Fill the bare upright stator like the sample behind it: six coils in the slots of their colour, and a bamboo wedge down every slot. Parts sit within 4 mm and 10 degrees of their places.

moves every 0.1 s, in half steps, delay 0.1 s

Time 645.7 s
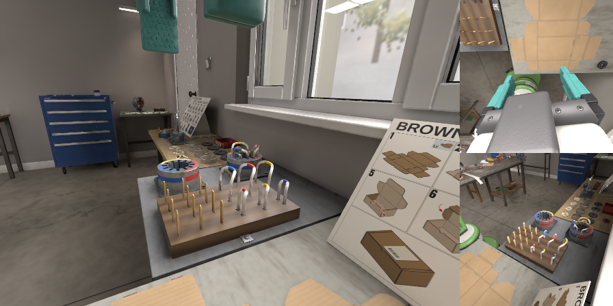C516 R490493287500600500558500419094e464443365

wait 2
Re498498502
R500502500e498490502
Re498488500
Re498488500
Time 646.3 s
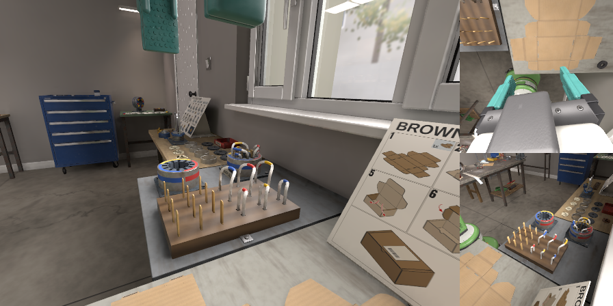C516 R490494287500600500558500419094e464442365

R500498500e496484501
Re498486498
hold
Re498492500
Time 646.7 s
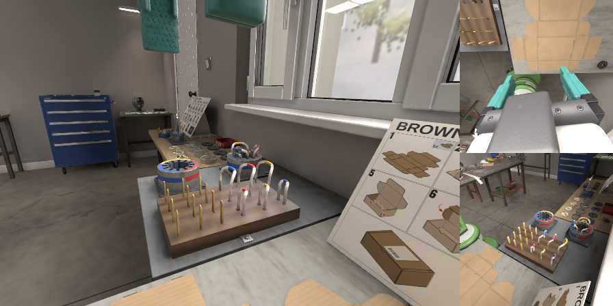C516 R490493287500600500558500419094e464439365

R500498500
hold
hold
hold
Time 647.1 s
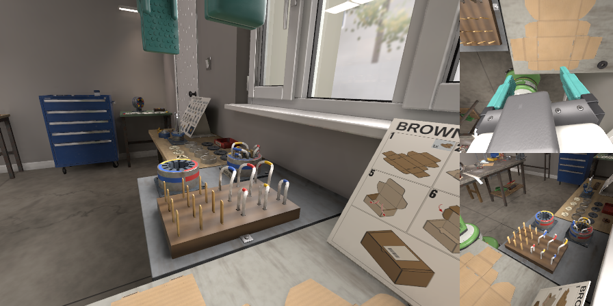C516 R490494287500600500558500419094e464438365

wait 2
B501502499
B506510495
B513522489
B519533484
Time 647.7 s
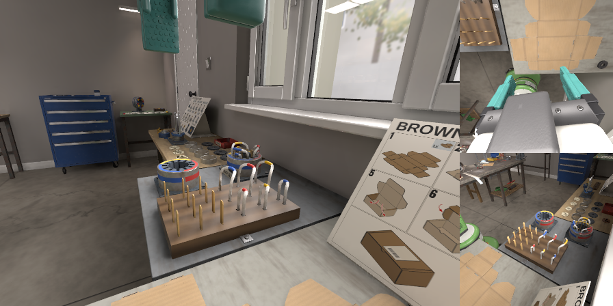C516 R490493288500600500558500418094e464438366

B524542479
B528548476
B531551474
B531550474
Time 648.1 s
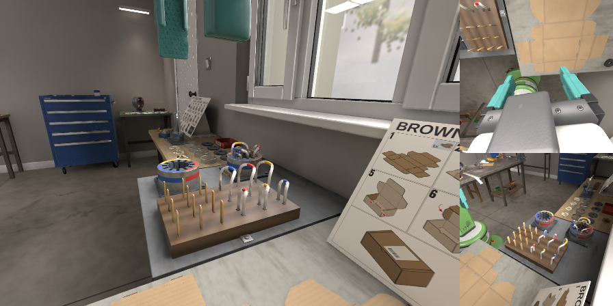C516 R490493298500600500553500415094e468438378

B528547476
B524542480
B520534484
B514523488
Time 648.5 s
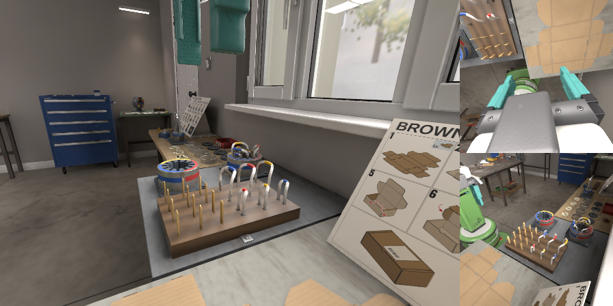C516 R490493310500600500547500412094e475438391

B506510494
hold
hold
hold
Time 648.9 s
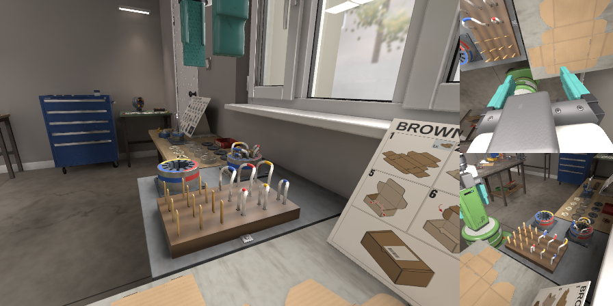C516 R491493313500600500545500411094e477438394

R505520517500500500462
R511546535
R515572556
R519586568e458542549
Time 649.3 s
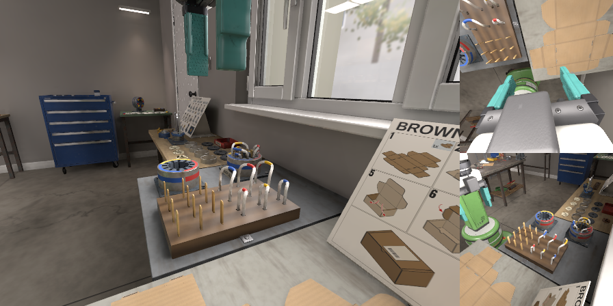C516 R492498317500600500545500410093e475441397

R520594574e453542552
R522596573498500502500e454540546
R522596573
R522596573
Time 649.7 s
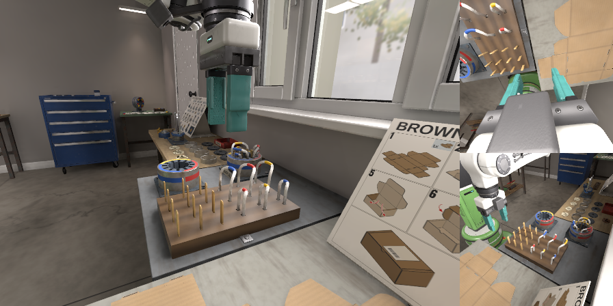C516 R496517331499600499545500410057e466450408

R520596574
R520596574e461536522
R520596572500500500500e468534514
R519594568e471536508
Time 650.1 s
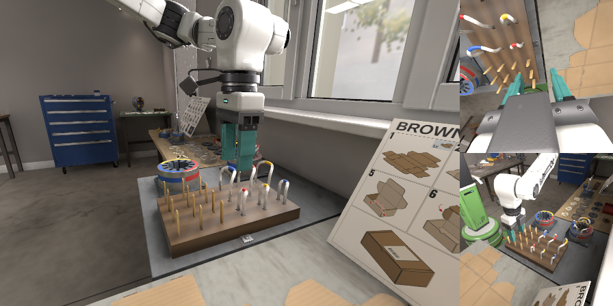C516 R501538347498600499544500410056e457459413

R517586558500502500500e478536500
R513572546
R508556529500500500500
R505540515
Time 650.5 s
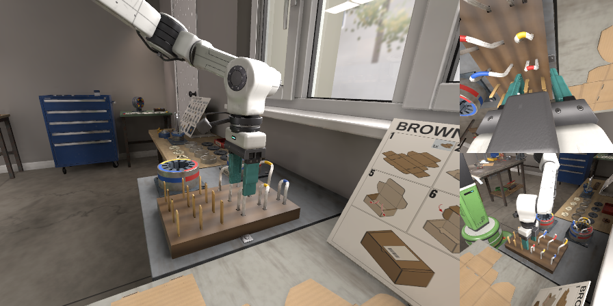C516 R504556359498600499544500410056e452466414

R501520506
hold
hold
R500500498
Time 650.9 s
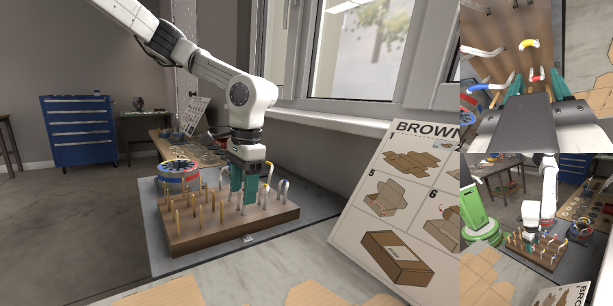C516 R505562361498600499544500410056e451469413

hold
hold
hold
R500498498
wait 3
R500498500500500500465
hold
hold
R500500500
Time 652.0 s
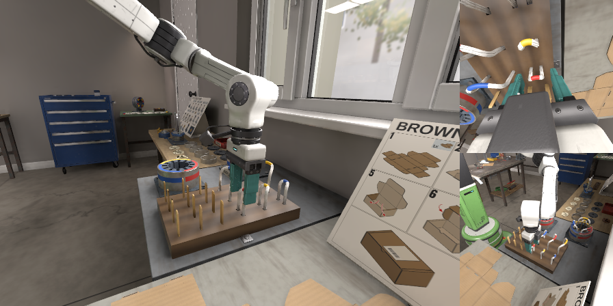C516 R505561361498600499544500410056e451469413

hold
hold
hold
hold
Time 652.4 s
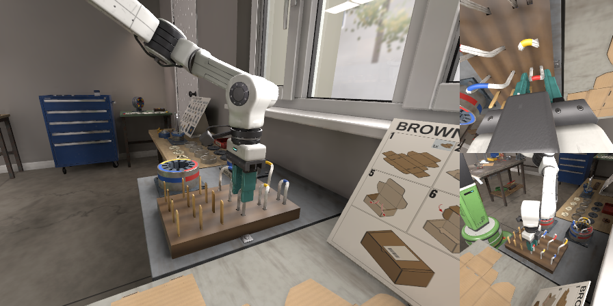C516 R505562361498600499544500410033e451469413

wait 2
R500470500
R500438500e504464520
R499408506e502446530
R491400516500504500500e493442536
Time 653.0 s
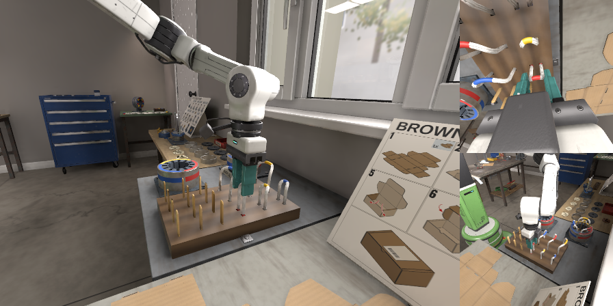C516 R505555361498600499544500410032e451466415

R468414545500514500500e463446552
R443442574500522500500e433452566
R429470595500528500500e412460570
R422488601500532500500e404466561
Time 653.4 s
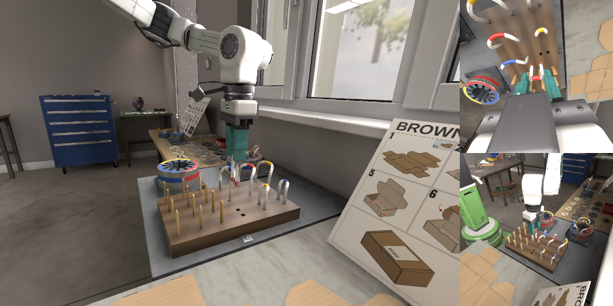C516 R499538370499600499536500407032e444454426

R422496603500532500500e396468554
R422498604500532500500e393466547
R422502604500532500500e391466539
R423504600502530500500e397472528
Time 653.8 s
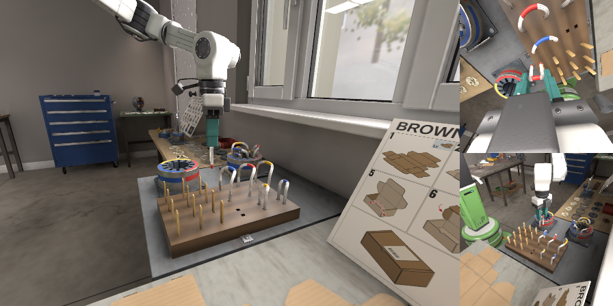C516 R483537391499600499514500401032e422447438

R433510588502524500500e410478519
R445516572500518500500e429484512
R464526548500510500500
R483528526500504500500
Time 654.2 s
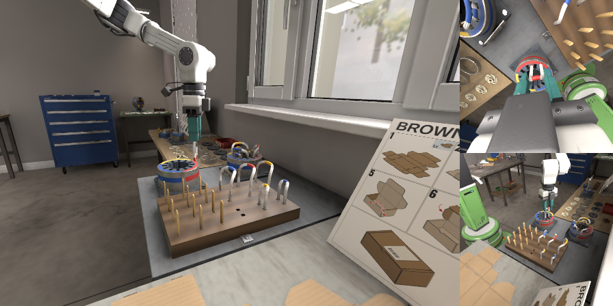C516 R469539410499600500495500400032e403443442

R493520507
hold
hold
hold
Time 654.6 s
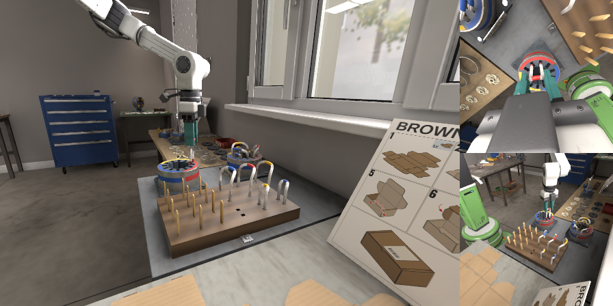C516 R466543413499600500494500400032e400444442

R500504500
R500510500
R500514500
R500516500
R500526500
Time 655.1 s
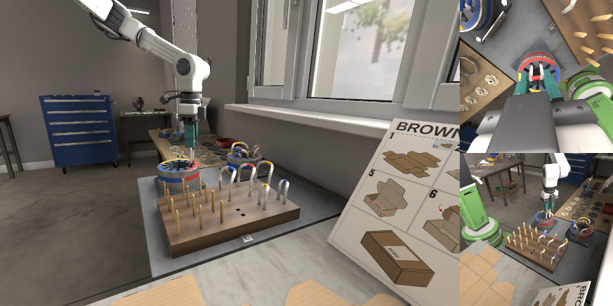C516 R466545413499600500494500400032e400446442

R500536500
R500544500
R500546500
R500544498
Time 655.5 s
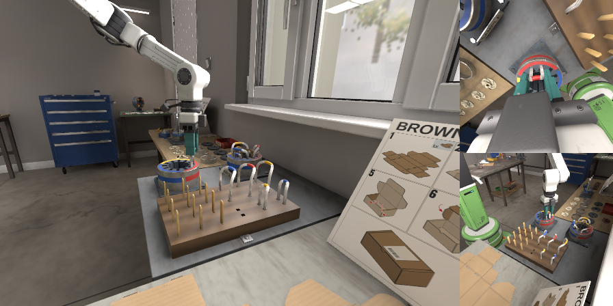C516 R466552413499600500494500400032e401451441

R500538500
R500526500e505512495
R500514500500500498510e504504497
R500504498500500498508
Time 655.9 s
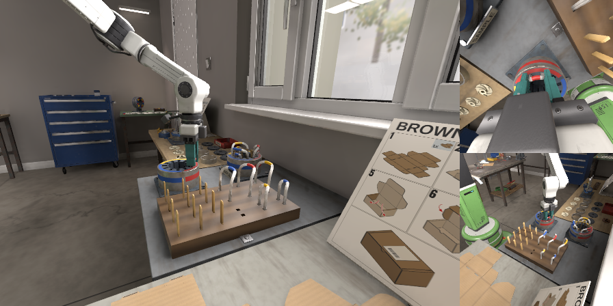C516 R466560413499600500494500400032e402456439

hold
hold
hold
R500500500
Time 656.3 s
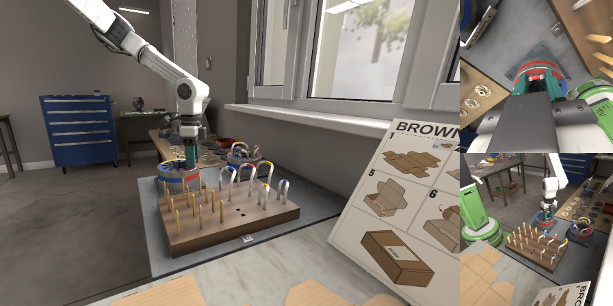C516 R466561413500600500494500400040e402456439

hold
hold
hold
R504472497500500502508
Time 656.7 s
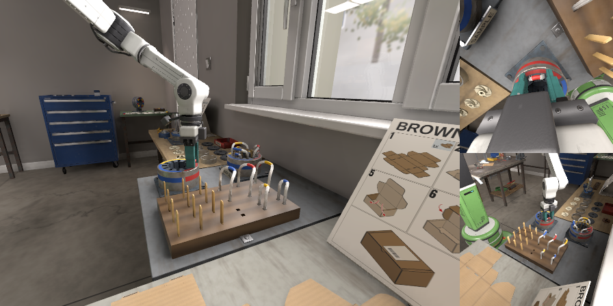C516 R466561413500600500494500400040e402456439

R512448490500498502500
R540440466500490500500
R566450442500482500500e564494494
R584468427500476502500e590508483
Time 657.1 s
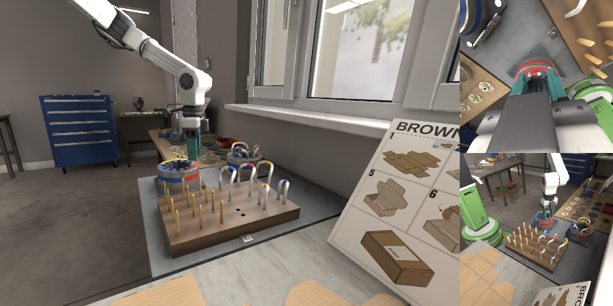C516 R470553410500600500497500400048e405452440

R591486422500474502500e603518472
R594496419500474500500e603526462
R594498419500474500500e601526454
R592498419500472500500e598526447
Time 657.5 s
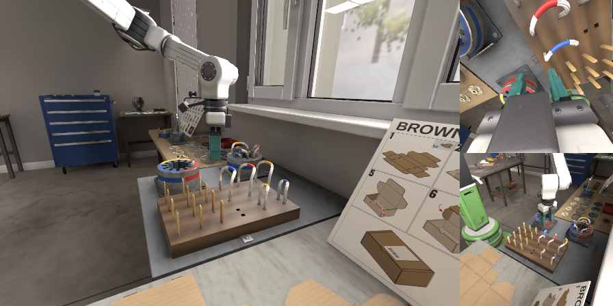C516 R488548394499600500515500401048e425456434

R593502421500472500500e597522441
R591510423500474500500
R586522427500476500500
R568538440500480500500
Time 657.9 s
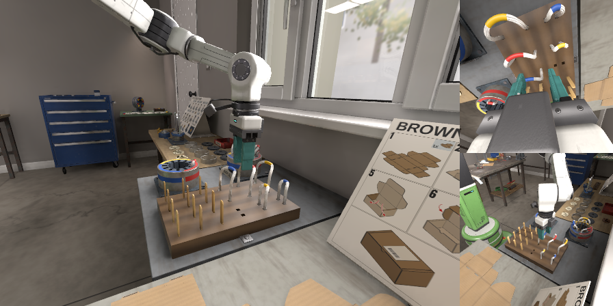C516 R508549378498600499534500406048e446461422

R547552458500486500500
R524550479e523526461
R509540492e510516478
R502522500500500498500
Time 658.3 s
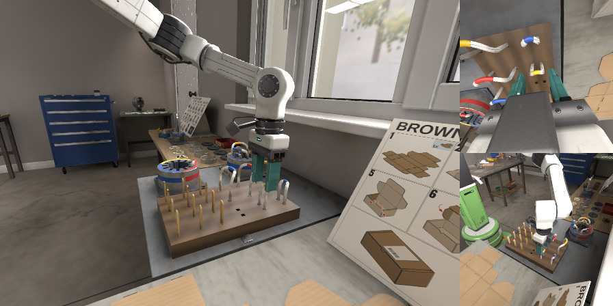C516 R519559368497600499544501410048e456468409

R500508502
hold
hold
R500498500500500500473
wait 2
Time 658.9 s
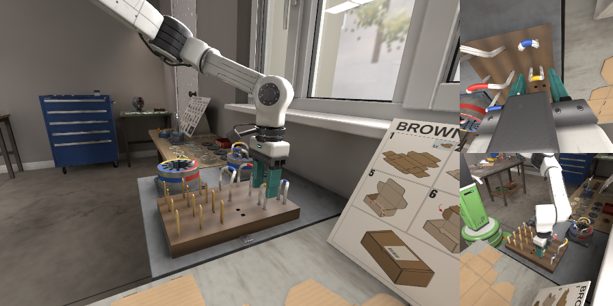C516 R519561368498600499544500410048e456469408

hold
hold
hold
hold
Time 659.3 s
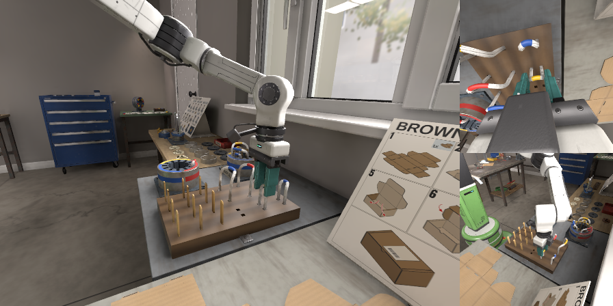C516 R519561368498600499544500410033e456469408

hold
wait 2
R500470500
R500434502
R499398504500498500500e497446537
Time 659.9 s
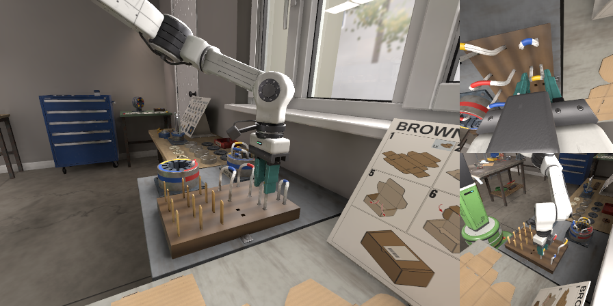C516 R519557368498600499544500410032e456468408

R488384510500490500500e490438545
R459394532500472500500e459444563
R431420554500454500500e428462573
R410454572500440500500e401482576
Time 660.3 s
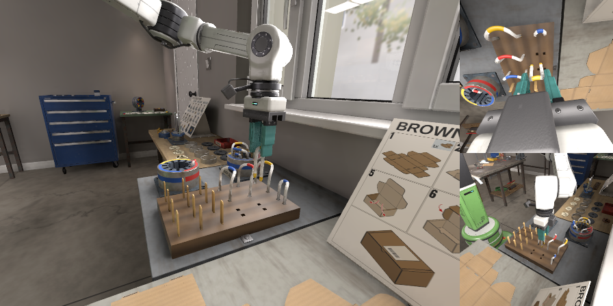C516 R514536373499600499556500417032e452456418

R399478580500434500500e387494569
R396492583500432502500e377500560
R396498583500432502500e373502549
R396500583500430500500e369504537
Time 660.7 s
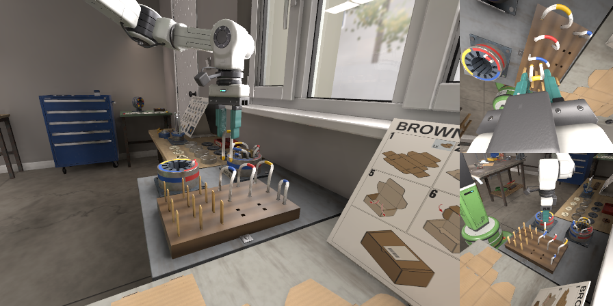C516 R493531389500600499588500452032e430454433

R396500583500432500500e365502528
R396500583500432500500e365500516
R398500583502432502500e365496508
R397506581502432502500e369500495
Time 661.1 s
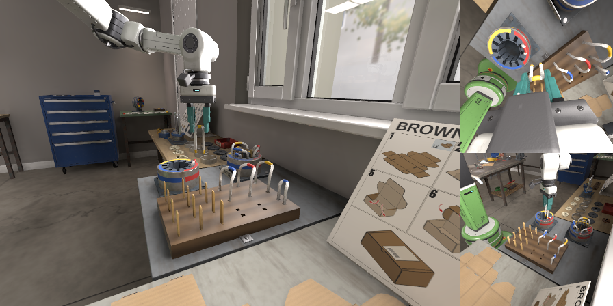C516 R471531407501600499600499500032e401454440

R401514578500436502500e377506485
R417530565500452500500e400512478
R436544551500468500500e430520477
R463548530500484500500e462520483
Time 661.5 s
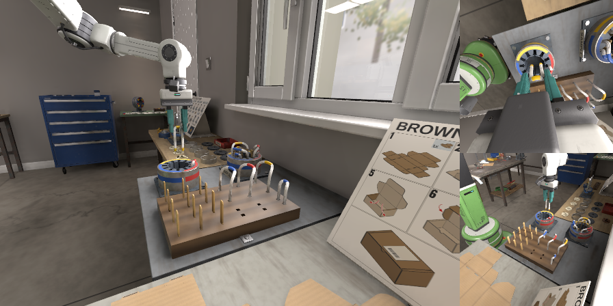C516 R452536422500600499592500540032e375456437

R484542513
R496524503
R500508500502500502500
hold
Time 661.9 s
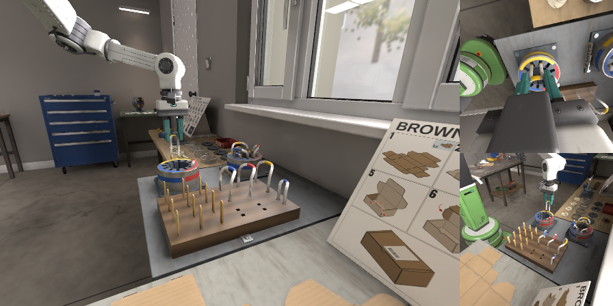C516 R449543425500600500590500544032e370459435

R502498498500500500500
R500498500
hold
R500502500
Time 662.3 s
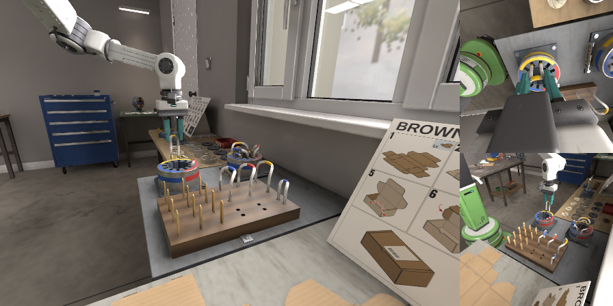C516 R449543425500600500590500544032e371459435

R500508500
R500512500
R502514500
R500520500
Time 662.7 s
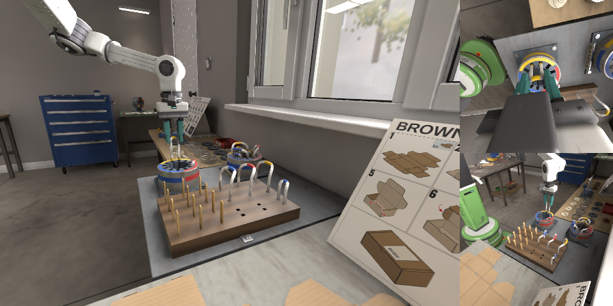C516 R449545425500600500590500544032e371460434

R498530500502500498500
R498538500
R500546498
R500548500e509522492
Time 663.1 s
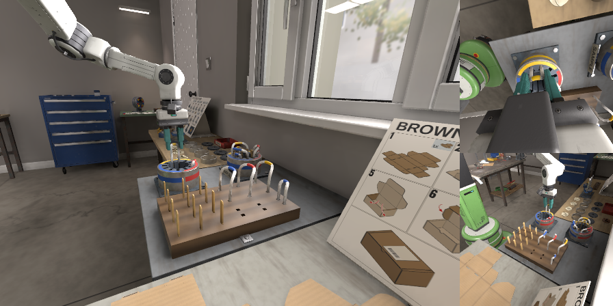C516 R449552425501600500590499544032e371464433

R500542500e509518494
R500530500e505514495
R500518500e503510495
R500508500500500500510e502504498
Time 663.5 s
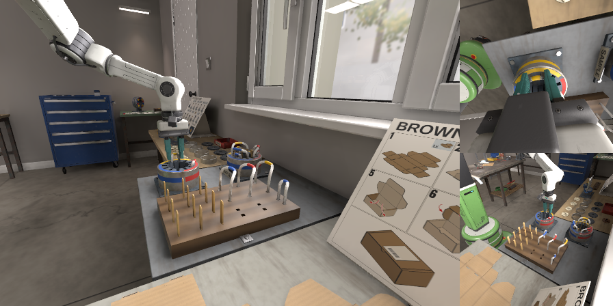C516 R449560425501600500590499544032e372468431

R500504500500500500507e500502500
hold
hold
hold
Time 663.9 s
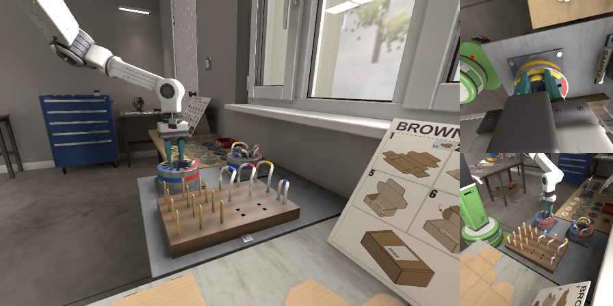C516 R449561425501600500590499544037e373469431

hold
hold
hold
hold
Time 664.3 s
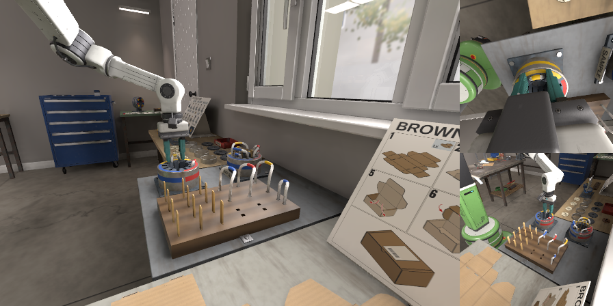C516 R449561425501600500590499544039e373469431

hold
R505472495500502500509
R516446489500506500500
R548440473500520500500e541472523
R579452454498536500500e581478527
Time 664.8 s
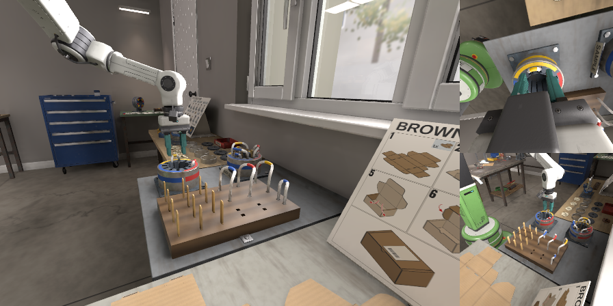C516 R451554423501600500591499541039e373467432

R601468440498550500500e610488522
R604486437500558500500e620498512
R608496435500560500500e627498502
R608498435500560500500
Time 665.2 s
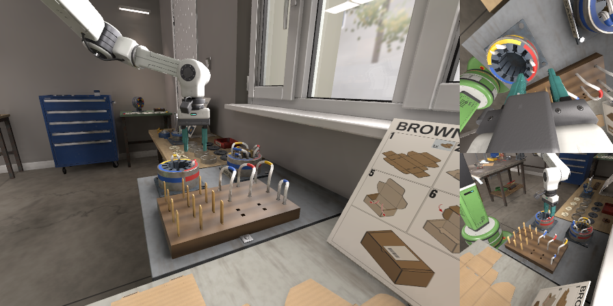C516 R472548411501600499600499505048e394464436

R608498437498562500500
R606500437498562500500
R608500437500560500500e623494464
R608498435500560500500e622490454
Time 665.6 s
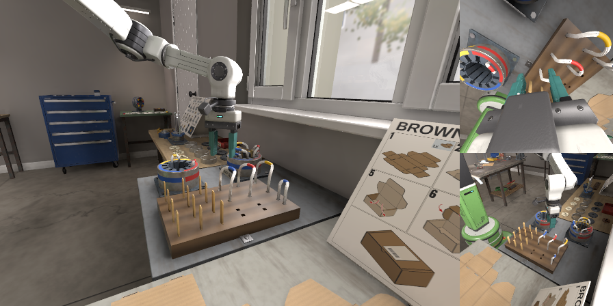C516 R495548398499600498592500461048e420464433

R608498437500562500500e616492445
R606502437500562498500e608496437
R604510439500560498500e604502425
R599520442500554500500e592504417
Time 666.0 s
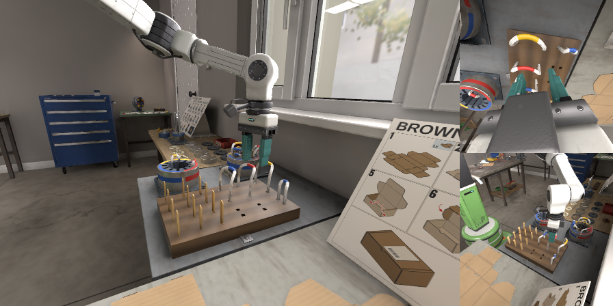C516 R517549384498600498566500425048e445463421

R578538452500540500500
R555552467500526500500
R528552485
R511542496502504498500
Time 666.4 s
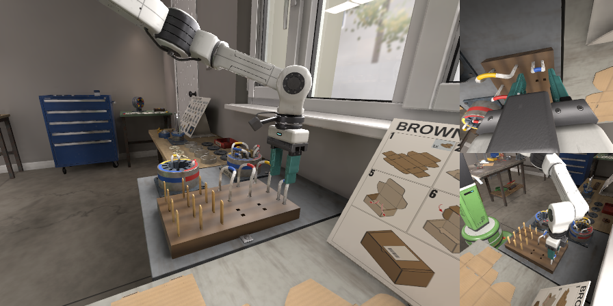C516 R532557375497600499544500410048e462466404

R502524502
hold
hold
hold
hold
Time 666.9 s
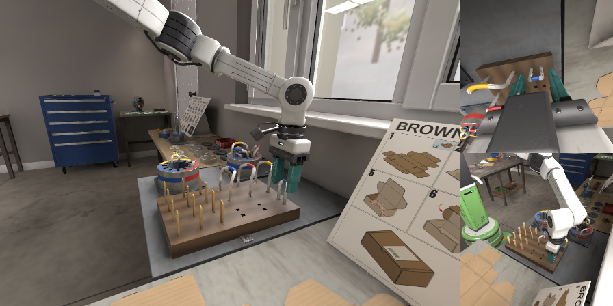C516 R533561375498600499544500410048e463469400

hold
hold
R498498502
hold
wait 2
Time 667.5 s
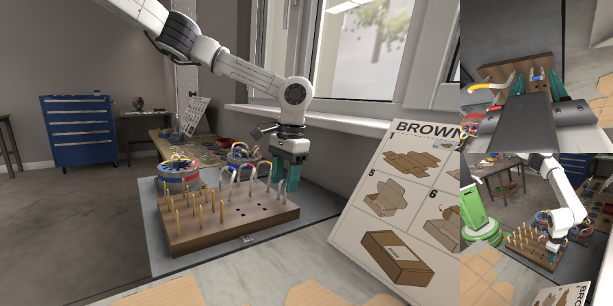C516 R533561375498600499544500410048e463469400

R500500500500500500473
hold
hold
hold
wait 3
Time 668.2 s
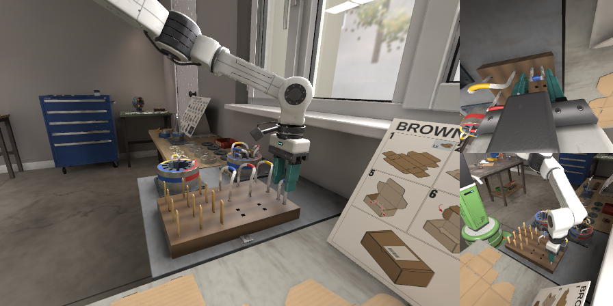C516 R533561375498600499544500410034e463469400

hold
hold
hold
R500468500
R500432500500502500500e498462531
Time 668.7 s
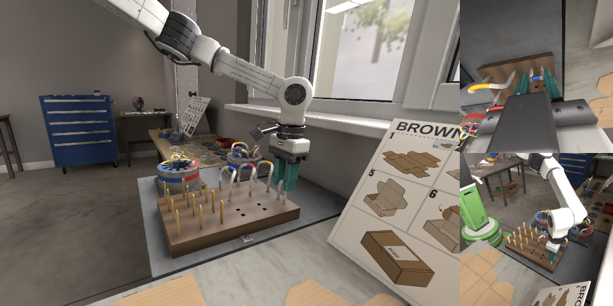C516 R533561375498600499544500410032e463469400

R491398504500518500500e491442551
R473384509500538500500e479436563
R448396518498562500500e461440573
R425422524500580500500e445450574
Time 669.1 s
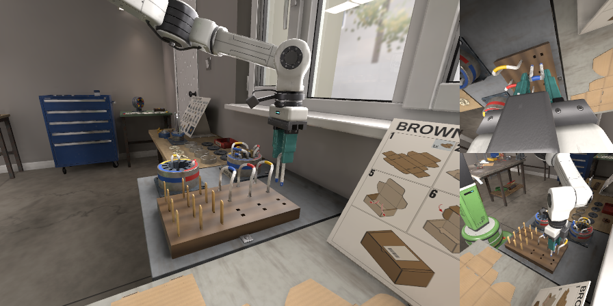C516 R529540376499600500526500404032e461458410

R408454530500590500500e432462572
R400476533500592500500e423470568
R397492534500590502500e422476560
R395498534500590502500e419476554
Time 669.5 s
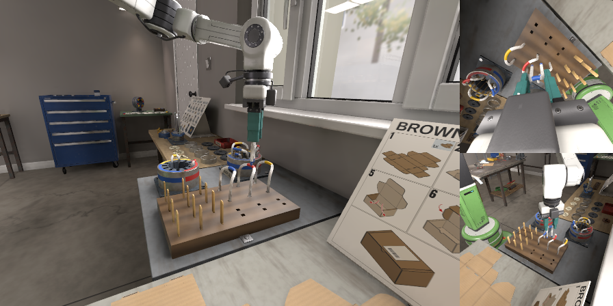C516 R510531383500600501464501407032e447450425

R395500534498592500500e416476549
R395500534498592500500e413472545
R397500534500590500500e414468539
R397500534500590502500e413470533
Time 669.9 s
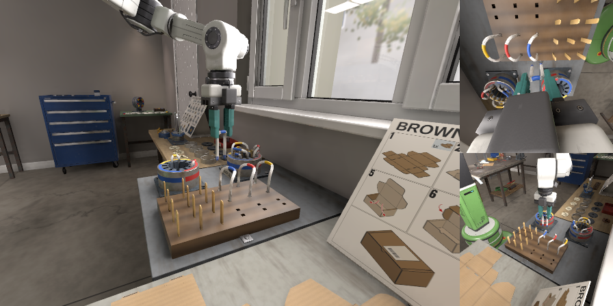C516 R488531390500600501414501449032e429444436

R397498534498590502500e397488528
R395500534498590502500e384502522
R395506534500588500500e374510514
R397514534500586500500e376514503
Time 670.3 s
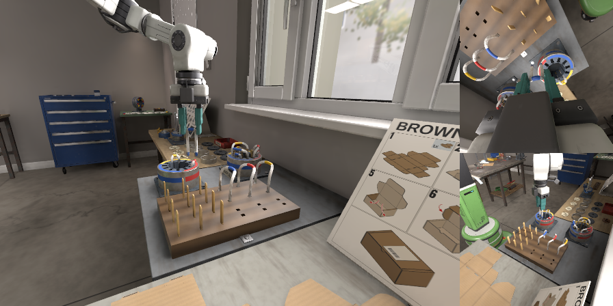C516 R467531398500600500401500511032e408441442

R408530530500570500500
R426544526500550502500e421516493
R454548517500528502500e445536488
R479542506500512500500e471540487
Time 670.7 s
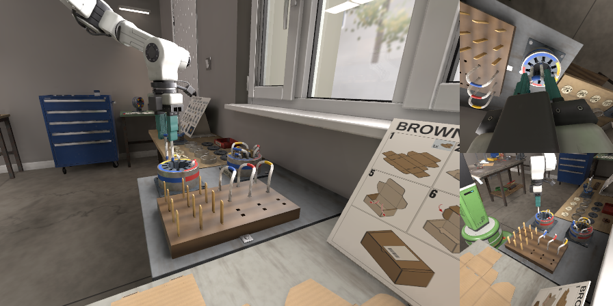C516 R449539404500600500415500553032e386443442

R494524501500504500500
R500508500
hold
hold
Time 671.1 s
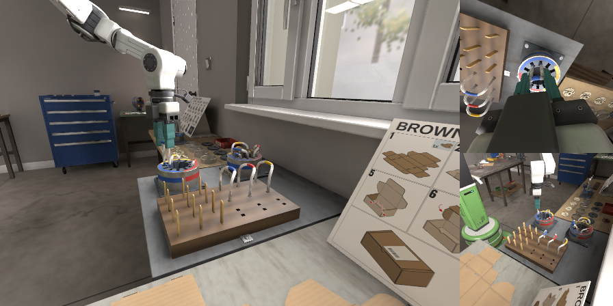C516 R448543404500600500417500556032e382449440

hold
R500504500
R502510498
R502514498
R500516498
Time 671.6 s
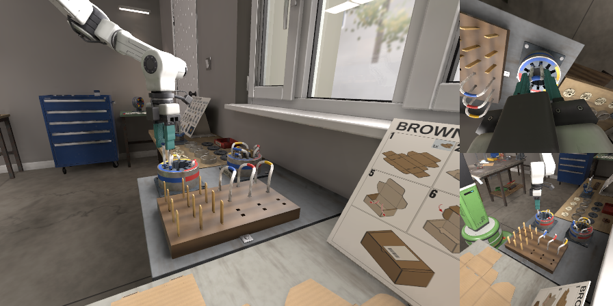C516 R448545404500600500417500556032e383449440

R500524500
R500534500500500498500
R500542500
R498548498
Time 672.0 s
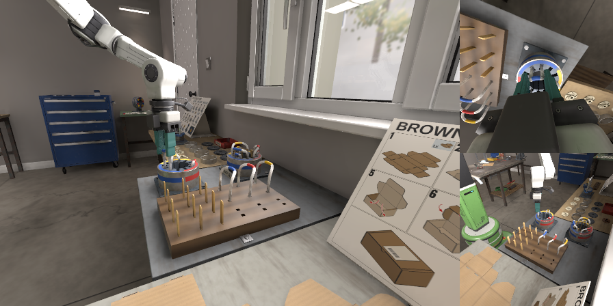C516 R448551404500600499417501556032e383453439

R500546500
R500538500
R500524500
R500514500500498500510
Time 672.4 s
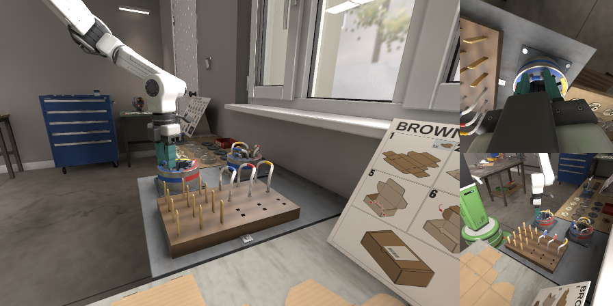C516 R448560404501600499417501556032e384459438

R500504500500498500507
R500500500500500500500
hold
hold
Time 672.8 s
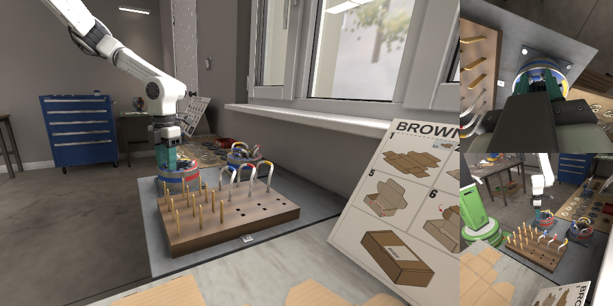C516 R448561404501600499417501556040e384460437

hold
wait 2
R504472497500502500540
R511446494500504500540
R537434483500514500540
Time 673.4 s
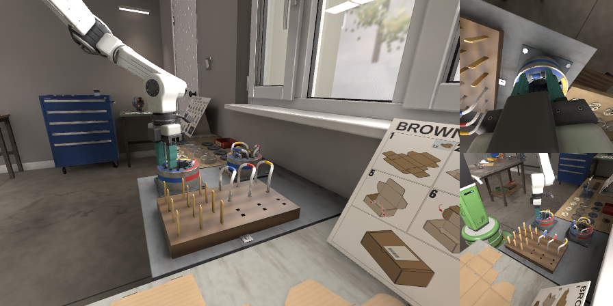C516 R448557404501600499417501556039e384459438

R566440471498524502540
R592458460498530502540
R607476453498534502500
R615492450498534502500
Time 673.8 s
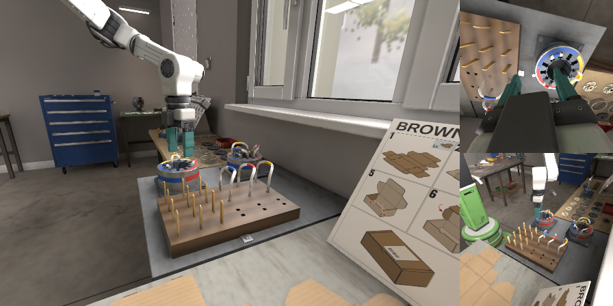C516 R463546397499600499428500570073e398453440

R615500450498534502500
R609514451498534502500
R601528454498532502500
R575548467498524502500
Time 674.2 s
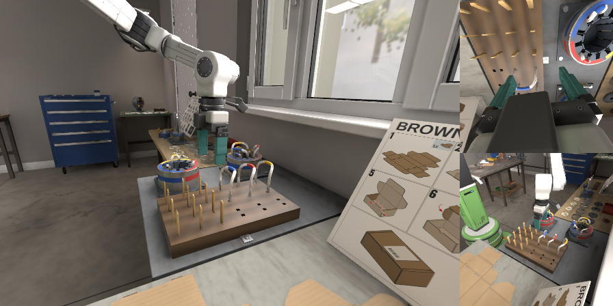C516 R486548387496600498448500585091e425456434

R545562479500514500500
R517558493
R504544499
R498524500
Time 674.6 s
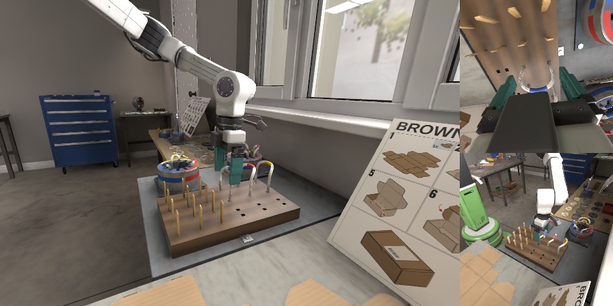C516 R495559383495600498456500590091e436464426

hold
hold
hold
R500498502500500500474
hold
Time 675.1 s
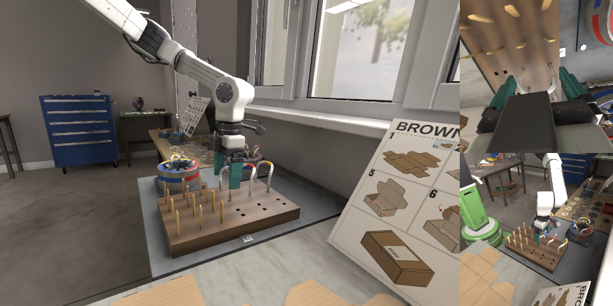C516 R495561382496600498456500590091e436466425

hold
hold
hold
hold
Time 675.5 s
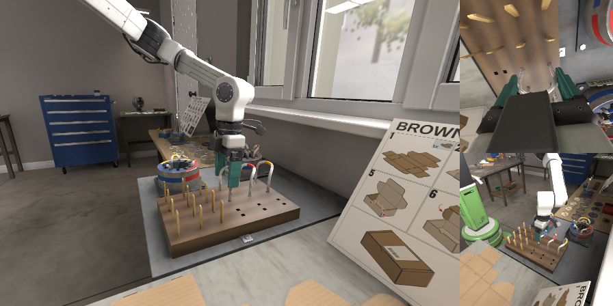C516 R495561383495600498456500590077e436466425

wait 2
R500468500
R502434502500498500500e499462518
R499406504500488500500e493446528
R491400506500472500500e483446530
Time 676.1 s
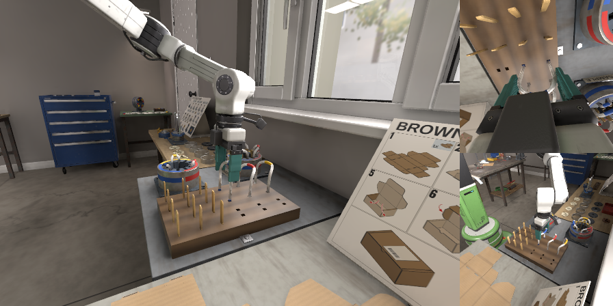C516 R495555383496600498455500589076e436462427

R481420510500446500500e468468526
R472452514500424500500e457488522
R467474517500414500500
R467480517500412500500
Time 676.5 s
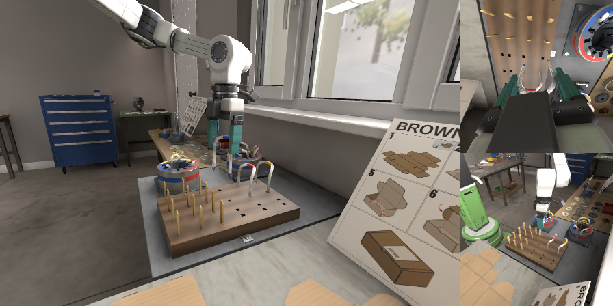C516 R492539385497600497427500568076e430455433

R465486517502410500500
R463492517502410500500
R463494517500410502500e447516508
R463494519500410502500
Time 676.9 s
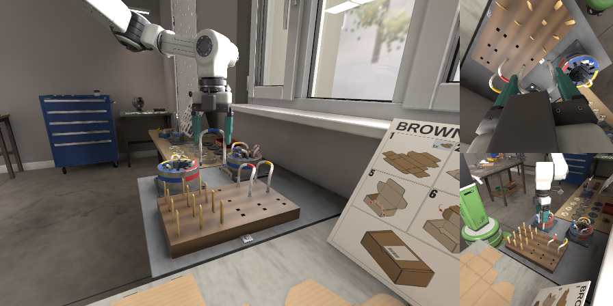C516 R484536389500600497400500510076e418458436

R463496519502412502500
R463498519502412502500
R461500520500410502500
R461500520500410502500
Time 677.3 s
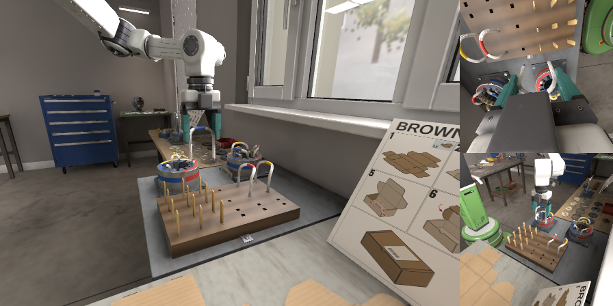C516 R476535393501600498415500448076e406462436

R463498519502410502500
R463498517502412502500
R461500520500412502500e444530484
R461502520500410502500e443530480
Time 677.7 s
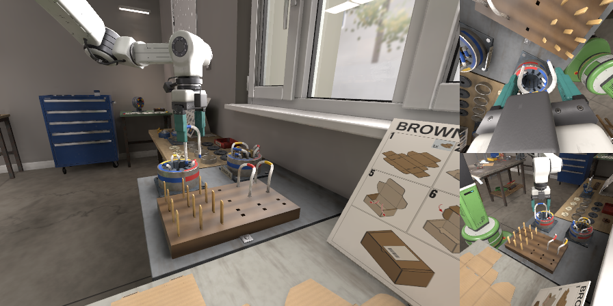C516 R468535397501600499464500407076e394469434

R461502520500410502500e444534474
R463502517500412502500e445536470
R463502517500412502500e447538467
R461504518500412502500e446538463
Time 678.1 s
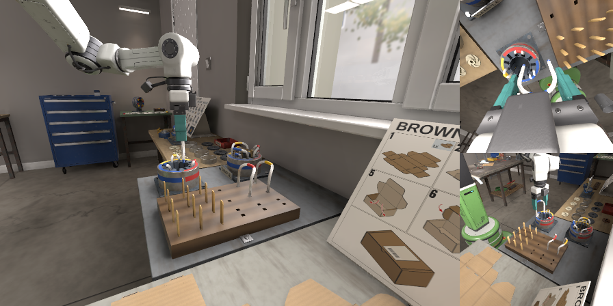C516 R460535401501600500528499404076e382476429

R455512521498414500500e441538456
R452520524498424500500
R467530517500454502500
R485536507500482502500
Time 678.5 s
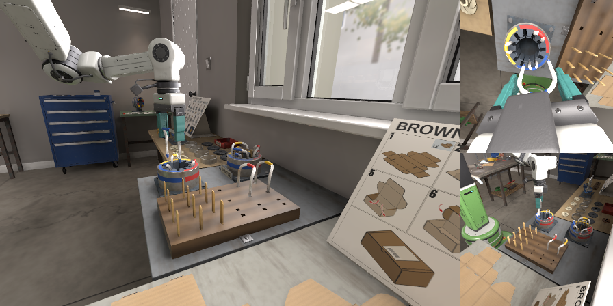C516 R451538406501600499578499438076e369484420

R496524503
R498508500
hold
hold
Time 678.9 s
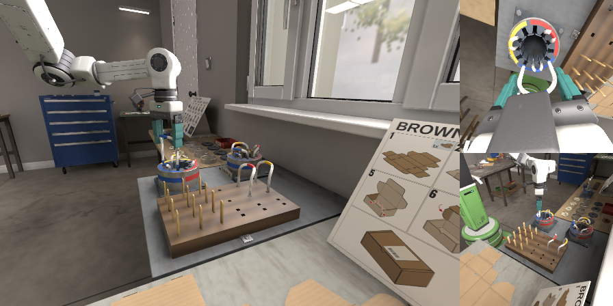C516 R449543407500600499583500444076e367486417

hold
R500504500
R502510500
R502512500
R500514498
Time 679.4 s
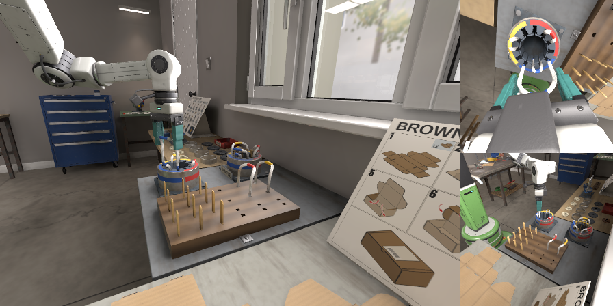C516 R449544407500600499583500444076e367487417

R498524498
R500536500
R500544500
R500548500
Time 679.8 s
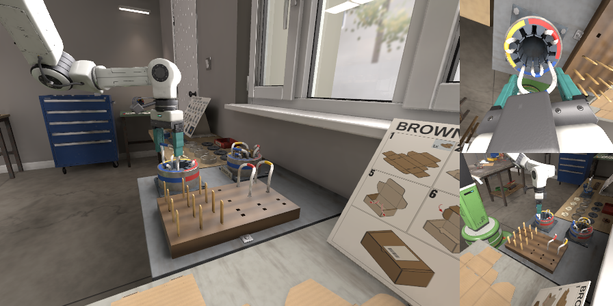C516 R449550407500600499583500444076e367488415

R500544498500500498500
R500538500
R498524500
R500514500500500500510
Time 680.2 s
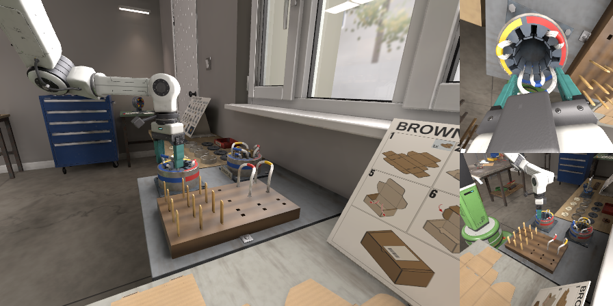C516 R449559406500600499583499444076e367491413

R500506500500500500507
hold
hold
hold
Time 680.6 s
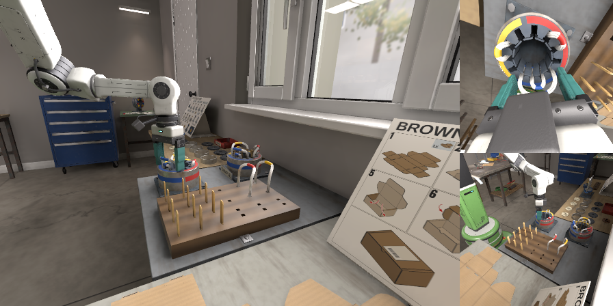C516 R449561407500600499583499444083e367491412

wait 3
R500470500500500500508
R504442499
R523434494500502500500
R548444485500508500500
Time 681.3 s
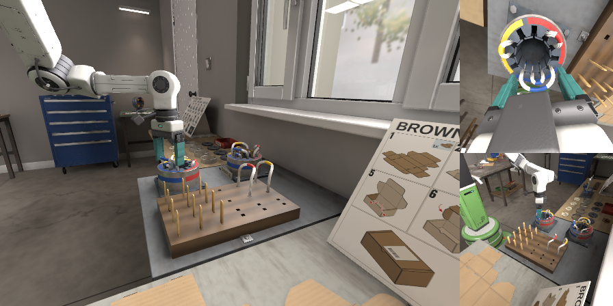C516 R450555407501600499583499444083e367490414

R581464476500518502500
R606484469498524502500e622500530
R620498465498528502500
R621500465498530502500
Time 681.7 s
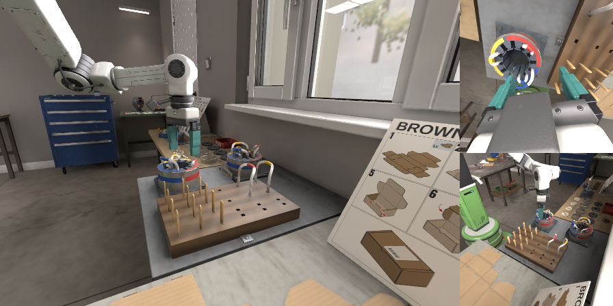C516 R465547402499600498576500435091e384490419

R621500465498532500500
R620502467498532500500
R618508467500530500500e626476488
R610520469500528500500e618476479
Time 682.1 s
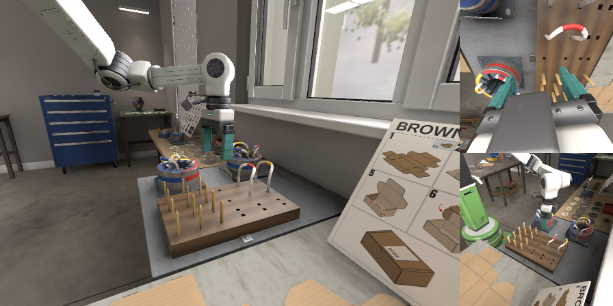C516 R490547395497600497560500420091e413488420

R581544478500524500500e584490472
R549562489500516500500e549504470
R522560498500508498500
R506546501500504498500
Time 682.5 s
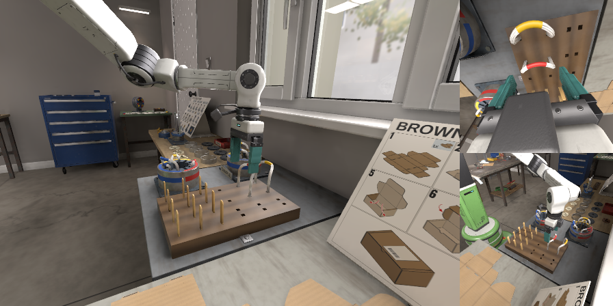C516 R508555389495600498545500411091e432485414

R500526502
hold
hold
R498498500
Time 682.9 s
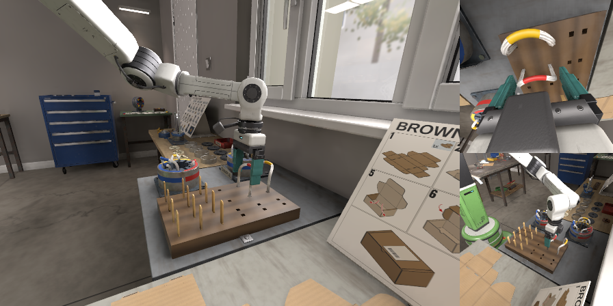C516 R509561389495600497544500410091e433487412

hold
R500500500500500500474
R500500500
hold
hold
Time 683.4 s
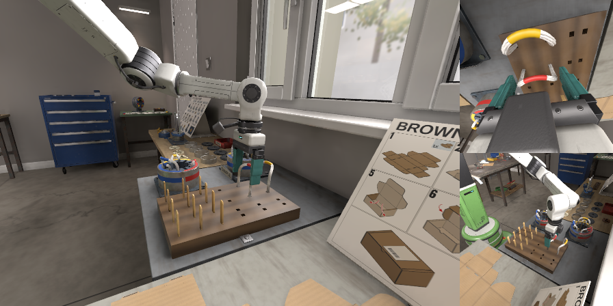C516 R509561390496600497544500410091e432487412

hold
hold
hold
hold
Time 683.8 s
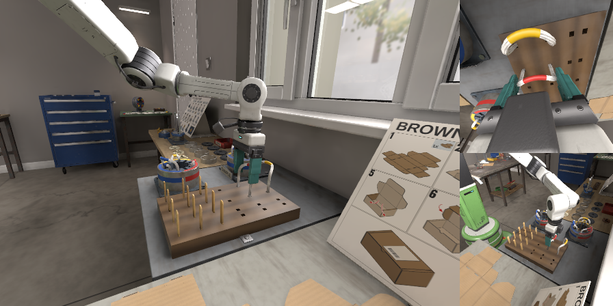C516 R509561389496600497544500410076e432487412

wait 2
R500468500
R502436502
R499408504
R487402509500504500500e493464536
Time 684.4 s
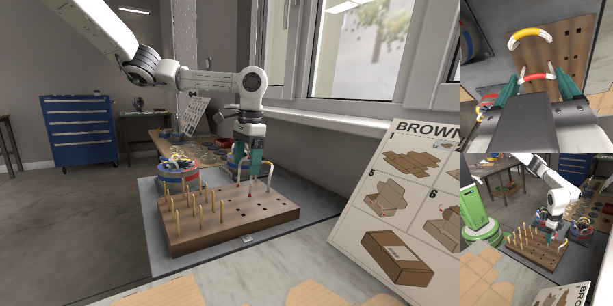C516 R509553390496600498544500410077e432485414

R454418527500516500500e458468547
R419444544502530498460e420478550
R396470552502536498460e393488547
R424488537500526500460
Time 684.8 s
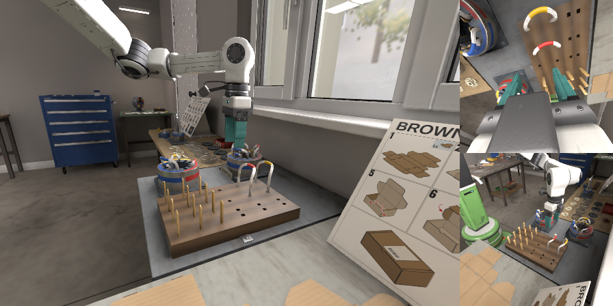C516 R497537396498600499530500405065e423479423

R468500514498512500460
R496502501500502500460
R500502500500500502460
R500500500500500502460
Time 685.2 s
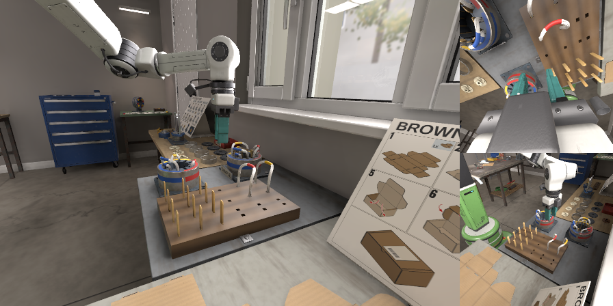C516 R490537400498600499523500403036e413479426

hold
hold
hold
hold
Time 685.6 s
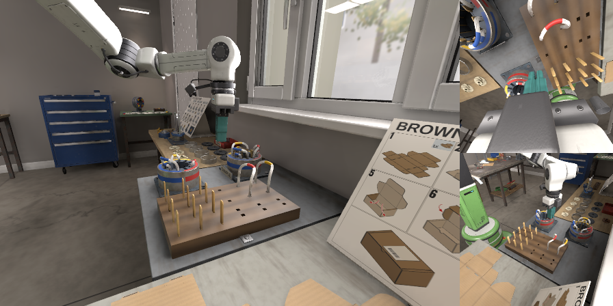C516 R490537400497600499522500403000e414479426

R504500497500498500540
R509502494500496500540
R516504489500494500540
R524508485500492500540
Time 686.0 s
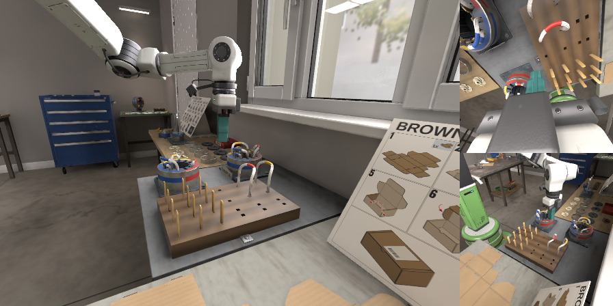C516 R492537399497600499524500403000e415479426

R531510482500488500540
R537512479500486502540
R539516478500486502540
R537518479500488500540
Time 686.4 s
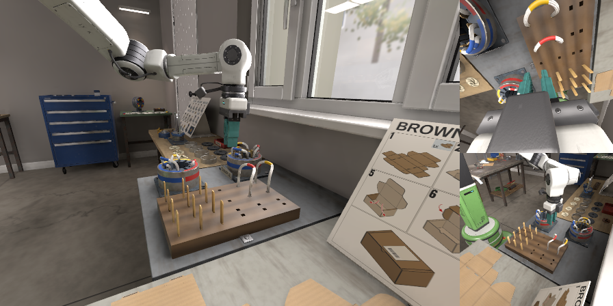C516 R498540395496600499533500405026e421480423

R535520481500488500540
R531520482500488500540
R526520485498490500540
R520520488500492500533
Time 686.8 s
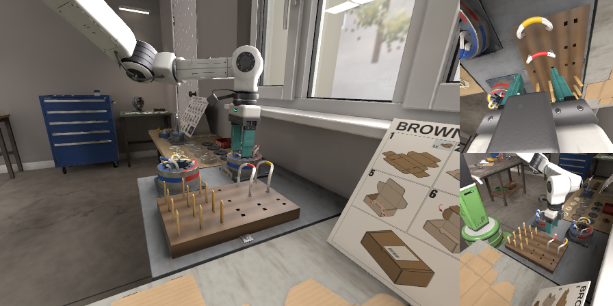C516 R505544391495600498541500409062e429482418

R515522491
R509524494500498500500
R506528497
R502532500e501506494
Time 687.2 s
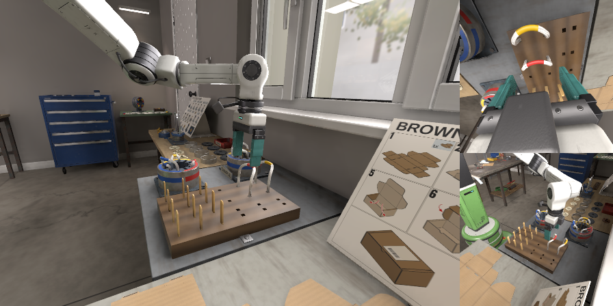C516 R508549389495600498544500410091e432484415

R500534500e499506494
R500534500e498510492
R500534498e498512490
R500530500e498510492
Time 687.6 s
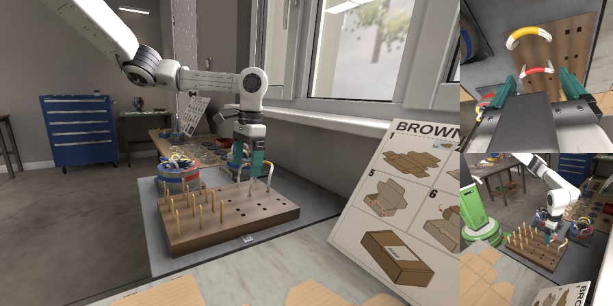C516 R509556389495600498543500410091e433485414

R498524500e498508492
R500518498e499506494
R500510500
hold
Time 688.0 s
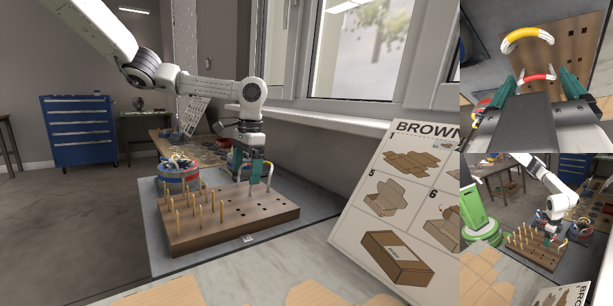C516 R508561389495600498543500410091e433487412

hold
hold
R500498500500498500474
hold
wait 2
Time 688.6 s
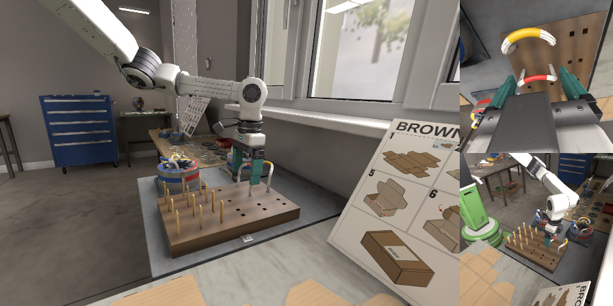C516 R508561389495600498544500410091e433487412

hold
hold
hold
hold
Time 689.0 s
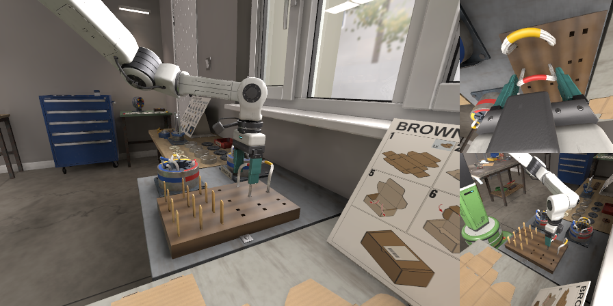C516 R508561389495600498544500410076e433487412

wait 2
R500470500
R502436502
R499408504500502498500
R487402509500506500500e491464536
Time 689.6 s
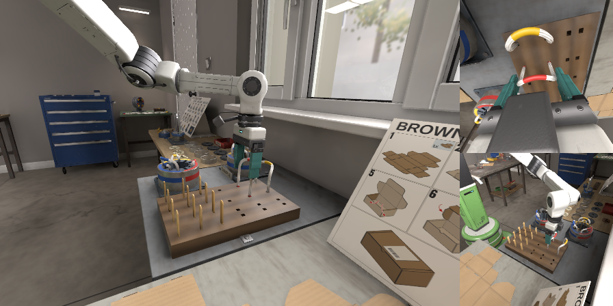C516 R509555390496600498544500410076e432486414

R454416525500516500500e460468546
R418442542502528498500e422478550
R394470555502536498500e391488547
R387488558500538498500e379488539
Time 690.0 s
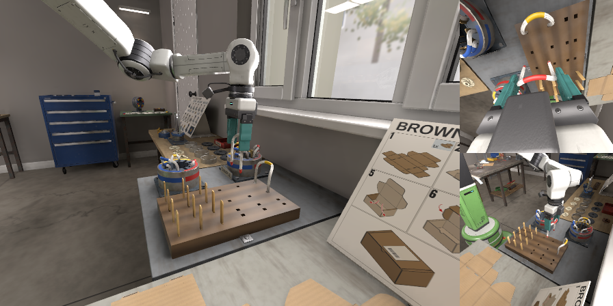C516 R500538395497600499534500406076e423480423

R383498559500540498500e372486533
R385504559500538498500e372482522
R398512550500532498500e384484512
R416518542500526500500
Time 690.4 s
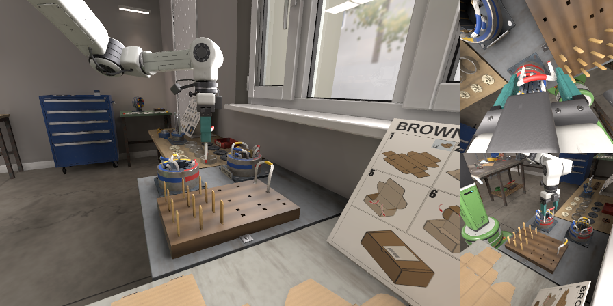C516 R476537407499600500506500400076e397477430

R444526527500516500500
R470528514
R489520504
hold
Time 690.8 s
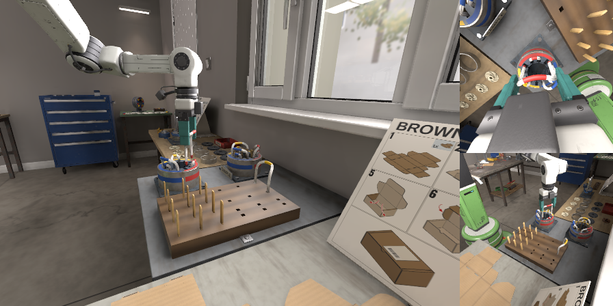C516 R463542413500600500494500400076e383476429

hold
hold
R500506502
R498512502
R498514502
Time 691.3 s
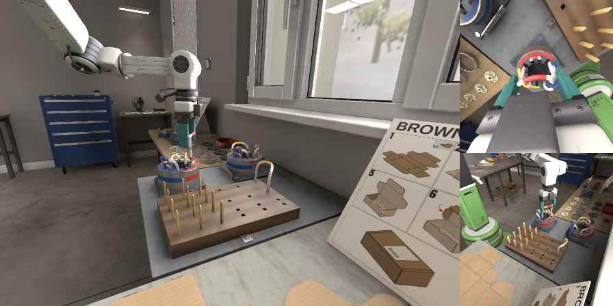C516 R463543414500600500494500400076e382476429

R500514500
R502524498
R500536500502502500500
R500544500
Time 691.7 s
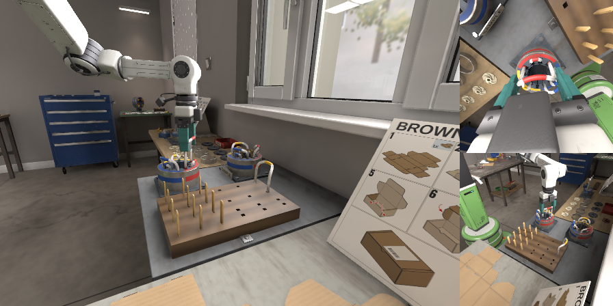C516 R463547414500600500494500400076e382478428

R500546500
R500544500
R500538500
R500526500
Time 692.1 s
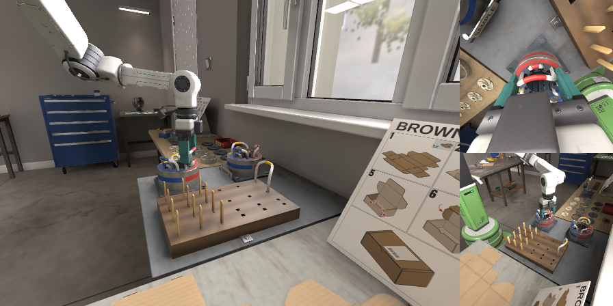C516 R463557414500600501493501400076e383482426

R500514500500500500510
R500504500500500500507
hold
hold
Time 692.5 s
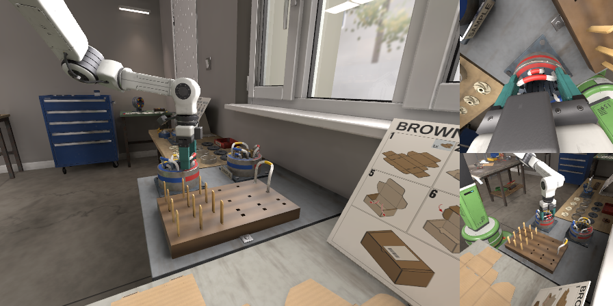C516 R463561414500600501493501400079e383483424

hold
hold
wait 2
R504474497500498500508
R511448496500496500500
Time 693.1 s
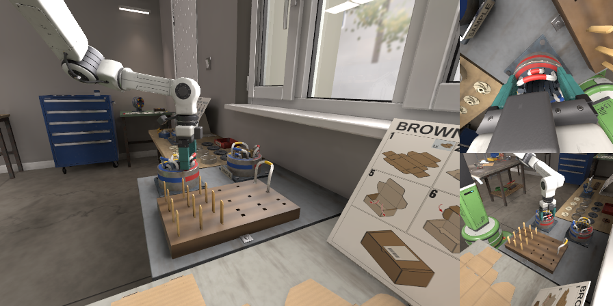C516 R463561414500600501493501400083e383483424

R537436489500490502500
R568440481500482502500e570488515
R594456472498476502500
R606476469498472502500
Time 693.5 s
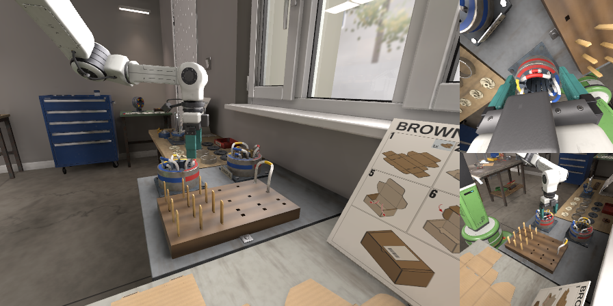C516 R471549411499600501500501400091e391480427

R614492466498470502500
R616496466500470502500
R616500466500472502500e621494471
R616506466500472500500e618488465
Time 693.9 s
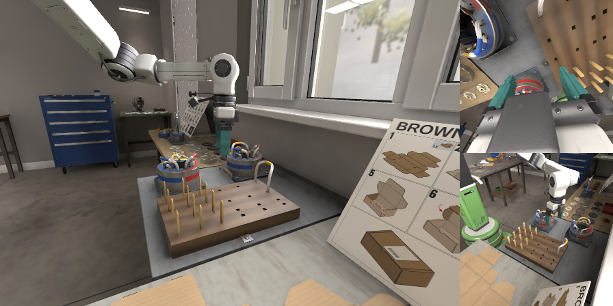C516 R494546405497600499522500402091e415482424

R612516468500472500500
R600530471500474500500
R574550480500482500500
R543562490500490498500
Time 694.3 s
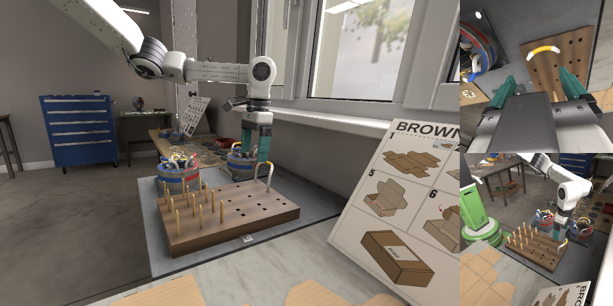C516 R517549398495600498540500409091e439480414

R518556497
R504542501
R498522502
hold
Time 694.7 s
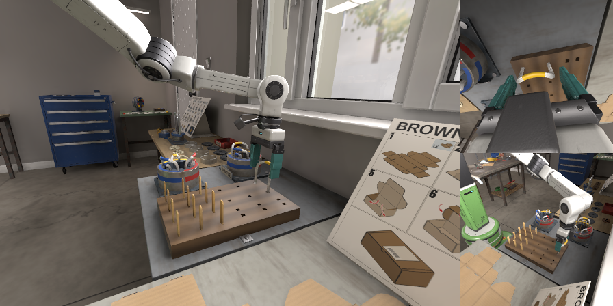C516 R523560396496600497545500410091e445482407

hold
hold
R500500500500500500474
hold
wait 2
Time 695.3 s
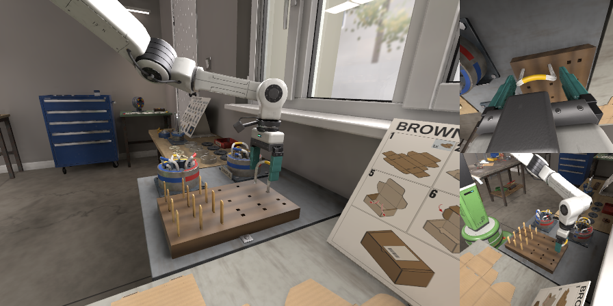C516 R522561396496600498544500410091e445482407

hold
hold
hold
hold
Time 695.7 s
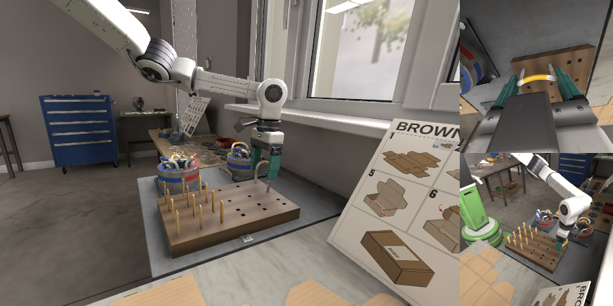C516 R522561396496600498544500410076e445482407

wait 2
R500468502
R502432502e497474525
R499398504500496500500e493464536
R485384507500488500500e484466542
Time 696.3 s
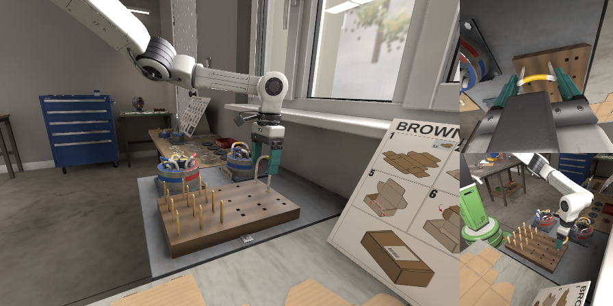C516 R523555396496600498544499410077e444480410

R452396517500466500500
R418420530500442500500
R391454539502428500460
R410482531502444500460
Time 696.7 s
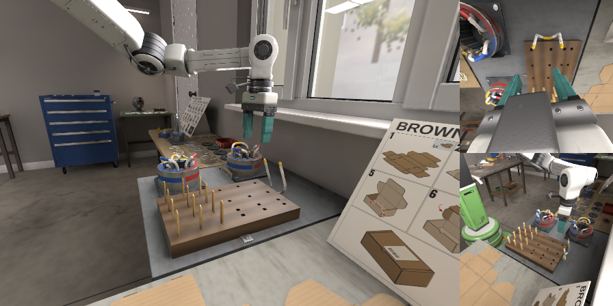C516 R514534400498600497564499423065e434477419

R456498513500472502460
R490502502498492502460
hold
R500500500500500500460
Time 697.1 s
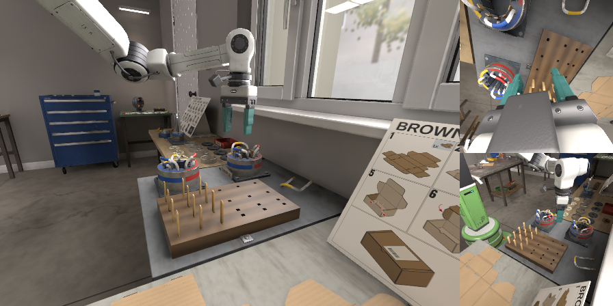C516 R502531404498600498581500442057e423482421

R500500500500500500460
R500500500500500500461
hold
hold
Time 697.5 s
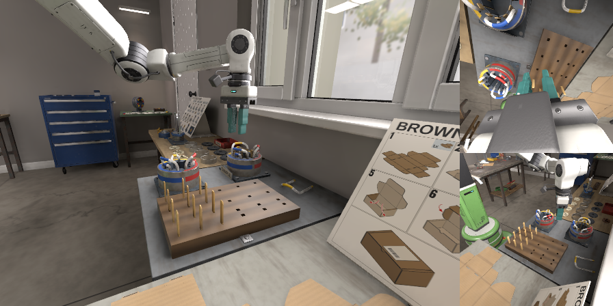C516 R502532404498600497581500442021e422482421

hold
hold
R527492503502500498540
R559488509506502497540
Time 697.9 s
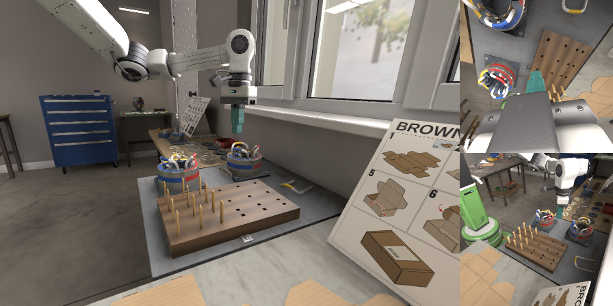C516 R502532404498600497581500442000e422482421

R594488514513506491540
R616494519519508484540
R628496520525510481540e585458478
R626504521524512479540e582460472
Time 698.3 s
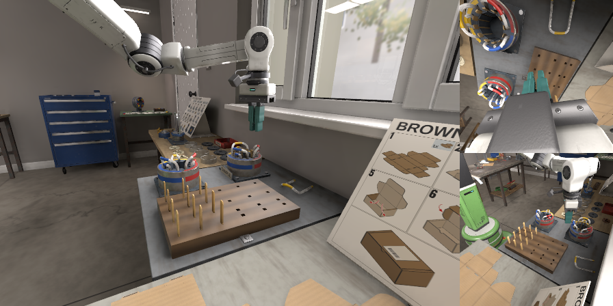C516 R520530407504600505579500439013e436476419

R616522521524512479540e569476464
R599548518523510479540e553494459
R578578516524510477540
R560600513524512475540
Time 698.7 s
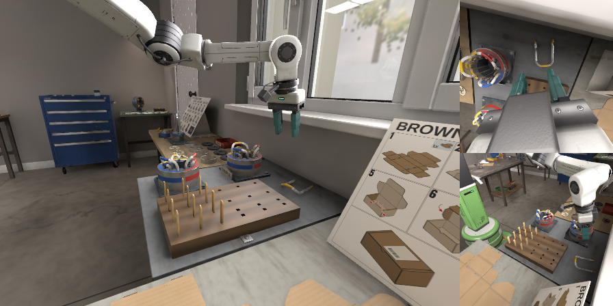C516 R544535410518596521574500433049e451470411

R542616508524512475533
R530618507524512475500
R517608505521510480500e508536456
R509592504513508485500e514524457
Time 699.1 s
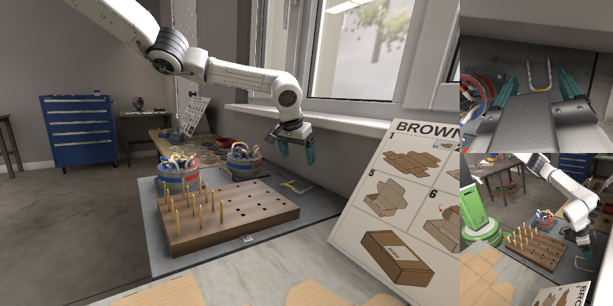C516 R554557412536587534569500427085e455478401

R504568501506504491500
R500550500503502495500
R498526500
hold
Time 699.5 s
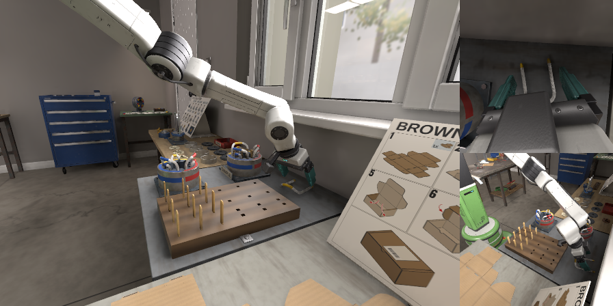C516 R556572413543582538566500425091e458482393

hold
hold
R498512500
R498524500
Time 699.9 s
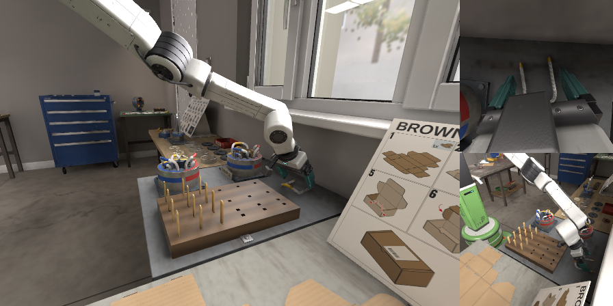C516 R555574413544582538566500425091e458482392

R500524498498500502500
R500514498
R500504500500500500500
hold
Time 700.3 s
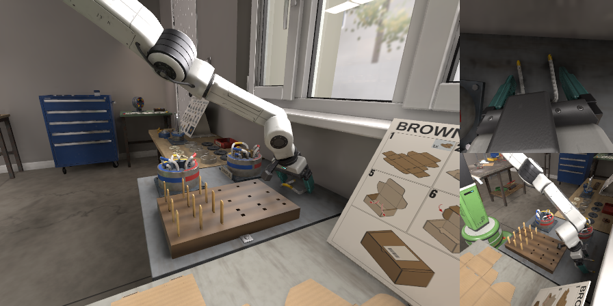C516 R555578413543582537566500425091e462482387

hold
R500500500500500500460
R500500500500500500460
R500500500500500500460
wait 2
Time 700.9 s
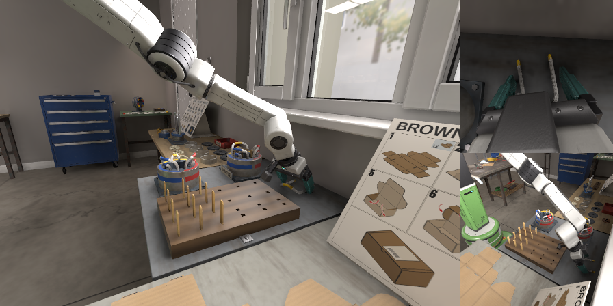C516 R555578413543582538566500425089e462482387

R500500500500500500460
R500500500500500500460
R500500500500500500490
R498500500500500500490
R498500500500500500490
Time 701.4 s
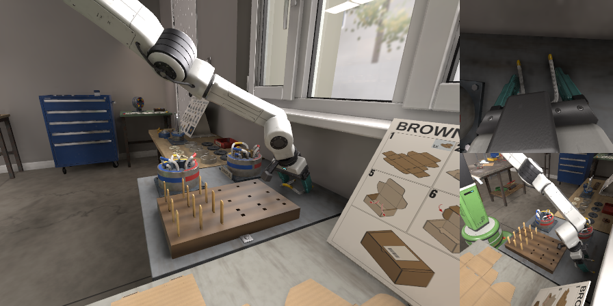C516 R555578413543582537566500425076e462482387

hold
R500500500
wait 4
R500470500502504502500
R500440500507512505500
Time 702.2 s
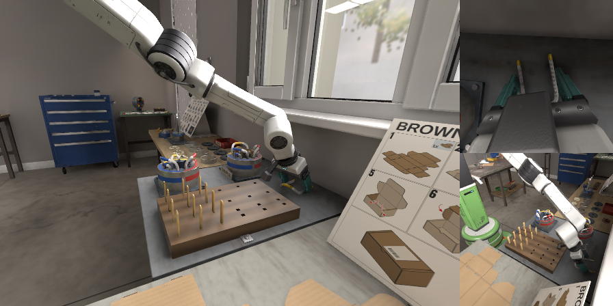C516 R555578413543582538566500425076e462482387

R498428498521536512500
R495436495534560520500e469480561
R491444496543572524500e476472557
R487452496546572526500e482468552
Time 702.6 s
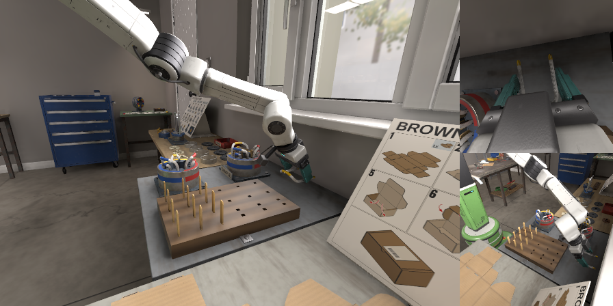C516 R555565412546580538545516412076e454481400

R484460491546572526500e483466548
R479462488548572525500e486460545
R473470487550570525500e489458541
R466478484550570525500e495454538
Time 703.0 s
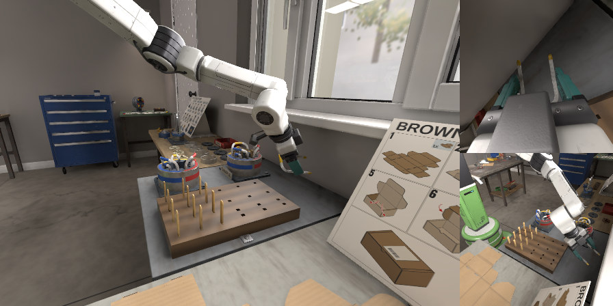C516 R551556411552576539491551414076e450473411

R464486482552568527500e500452531
R462492481554566526500e505450524
R461496479554566526500e511452516
R461498479554566526500e520452508
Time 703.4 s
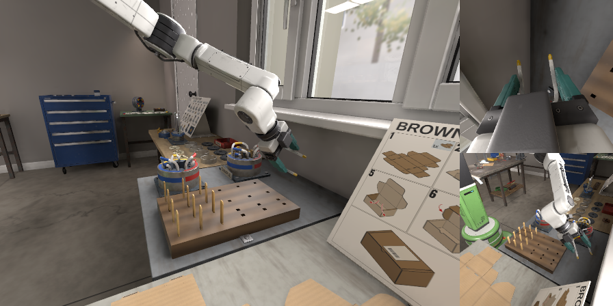C516 R544553407558571539445570455076e450463417

R462498481556564526500e527450501
R464498480557562524500
R462496481559560523500e518468497
R461496479560560525500e502490502
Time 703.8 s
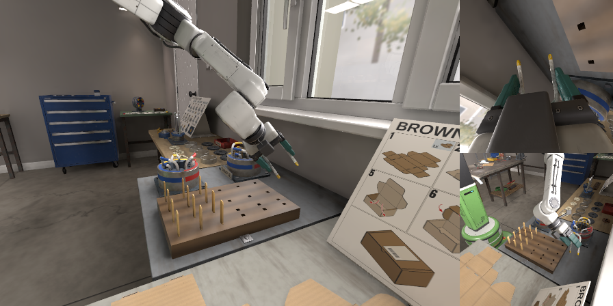C516 R536553403564566538425564516076e454453418

R461500479562560525500e484508511
R462502481561558523500e478518512
R459510479561556523500e479524508
R459520479559552521500e476534505
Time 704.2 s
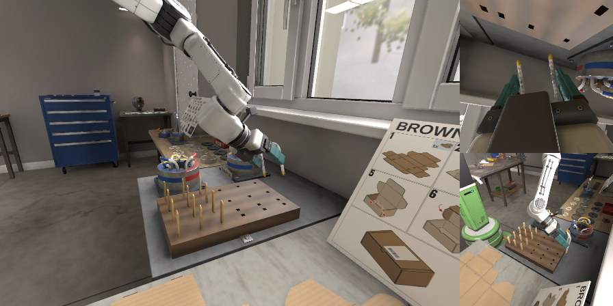C516 R527553399570561537436531570076e452453420

R470532483541536514500e481540497
R484534491520518506500e483540495
R493522497e487524498
Re494510499
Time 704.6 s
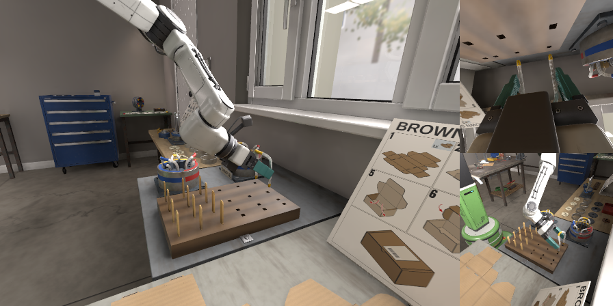C516 R521559395574557536456501590076e448460420

R500498500500500500500
hold
hold
R500504498
R500510498502498500500
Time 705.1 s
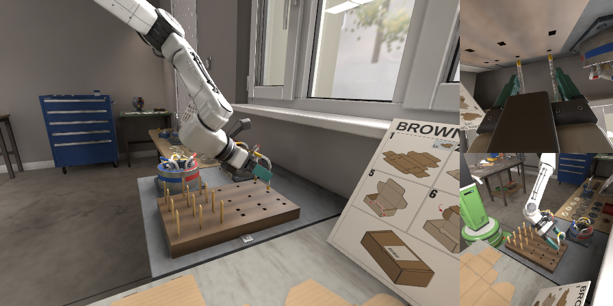C516 R521560395574557536456500590076e448461420

R498512498
R498510498500500500500
R500508500
R500508502
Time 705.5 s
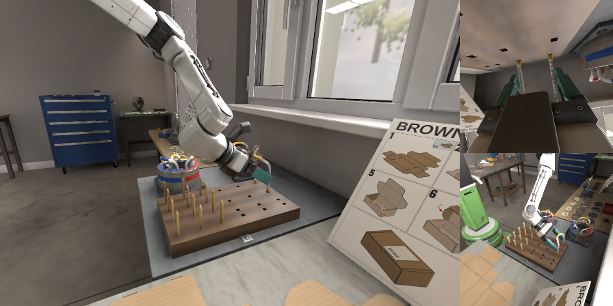C516 R521562395573557537456500590076e448463419

R500506500
hold
hold
hold
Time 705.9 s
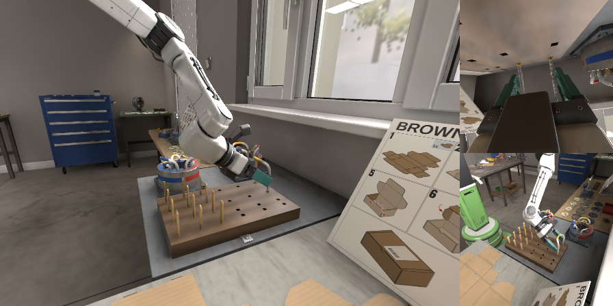C516 R521563395574557536456500590076e448464418

R500506500
R498514500
R498518500e491520496
R498518500500500500515e485522499
Re490516500
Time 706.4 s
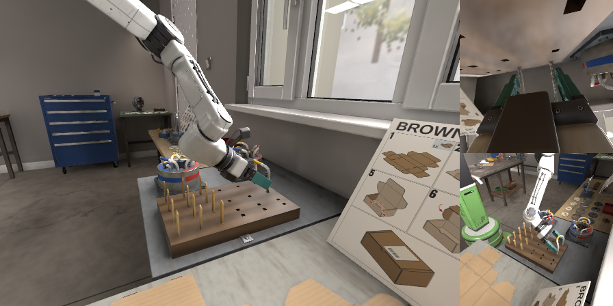C516 R521566395574557536456500590076e447467417

hold
R500500500
R500500500
hold
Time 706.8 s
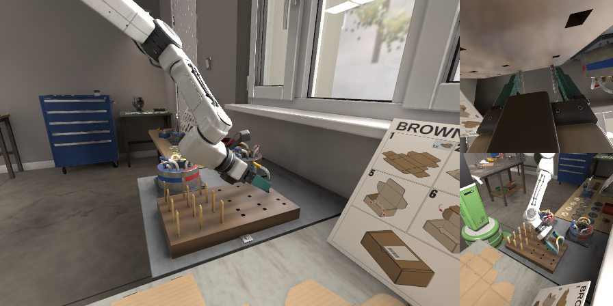C516 R521567395574557536456500590082e446469418

R500498500498500502500
R500498500494500511500
R502496502490500522500
R502494502483500538500e521446512
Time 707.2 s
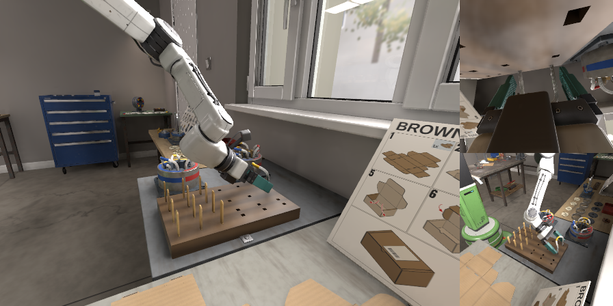C516 R521567395572560535456500590091e446467418

R500490502476500547500e517444515
R500488500475500550500e512450512
R502486498475500550500e511466506
R502484498475500548500e508486500
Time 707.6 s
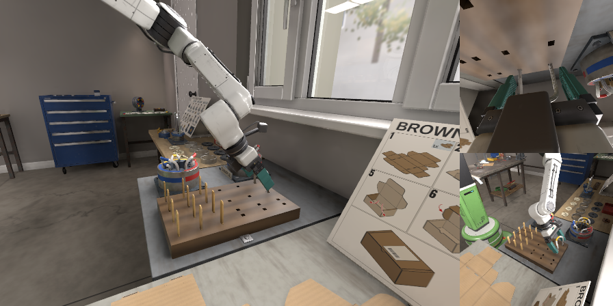C516 R520566396549583526456499590091e450457420

R500486498475500548500e505506495
R500484500475500548500
R500486498477500541500
R499488496483500528500
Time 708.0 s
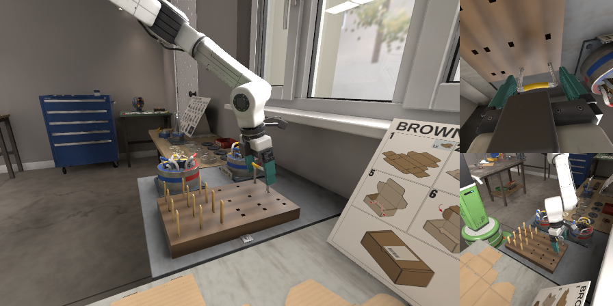C516 R521563396517598510456499590091e452456419

R497494496492500514500
hold
hold
hold
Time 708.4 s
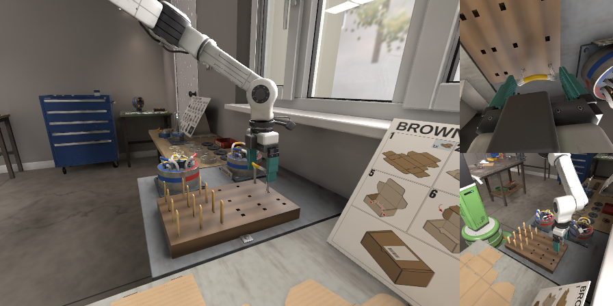C516 R521561395505600503456499590091e453457417

R500500500500500500474
hold
hold
hold
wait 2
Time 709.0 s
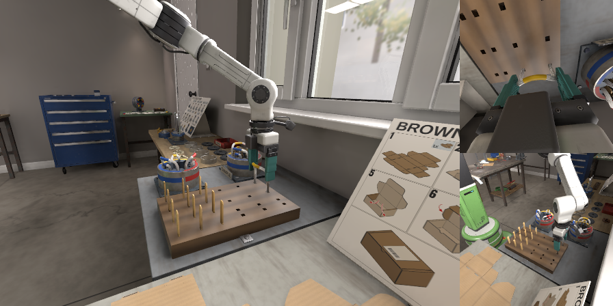C516 R521561395505600503456499590077e453458417

hold
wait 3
R498470498
R497438496500498500500
R496406499498484500500e492436530
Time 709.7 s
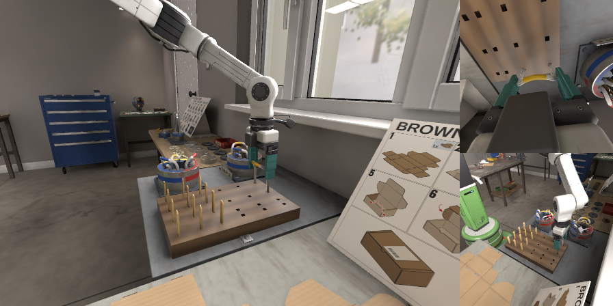C516 R521558395505600503456499590076e453456418

R490398502498466500500e490428531
R485408505500442502500e485436527
R481430508500424502500e484454521
R475452509498416502500e485468517
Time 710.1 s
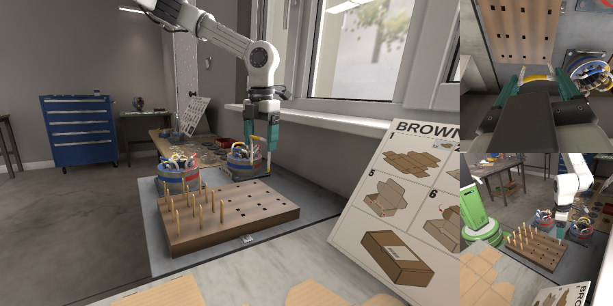C516 R518539395503600504430500572076e451443424

R468462512498416502500e476470521
R460476514500416500500e472480522
R456486517500416500500e468486522
R454494517498416500500e467494521
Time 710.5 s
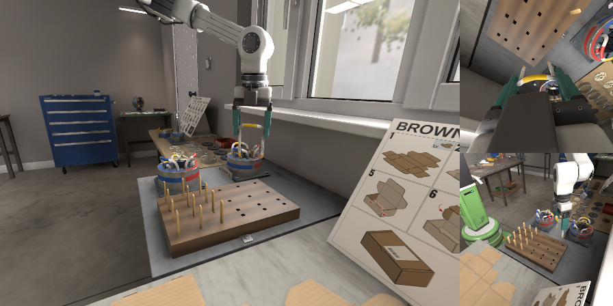C516 R511532398500600505402500519076e446437428

R453496519498416500500e463496521
R453498519500414500500e459496522
R452500517500414502500e461500520
R452500515500416502500e459496520
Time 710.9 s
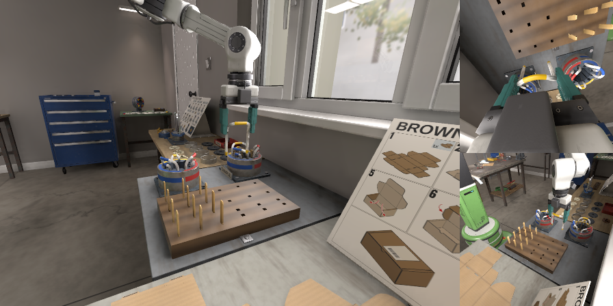C516 R501531402498600503409500458076e438435433

R452500517500416500500e459500518
R452498517500416500500e443516521
R454498517498416500500e435528521
R454500517500416498500e438520518
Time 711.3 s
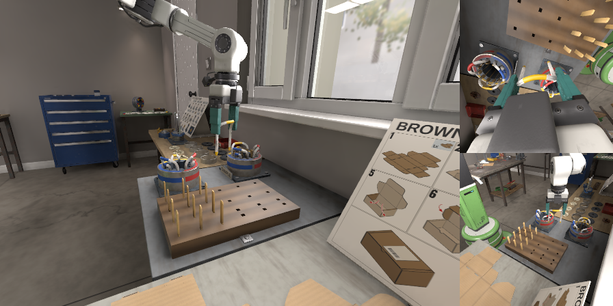C516 R491531406496600501450499414076e428436437

R454500517500414500500e444510515
R452500517500416500500e445506512
R454500517500416500500e445508511
R454500517500416500500e445508509
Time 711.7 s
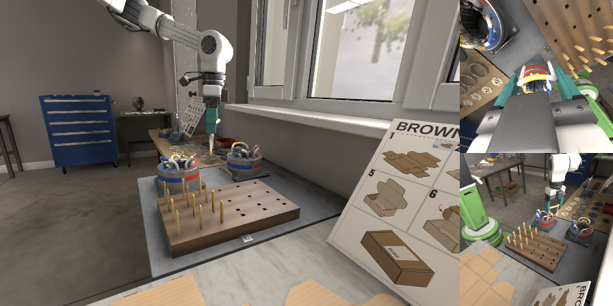C516 R482531410497600499509499400076e416440441

R454498517500416500500e442508507
R452498517500416500500e442506505
R452500517502416500500e442508503
R454500517502416500500e441508501
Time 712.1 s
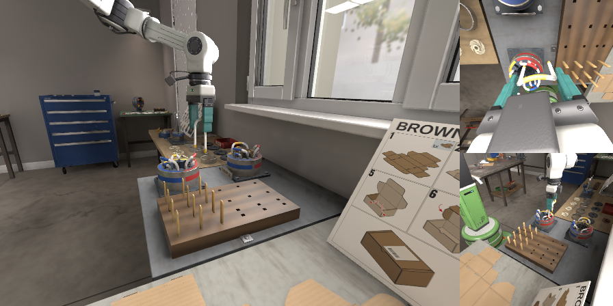C516 R472531413498600498565499424076e403441442

R454498517500414500500e441508499
R455498519500414500500e440508497
R454500517502416500500e440510495
R452504517502416500500e439514491
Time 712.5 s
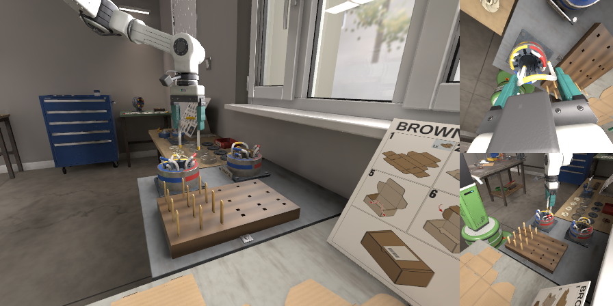C516 R462531417500600498597500476076e391443442

R452512517502418500500e439522487
R455530519500424500500e446530484
R460546516500436502500
R474550511500460502500
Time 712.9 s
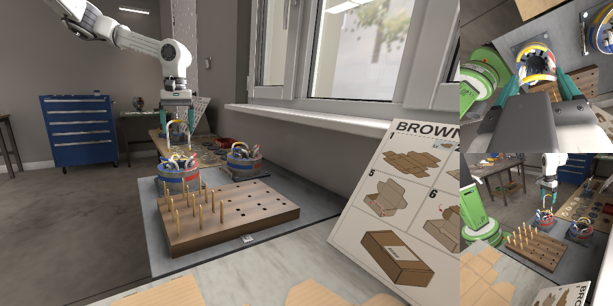C516 R453536421501600499595499532076e378448440

R488542502500482500500
R498524500
hold
hold
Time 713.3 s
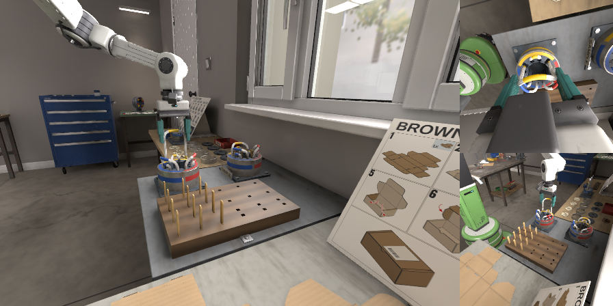C516 R451543422501600499590500544076e375454438

hold
R500504500
R498508500
R498512500
R500516500
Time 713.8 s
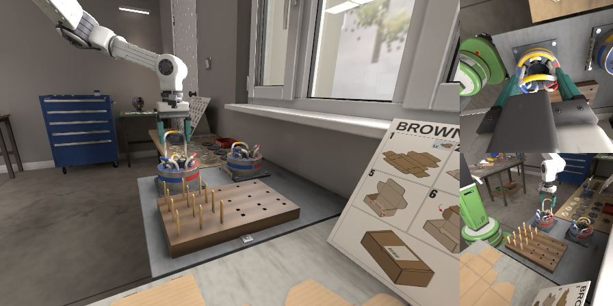C516 R450544422501600499590500544076e375454437

R500524500502500500500
R500534498504500501500
R500542500e513520495
R502548500e513522495
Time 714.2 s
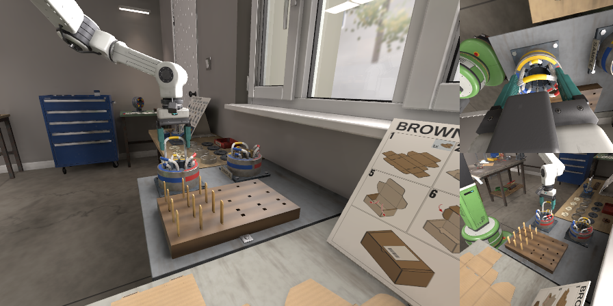C516 R450550422500600501590499544076e376458436

R500544500
R500538498
R500526500
R500514500500500500510
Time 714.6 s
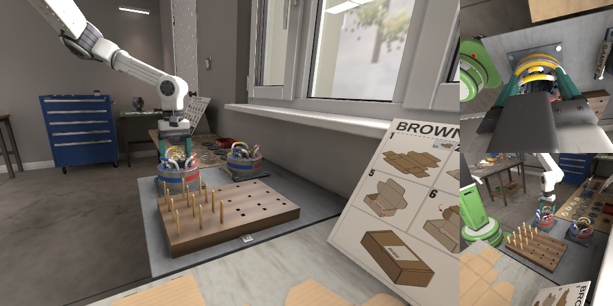C516 R450560422500600501590500544076e378463435

R500504500500500500507
hold
hold
hold
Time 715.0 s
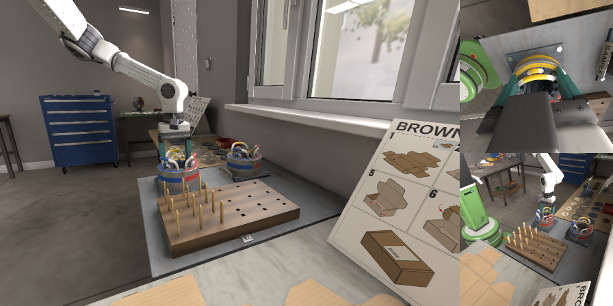C516 R451561422500600501590499544081e378464435

hold
hold
hold
R500472500
R499448496500500500460
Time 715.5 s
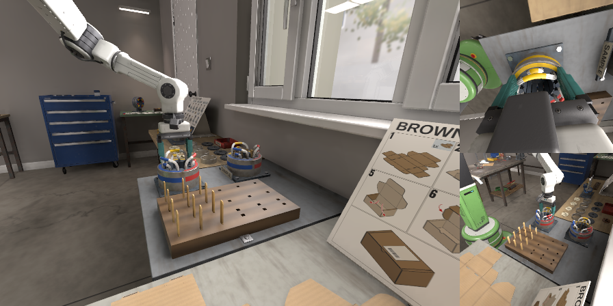C516 R450560422500600501590500544083e378464435

R503444483500508500460e500466512
R509460464500520500460e515472513
R519476441500544500460e535482514
R523488426498568500465e554484514
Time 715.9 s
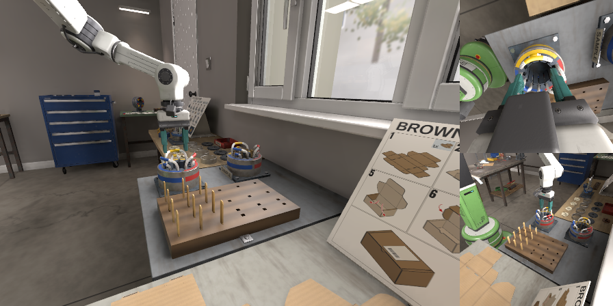C516 R452550417500600501594499535052e378458437

R525494420498582500500e568484513
R523496420500586500500e575486510
R523498420500586500500e583488507
R523502420500584500500e588492501
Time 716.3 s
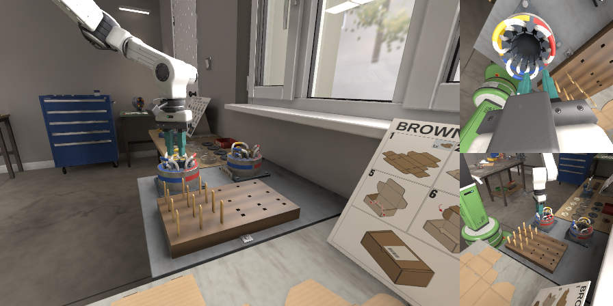C516 R457549400501600500597499476022e391455440

R523508420500584502500e593496496
R524514422500584502500e594500490
R521528429500578500500e590510481
R517542440500566500500e579516477
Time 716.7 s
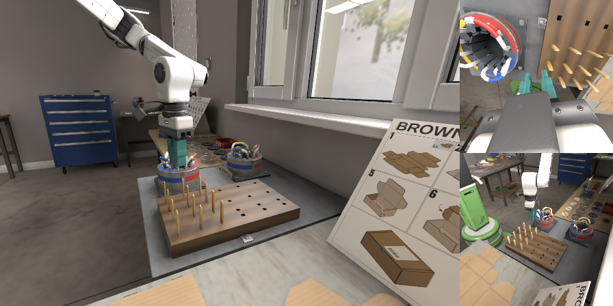C516 R462551384500600500566500425022e411454439

R511544463500542500500
R505538485500518500500
R499522496
R500508500
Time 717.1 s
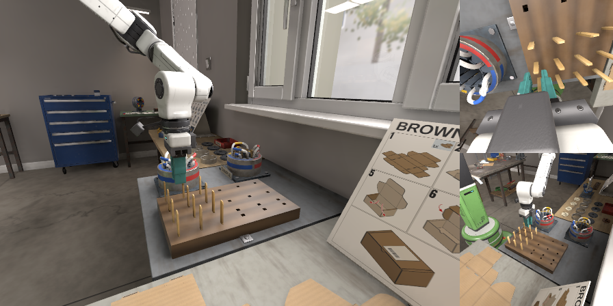C516 R464560377500600500544500410022e422458434

hold
hold
hold
R500498498500500500478
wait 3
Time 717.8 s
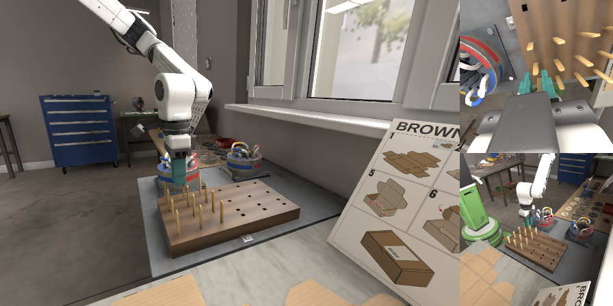C516 R464560377500600500544500410022e422459434

hold
hold
hold
hold
Re486512501
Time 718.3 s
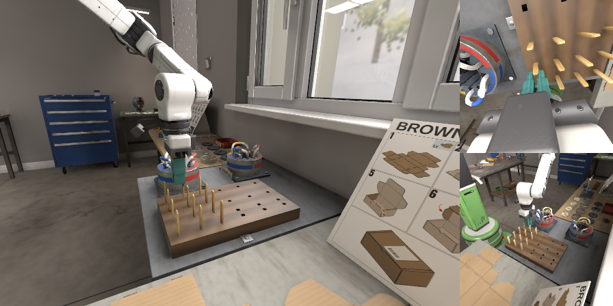C516 R464560377500600500544500410010e422459434

Re461536497
Re441558491
R500500500e436564486
R500500500500500500500e439564479
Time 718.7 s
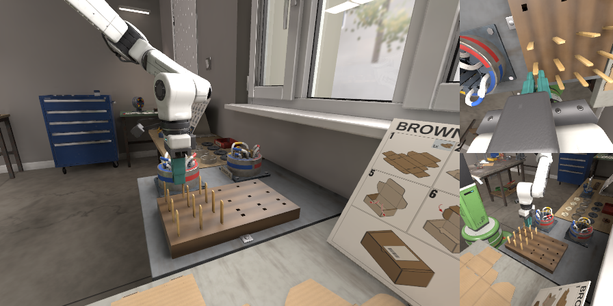C516 R464560377500600500544500410010e415465433

Re442562472
Re443562468
Re446562463
R500480500e455550468
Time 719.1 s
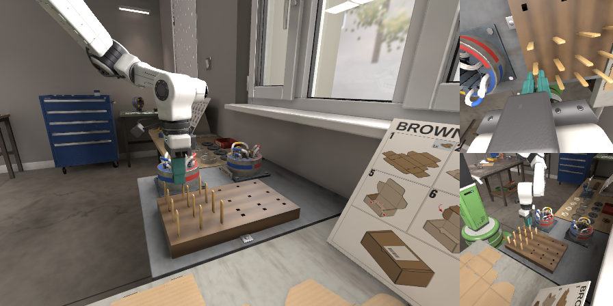C516 R464560377500600500544500410010e403478428

R500448500e475518486
R499420504500518500500
R498402511500546502500
R495404525500570502500
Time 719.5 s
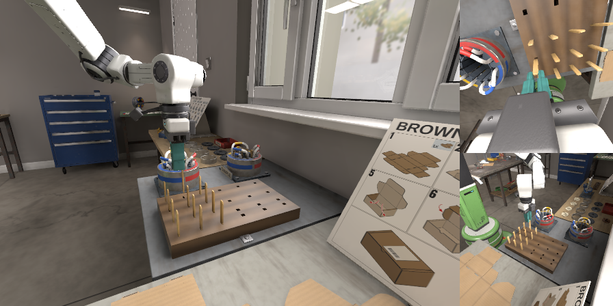C516 R464548378500600500536500407010e397482426

R492418544500584500500
R490442565500588500500
R489466580500590500500
R488486588500590500500
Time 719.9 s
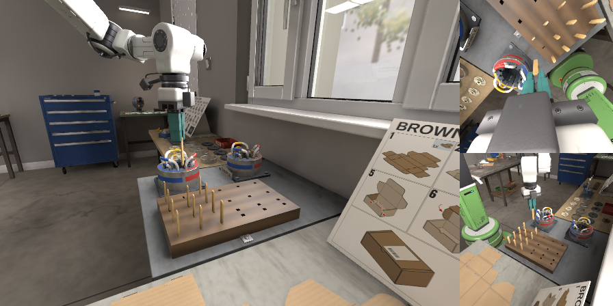C516 R462533388500600501477501403010e398463437

R487498594500590500500
R487514582500570500500
R491534557500542500500
R496544531500520500500
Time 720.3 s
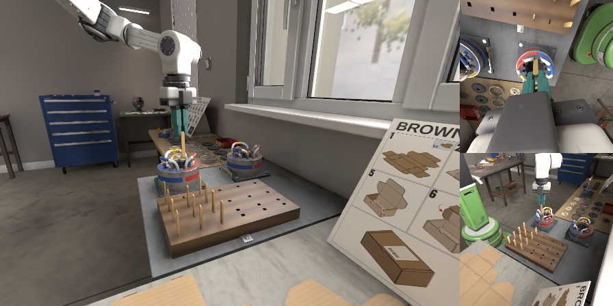C516 R459534406500600500429500430010e390449441

R498546513
R498532502
R500514498
hold
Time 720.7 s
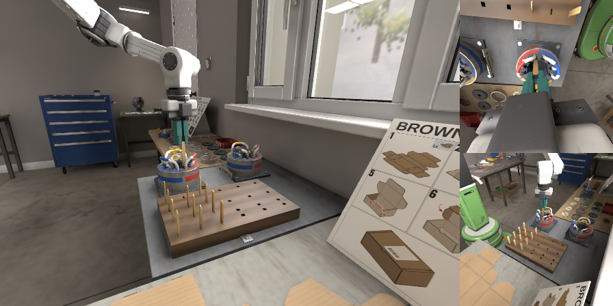C516 R459542408500600500425500434010e389452440

R500500500
hold
R500500500
R500506500
R500510500
R500510500e506500501
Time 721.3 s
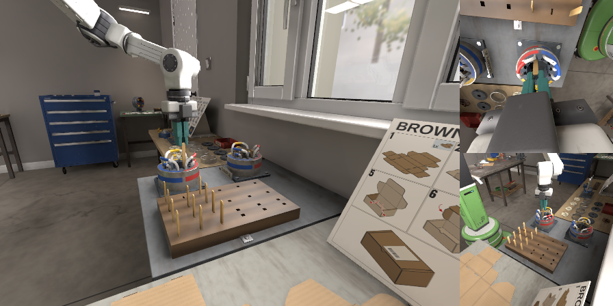C516 R459543409500600500425500434010e389453440

hold
hold
R498502500
R498506500
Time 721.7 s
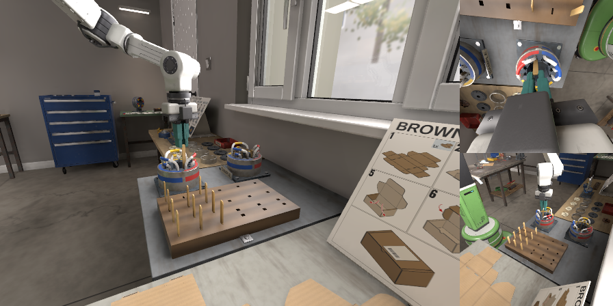C516 R459544409500600500425500434010e390453440

R500508500
R500506500
hold
hold
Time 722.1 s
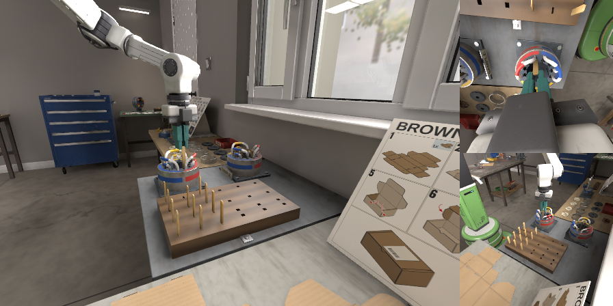C516 R459546409500600500425500434010e390454440

R502502500
R502516500
R502532500
R500542500
R500546498
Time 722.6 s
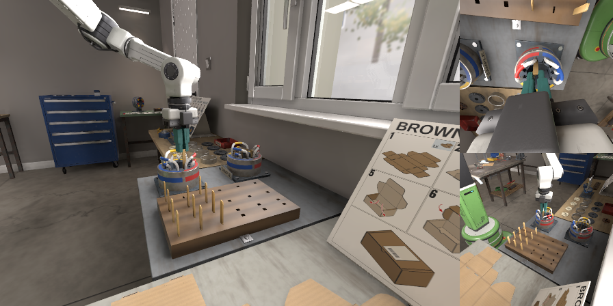C516 R459549409500600500425500434010e390456439

R500542500
R500536500
R500524500
R500514500500500500510
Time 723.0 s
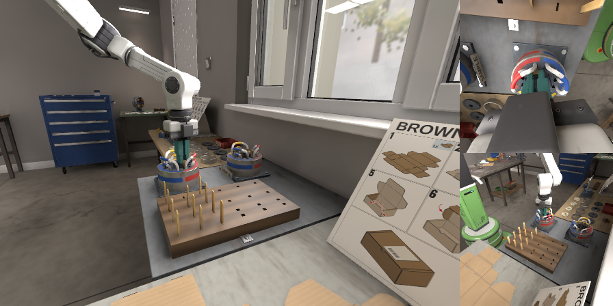C516 R459558409500600500425500434010e391461437

R500504500500500500504
hold
hold
hold
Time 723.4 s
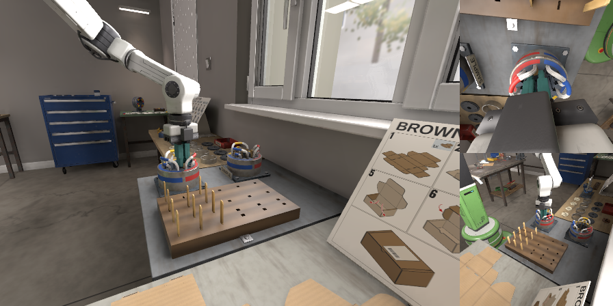C516 R459560409500600500425500434010e391462437

hold
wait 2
R500472500
R502444498500498500508
R506430487500484500500
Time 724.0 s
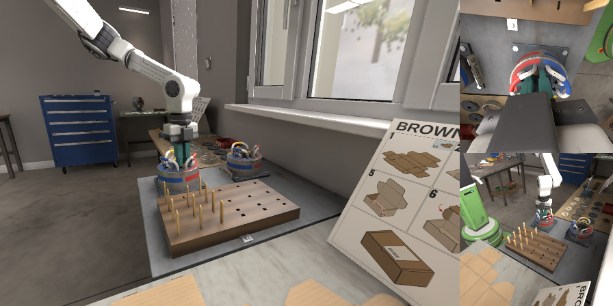C516 R459558409500600500425500434014e391461437

R515434471500466500500
R527452452500444500500e524510497
R535474438500428500500e539534489
R540492431500420502500
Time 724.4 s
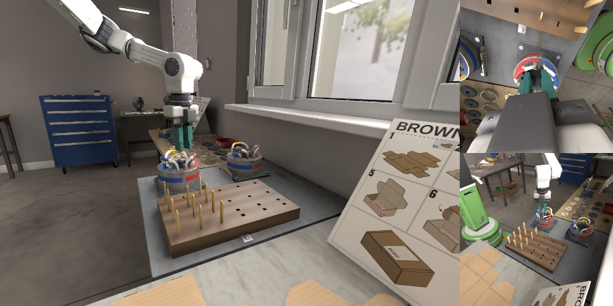C516 R462545403501600500443501418022e392459438

R540504431498418500500
R538522434500418500500
R534538443500418500500
R524554457500424500500
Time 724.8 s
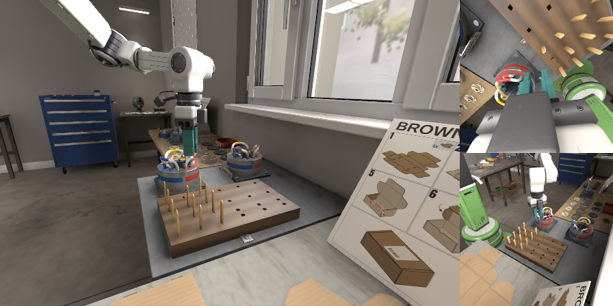C516 R471545389500600500497500400022e401472432

R515562473500434500500
R506556487500458500500
R501542496500482500500
R500524500500494500500
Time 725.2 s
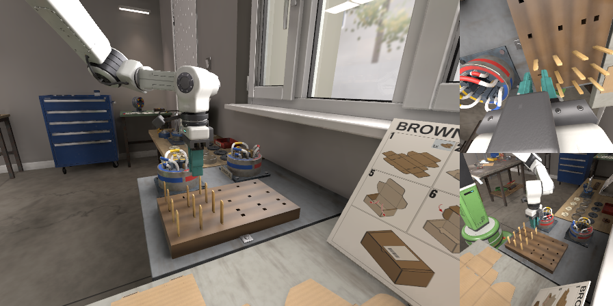C516 R474557382500600500542500409022e403486423

hold
hold
hold
R500498500500502500478
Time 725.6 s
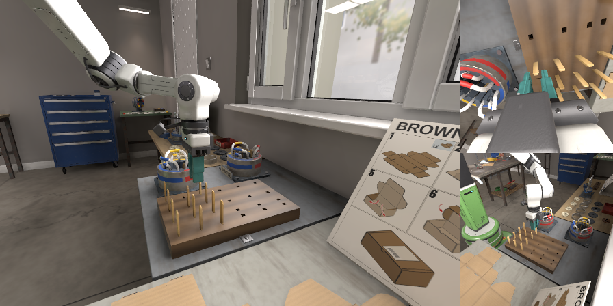C516 R474560382499600500545500410022e403488421

Re503494506
hold
hold
hold
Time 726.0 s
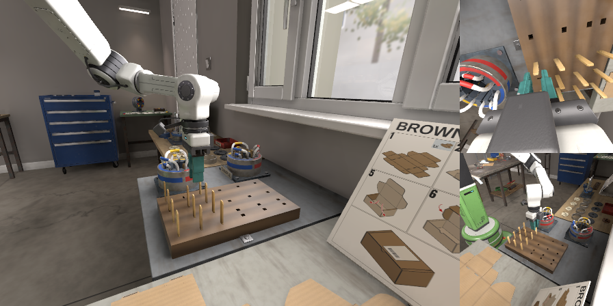C516 R474560382499600500544500410018e403487422

hold
hold
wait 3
R500470500
R500438500
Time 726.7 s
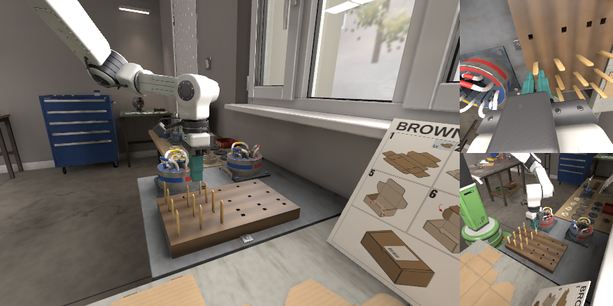C516 R474560382499600500544500410010e403487422

R497406507500504500500
R495388515500510500500
R486388533500516500500e492436542
R479402551500518500500
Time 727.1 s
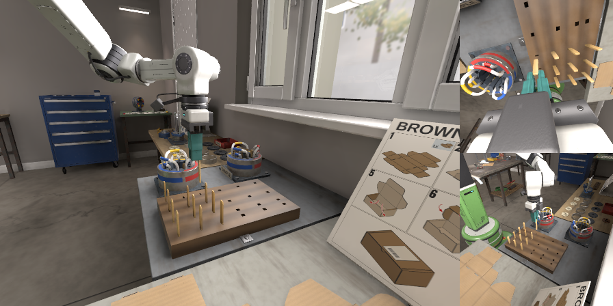C516 R474543384500600500541500409010e403480427

R471432573500516502500
R464462590500516502500
R459494606500516500500
R459520606500516500500
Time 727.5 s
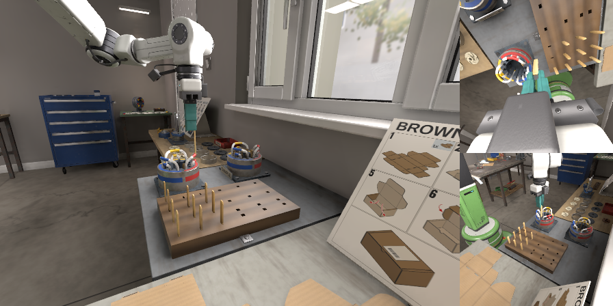C516 R468528398499600500529500404010e394468434

R468548577500514500500e449492498
R482564546e474508493
R492560522502504500500
R497546507
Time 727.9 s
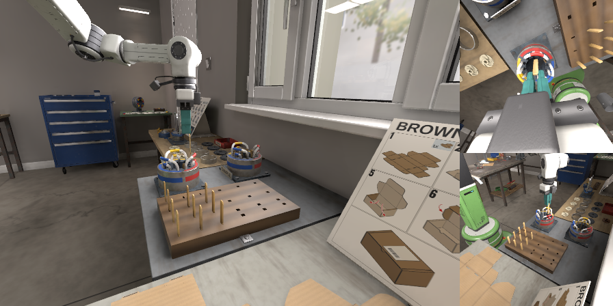C516 R462536415499600500520500402010e383466434

R500524498
R500508500
R500500500
hold
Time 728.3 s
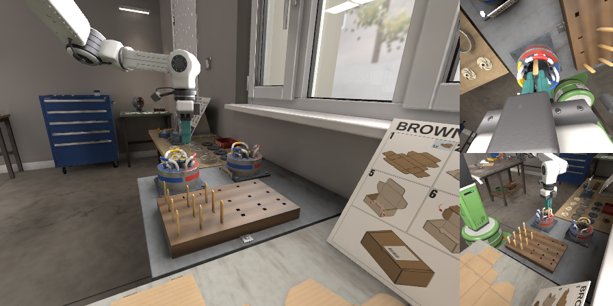C516 R462542416500600500519501402010e382469433

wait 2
R500504500
R500508498
R500508498
hold
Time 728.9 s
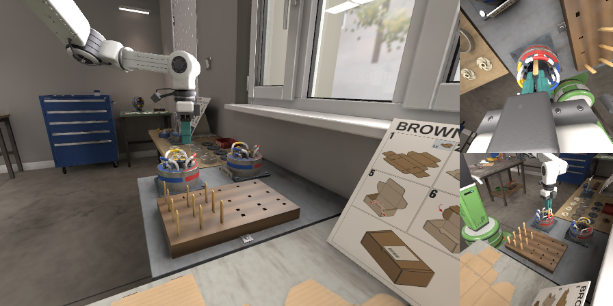C516 R462543416500600500520501402010e382469433

R498502500
R498502500
R498506498
R500510498
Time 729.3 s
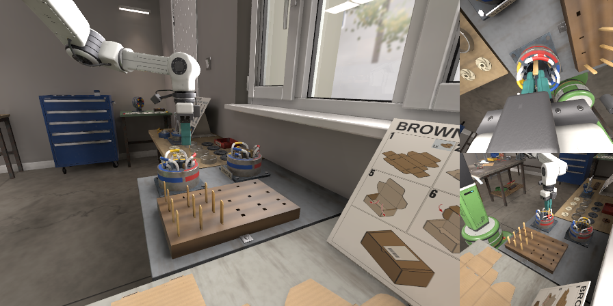C516 R461544416500600500520501402010e382470433

hold
hold
hold
R500516502
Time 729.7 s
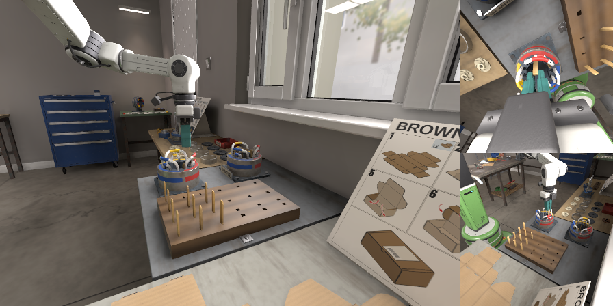C516 R461545415500600500520501402010e382470432

R500534502
R500546500
R500546500
R500544500
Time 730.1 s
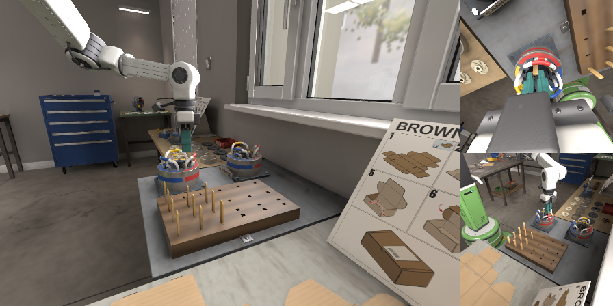C516 R461551416500600500520500402010e383473431

R500536502
R500524500
R498512500500500502510
R500504500500500502504
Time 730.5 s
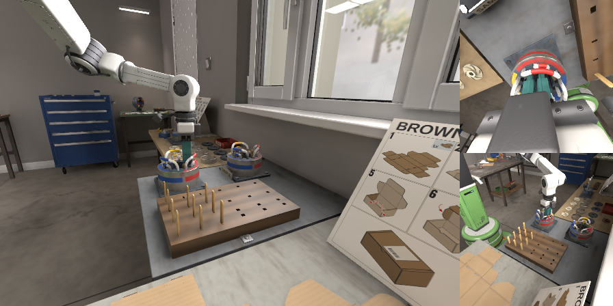C516 R461559416500600500520500402010e383477429

R500502500
hold
hold
hold
hold
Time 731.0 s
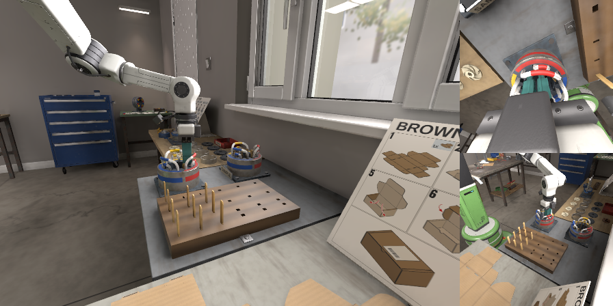C516 R461560416499600500520501402010e384477429

hold
hold
hold
R500474500
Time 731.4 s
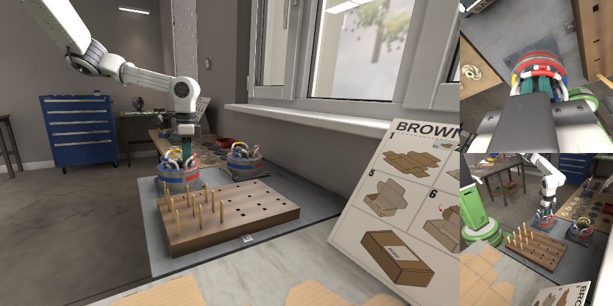C516 R461560416499600500520501402014e384477429

R500450498500500500508
R498446488500498500500e494474513
R494458471
R488472439500492500500
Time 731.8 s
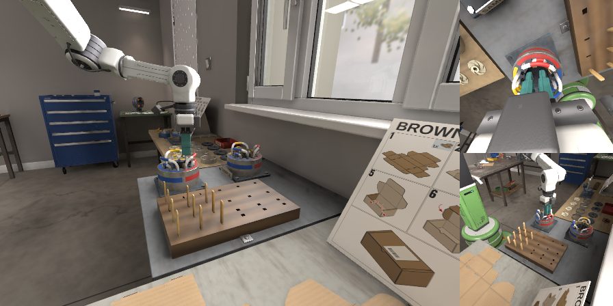C516 R461551414499600500520501402014e383474430

R482484408500486498500
R479494390500482498500
R478500384500480500500
R478508386500480500500
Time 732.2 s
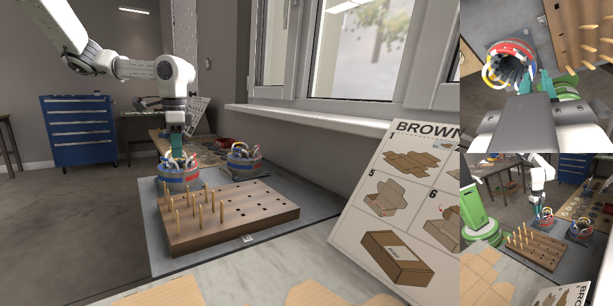C516 R457548395500600500530500405022e382477428

R479520392500482500500
R483536414498484500500
R488546437498488500500
R492546467
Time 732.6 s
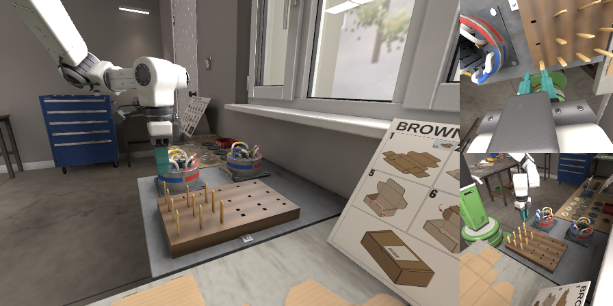C516 R453554375500600500542500409022e384488420

R497538486500498500500
R500522498
hold
hold
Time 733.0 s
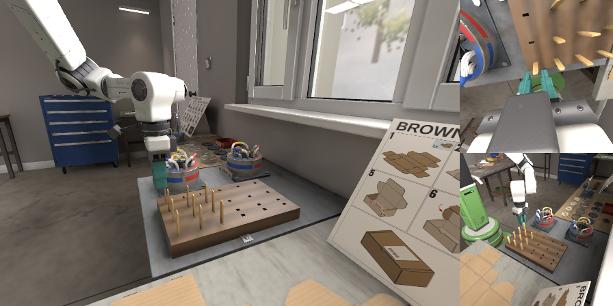C516 R453560372500600500544500410022e384492417

hold
R500498500500500500478
hold
hold
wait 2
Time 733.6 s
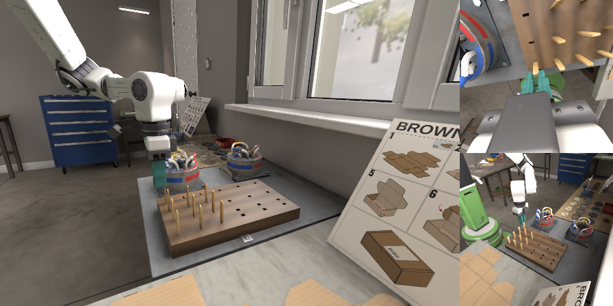C516 R453560372500600500544500410011e384492417

hold
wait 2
R500468500
R500434502500498500500
R500402508500490500500
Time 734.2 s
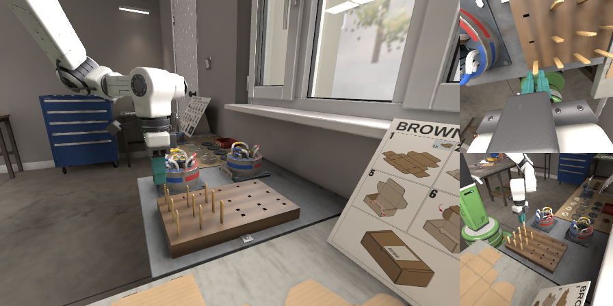C516 R453556372500600500544500410010e384491417

R500388522500480500500
R504398554500468500500e497460535
R506422586500456502500e488448541
R509452612500448502500e468460526
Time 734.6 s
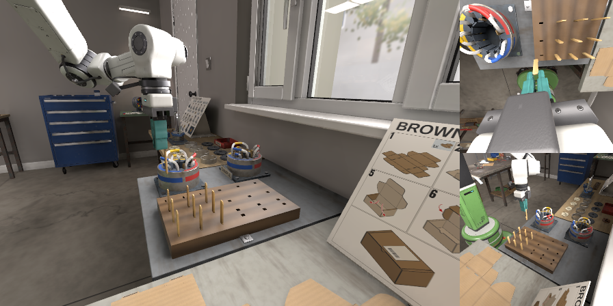C516 R453535380500600500559500419010e383486422

R510476624500444500500e456478506
R509498633500444500500e459488498
R508512629502446500500e471494495
R507530609502454500500e482504493
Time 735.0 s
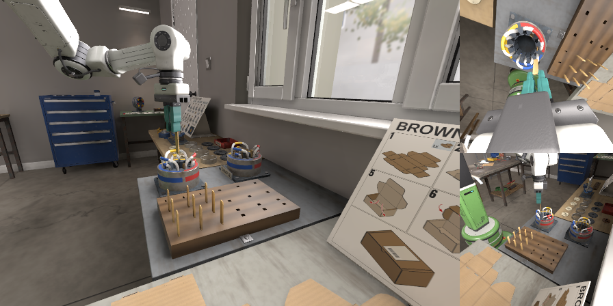C516 R455531406499600499586500449010e376480425

R506544582502466500500
R503550548502480500500
R502542520
R501526504
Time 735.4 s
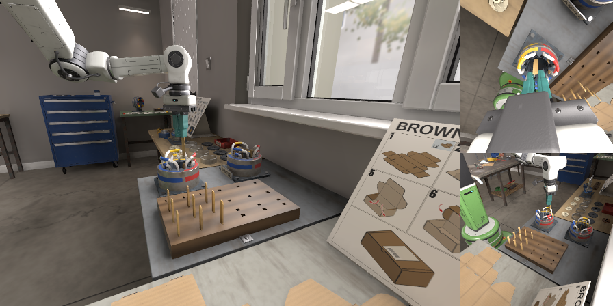C516 R456540421499600500595500468010e374482423

hold
hold
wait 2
R500504500
R500510500
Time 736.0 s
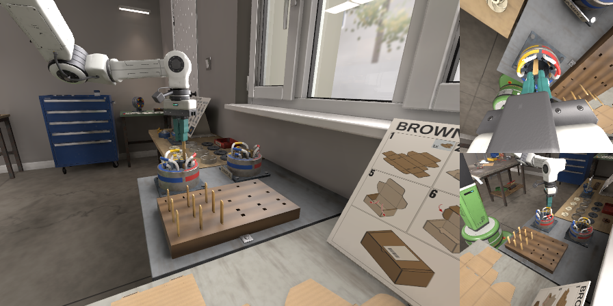C516 R456542421500600500595500468010e374483422

R500510500
hold
R500502500
hold
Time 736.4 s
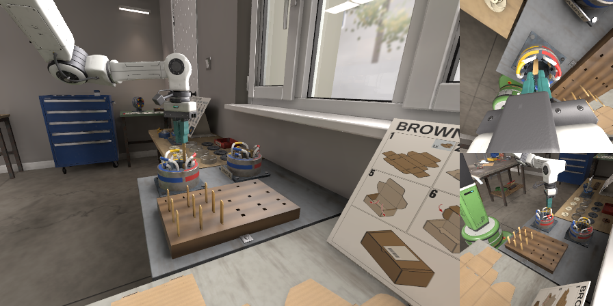C516 R457544421500600500595500468010e374484422

R500506498
R500508500
R500506500
hold
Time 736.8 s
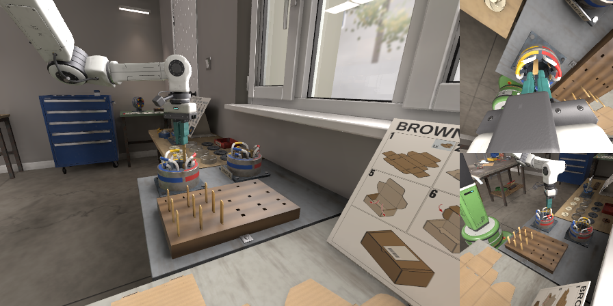C516 R457545421500600500595500468010e374484421

hold
hold
R500516500
R500534500
R500546498
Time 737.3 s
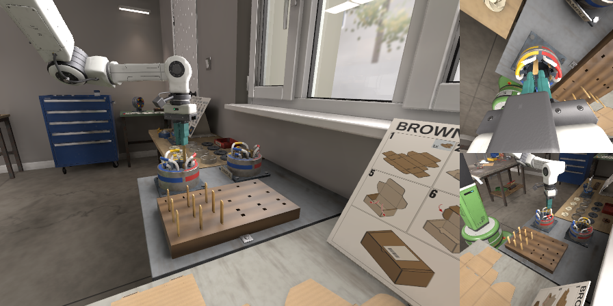C516 R457546421500600501595501468010e374485421

R500548498
R500544500
R500534500e503506495
R500522500
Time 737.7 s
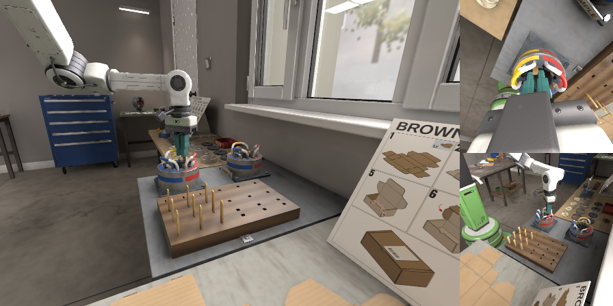C516 R457556421500600500595501468010e374488418

R500512500500500500510
R500506500500500500504
hold
hold
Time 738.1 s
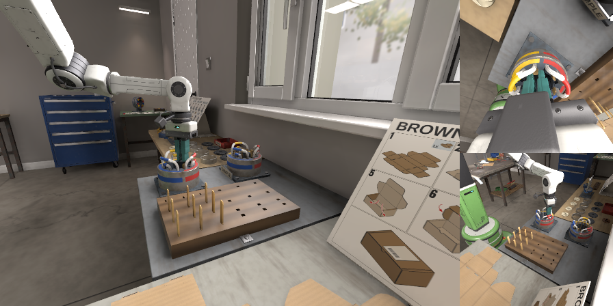C516 R457560421500600500595501468010e375489418

hold
hold
hold
hold
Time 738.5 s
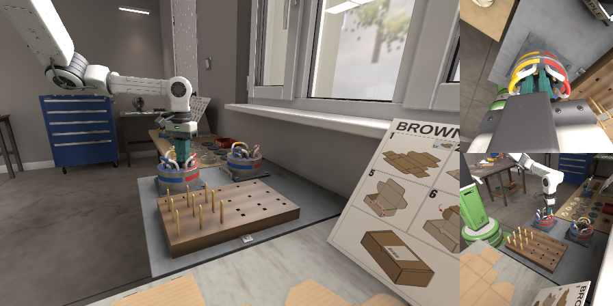C516 R457560421500600500595501468014e375489418

R501474494500502500500
R505450483500506500508
R514442455500518500500
R526450426500532500500
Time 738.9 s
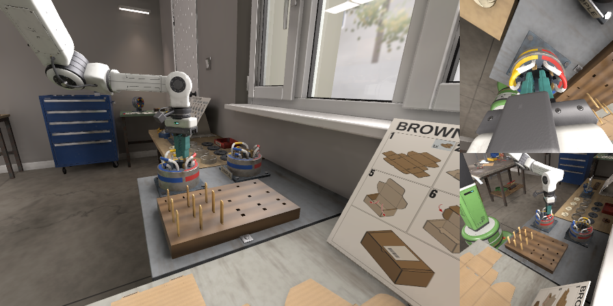C516 R457554419500600501594501466014e375487419

R534468400500542500500e548494517
R538484389500548500500
R539494383498550500500
R539500383498550500500
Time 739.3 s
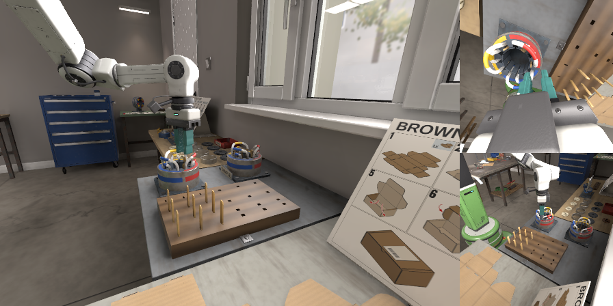C516 R463547400500600501581501441022e384486422

R537512385500550500500
R537522393500546500500
R529538415498538500500
R519552441500526500500
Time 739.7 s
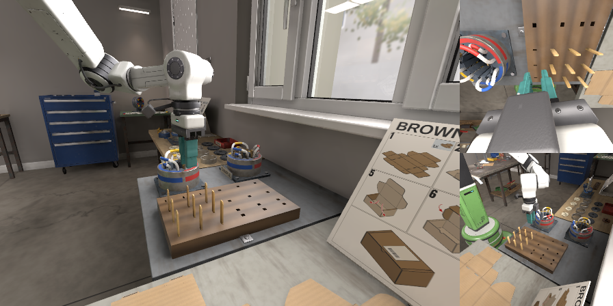C516 R471549376500600501555501417022e401490419

R510550468500514498500
R504540487500506498500e507506493
R500522498
hold
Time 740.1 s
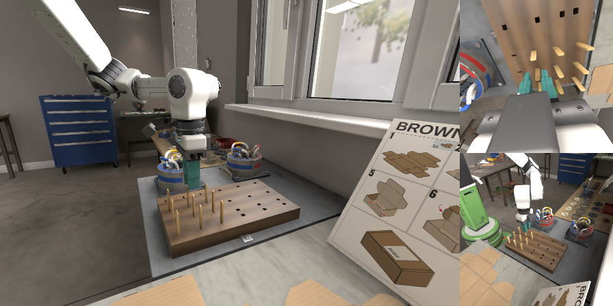C516 R474559368500600500544500410022e406493416

hold
hold
R500498500500500500478
hold
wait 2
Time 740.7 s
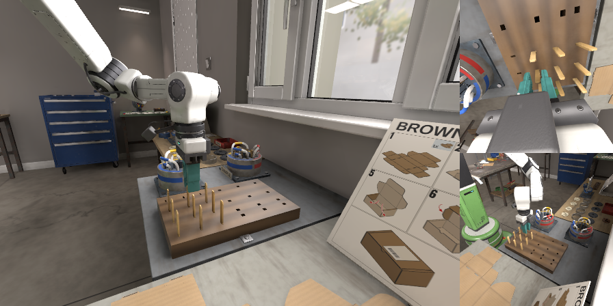C516 R474560368500600500544500410021e406493416

hold
hold
hold
hold
R500472500
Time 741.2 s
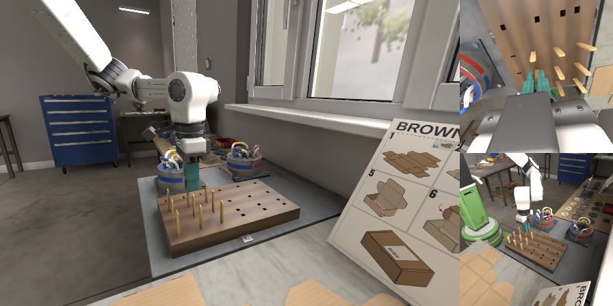C516 R474560368500600500544500410010e406493416

R500442500
R497414507500508500500
R493400516500518500500
R481406540500540502500
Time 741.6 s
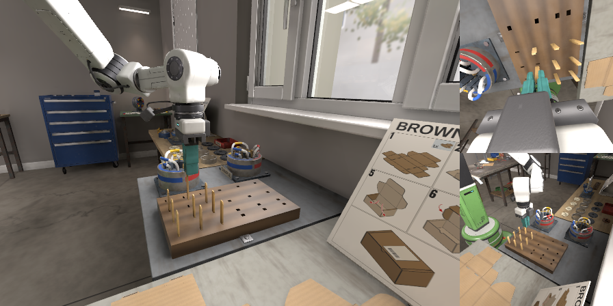C516 R473547369501600500540500408010e407490419

R468424565500560502500
R456450590500572500500
R449474604500576500500
R448490610500578502500
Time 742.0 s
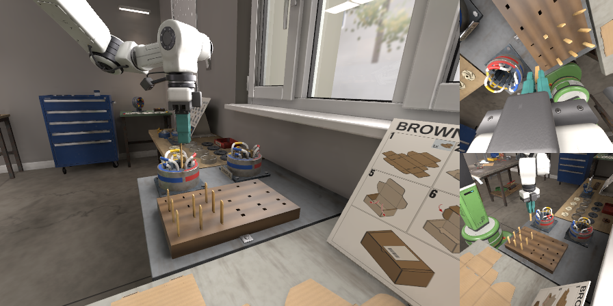C516 R466533384501600500498501400010e401475430

R448498610500578502500e415412535
R447504608500578500500e419416524
R449510605500574500500
R458520589500560500500
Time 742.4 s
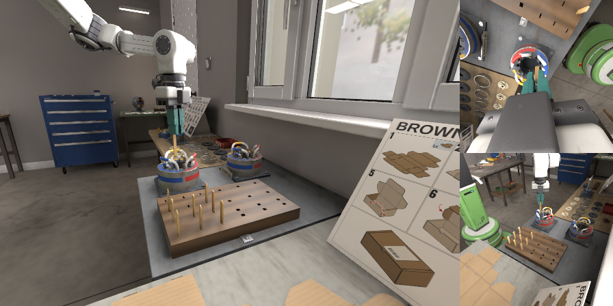C516 R455533407500600500445501417010e383457438

R468530569500542500500
R479534541500524500500
R491532518
R499520504
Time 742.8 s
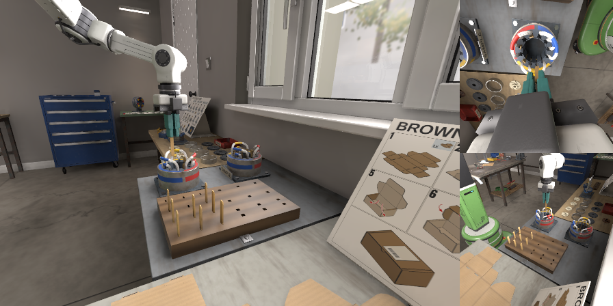C516 R449539419500600500425500434010e374451438

R500508500
hold
hold
hold
R500504498
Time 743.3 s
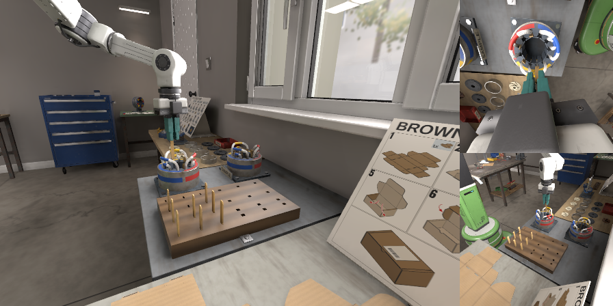C516 R449541420500600500425500434010e374453438

R500510498
R500512498
R500510500
R500506500
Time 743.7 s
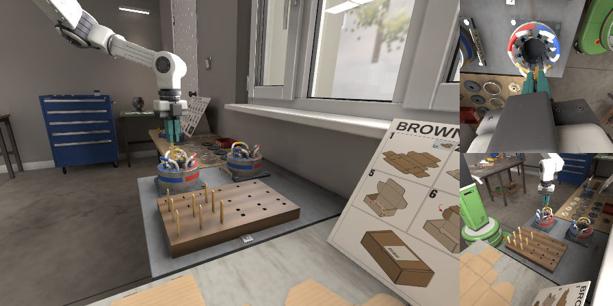C516 R449543419500600500425500434010e374454437

R500504500
hold
R502502498
R502506498
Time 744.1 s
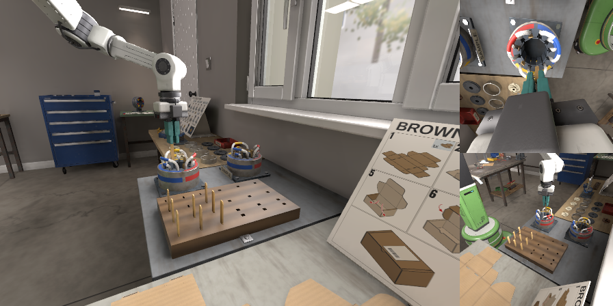C516 R449544419500600500425500434010e374455437

R500508500
R500506500
hold
hold
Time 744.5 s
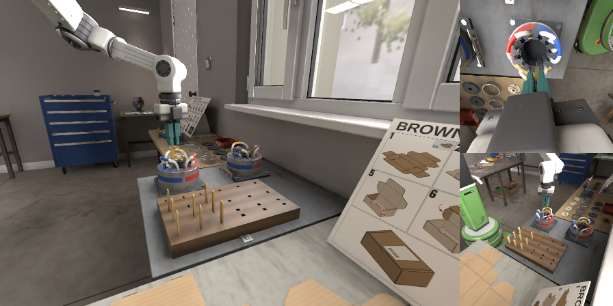C516 R450545419500600500425500434010e375456437

hold
R498516502500502500500
R498532502
R500544500
R500548500
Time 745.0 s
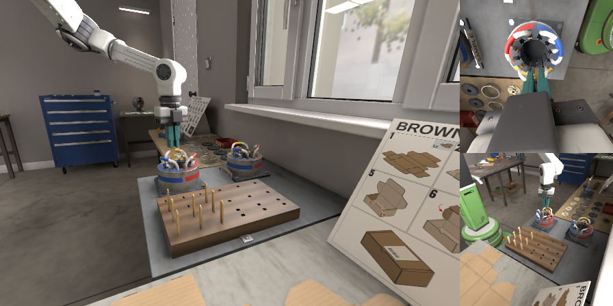C516 R449549420500600500424500435010e375457436

R500544500
R500536500
R500524500
R500512500500500500510
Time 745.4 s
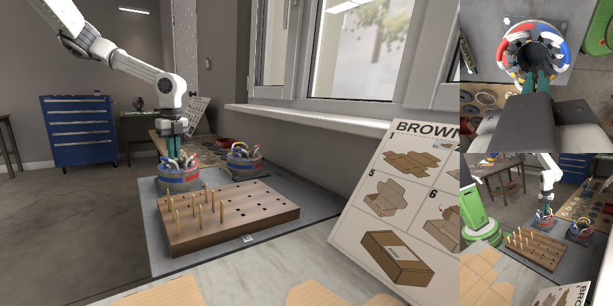C516 R449558420500600500424500435010e377463435

R500504500500500500504
hold
hold
hold
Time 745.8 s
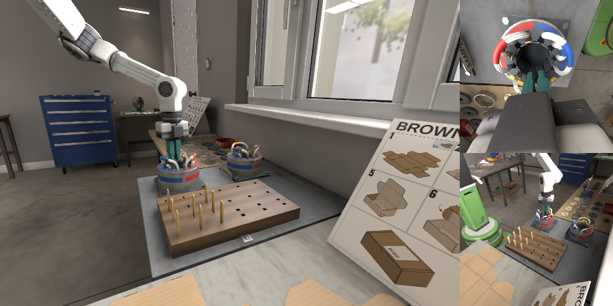C516 R449560420500600500424500435014e377464434

hold
hold
hold
R505476493500496500500
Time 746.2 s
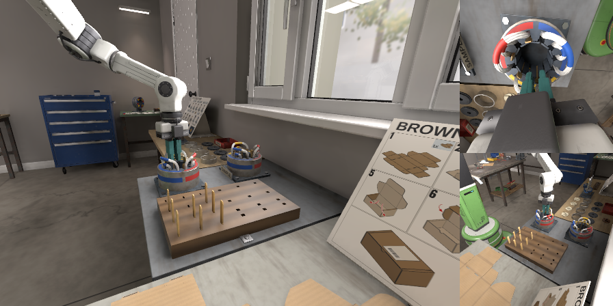C516 R449560420500600500424500435014e377464434

R515454481500490500508
R536452452500466500500
R555464426500442500500e548532495
R568480410500426500500e564556484
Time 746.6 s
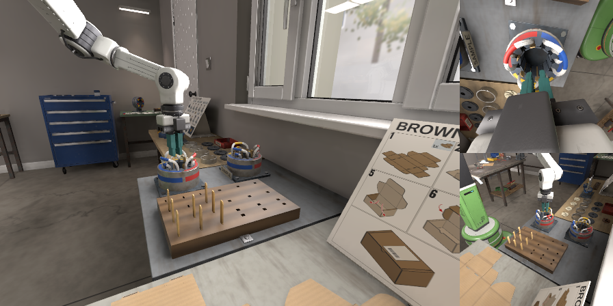C516 R453553415500600500432500427014e379463435

R572490407500420500500e572570472
R571498405500416500500e576578461
R572500407500416500500
R572506407500418500500
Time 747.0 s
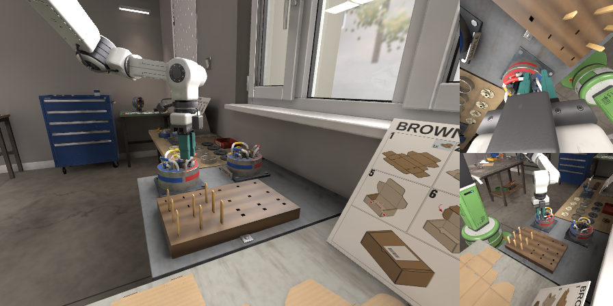C516 R468550396500600500482500402022e393477430

R568514410500422500500
R556528422500438500500
R544538443500456500500
R525542469500478500500
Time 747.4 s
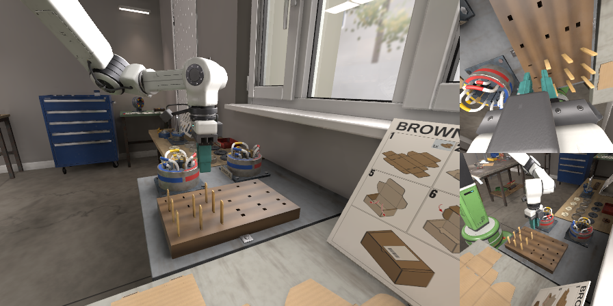C516 R481553377500600500535500406022e408492416

R510538488
R500522500
R500506500500500498500
hold
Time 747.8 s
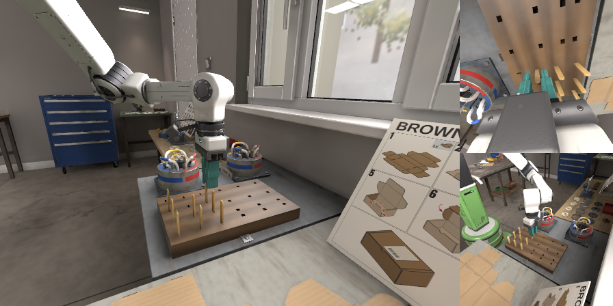C516 R485560373499600500544500410022e411496411

hold
hold
R498500500500500500478
hold
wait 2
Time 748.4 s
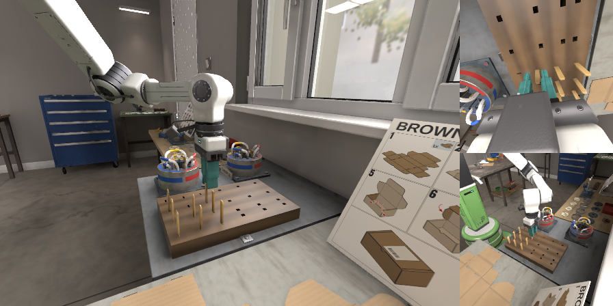C516 R485560373500600500544500410022e411496411

hold
hold
hold
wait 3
R500472500e506488511
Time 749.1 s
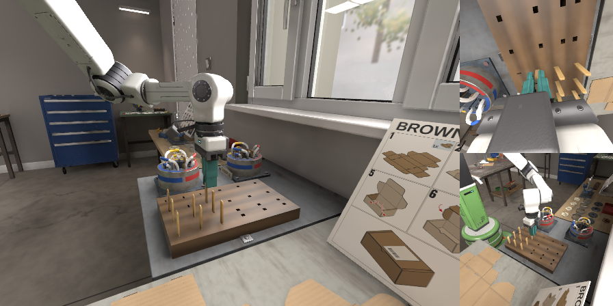C516 R485560373500600500544500410010e411496411

R500442500
R495414505500502500500
R487400515500506500500
R470404532500510500500
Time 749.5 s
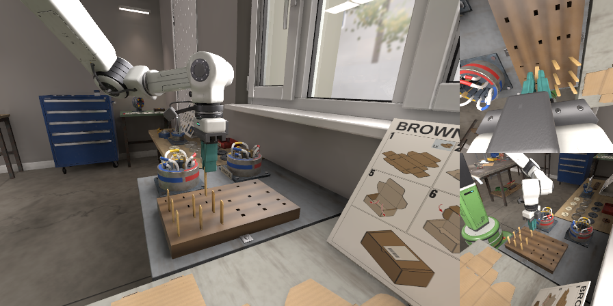C516 R484547374500600500543500410010e412493414

R453422550500512502500e462442558
R434448568500514502500e437430567
R422470580500516502500e409438554
R417488587500516500500e388454534
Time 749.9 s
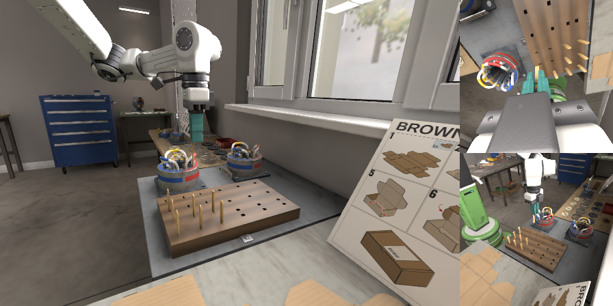C516 R473533386500600500534500406010e404482426

R417498587500516500500e383458518
R417506585500514502500e386460510
R420514581500514502500
R434528568500510502500
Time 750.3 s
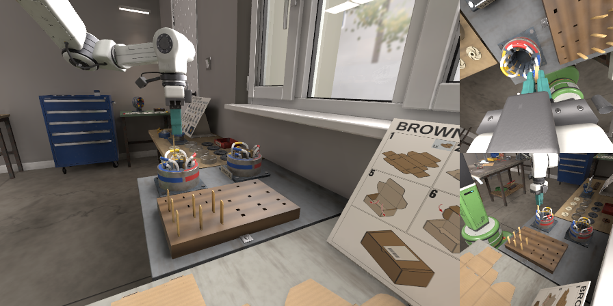C516 R456533404500600500524500403010e380473430

R453538550500506500500
R475542527
R492536510
R500522500
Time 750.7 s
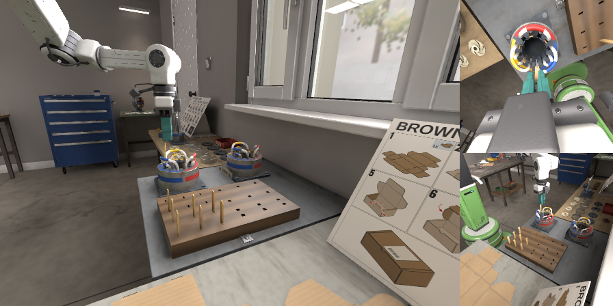C516 R447541413500600500520500402010e367470428

hold
hold
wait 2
R500504500
R500508500
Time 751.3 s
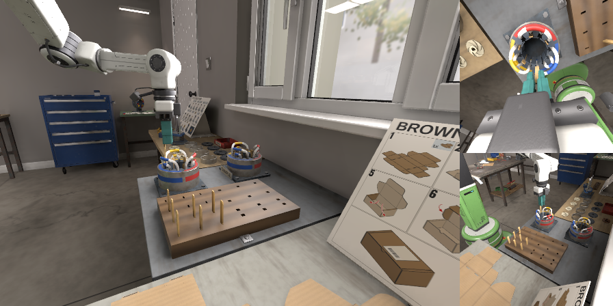C516 R447542413500600500520500402010e367472427

R500508500
R500506500
R502504500
hold
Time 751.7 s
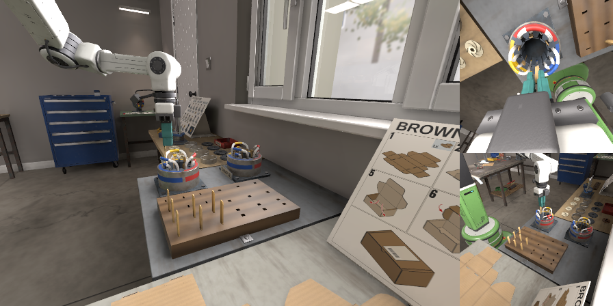C516 R447544413500600500520500402010e367472427

R502504498
R500508500
R500508500
hold
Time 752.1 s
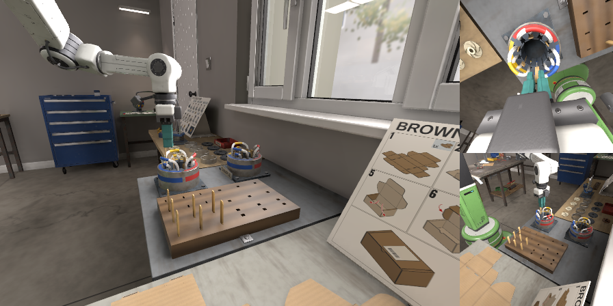C516 R447545413500600500520500402010e367473427

hold
hold
R498514500500502500500
R498532498
R498544498
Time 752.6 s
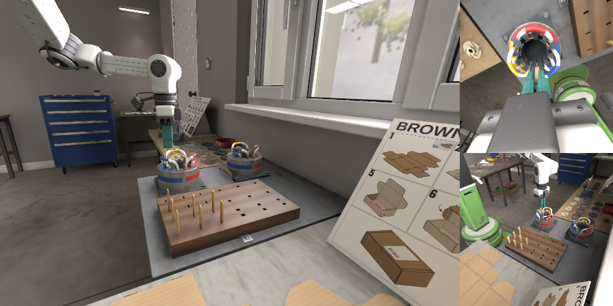C516 R447547413500600500519500402010e367473426

R500548500
R500544500
R500536500
R500522500
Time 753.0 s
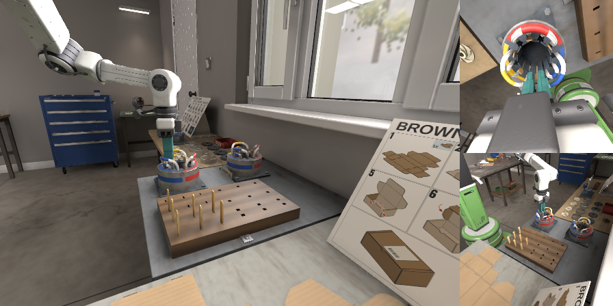C516 R447556413500600500519500402010e368477424

R500512500500500500510
R500506500500500500504
hold
hold
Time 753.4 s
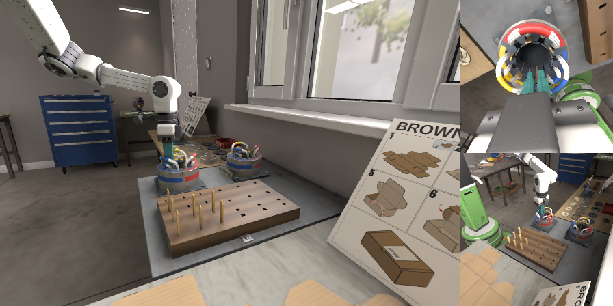C516 R447560413500600500519500402010e368479423

hold
hold
hold
hold
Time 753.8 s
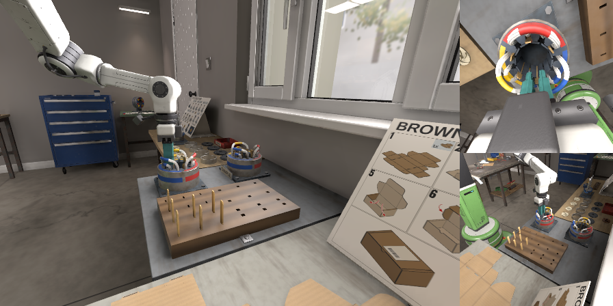C516 R447560413500600500519500402014e368479423

hold
R500468500
R501438496500500500508
R509428474500498500500
R518436446500494500500e523492514
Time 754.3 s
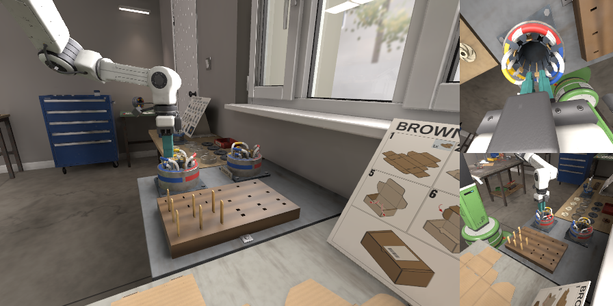C516 R447552412500600500519500402014e367477425

R528456413500488500500
R536476389500484500500
R541492376500482500500
R541500374500482500500
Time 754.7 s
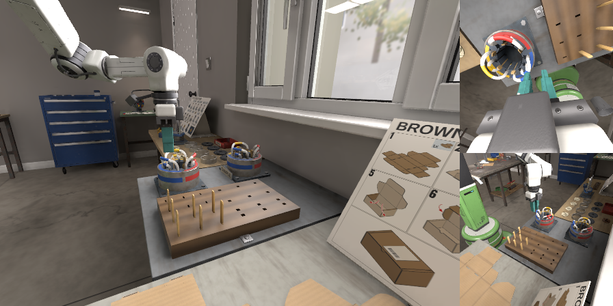C516 R454544393500600500528500404022e375480425

R538516379500482500500
R535532387500482500500
R528554413498486500500
R518566444498490500500
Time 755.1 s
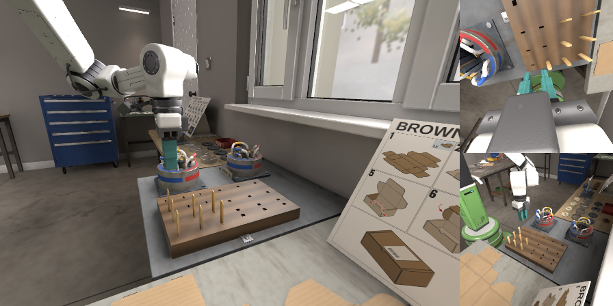C516 R461548368500600500540500409022e391494416

R509562472500494500500
R504546489
R500524498
R500508500
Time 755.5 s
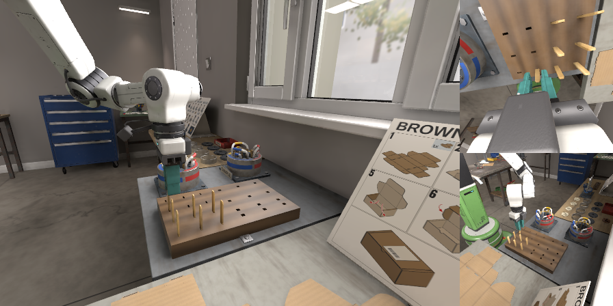C516 R463560363500600500544500410022e395500409

hold
hold
hold
R500498500500500500478
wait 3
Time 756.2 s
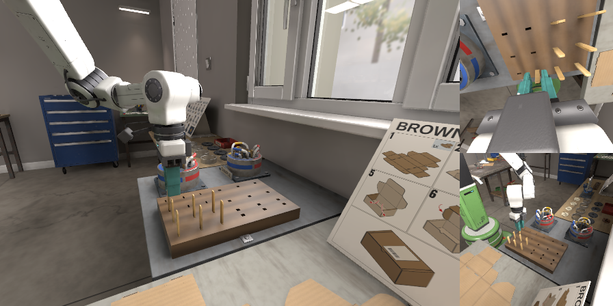C516 R463560363500600500544500410022e395500409

hold
hold
hold
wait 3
R500472500
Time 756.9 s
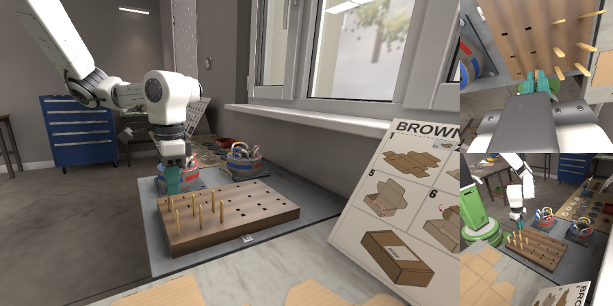C516 R463560363500600500544500410010e395500409

R500442500500498500500
R497410505500488500500e511484516
R497392515500476500500e527460544
R492388532500466500500e529434568
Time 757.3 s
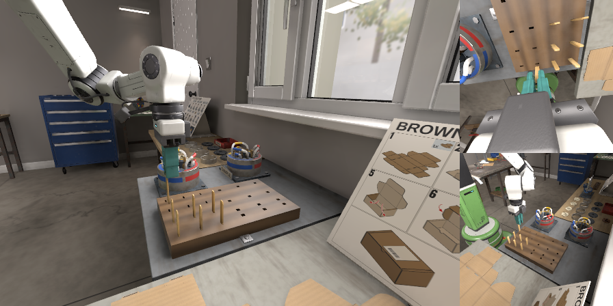C516 R463546363500600500549500413010e396498411

R487396549500460500500e519416576
R481418571500458500500e488404578
R477442590500458502500e462392577
R474470607498456502500e429406556
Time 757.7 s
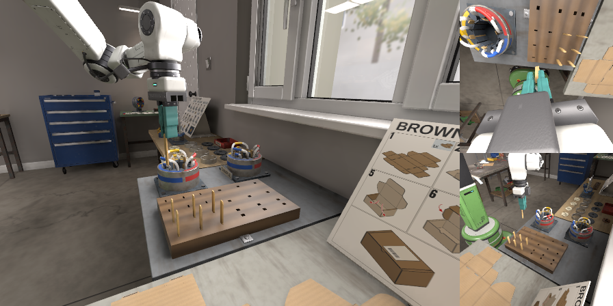C516 R460527375500600500571500430010e398482426

R471492615500454500500e407444524
R471518614500456500500e402480498
R473538603500460500500e416500486
R480556575500470500500e443512480
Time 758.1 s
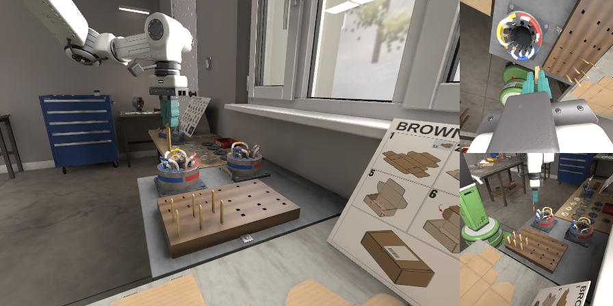C516 R454527399499600499590500456010e381469433

R488564545502480500500
R496558519
R499542504
R498522500500500500500
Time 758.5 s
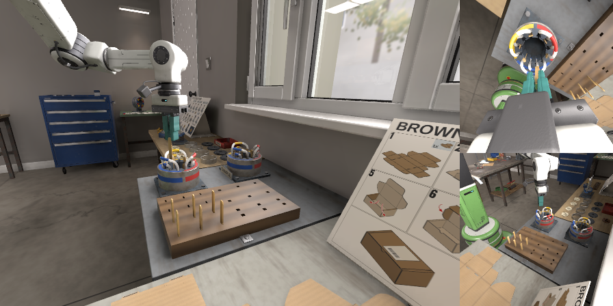C516 R452539407499600500594501467010e373473429

hold
R500500500
hold
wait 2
R500506500
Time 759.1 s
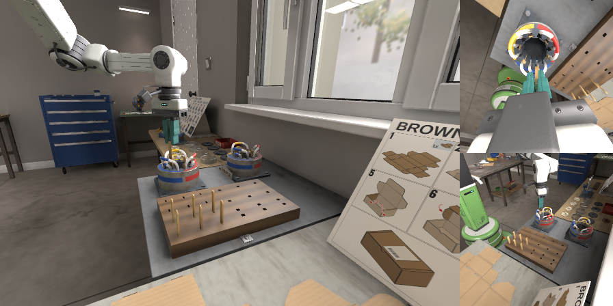C516 R452541407500600500594500467010e373474428

R500510500
R500512500
R500508498
R500506500
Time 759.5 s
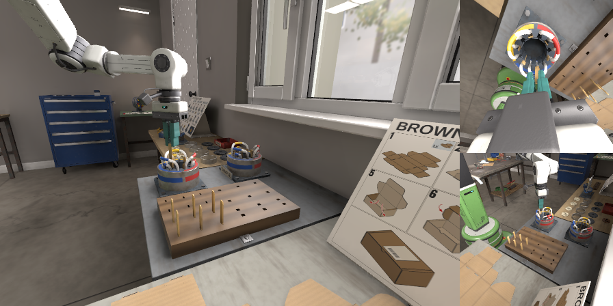C516 R452543407499600500594500467010e373475428

R500504500
R500502502
R500502502
R500504502
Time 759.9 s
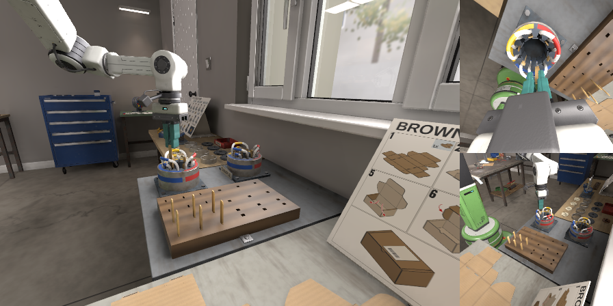C516 R452544407499600500594500467010e373475427

R500508500
hold
R500502500
hold
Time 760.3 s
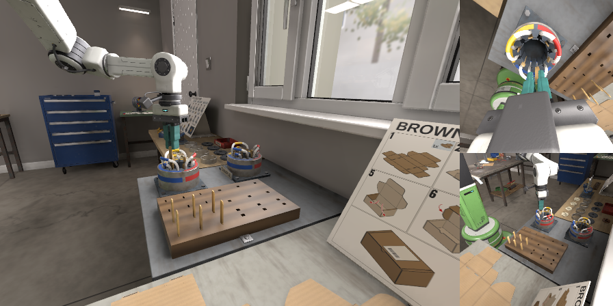C516 R452545407499600500594500467010e373476427

hold
R500516498
R500534498
R500546498
R500548498
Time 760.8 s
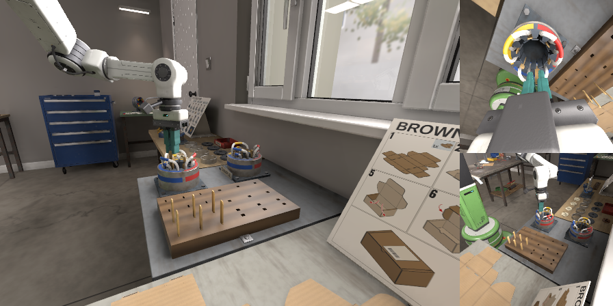C516 R452550407499600500594501467010e373477426

R500544498e505512493
R498536500
R500522500
R500512500500500500510
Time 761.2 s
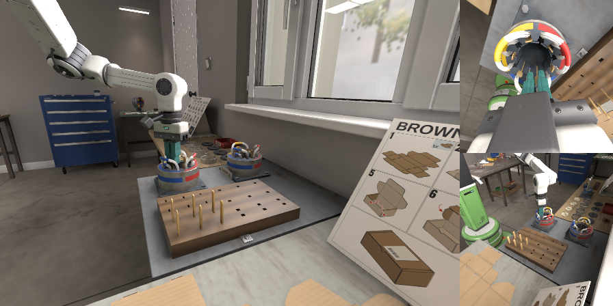C516 R452559407499600500594500467010e373480424

R500506500500500500504
hold
hold
hold
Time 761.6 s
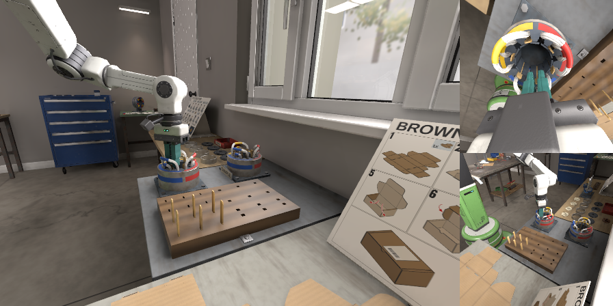C516 R452560407500600500594500467011e374481424

hold
hold
hold
R500470500
R502444498502500500508
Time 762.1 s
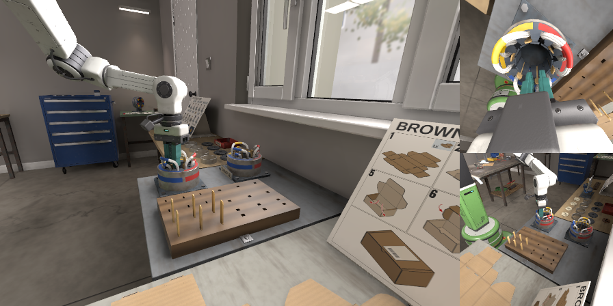C516 R452560407499600500594500467014e374481424

R502436491
R508446480500504500500
R523462451498516500500
R537480418500528500500
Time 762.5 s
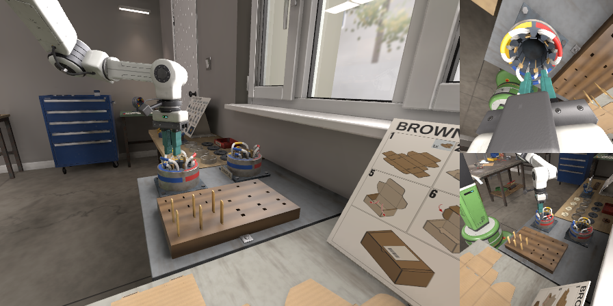C516 R453548405500600501594500466022e374478426

R545492394500540500500e589514507
R548496387500548500500e604514502
R550500387500550500500e613518493
R550504387500550500500e615522482
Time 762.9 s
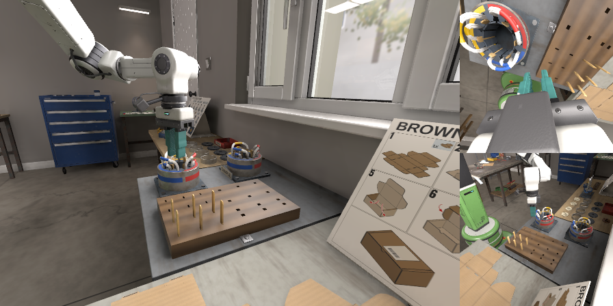C516 R461545385500600500582500442022e391480427

R548514389498550500500e613522472
R545526396498548500500
R535542418500540498500
R524554443500528498500
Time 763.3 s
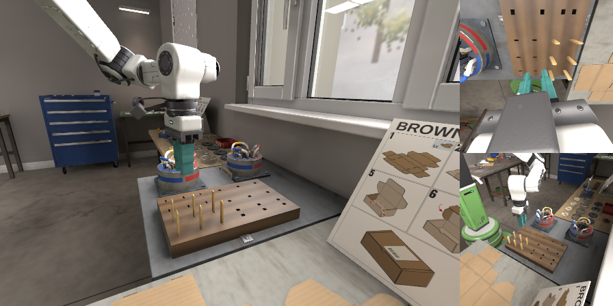C516 R471549362499600500556500417022e414485422

R513552471500514498500
R504542489500506500500
R502522500
hold
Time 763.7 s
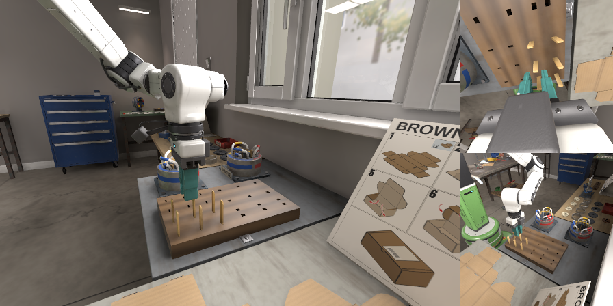C516 R475559354500600500544500410022e420489416

R500500500
hold
hold
R500498500500500500478
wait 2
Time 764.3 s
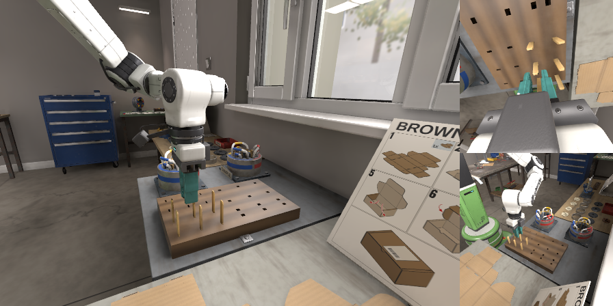C516 R475560354500600500544500410022e420489416

hold
hold
hold
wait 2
R500472498
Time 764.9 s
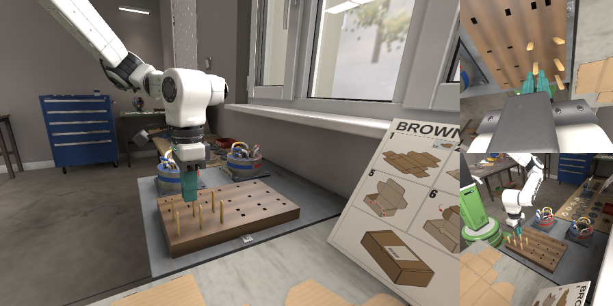C516 R475560354500600500544500410010e420489416

R500440500
R499410506500508500500e515462528
R496392513500518500500e521448535
R491384528500526500500e513436544
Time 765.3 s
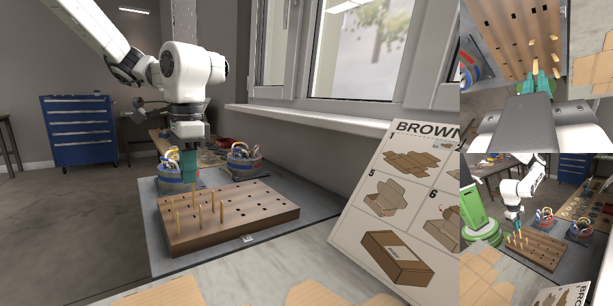C516 R475546355500600500541500409010e422485419

R487390547500532502500
R482412575500536502500
R478438596500536500500
R474466611500536500500
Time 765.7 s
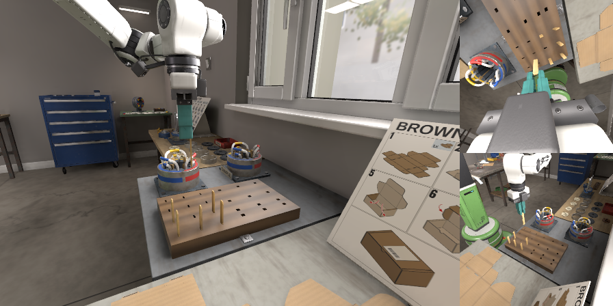C516 R472525367500600500518500402010e421471429

R472488617500536502500
R470502622500536502500e402442533
R470508622500536500500e407444524
R473528613502536500500
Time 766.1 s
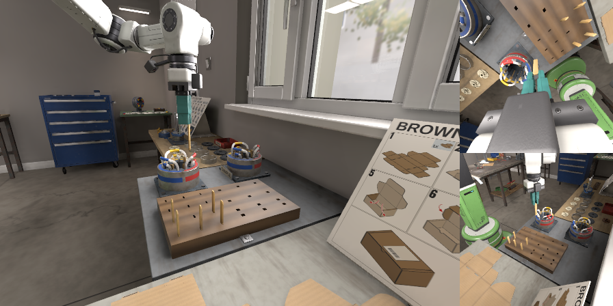C516 R466523392500600500492500400010e401458438

R476548598502534500500
R483564570500526500500
R490570543500518500500
R496562519502510500500
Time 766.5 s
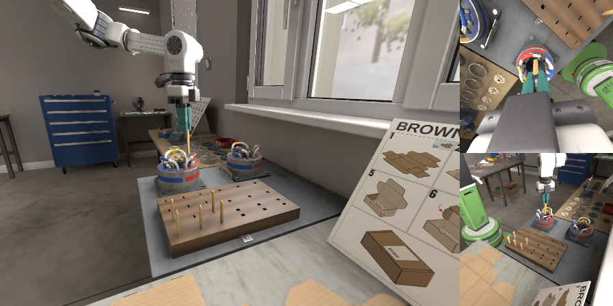C516 R462534410500600500471500404010e388455439

R499544506
R500522500
hold
hold
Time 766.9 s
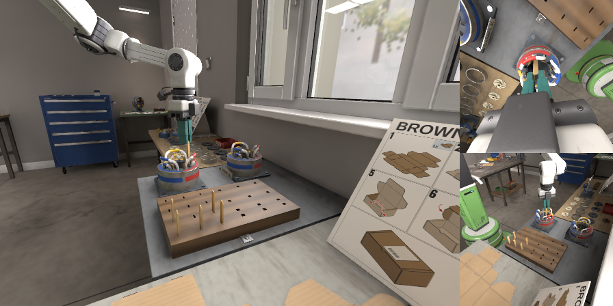C516 R461542412500600501469501405010e387459438

hold
R500504498
R500510498
R500510498
R500504500
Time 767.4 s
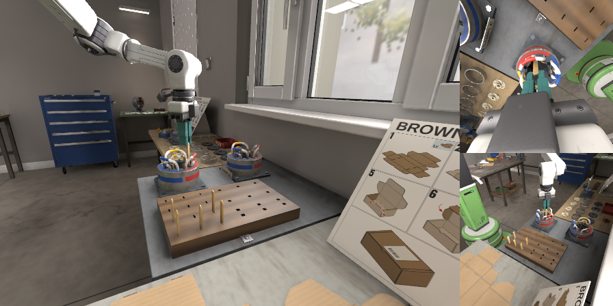C516 R461543411500600501469501405010e387460438

R498502500
hold
R498504500
R500508500
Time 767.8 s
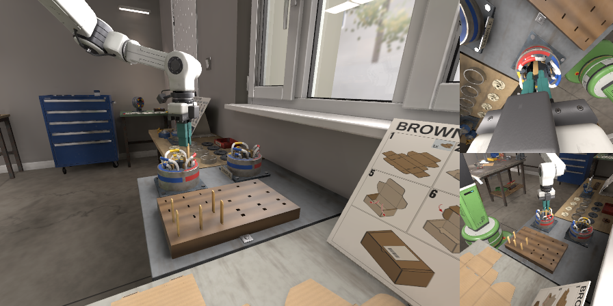C516 R461544411500600501469501405010e387460437

hold
hold
R500500500
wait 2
R500514500498500500500
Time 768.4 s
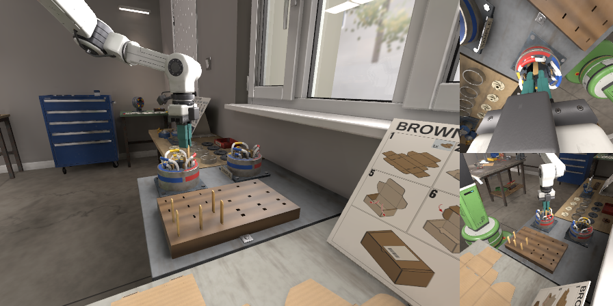C516 R461545411500600501469501405010e387461437

R500528502
R500538500
R500540498e507518493
R500538500e507514495
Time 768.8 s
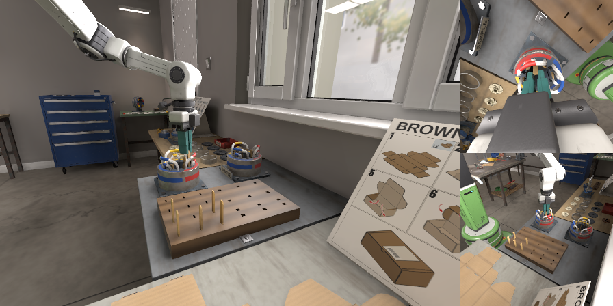C516 R461551412500600500469500405010e387464436

R500530500
R500522500
R500512500500500500510
R500504500500500500504
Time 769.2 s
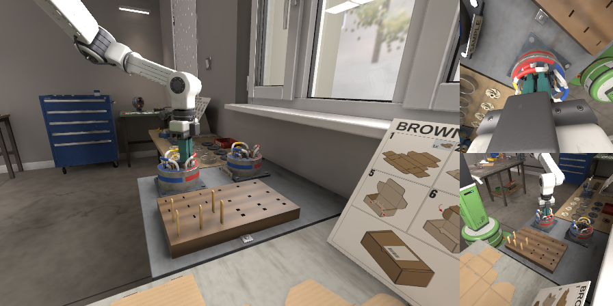C516 R461557412500600500469500405010e388467435

hold
hold
hold
hold
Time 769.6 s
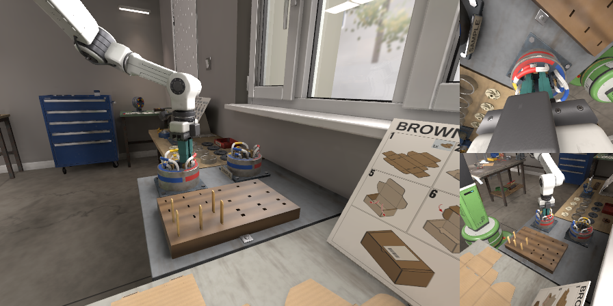C516 R461557412500600500469500405014e388467435

hold
hold
R500470500
R503442493500498500508
R518436464500488500500
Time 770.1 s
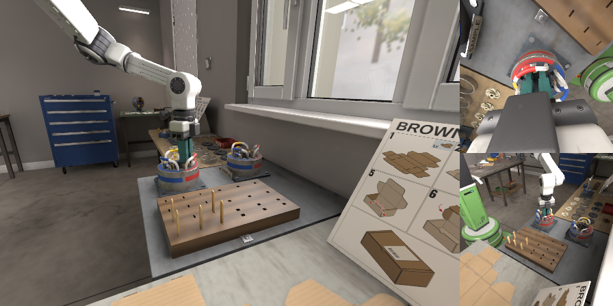C516 R461555411500600500469500405014e388466435

R533448427500476500500
R546466400500462500500
R553482386500454500500e583548476
R556496379500450500500e593558464
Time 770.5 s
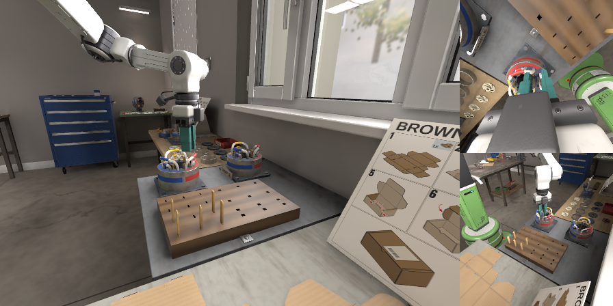C516 R467544399500600500485500401022e395467435

R556502379500448500500e595564451
R555514382500448500500e588568438
R552530390500450500500e578566430
R540552413500458500500
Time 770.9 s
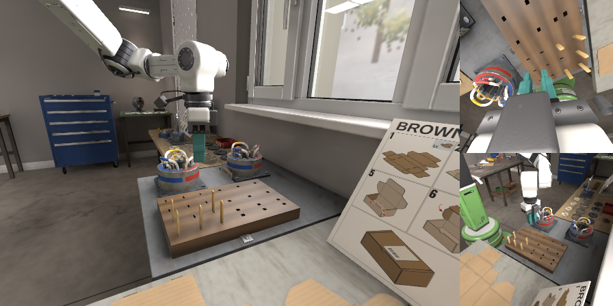C516 R479545374500600500521500402022e415480425

R526564442500468500500
R513560471500482498500
R506546489
R502526498
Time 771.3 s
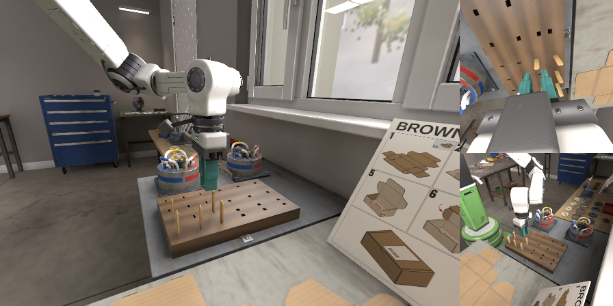C516 R485557360499600500544500410022e422491413

R500508500500500500500
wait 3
R498500500500500500478
hold
R500500500
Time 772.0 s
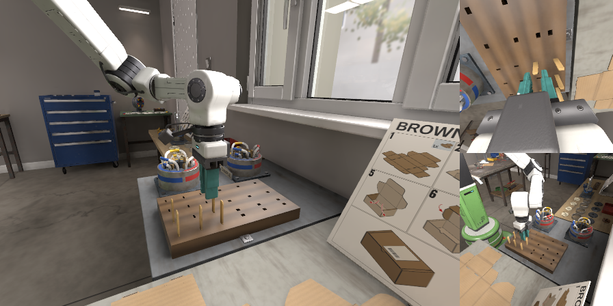C516 R485560360500600500544500410022e422492412

hold
hold
hold
hold
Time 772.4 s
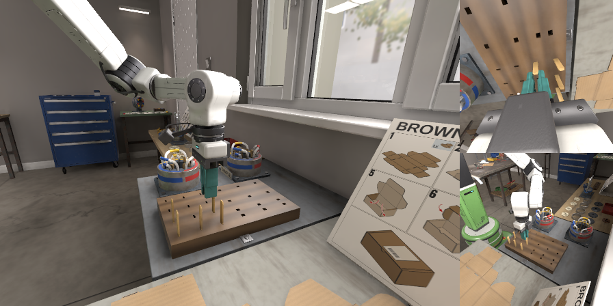C516 R485560360500600500544500410010e422492412

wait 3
R500466500
R498430502
R494398513500496500500e508466531
R489384529500492500500e501460538
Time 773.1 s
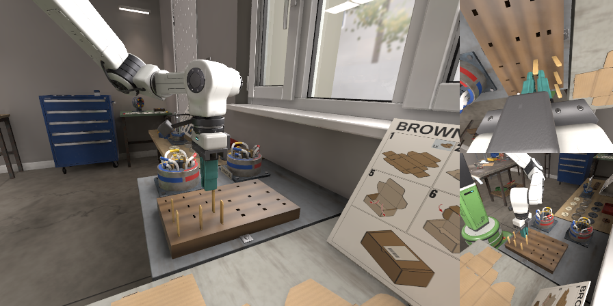C516 R485553360500600500544500410010e422490414

R476392556500488500500e474458546
R463414582500486502500e450444560
R453446607500486502500e425434567
R447476618500486502500e403446555
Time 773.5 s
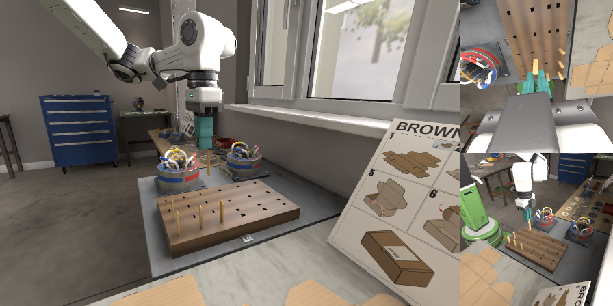C516 R481532371500600500551500414010e417481424

R444494623500486500500e387464536
R444500625500486500500e386472522
R446506624500486500500e394476512
R448516620500486502500e407480504
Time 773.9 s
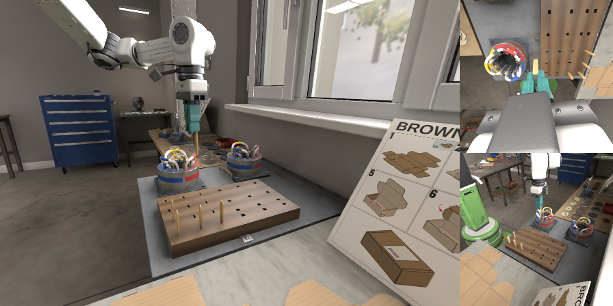C516 R470529396500600500559500419010e395472432

R455538596500488502500e429496493
R469554571500492500500e450518481
R483556538e474530479
R492544514
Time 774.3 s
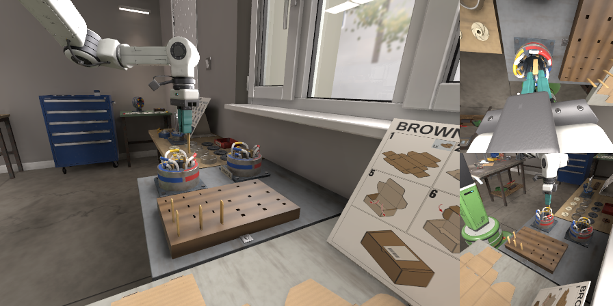C516 R461536417500600499566500425010e380471431

R500526502
hold
R500500498
hold
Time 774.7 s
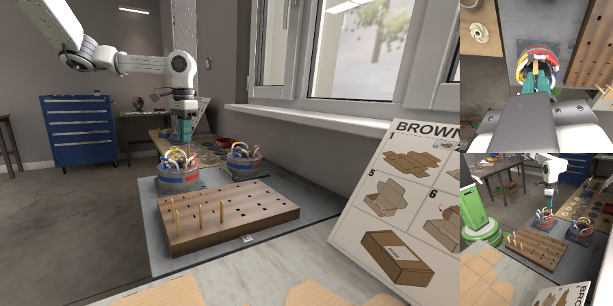C516 R460542419500600500566500425010e378474429

hold
hold
R500504500
R500508500
R500508500
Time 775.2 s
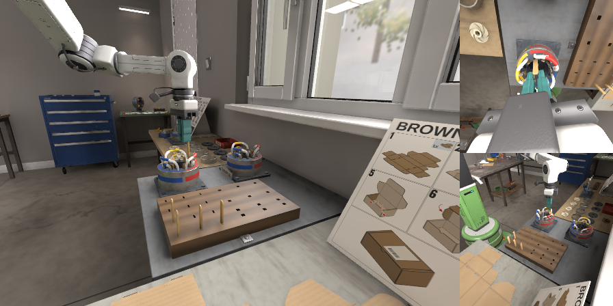C516 R460542419500600500566500425010e378475429

R500506500
hold
R500502498
R500506500
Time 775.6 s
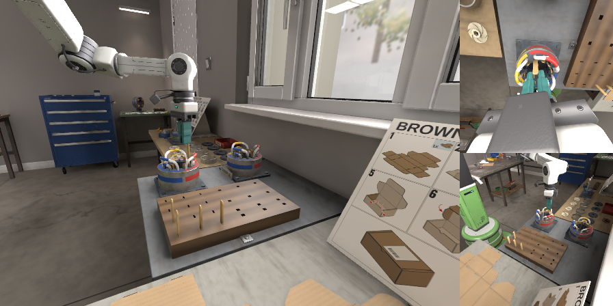C516 R460544419500600500566500425010e378475429

R500508500
R500506500
hold
hold
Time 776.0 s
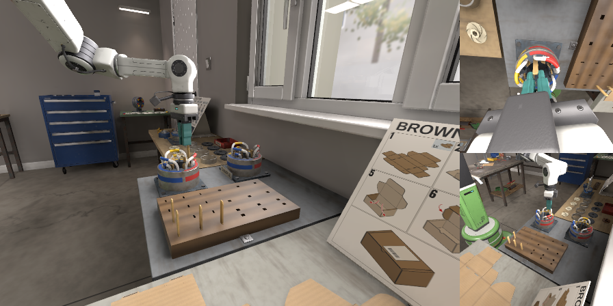C516 R460545419500600500566500425010e378476428

hold
R498514500
R498528500
R500538500
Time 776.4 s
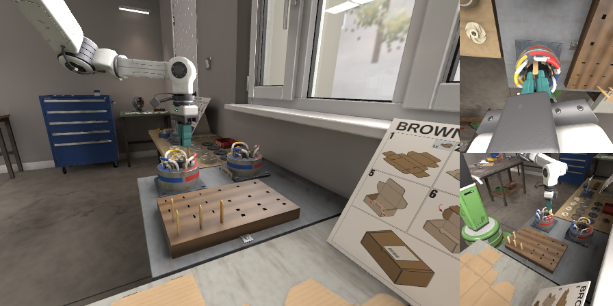C516 R460547419500600500566500425010e378476428

R500540500
R500536500
R500530500
R500520500
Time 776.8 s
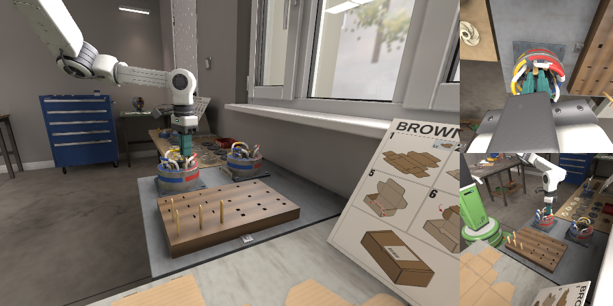C516 R460555419500600500566500425010e379480426

R500512500500500500510
R498504500500500500504
hold
hold
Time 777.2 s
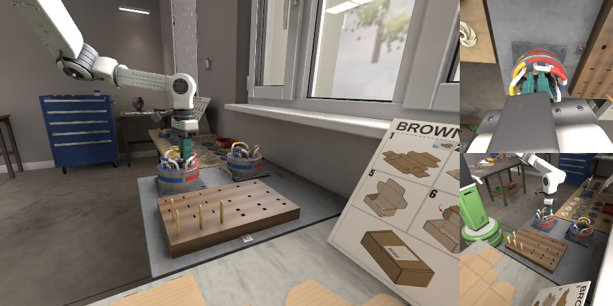C516 R460557419500600500566500425011e379481425

hold
hold
hold
hold
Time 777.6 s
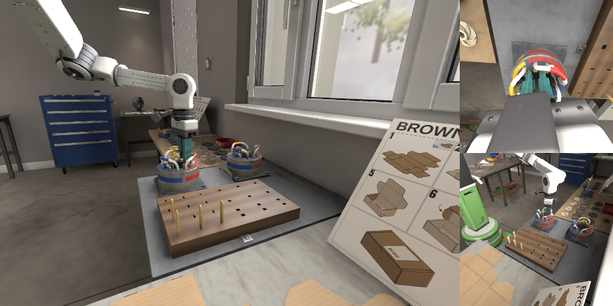C516 R459557419500600500566500425014e379481425

R501478496
R501456485500500500508
R503454453500504500500
R507468417500506500500e515500503
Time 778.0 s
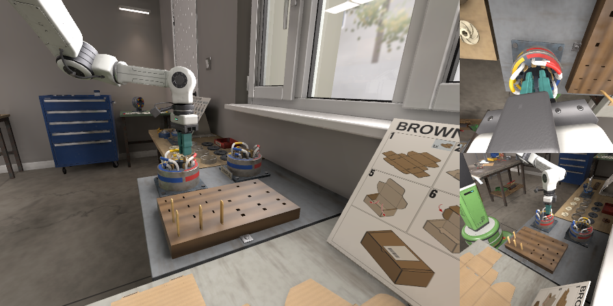C516 R460552417500600500566500425014e378480426

R508482391500510500500
R508492380500514500500
R509498376500516500500
R509500376500514500500
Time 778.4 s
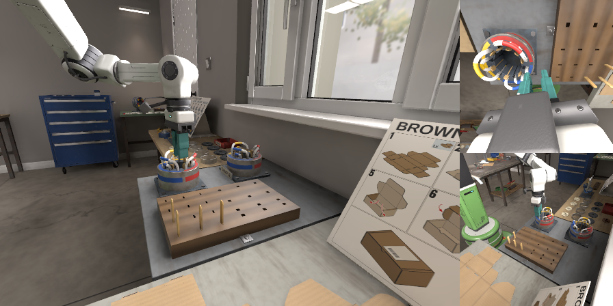C516 R461548394500600500559500419022e383482425

R507500376500514500500
R507502376500514500500
R508508380500514500500
R506516385500514500500
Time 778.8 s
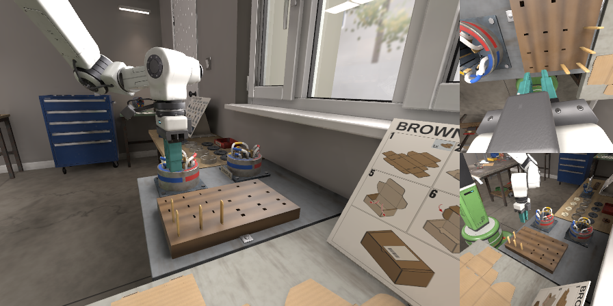C516 R463549368500600500551500414022e395490419

R506532405500512500500
R505544432500508500500
R503544463
R501536484
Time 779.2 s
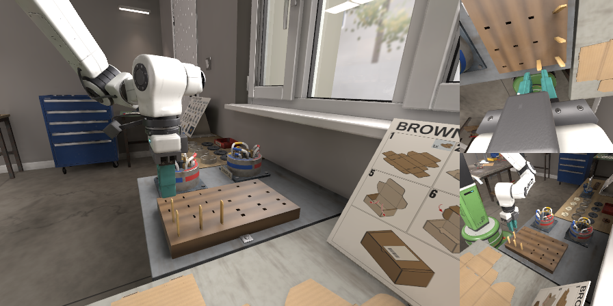C516 R464556350500600500544500410022e405498410

R499522496
hold
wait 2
R500498502500500500478
hold
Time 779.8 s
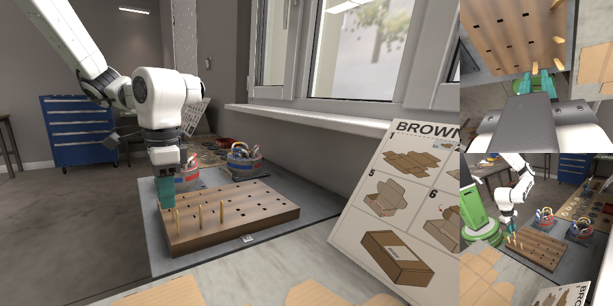C516 R464560349500600500544500410022e406500408

R500500500
hold
hold
hold
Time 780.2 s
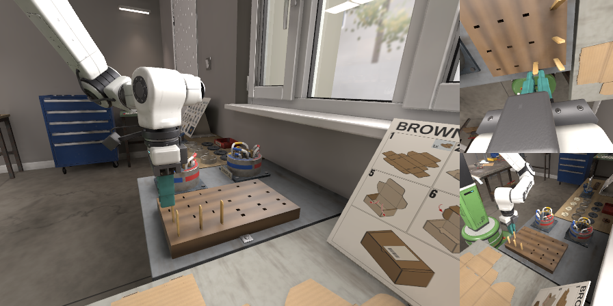C516 R464560349500600500544500410010e406500408

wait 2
R500470500
R500436500e512488512
R499404504500498500500e525476524
R499390515500492500500e546448548
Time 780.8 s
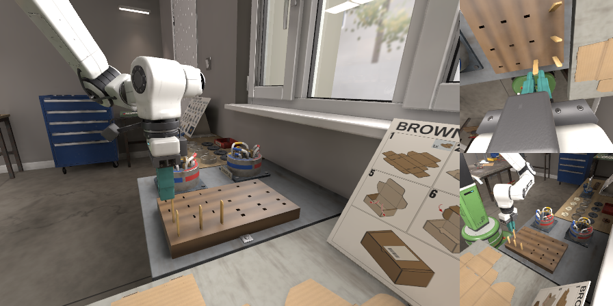C516 R464554349500600500544500410010e407499409

R493398546500472500500e535416577
R487418580500452502500e499400590
R482448607498440502500e441422572
R480476620498436500500e398456544
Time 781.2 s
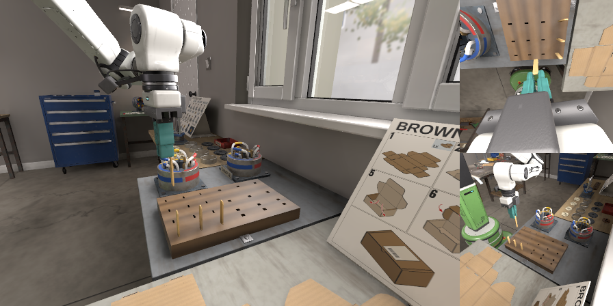C516 R462533358500600500560500420010e412484423

R481492626500434500500e382478523
R480498628502432500500e389486507
R480500628502432502500e402490496
R480502628500434502500e415494492
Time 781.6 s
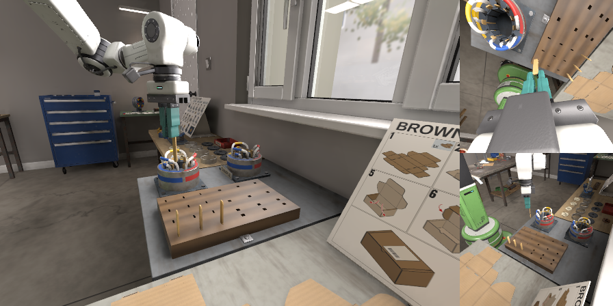C516 R459530384500600500590500457010e389477429

R481508626500434500500e428496487
R482516619502438500500
R484530599502450500500
R488544574502466500500
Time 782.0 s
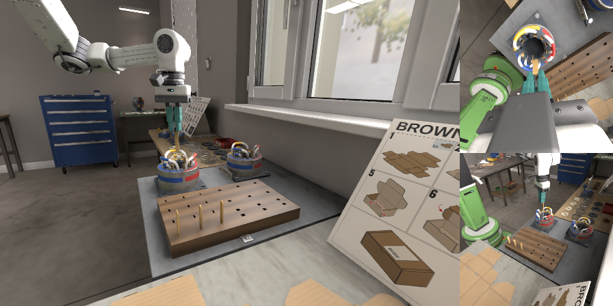C516 R455532411500600500600500504010e374476427

R492548542502482500500
R497540517
R500524502
hold
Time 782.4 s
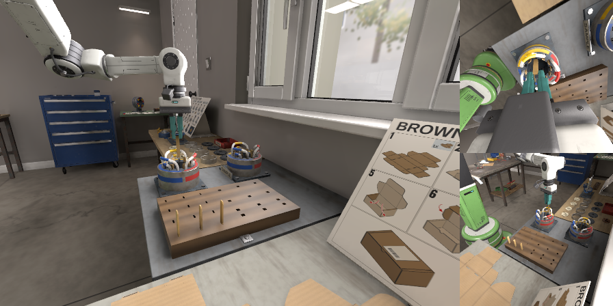C516 R453541421500600500598500520010e370480424

R500500500
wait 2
R500504500
R500508500
R500508498
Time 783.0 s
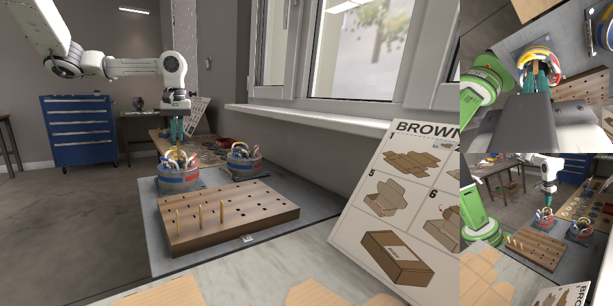C516 R453542421500600501598500520010e370480423

R500506498
hold
R500502498
R500504498
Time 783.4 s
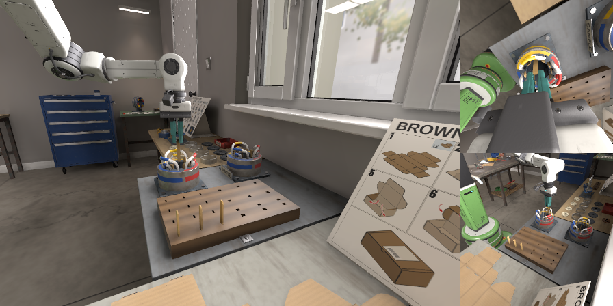C516 R453544421500600500598500520010e370481423

R500508498
R500506500
R500502500
hold
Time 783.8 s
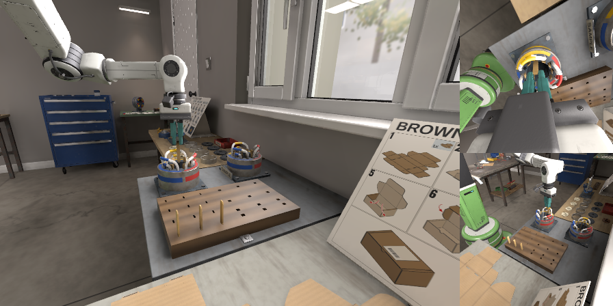C516 R453545421500600501598500520010e370481422

R500500500
hold
R500508500e501496504
R500520502498500500500
R500532502
R498540500
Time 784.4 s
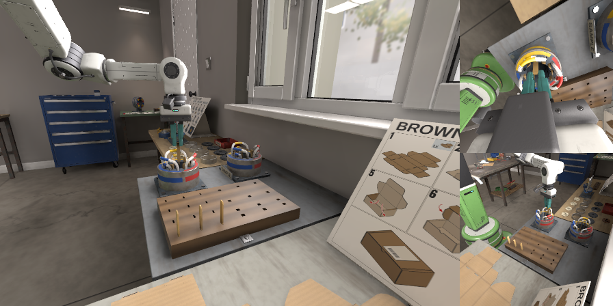C516 R453547421500600500598500520010e371481423

R498540500
R500534500
R500524500
R500514498
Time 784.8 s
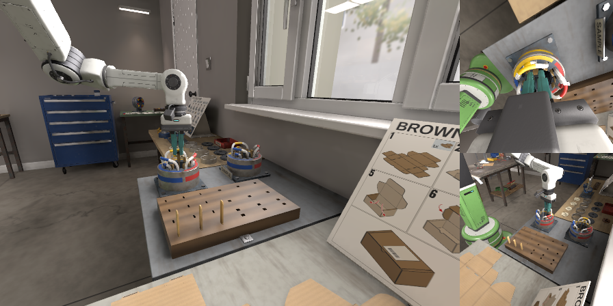C516 R453555421500600500598501520010e371484420

R500508500500500500510
R500502500500500500504
R500500500
hold
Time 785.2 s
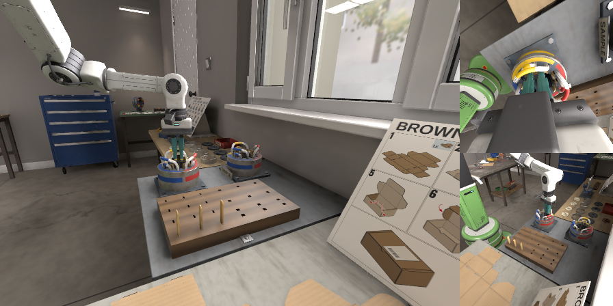C516 R453557421499600500598501520010e371485420

hold
hold
hold
hold
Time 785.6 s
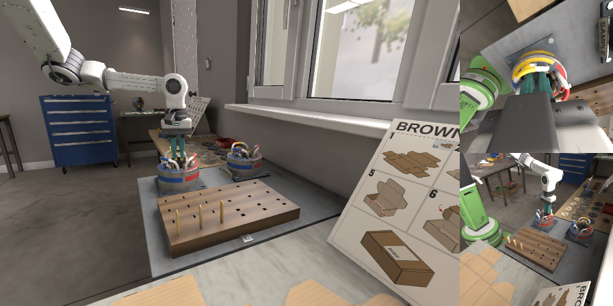C516 R453557421500600500598501520014e371485420

R506472489500502500500
R512450469500508500508
R528450432500528500500e530486521
R544468398500546500500e557492522
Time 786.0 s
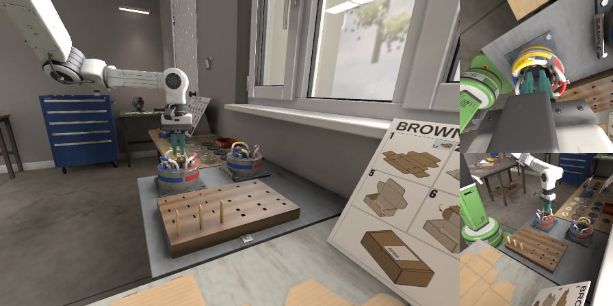C516 R454552418500600500598500518014e372484421

R552484380500560500500e579500518
R552494376500564500500e592506511
R554498376500566500500e603508505
R554500376500566500500e611510495
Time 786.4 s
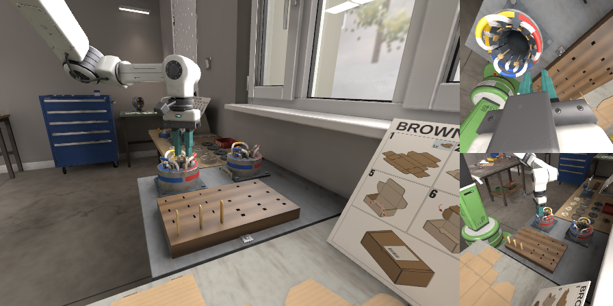C516 R464548395500600500598500478022e387484424

R554500376498566500500e615510486
R552500376498566498500e620508477
R552506378500566498500e622506466
R551514382500564498500e618506455
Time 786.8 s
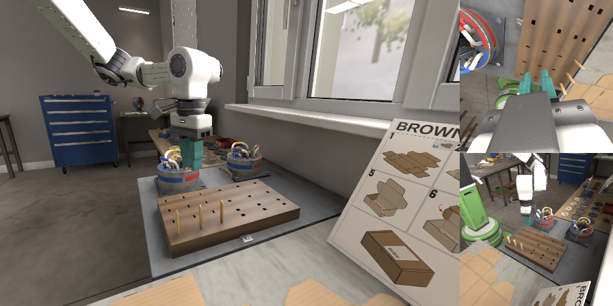C516 R475548369499600500576500435022e411486422

R544530398500550500500
R532546423500536500500
R518548456498520498500
R509542482
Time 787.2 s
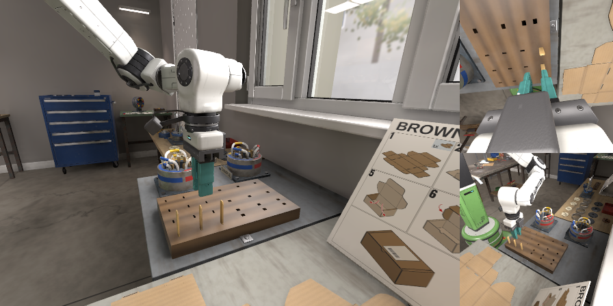C516 R484554348499600501547501412022e432488411

R502524498
R500508500
hold
R500500500
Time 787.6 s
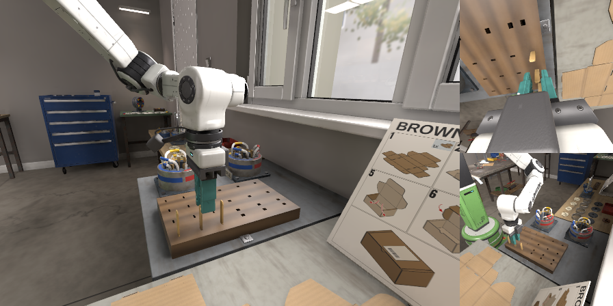C516 R485560345500600499544499410022e432490409

hold
R500500500500500500478
hold
hold
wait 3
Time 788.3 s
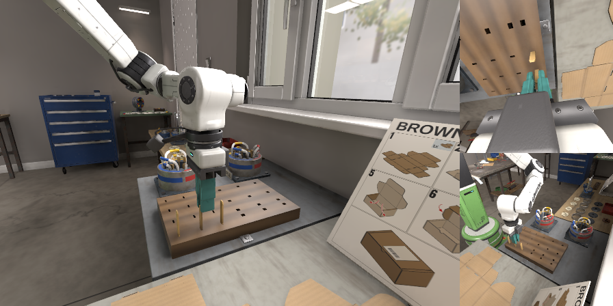C516 R485560345500600499544499410011e432490409

hold
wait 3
R498468500
R498432502500502500500e514474518
R492400514500508500500e516456532
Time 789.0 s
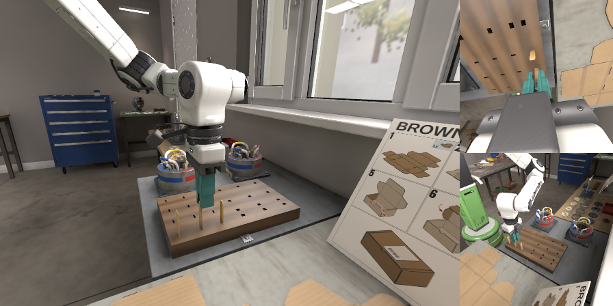C516 R485556345500600499544499410010e432490409

R485386527500518500500
R470394555500526502500
R455418582500532502500
R445452604500536502500
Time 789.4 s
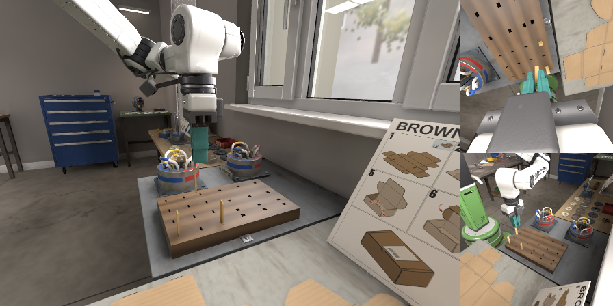C516 R481534354500600500531499405010e432479419

R439478616500536502500e394436573
R435494618500536502500e382436563
R435498620500536500500e376434552
R435500618500536500500
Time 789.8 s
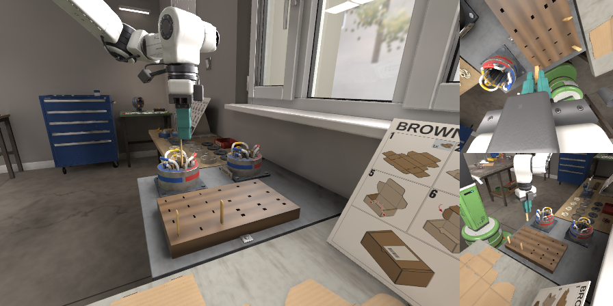C516 R468530378500600499505499400010e412466434

R437500618500536500500
R437506618500536502500
R438514614500534502500
R447530596500526500500
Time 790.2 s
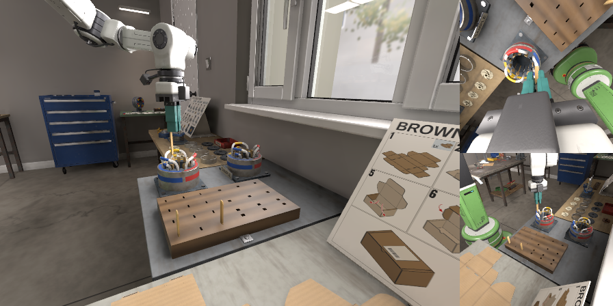C516 R455531403499600499479499402010e386454440

R461544575502518500500e448486494
R478548545502510500500
R491542518
R496524503
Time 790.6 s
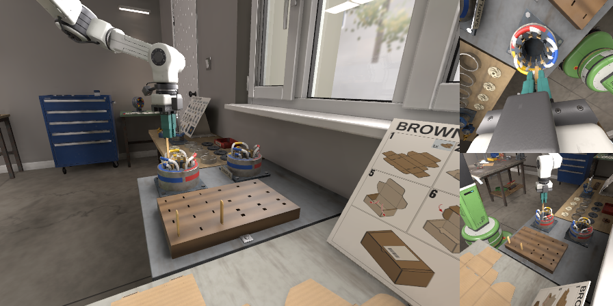C516 R448539416499600500468500405010e374450438

R500508500
hold
hold
hold
R500506500
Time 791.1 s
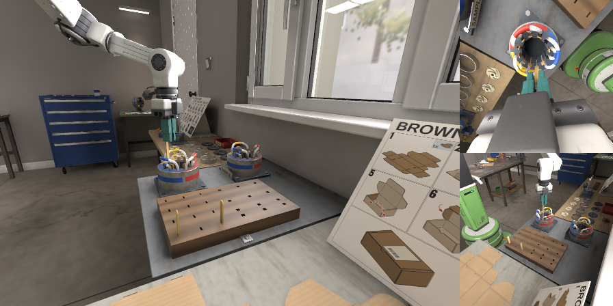C516 R447541416500600500468500405010e374452438

R500512498
R500512498
hold
R502502500
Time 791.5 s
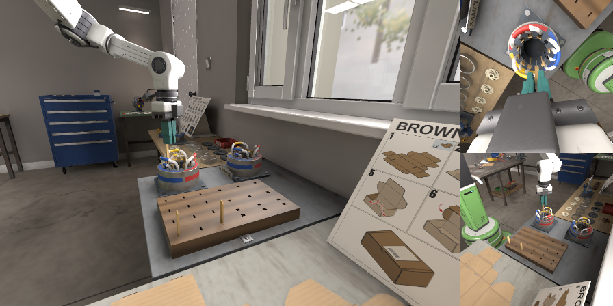C516 R447544416499600500468500405010e374453438

R502502500
R502506500
R500508500
R500506500
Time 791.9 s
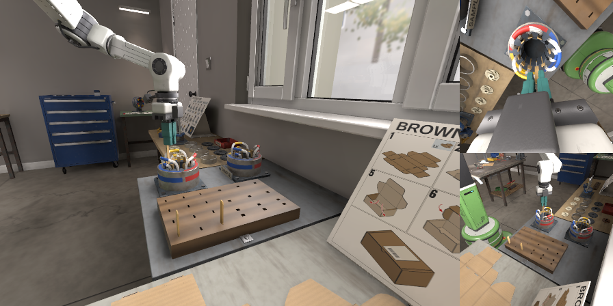C516 R448545416499600500468500405010e375454437

hold
hold
R498514500
R498528500498502500500
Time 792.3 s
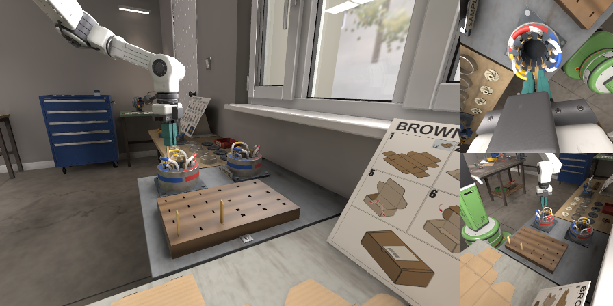C516 R448545416500600500468500405010e375454437

R500538500
R500540500
R500538498
R500530498
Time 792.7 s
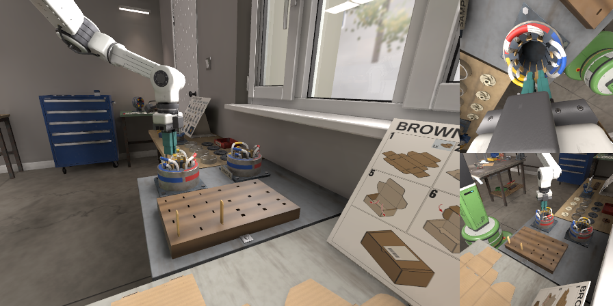C516 R448553416499600499467499406010e375459436

R500520500
R500512500500500500510
R500504500500500500504
hold
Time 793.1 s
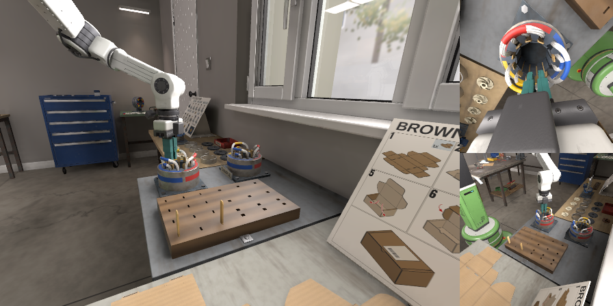C516 R447557416499600499467499406010e376462435

hold
hold
hold
hold
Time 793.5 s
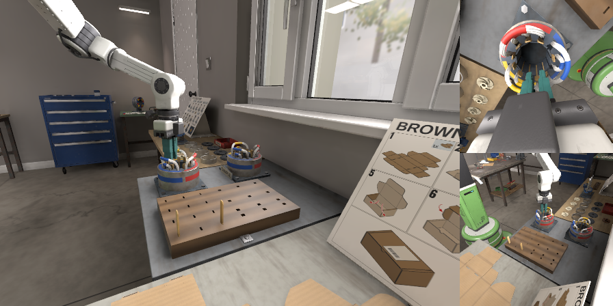C516 R447557416499600499467499406014e376462435

hold
hold
hold
R506474489500498500500
R519450474500494500508
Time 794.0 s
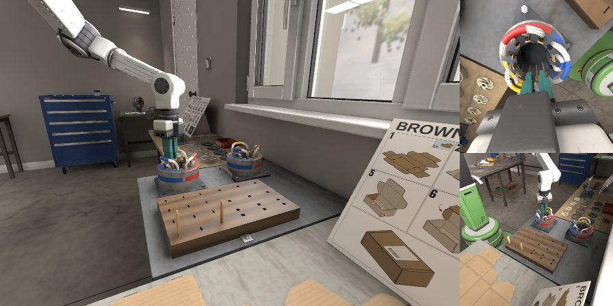C516 R448557416499600499467499405014e376462435

R544452443500484500500
R565468412500472500500e571530501
R577484394500464500500e592550491
R579494393502462500500e600560479
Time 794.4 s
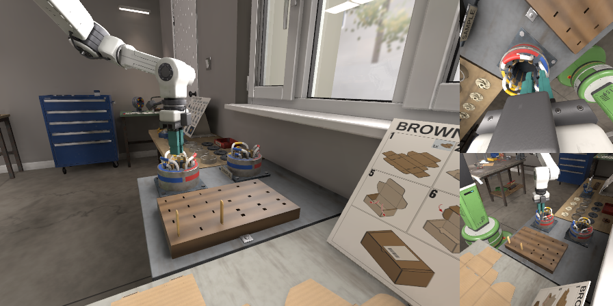C516 R458548402500600499481499402015e384463436

R579498391502460500500e603566466
R579500391500460500500e604564458
R579500393500460500500e604560448
R579500393500460500500e604554439
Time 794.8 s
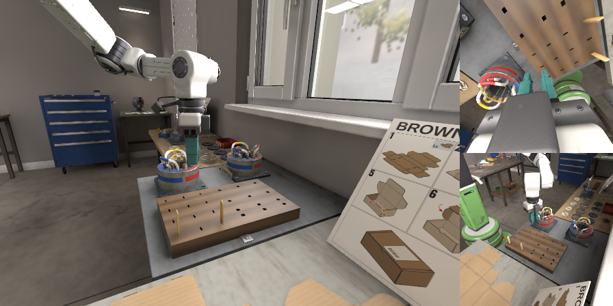C516 R474548380500600499510499400022e406476429

R579506393500460498500e601550430
R576516398502462498500e594546425
R563532413502470500500e574540429
R546546434500478500500e551532439
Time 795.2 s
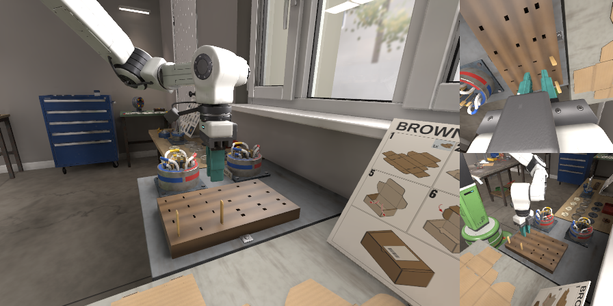C516 R490550358500600500537500407022e427487415

R528548464500488498500
R514542487
R504526499
hold
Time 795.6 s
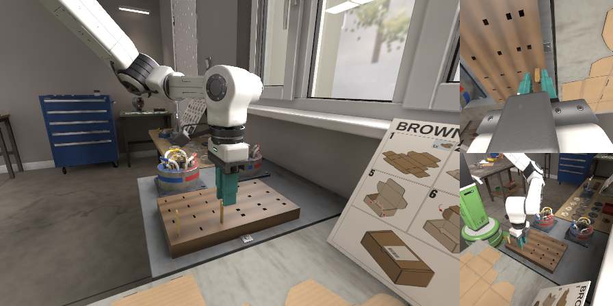C516 R496560351500600500544500410022e434492406

hold
hold
R500498500500500500478
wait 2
R500500500
hold
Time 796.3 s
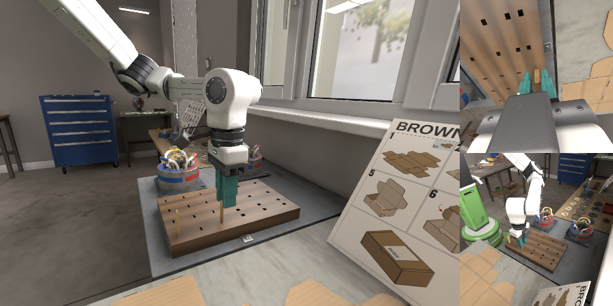C516 R496560351500600500544500410022e434492405

hold
hold
hold
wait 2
R500468500
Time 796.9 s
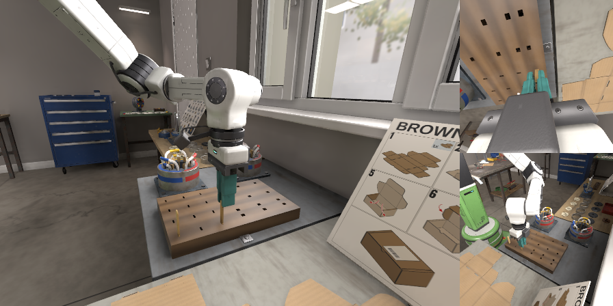C516 R496560351500600500544500410010e434492405

R498432502
R492400510500496500500
R482384522500492500500e501464536
R462390546500490500500e478460553
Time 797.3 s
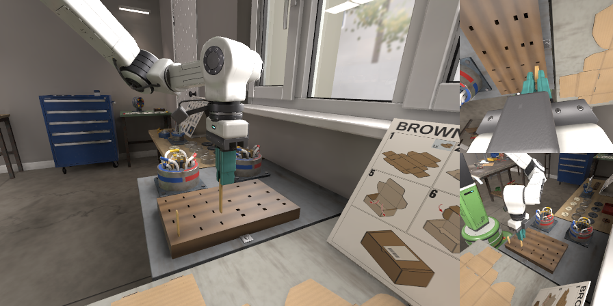C516 R494545352500600500546500411010e434489408

R444412570500488502500e455446572
R427446589500486502500e421452576
R418474601500486502500e390466566
R412492604500488502500e369480551
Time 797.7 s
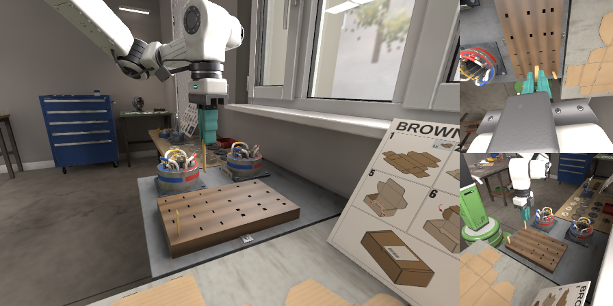C516 R482529367501600500553500415010e425480422

R412498606500488502500e363478539
R414502606500486502500e361474529
R414502606500486502500e363470518
R416506604500488502500e367470505
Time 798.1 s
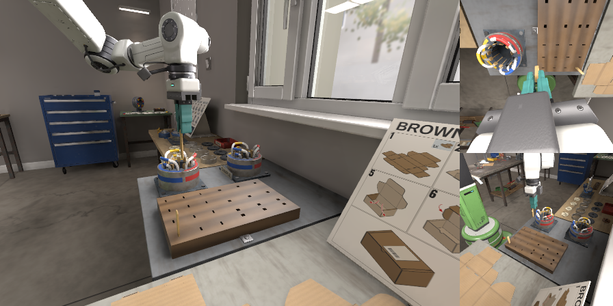C516 R465528389500600500561500421010e397475431

R419514597500490500500e376472493
R439532573500494500500
R462550546
R484552521
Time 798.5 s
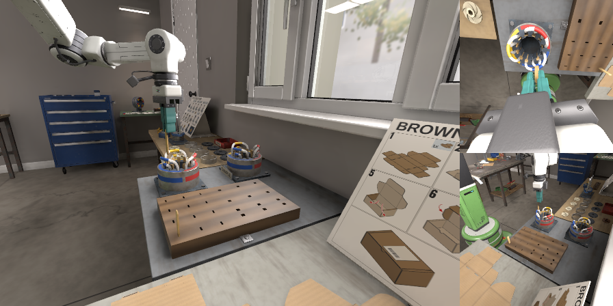C516 R450533407500600500566500424010e372470430

R493544507
R500526500
R500510500500498500500
hold
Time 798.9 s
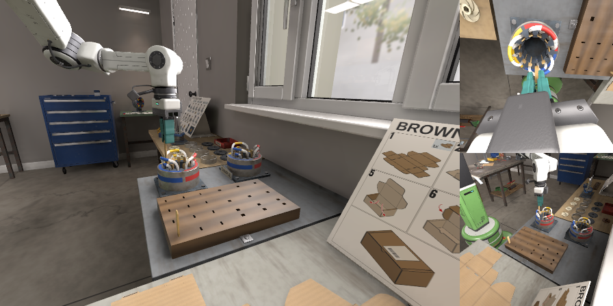C516 R449541409500600500566500424010e369473428

hold
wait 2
R502504498
R504508497
R502510498
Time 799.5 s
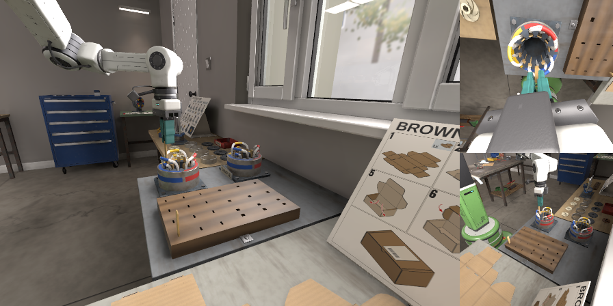C516 R449542409500600500566500425010e369473427

R500508500
R500506500
R500504500
R500502502
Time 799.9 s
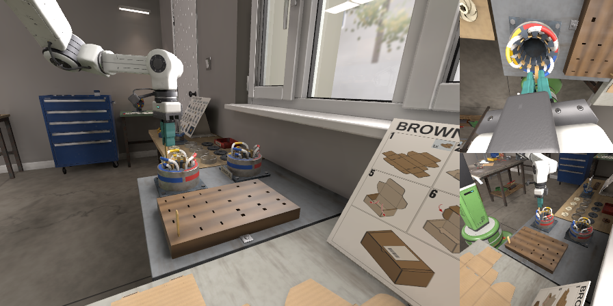C516 R449543409500600500566500425010e369474427

R500502502
R502506500
R500510500
R500506500
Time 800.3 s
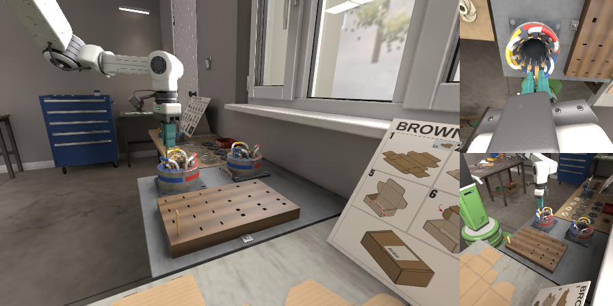C516 R449544409500600500566500425010e369474427

hold
hold
R498514498
R498530498498502498500
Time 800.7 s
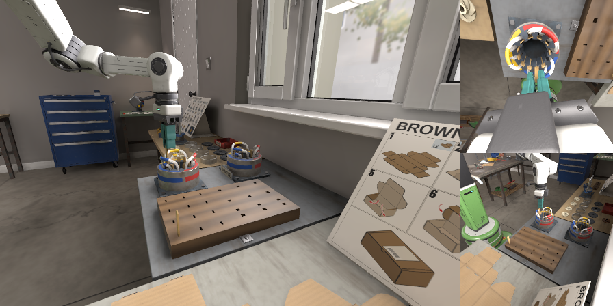C516 R449545409500600500566500425010e369475427

R498540500
R500540500
R500536500
R500530500
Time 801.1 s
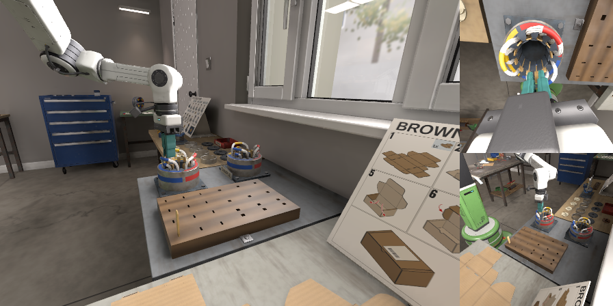C516 R449553409500600499565499424010e369478424

R498520500
R500512500502500500510
R500504500502500500504
hold
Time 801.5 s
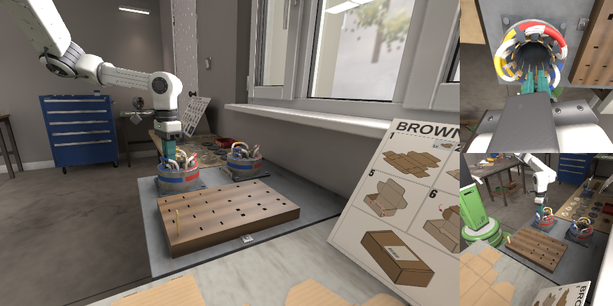C516 R449557409501600500565499424010e369479423

hold
hold
hold
hold
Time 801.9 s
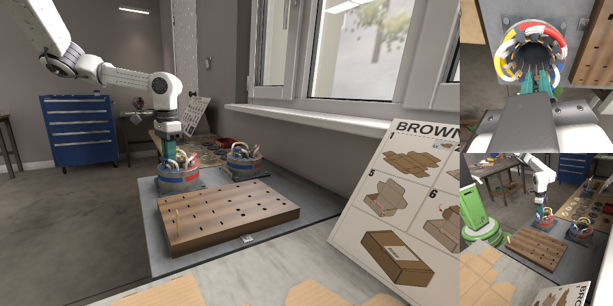C516 R449557409501600500565499424014e369480423

R500500500
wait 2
R500470498
R502440491500500500508e501474518
R514434459500504500500
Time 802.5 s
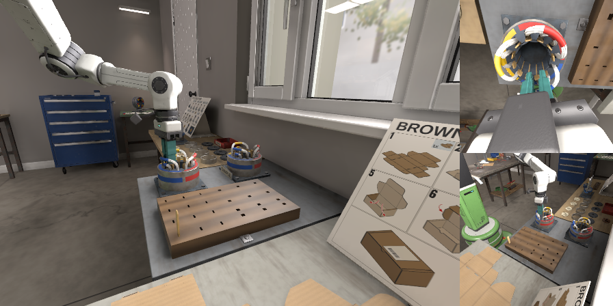C516 R449555409501600500565499424014e369479424

R529446419498506500500
R542468390500510500500
R546484379500512500500
R547496373500514502500
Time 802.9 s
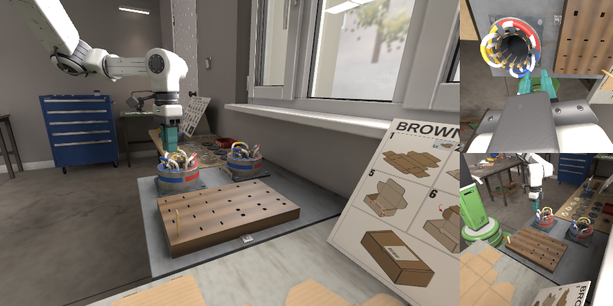C516 R454544395501600500562499422022e377479426

R547498373500514502500
R547500373500514500500
R545502375500514498500e609544453
R546514377500514500500e605542443
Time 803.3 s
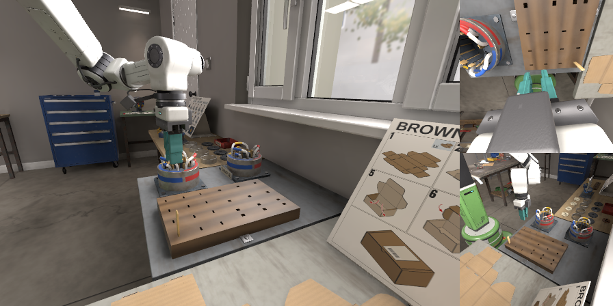C516 R464544368500600500554500416022e399490420

R543528384500514500500e593540433
R533550408500512500500e562536439
R523566439500508498500e532528453
R512562469
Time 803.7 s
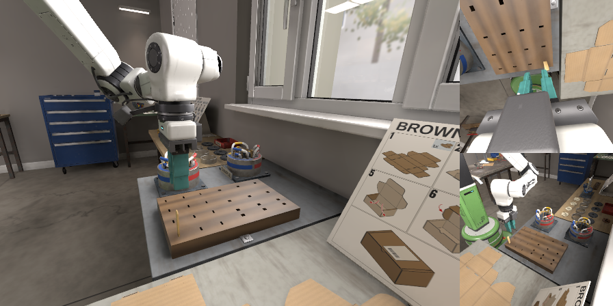C516 R472549344499600500546500411022e418498407

R506548489
R502526498
hold
hold
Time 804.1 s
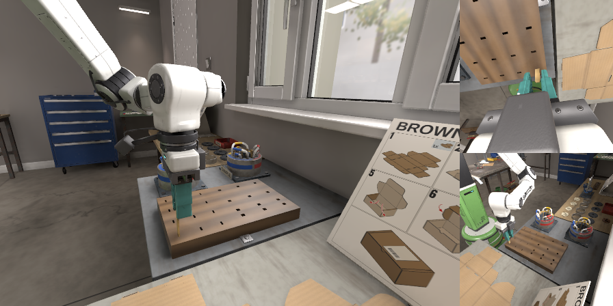C516 R474560340500600500544500410022e419501403

hold
R500500502500500500478
hold
hold
hold
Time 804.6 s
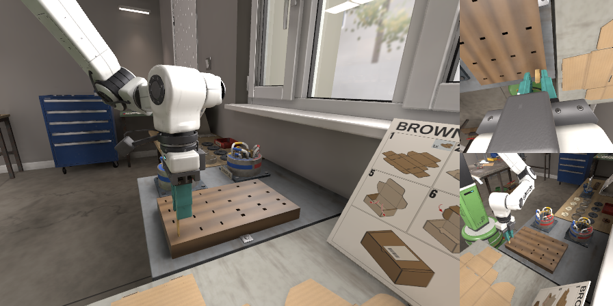C516 R474560340500600500544500410017e419501403

hold
hold
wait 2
R500468498
R498436500
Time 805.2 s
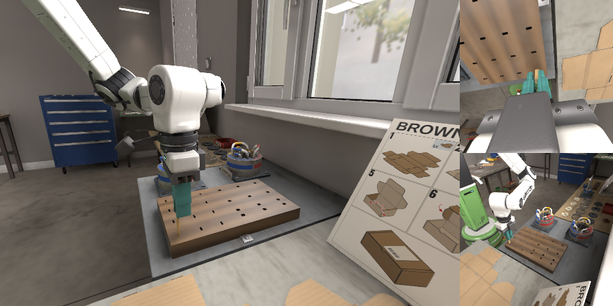C516 R474560340500600500544500410010e419501403

R497406507500492500500e522476520
R496390519500480500500e541448545
R489392547500460500500e534420573
R478412577500442502500e503406591
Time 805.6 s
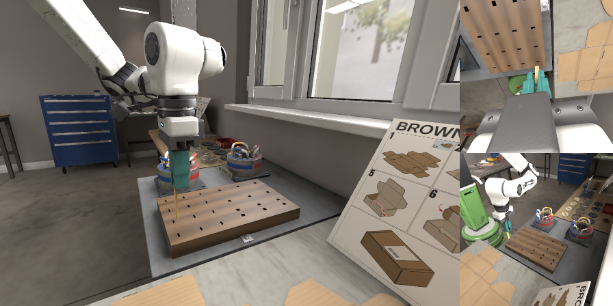C516 R474542342501600500550500413010e424495408

R471444603500432502500e457410594
R467472616500430502500e410442574
R464490623498430500500e377474548
R463498625500430500500e369490527
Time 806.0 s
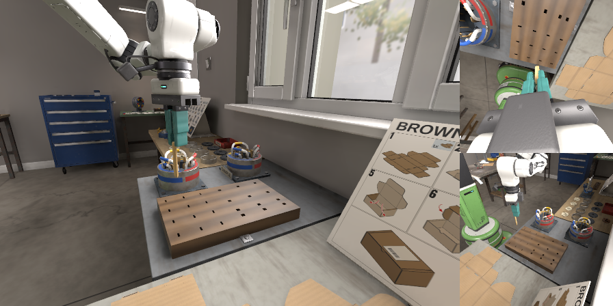C516 R468529362500600500583500444010e416479425

R463500625500430502500e374494514
R465502625500430502500e386494501
R466508622500436500500e397494493
R469516614502446500500e413494490
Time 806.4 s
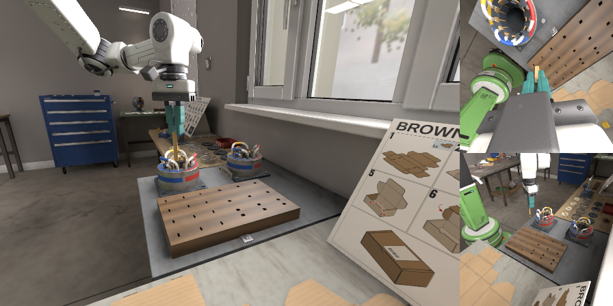C516 R461529388500600499600500492010e389477429

R477532582502466500500
R485548548500484500500
R494552520
R499542506
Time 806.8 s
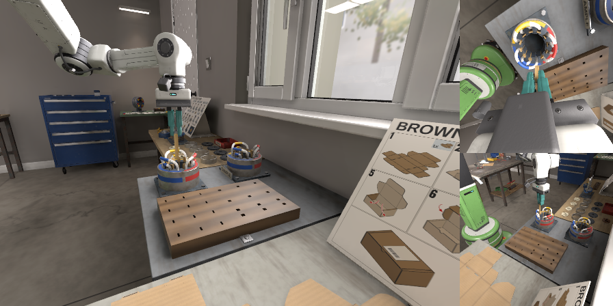C516 R456536406500600499598500520010e376478426

R500524500
hold
hold
hold
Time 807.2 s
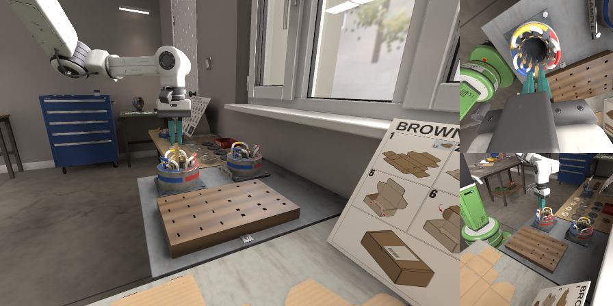C516 R456541407500600499598500520010e375480425

hold
R502506500
R502514498
R502512498
R500506500
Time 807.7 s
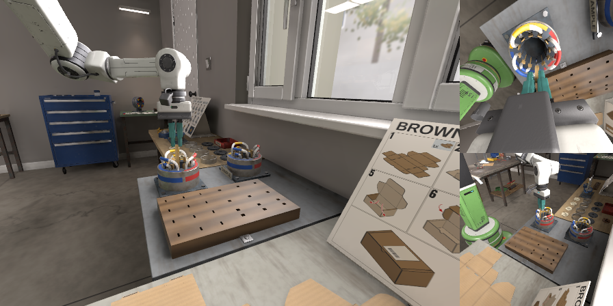C516 R456543406500600499598500520010e375480424

R500502502
hold
R500504502
R500508500
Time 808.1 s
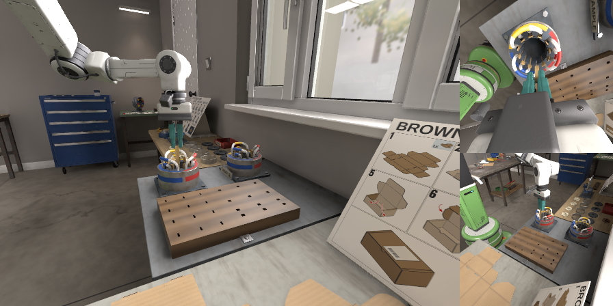C516 R456544407500600499598500520010e375481424

hold
R500502500
R500500500
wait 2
R498514500
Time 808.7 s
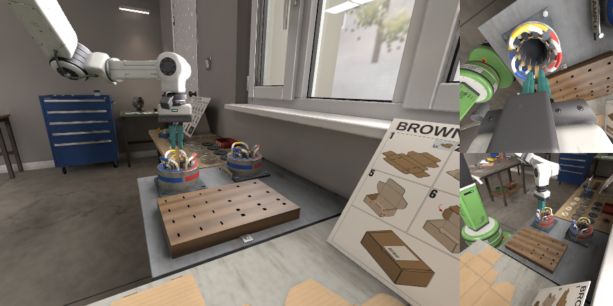C516 R456545407500600499598500520010e375481424

R498530500
R498540498e501510494
R500540498
R500536500
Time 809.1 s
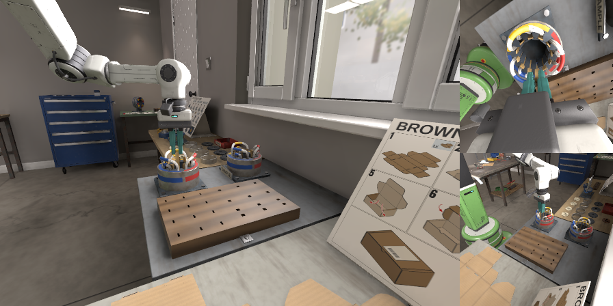C516 R456550407500600499598500520010e375483423

R500530500
R500520500
R500510500500500500510
R500504500500500500504
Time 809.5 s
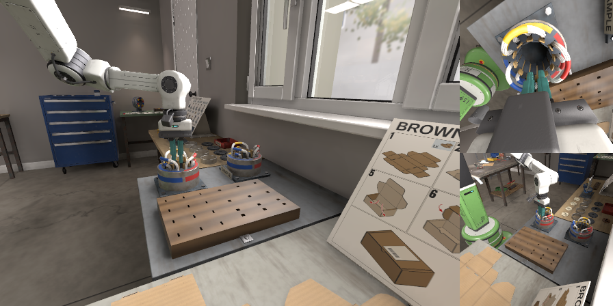C516 R456557407500600499598500520010e375485421

hold
hold
hold
hold
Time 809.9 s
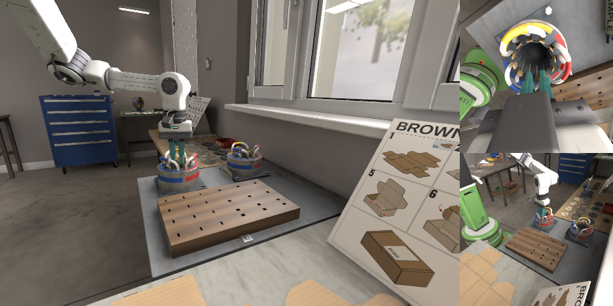C516 R456557407500600499598500520014e375485421

hold
hold
hold
R500486500
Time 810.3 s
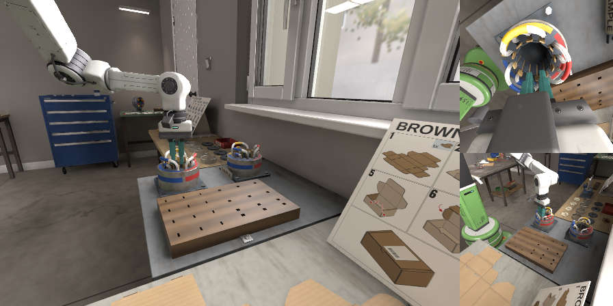C516 R456557407500600499598500520014e375485421

R500468500500500500540
R500442500500500500540
R500420500500500500540e500470520
R500402498500500500540e501462528
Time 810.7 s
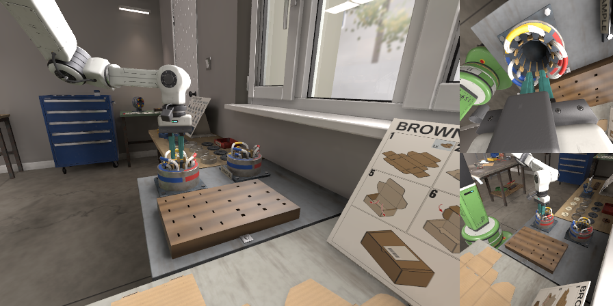C516 R456551407500600499598500520014e375483422

R500394498500500500540e506460529
R500400500498500500540
R500412500498500500540
R500436500500500500540
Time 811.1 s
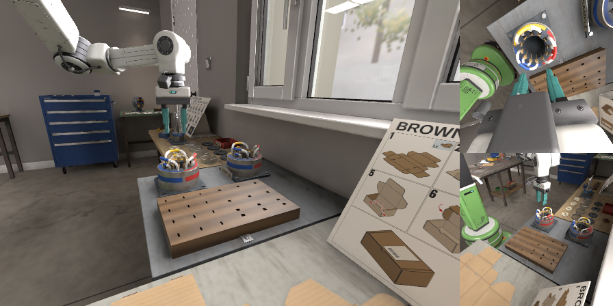C516 R456530407500600499598500520044e375475428

R500456500500500500540
R500478498500500500532
R500492500
hold
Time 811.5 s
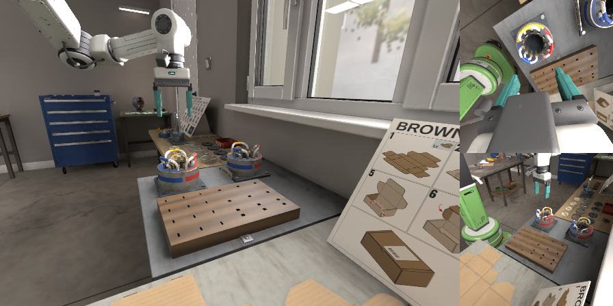C516 R456520407501600499598500520080e377472430

hold
hold
hold
hold
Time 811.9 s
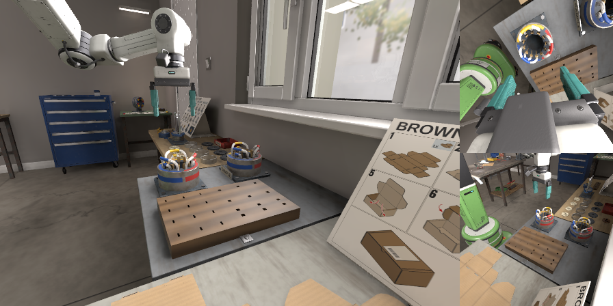C516 R456520407500600499598500520094e377472430

hold
hold
hold
hold
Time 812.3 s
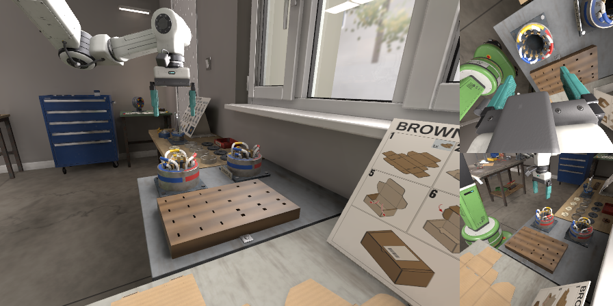C516 R456520407500600499598500520094e377472430

hold
hold
hold
hold
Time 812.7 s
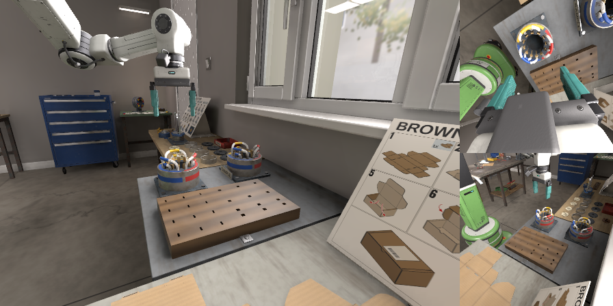C516 R456520407500600499598500520094e377472430

done
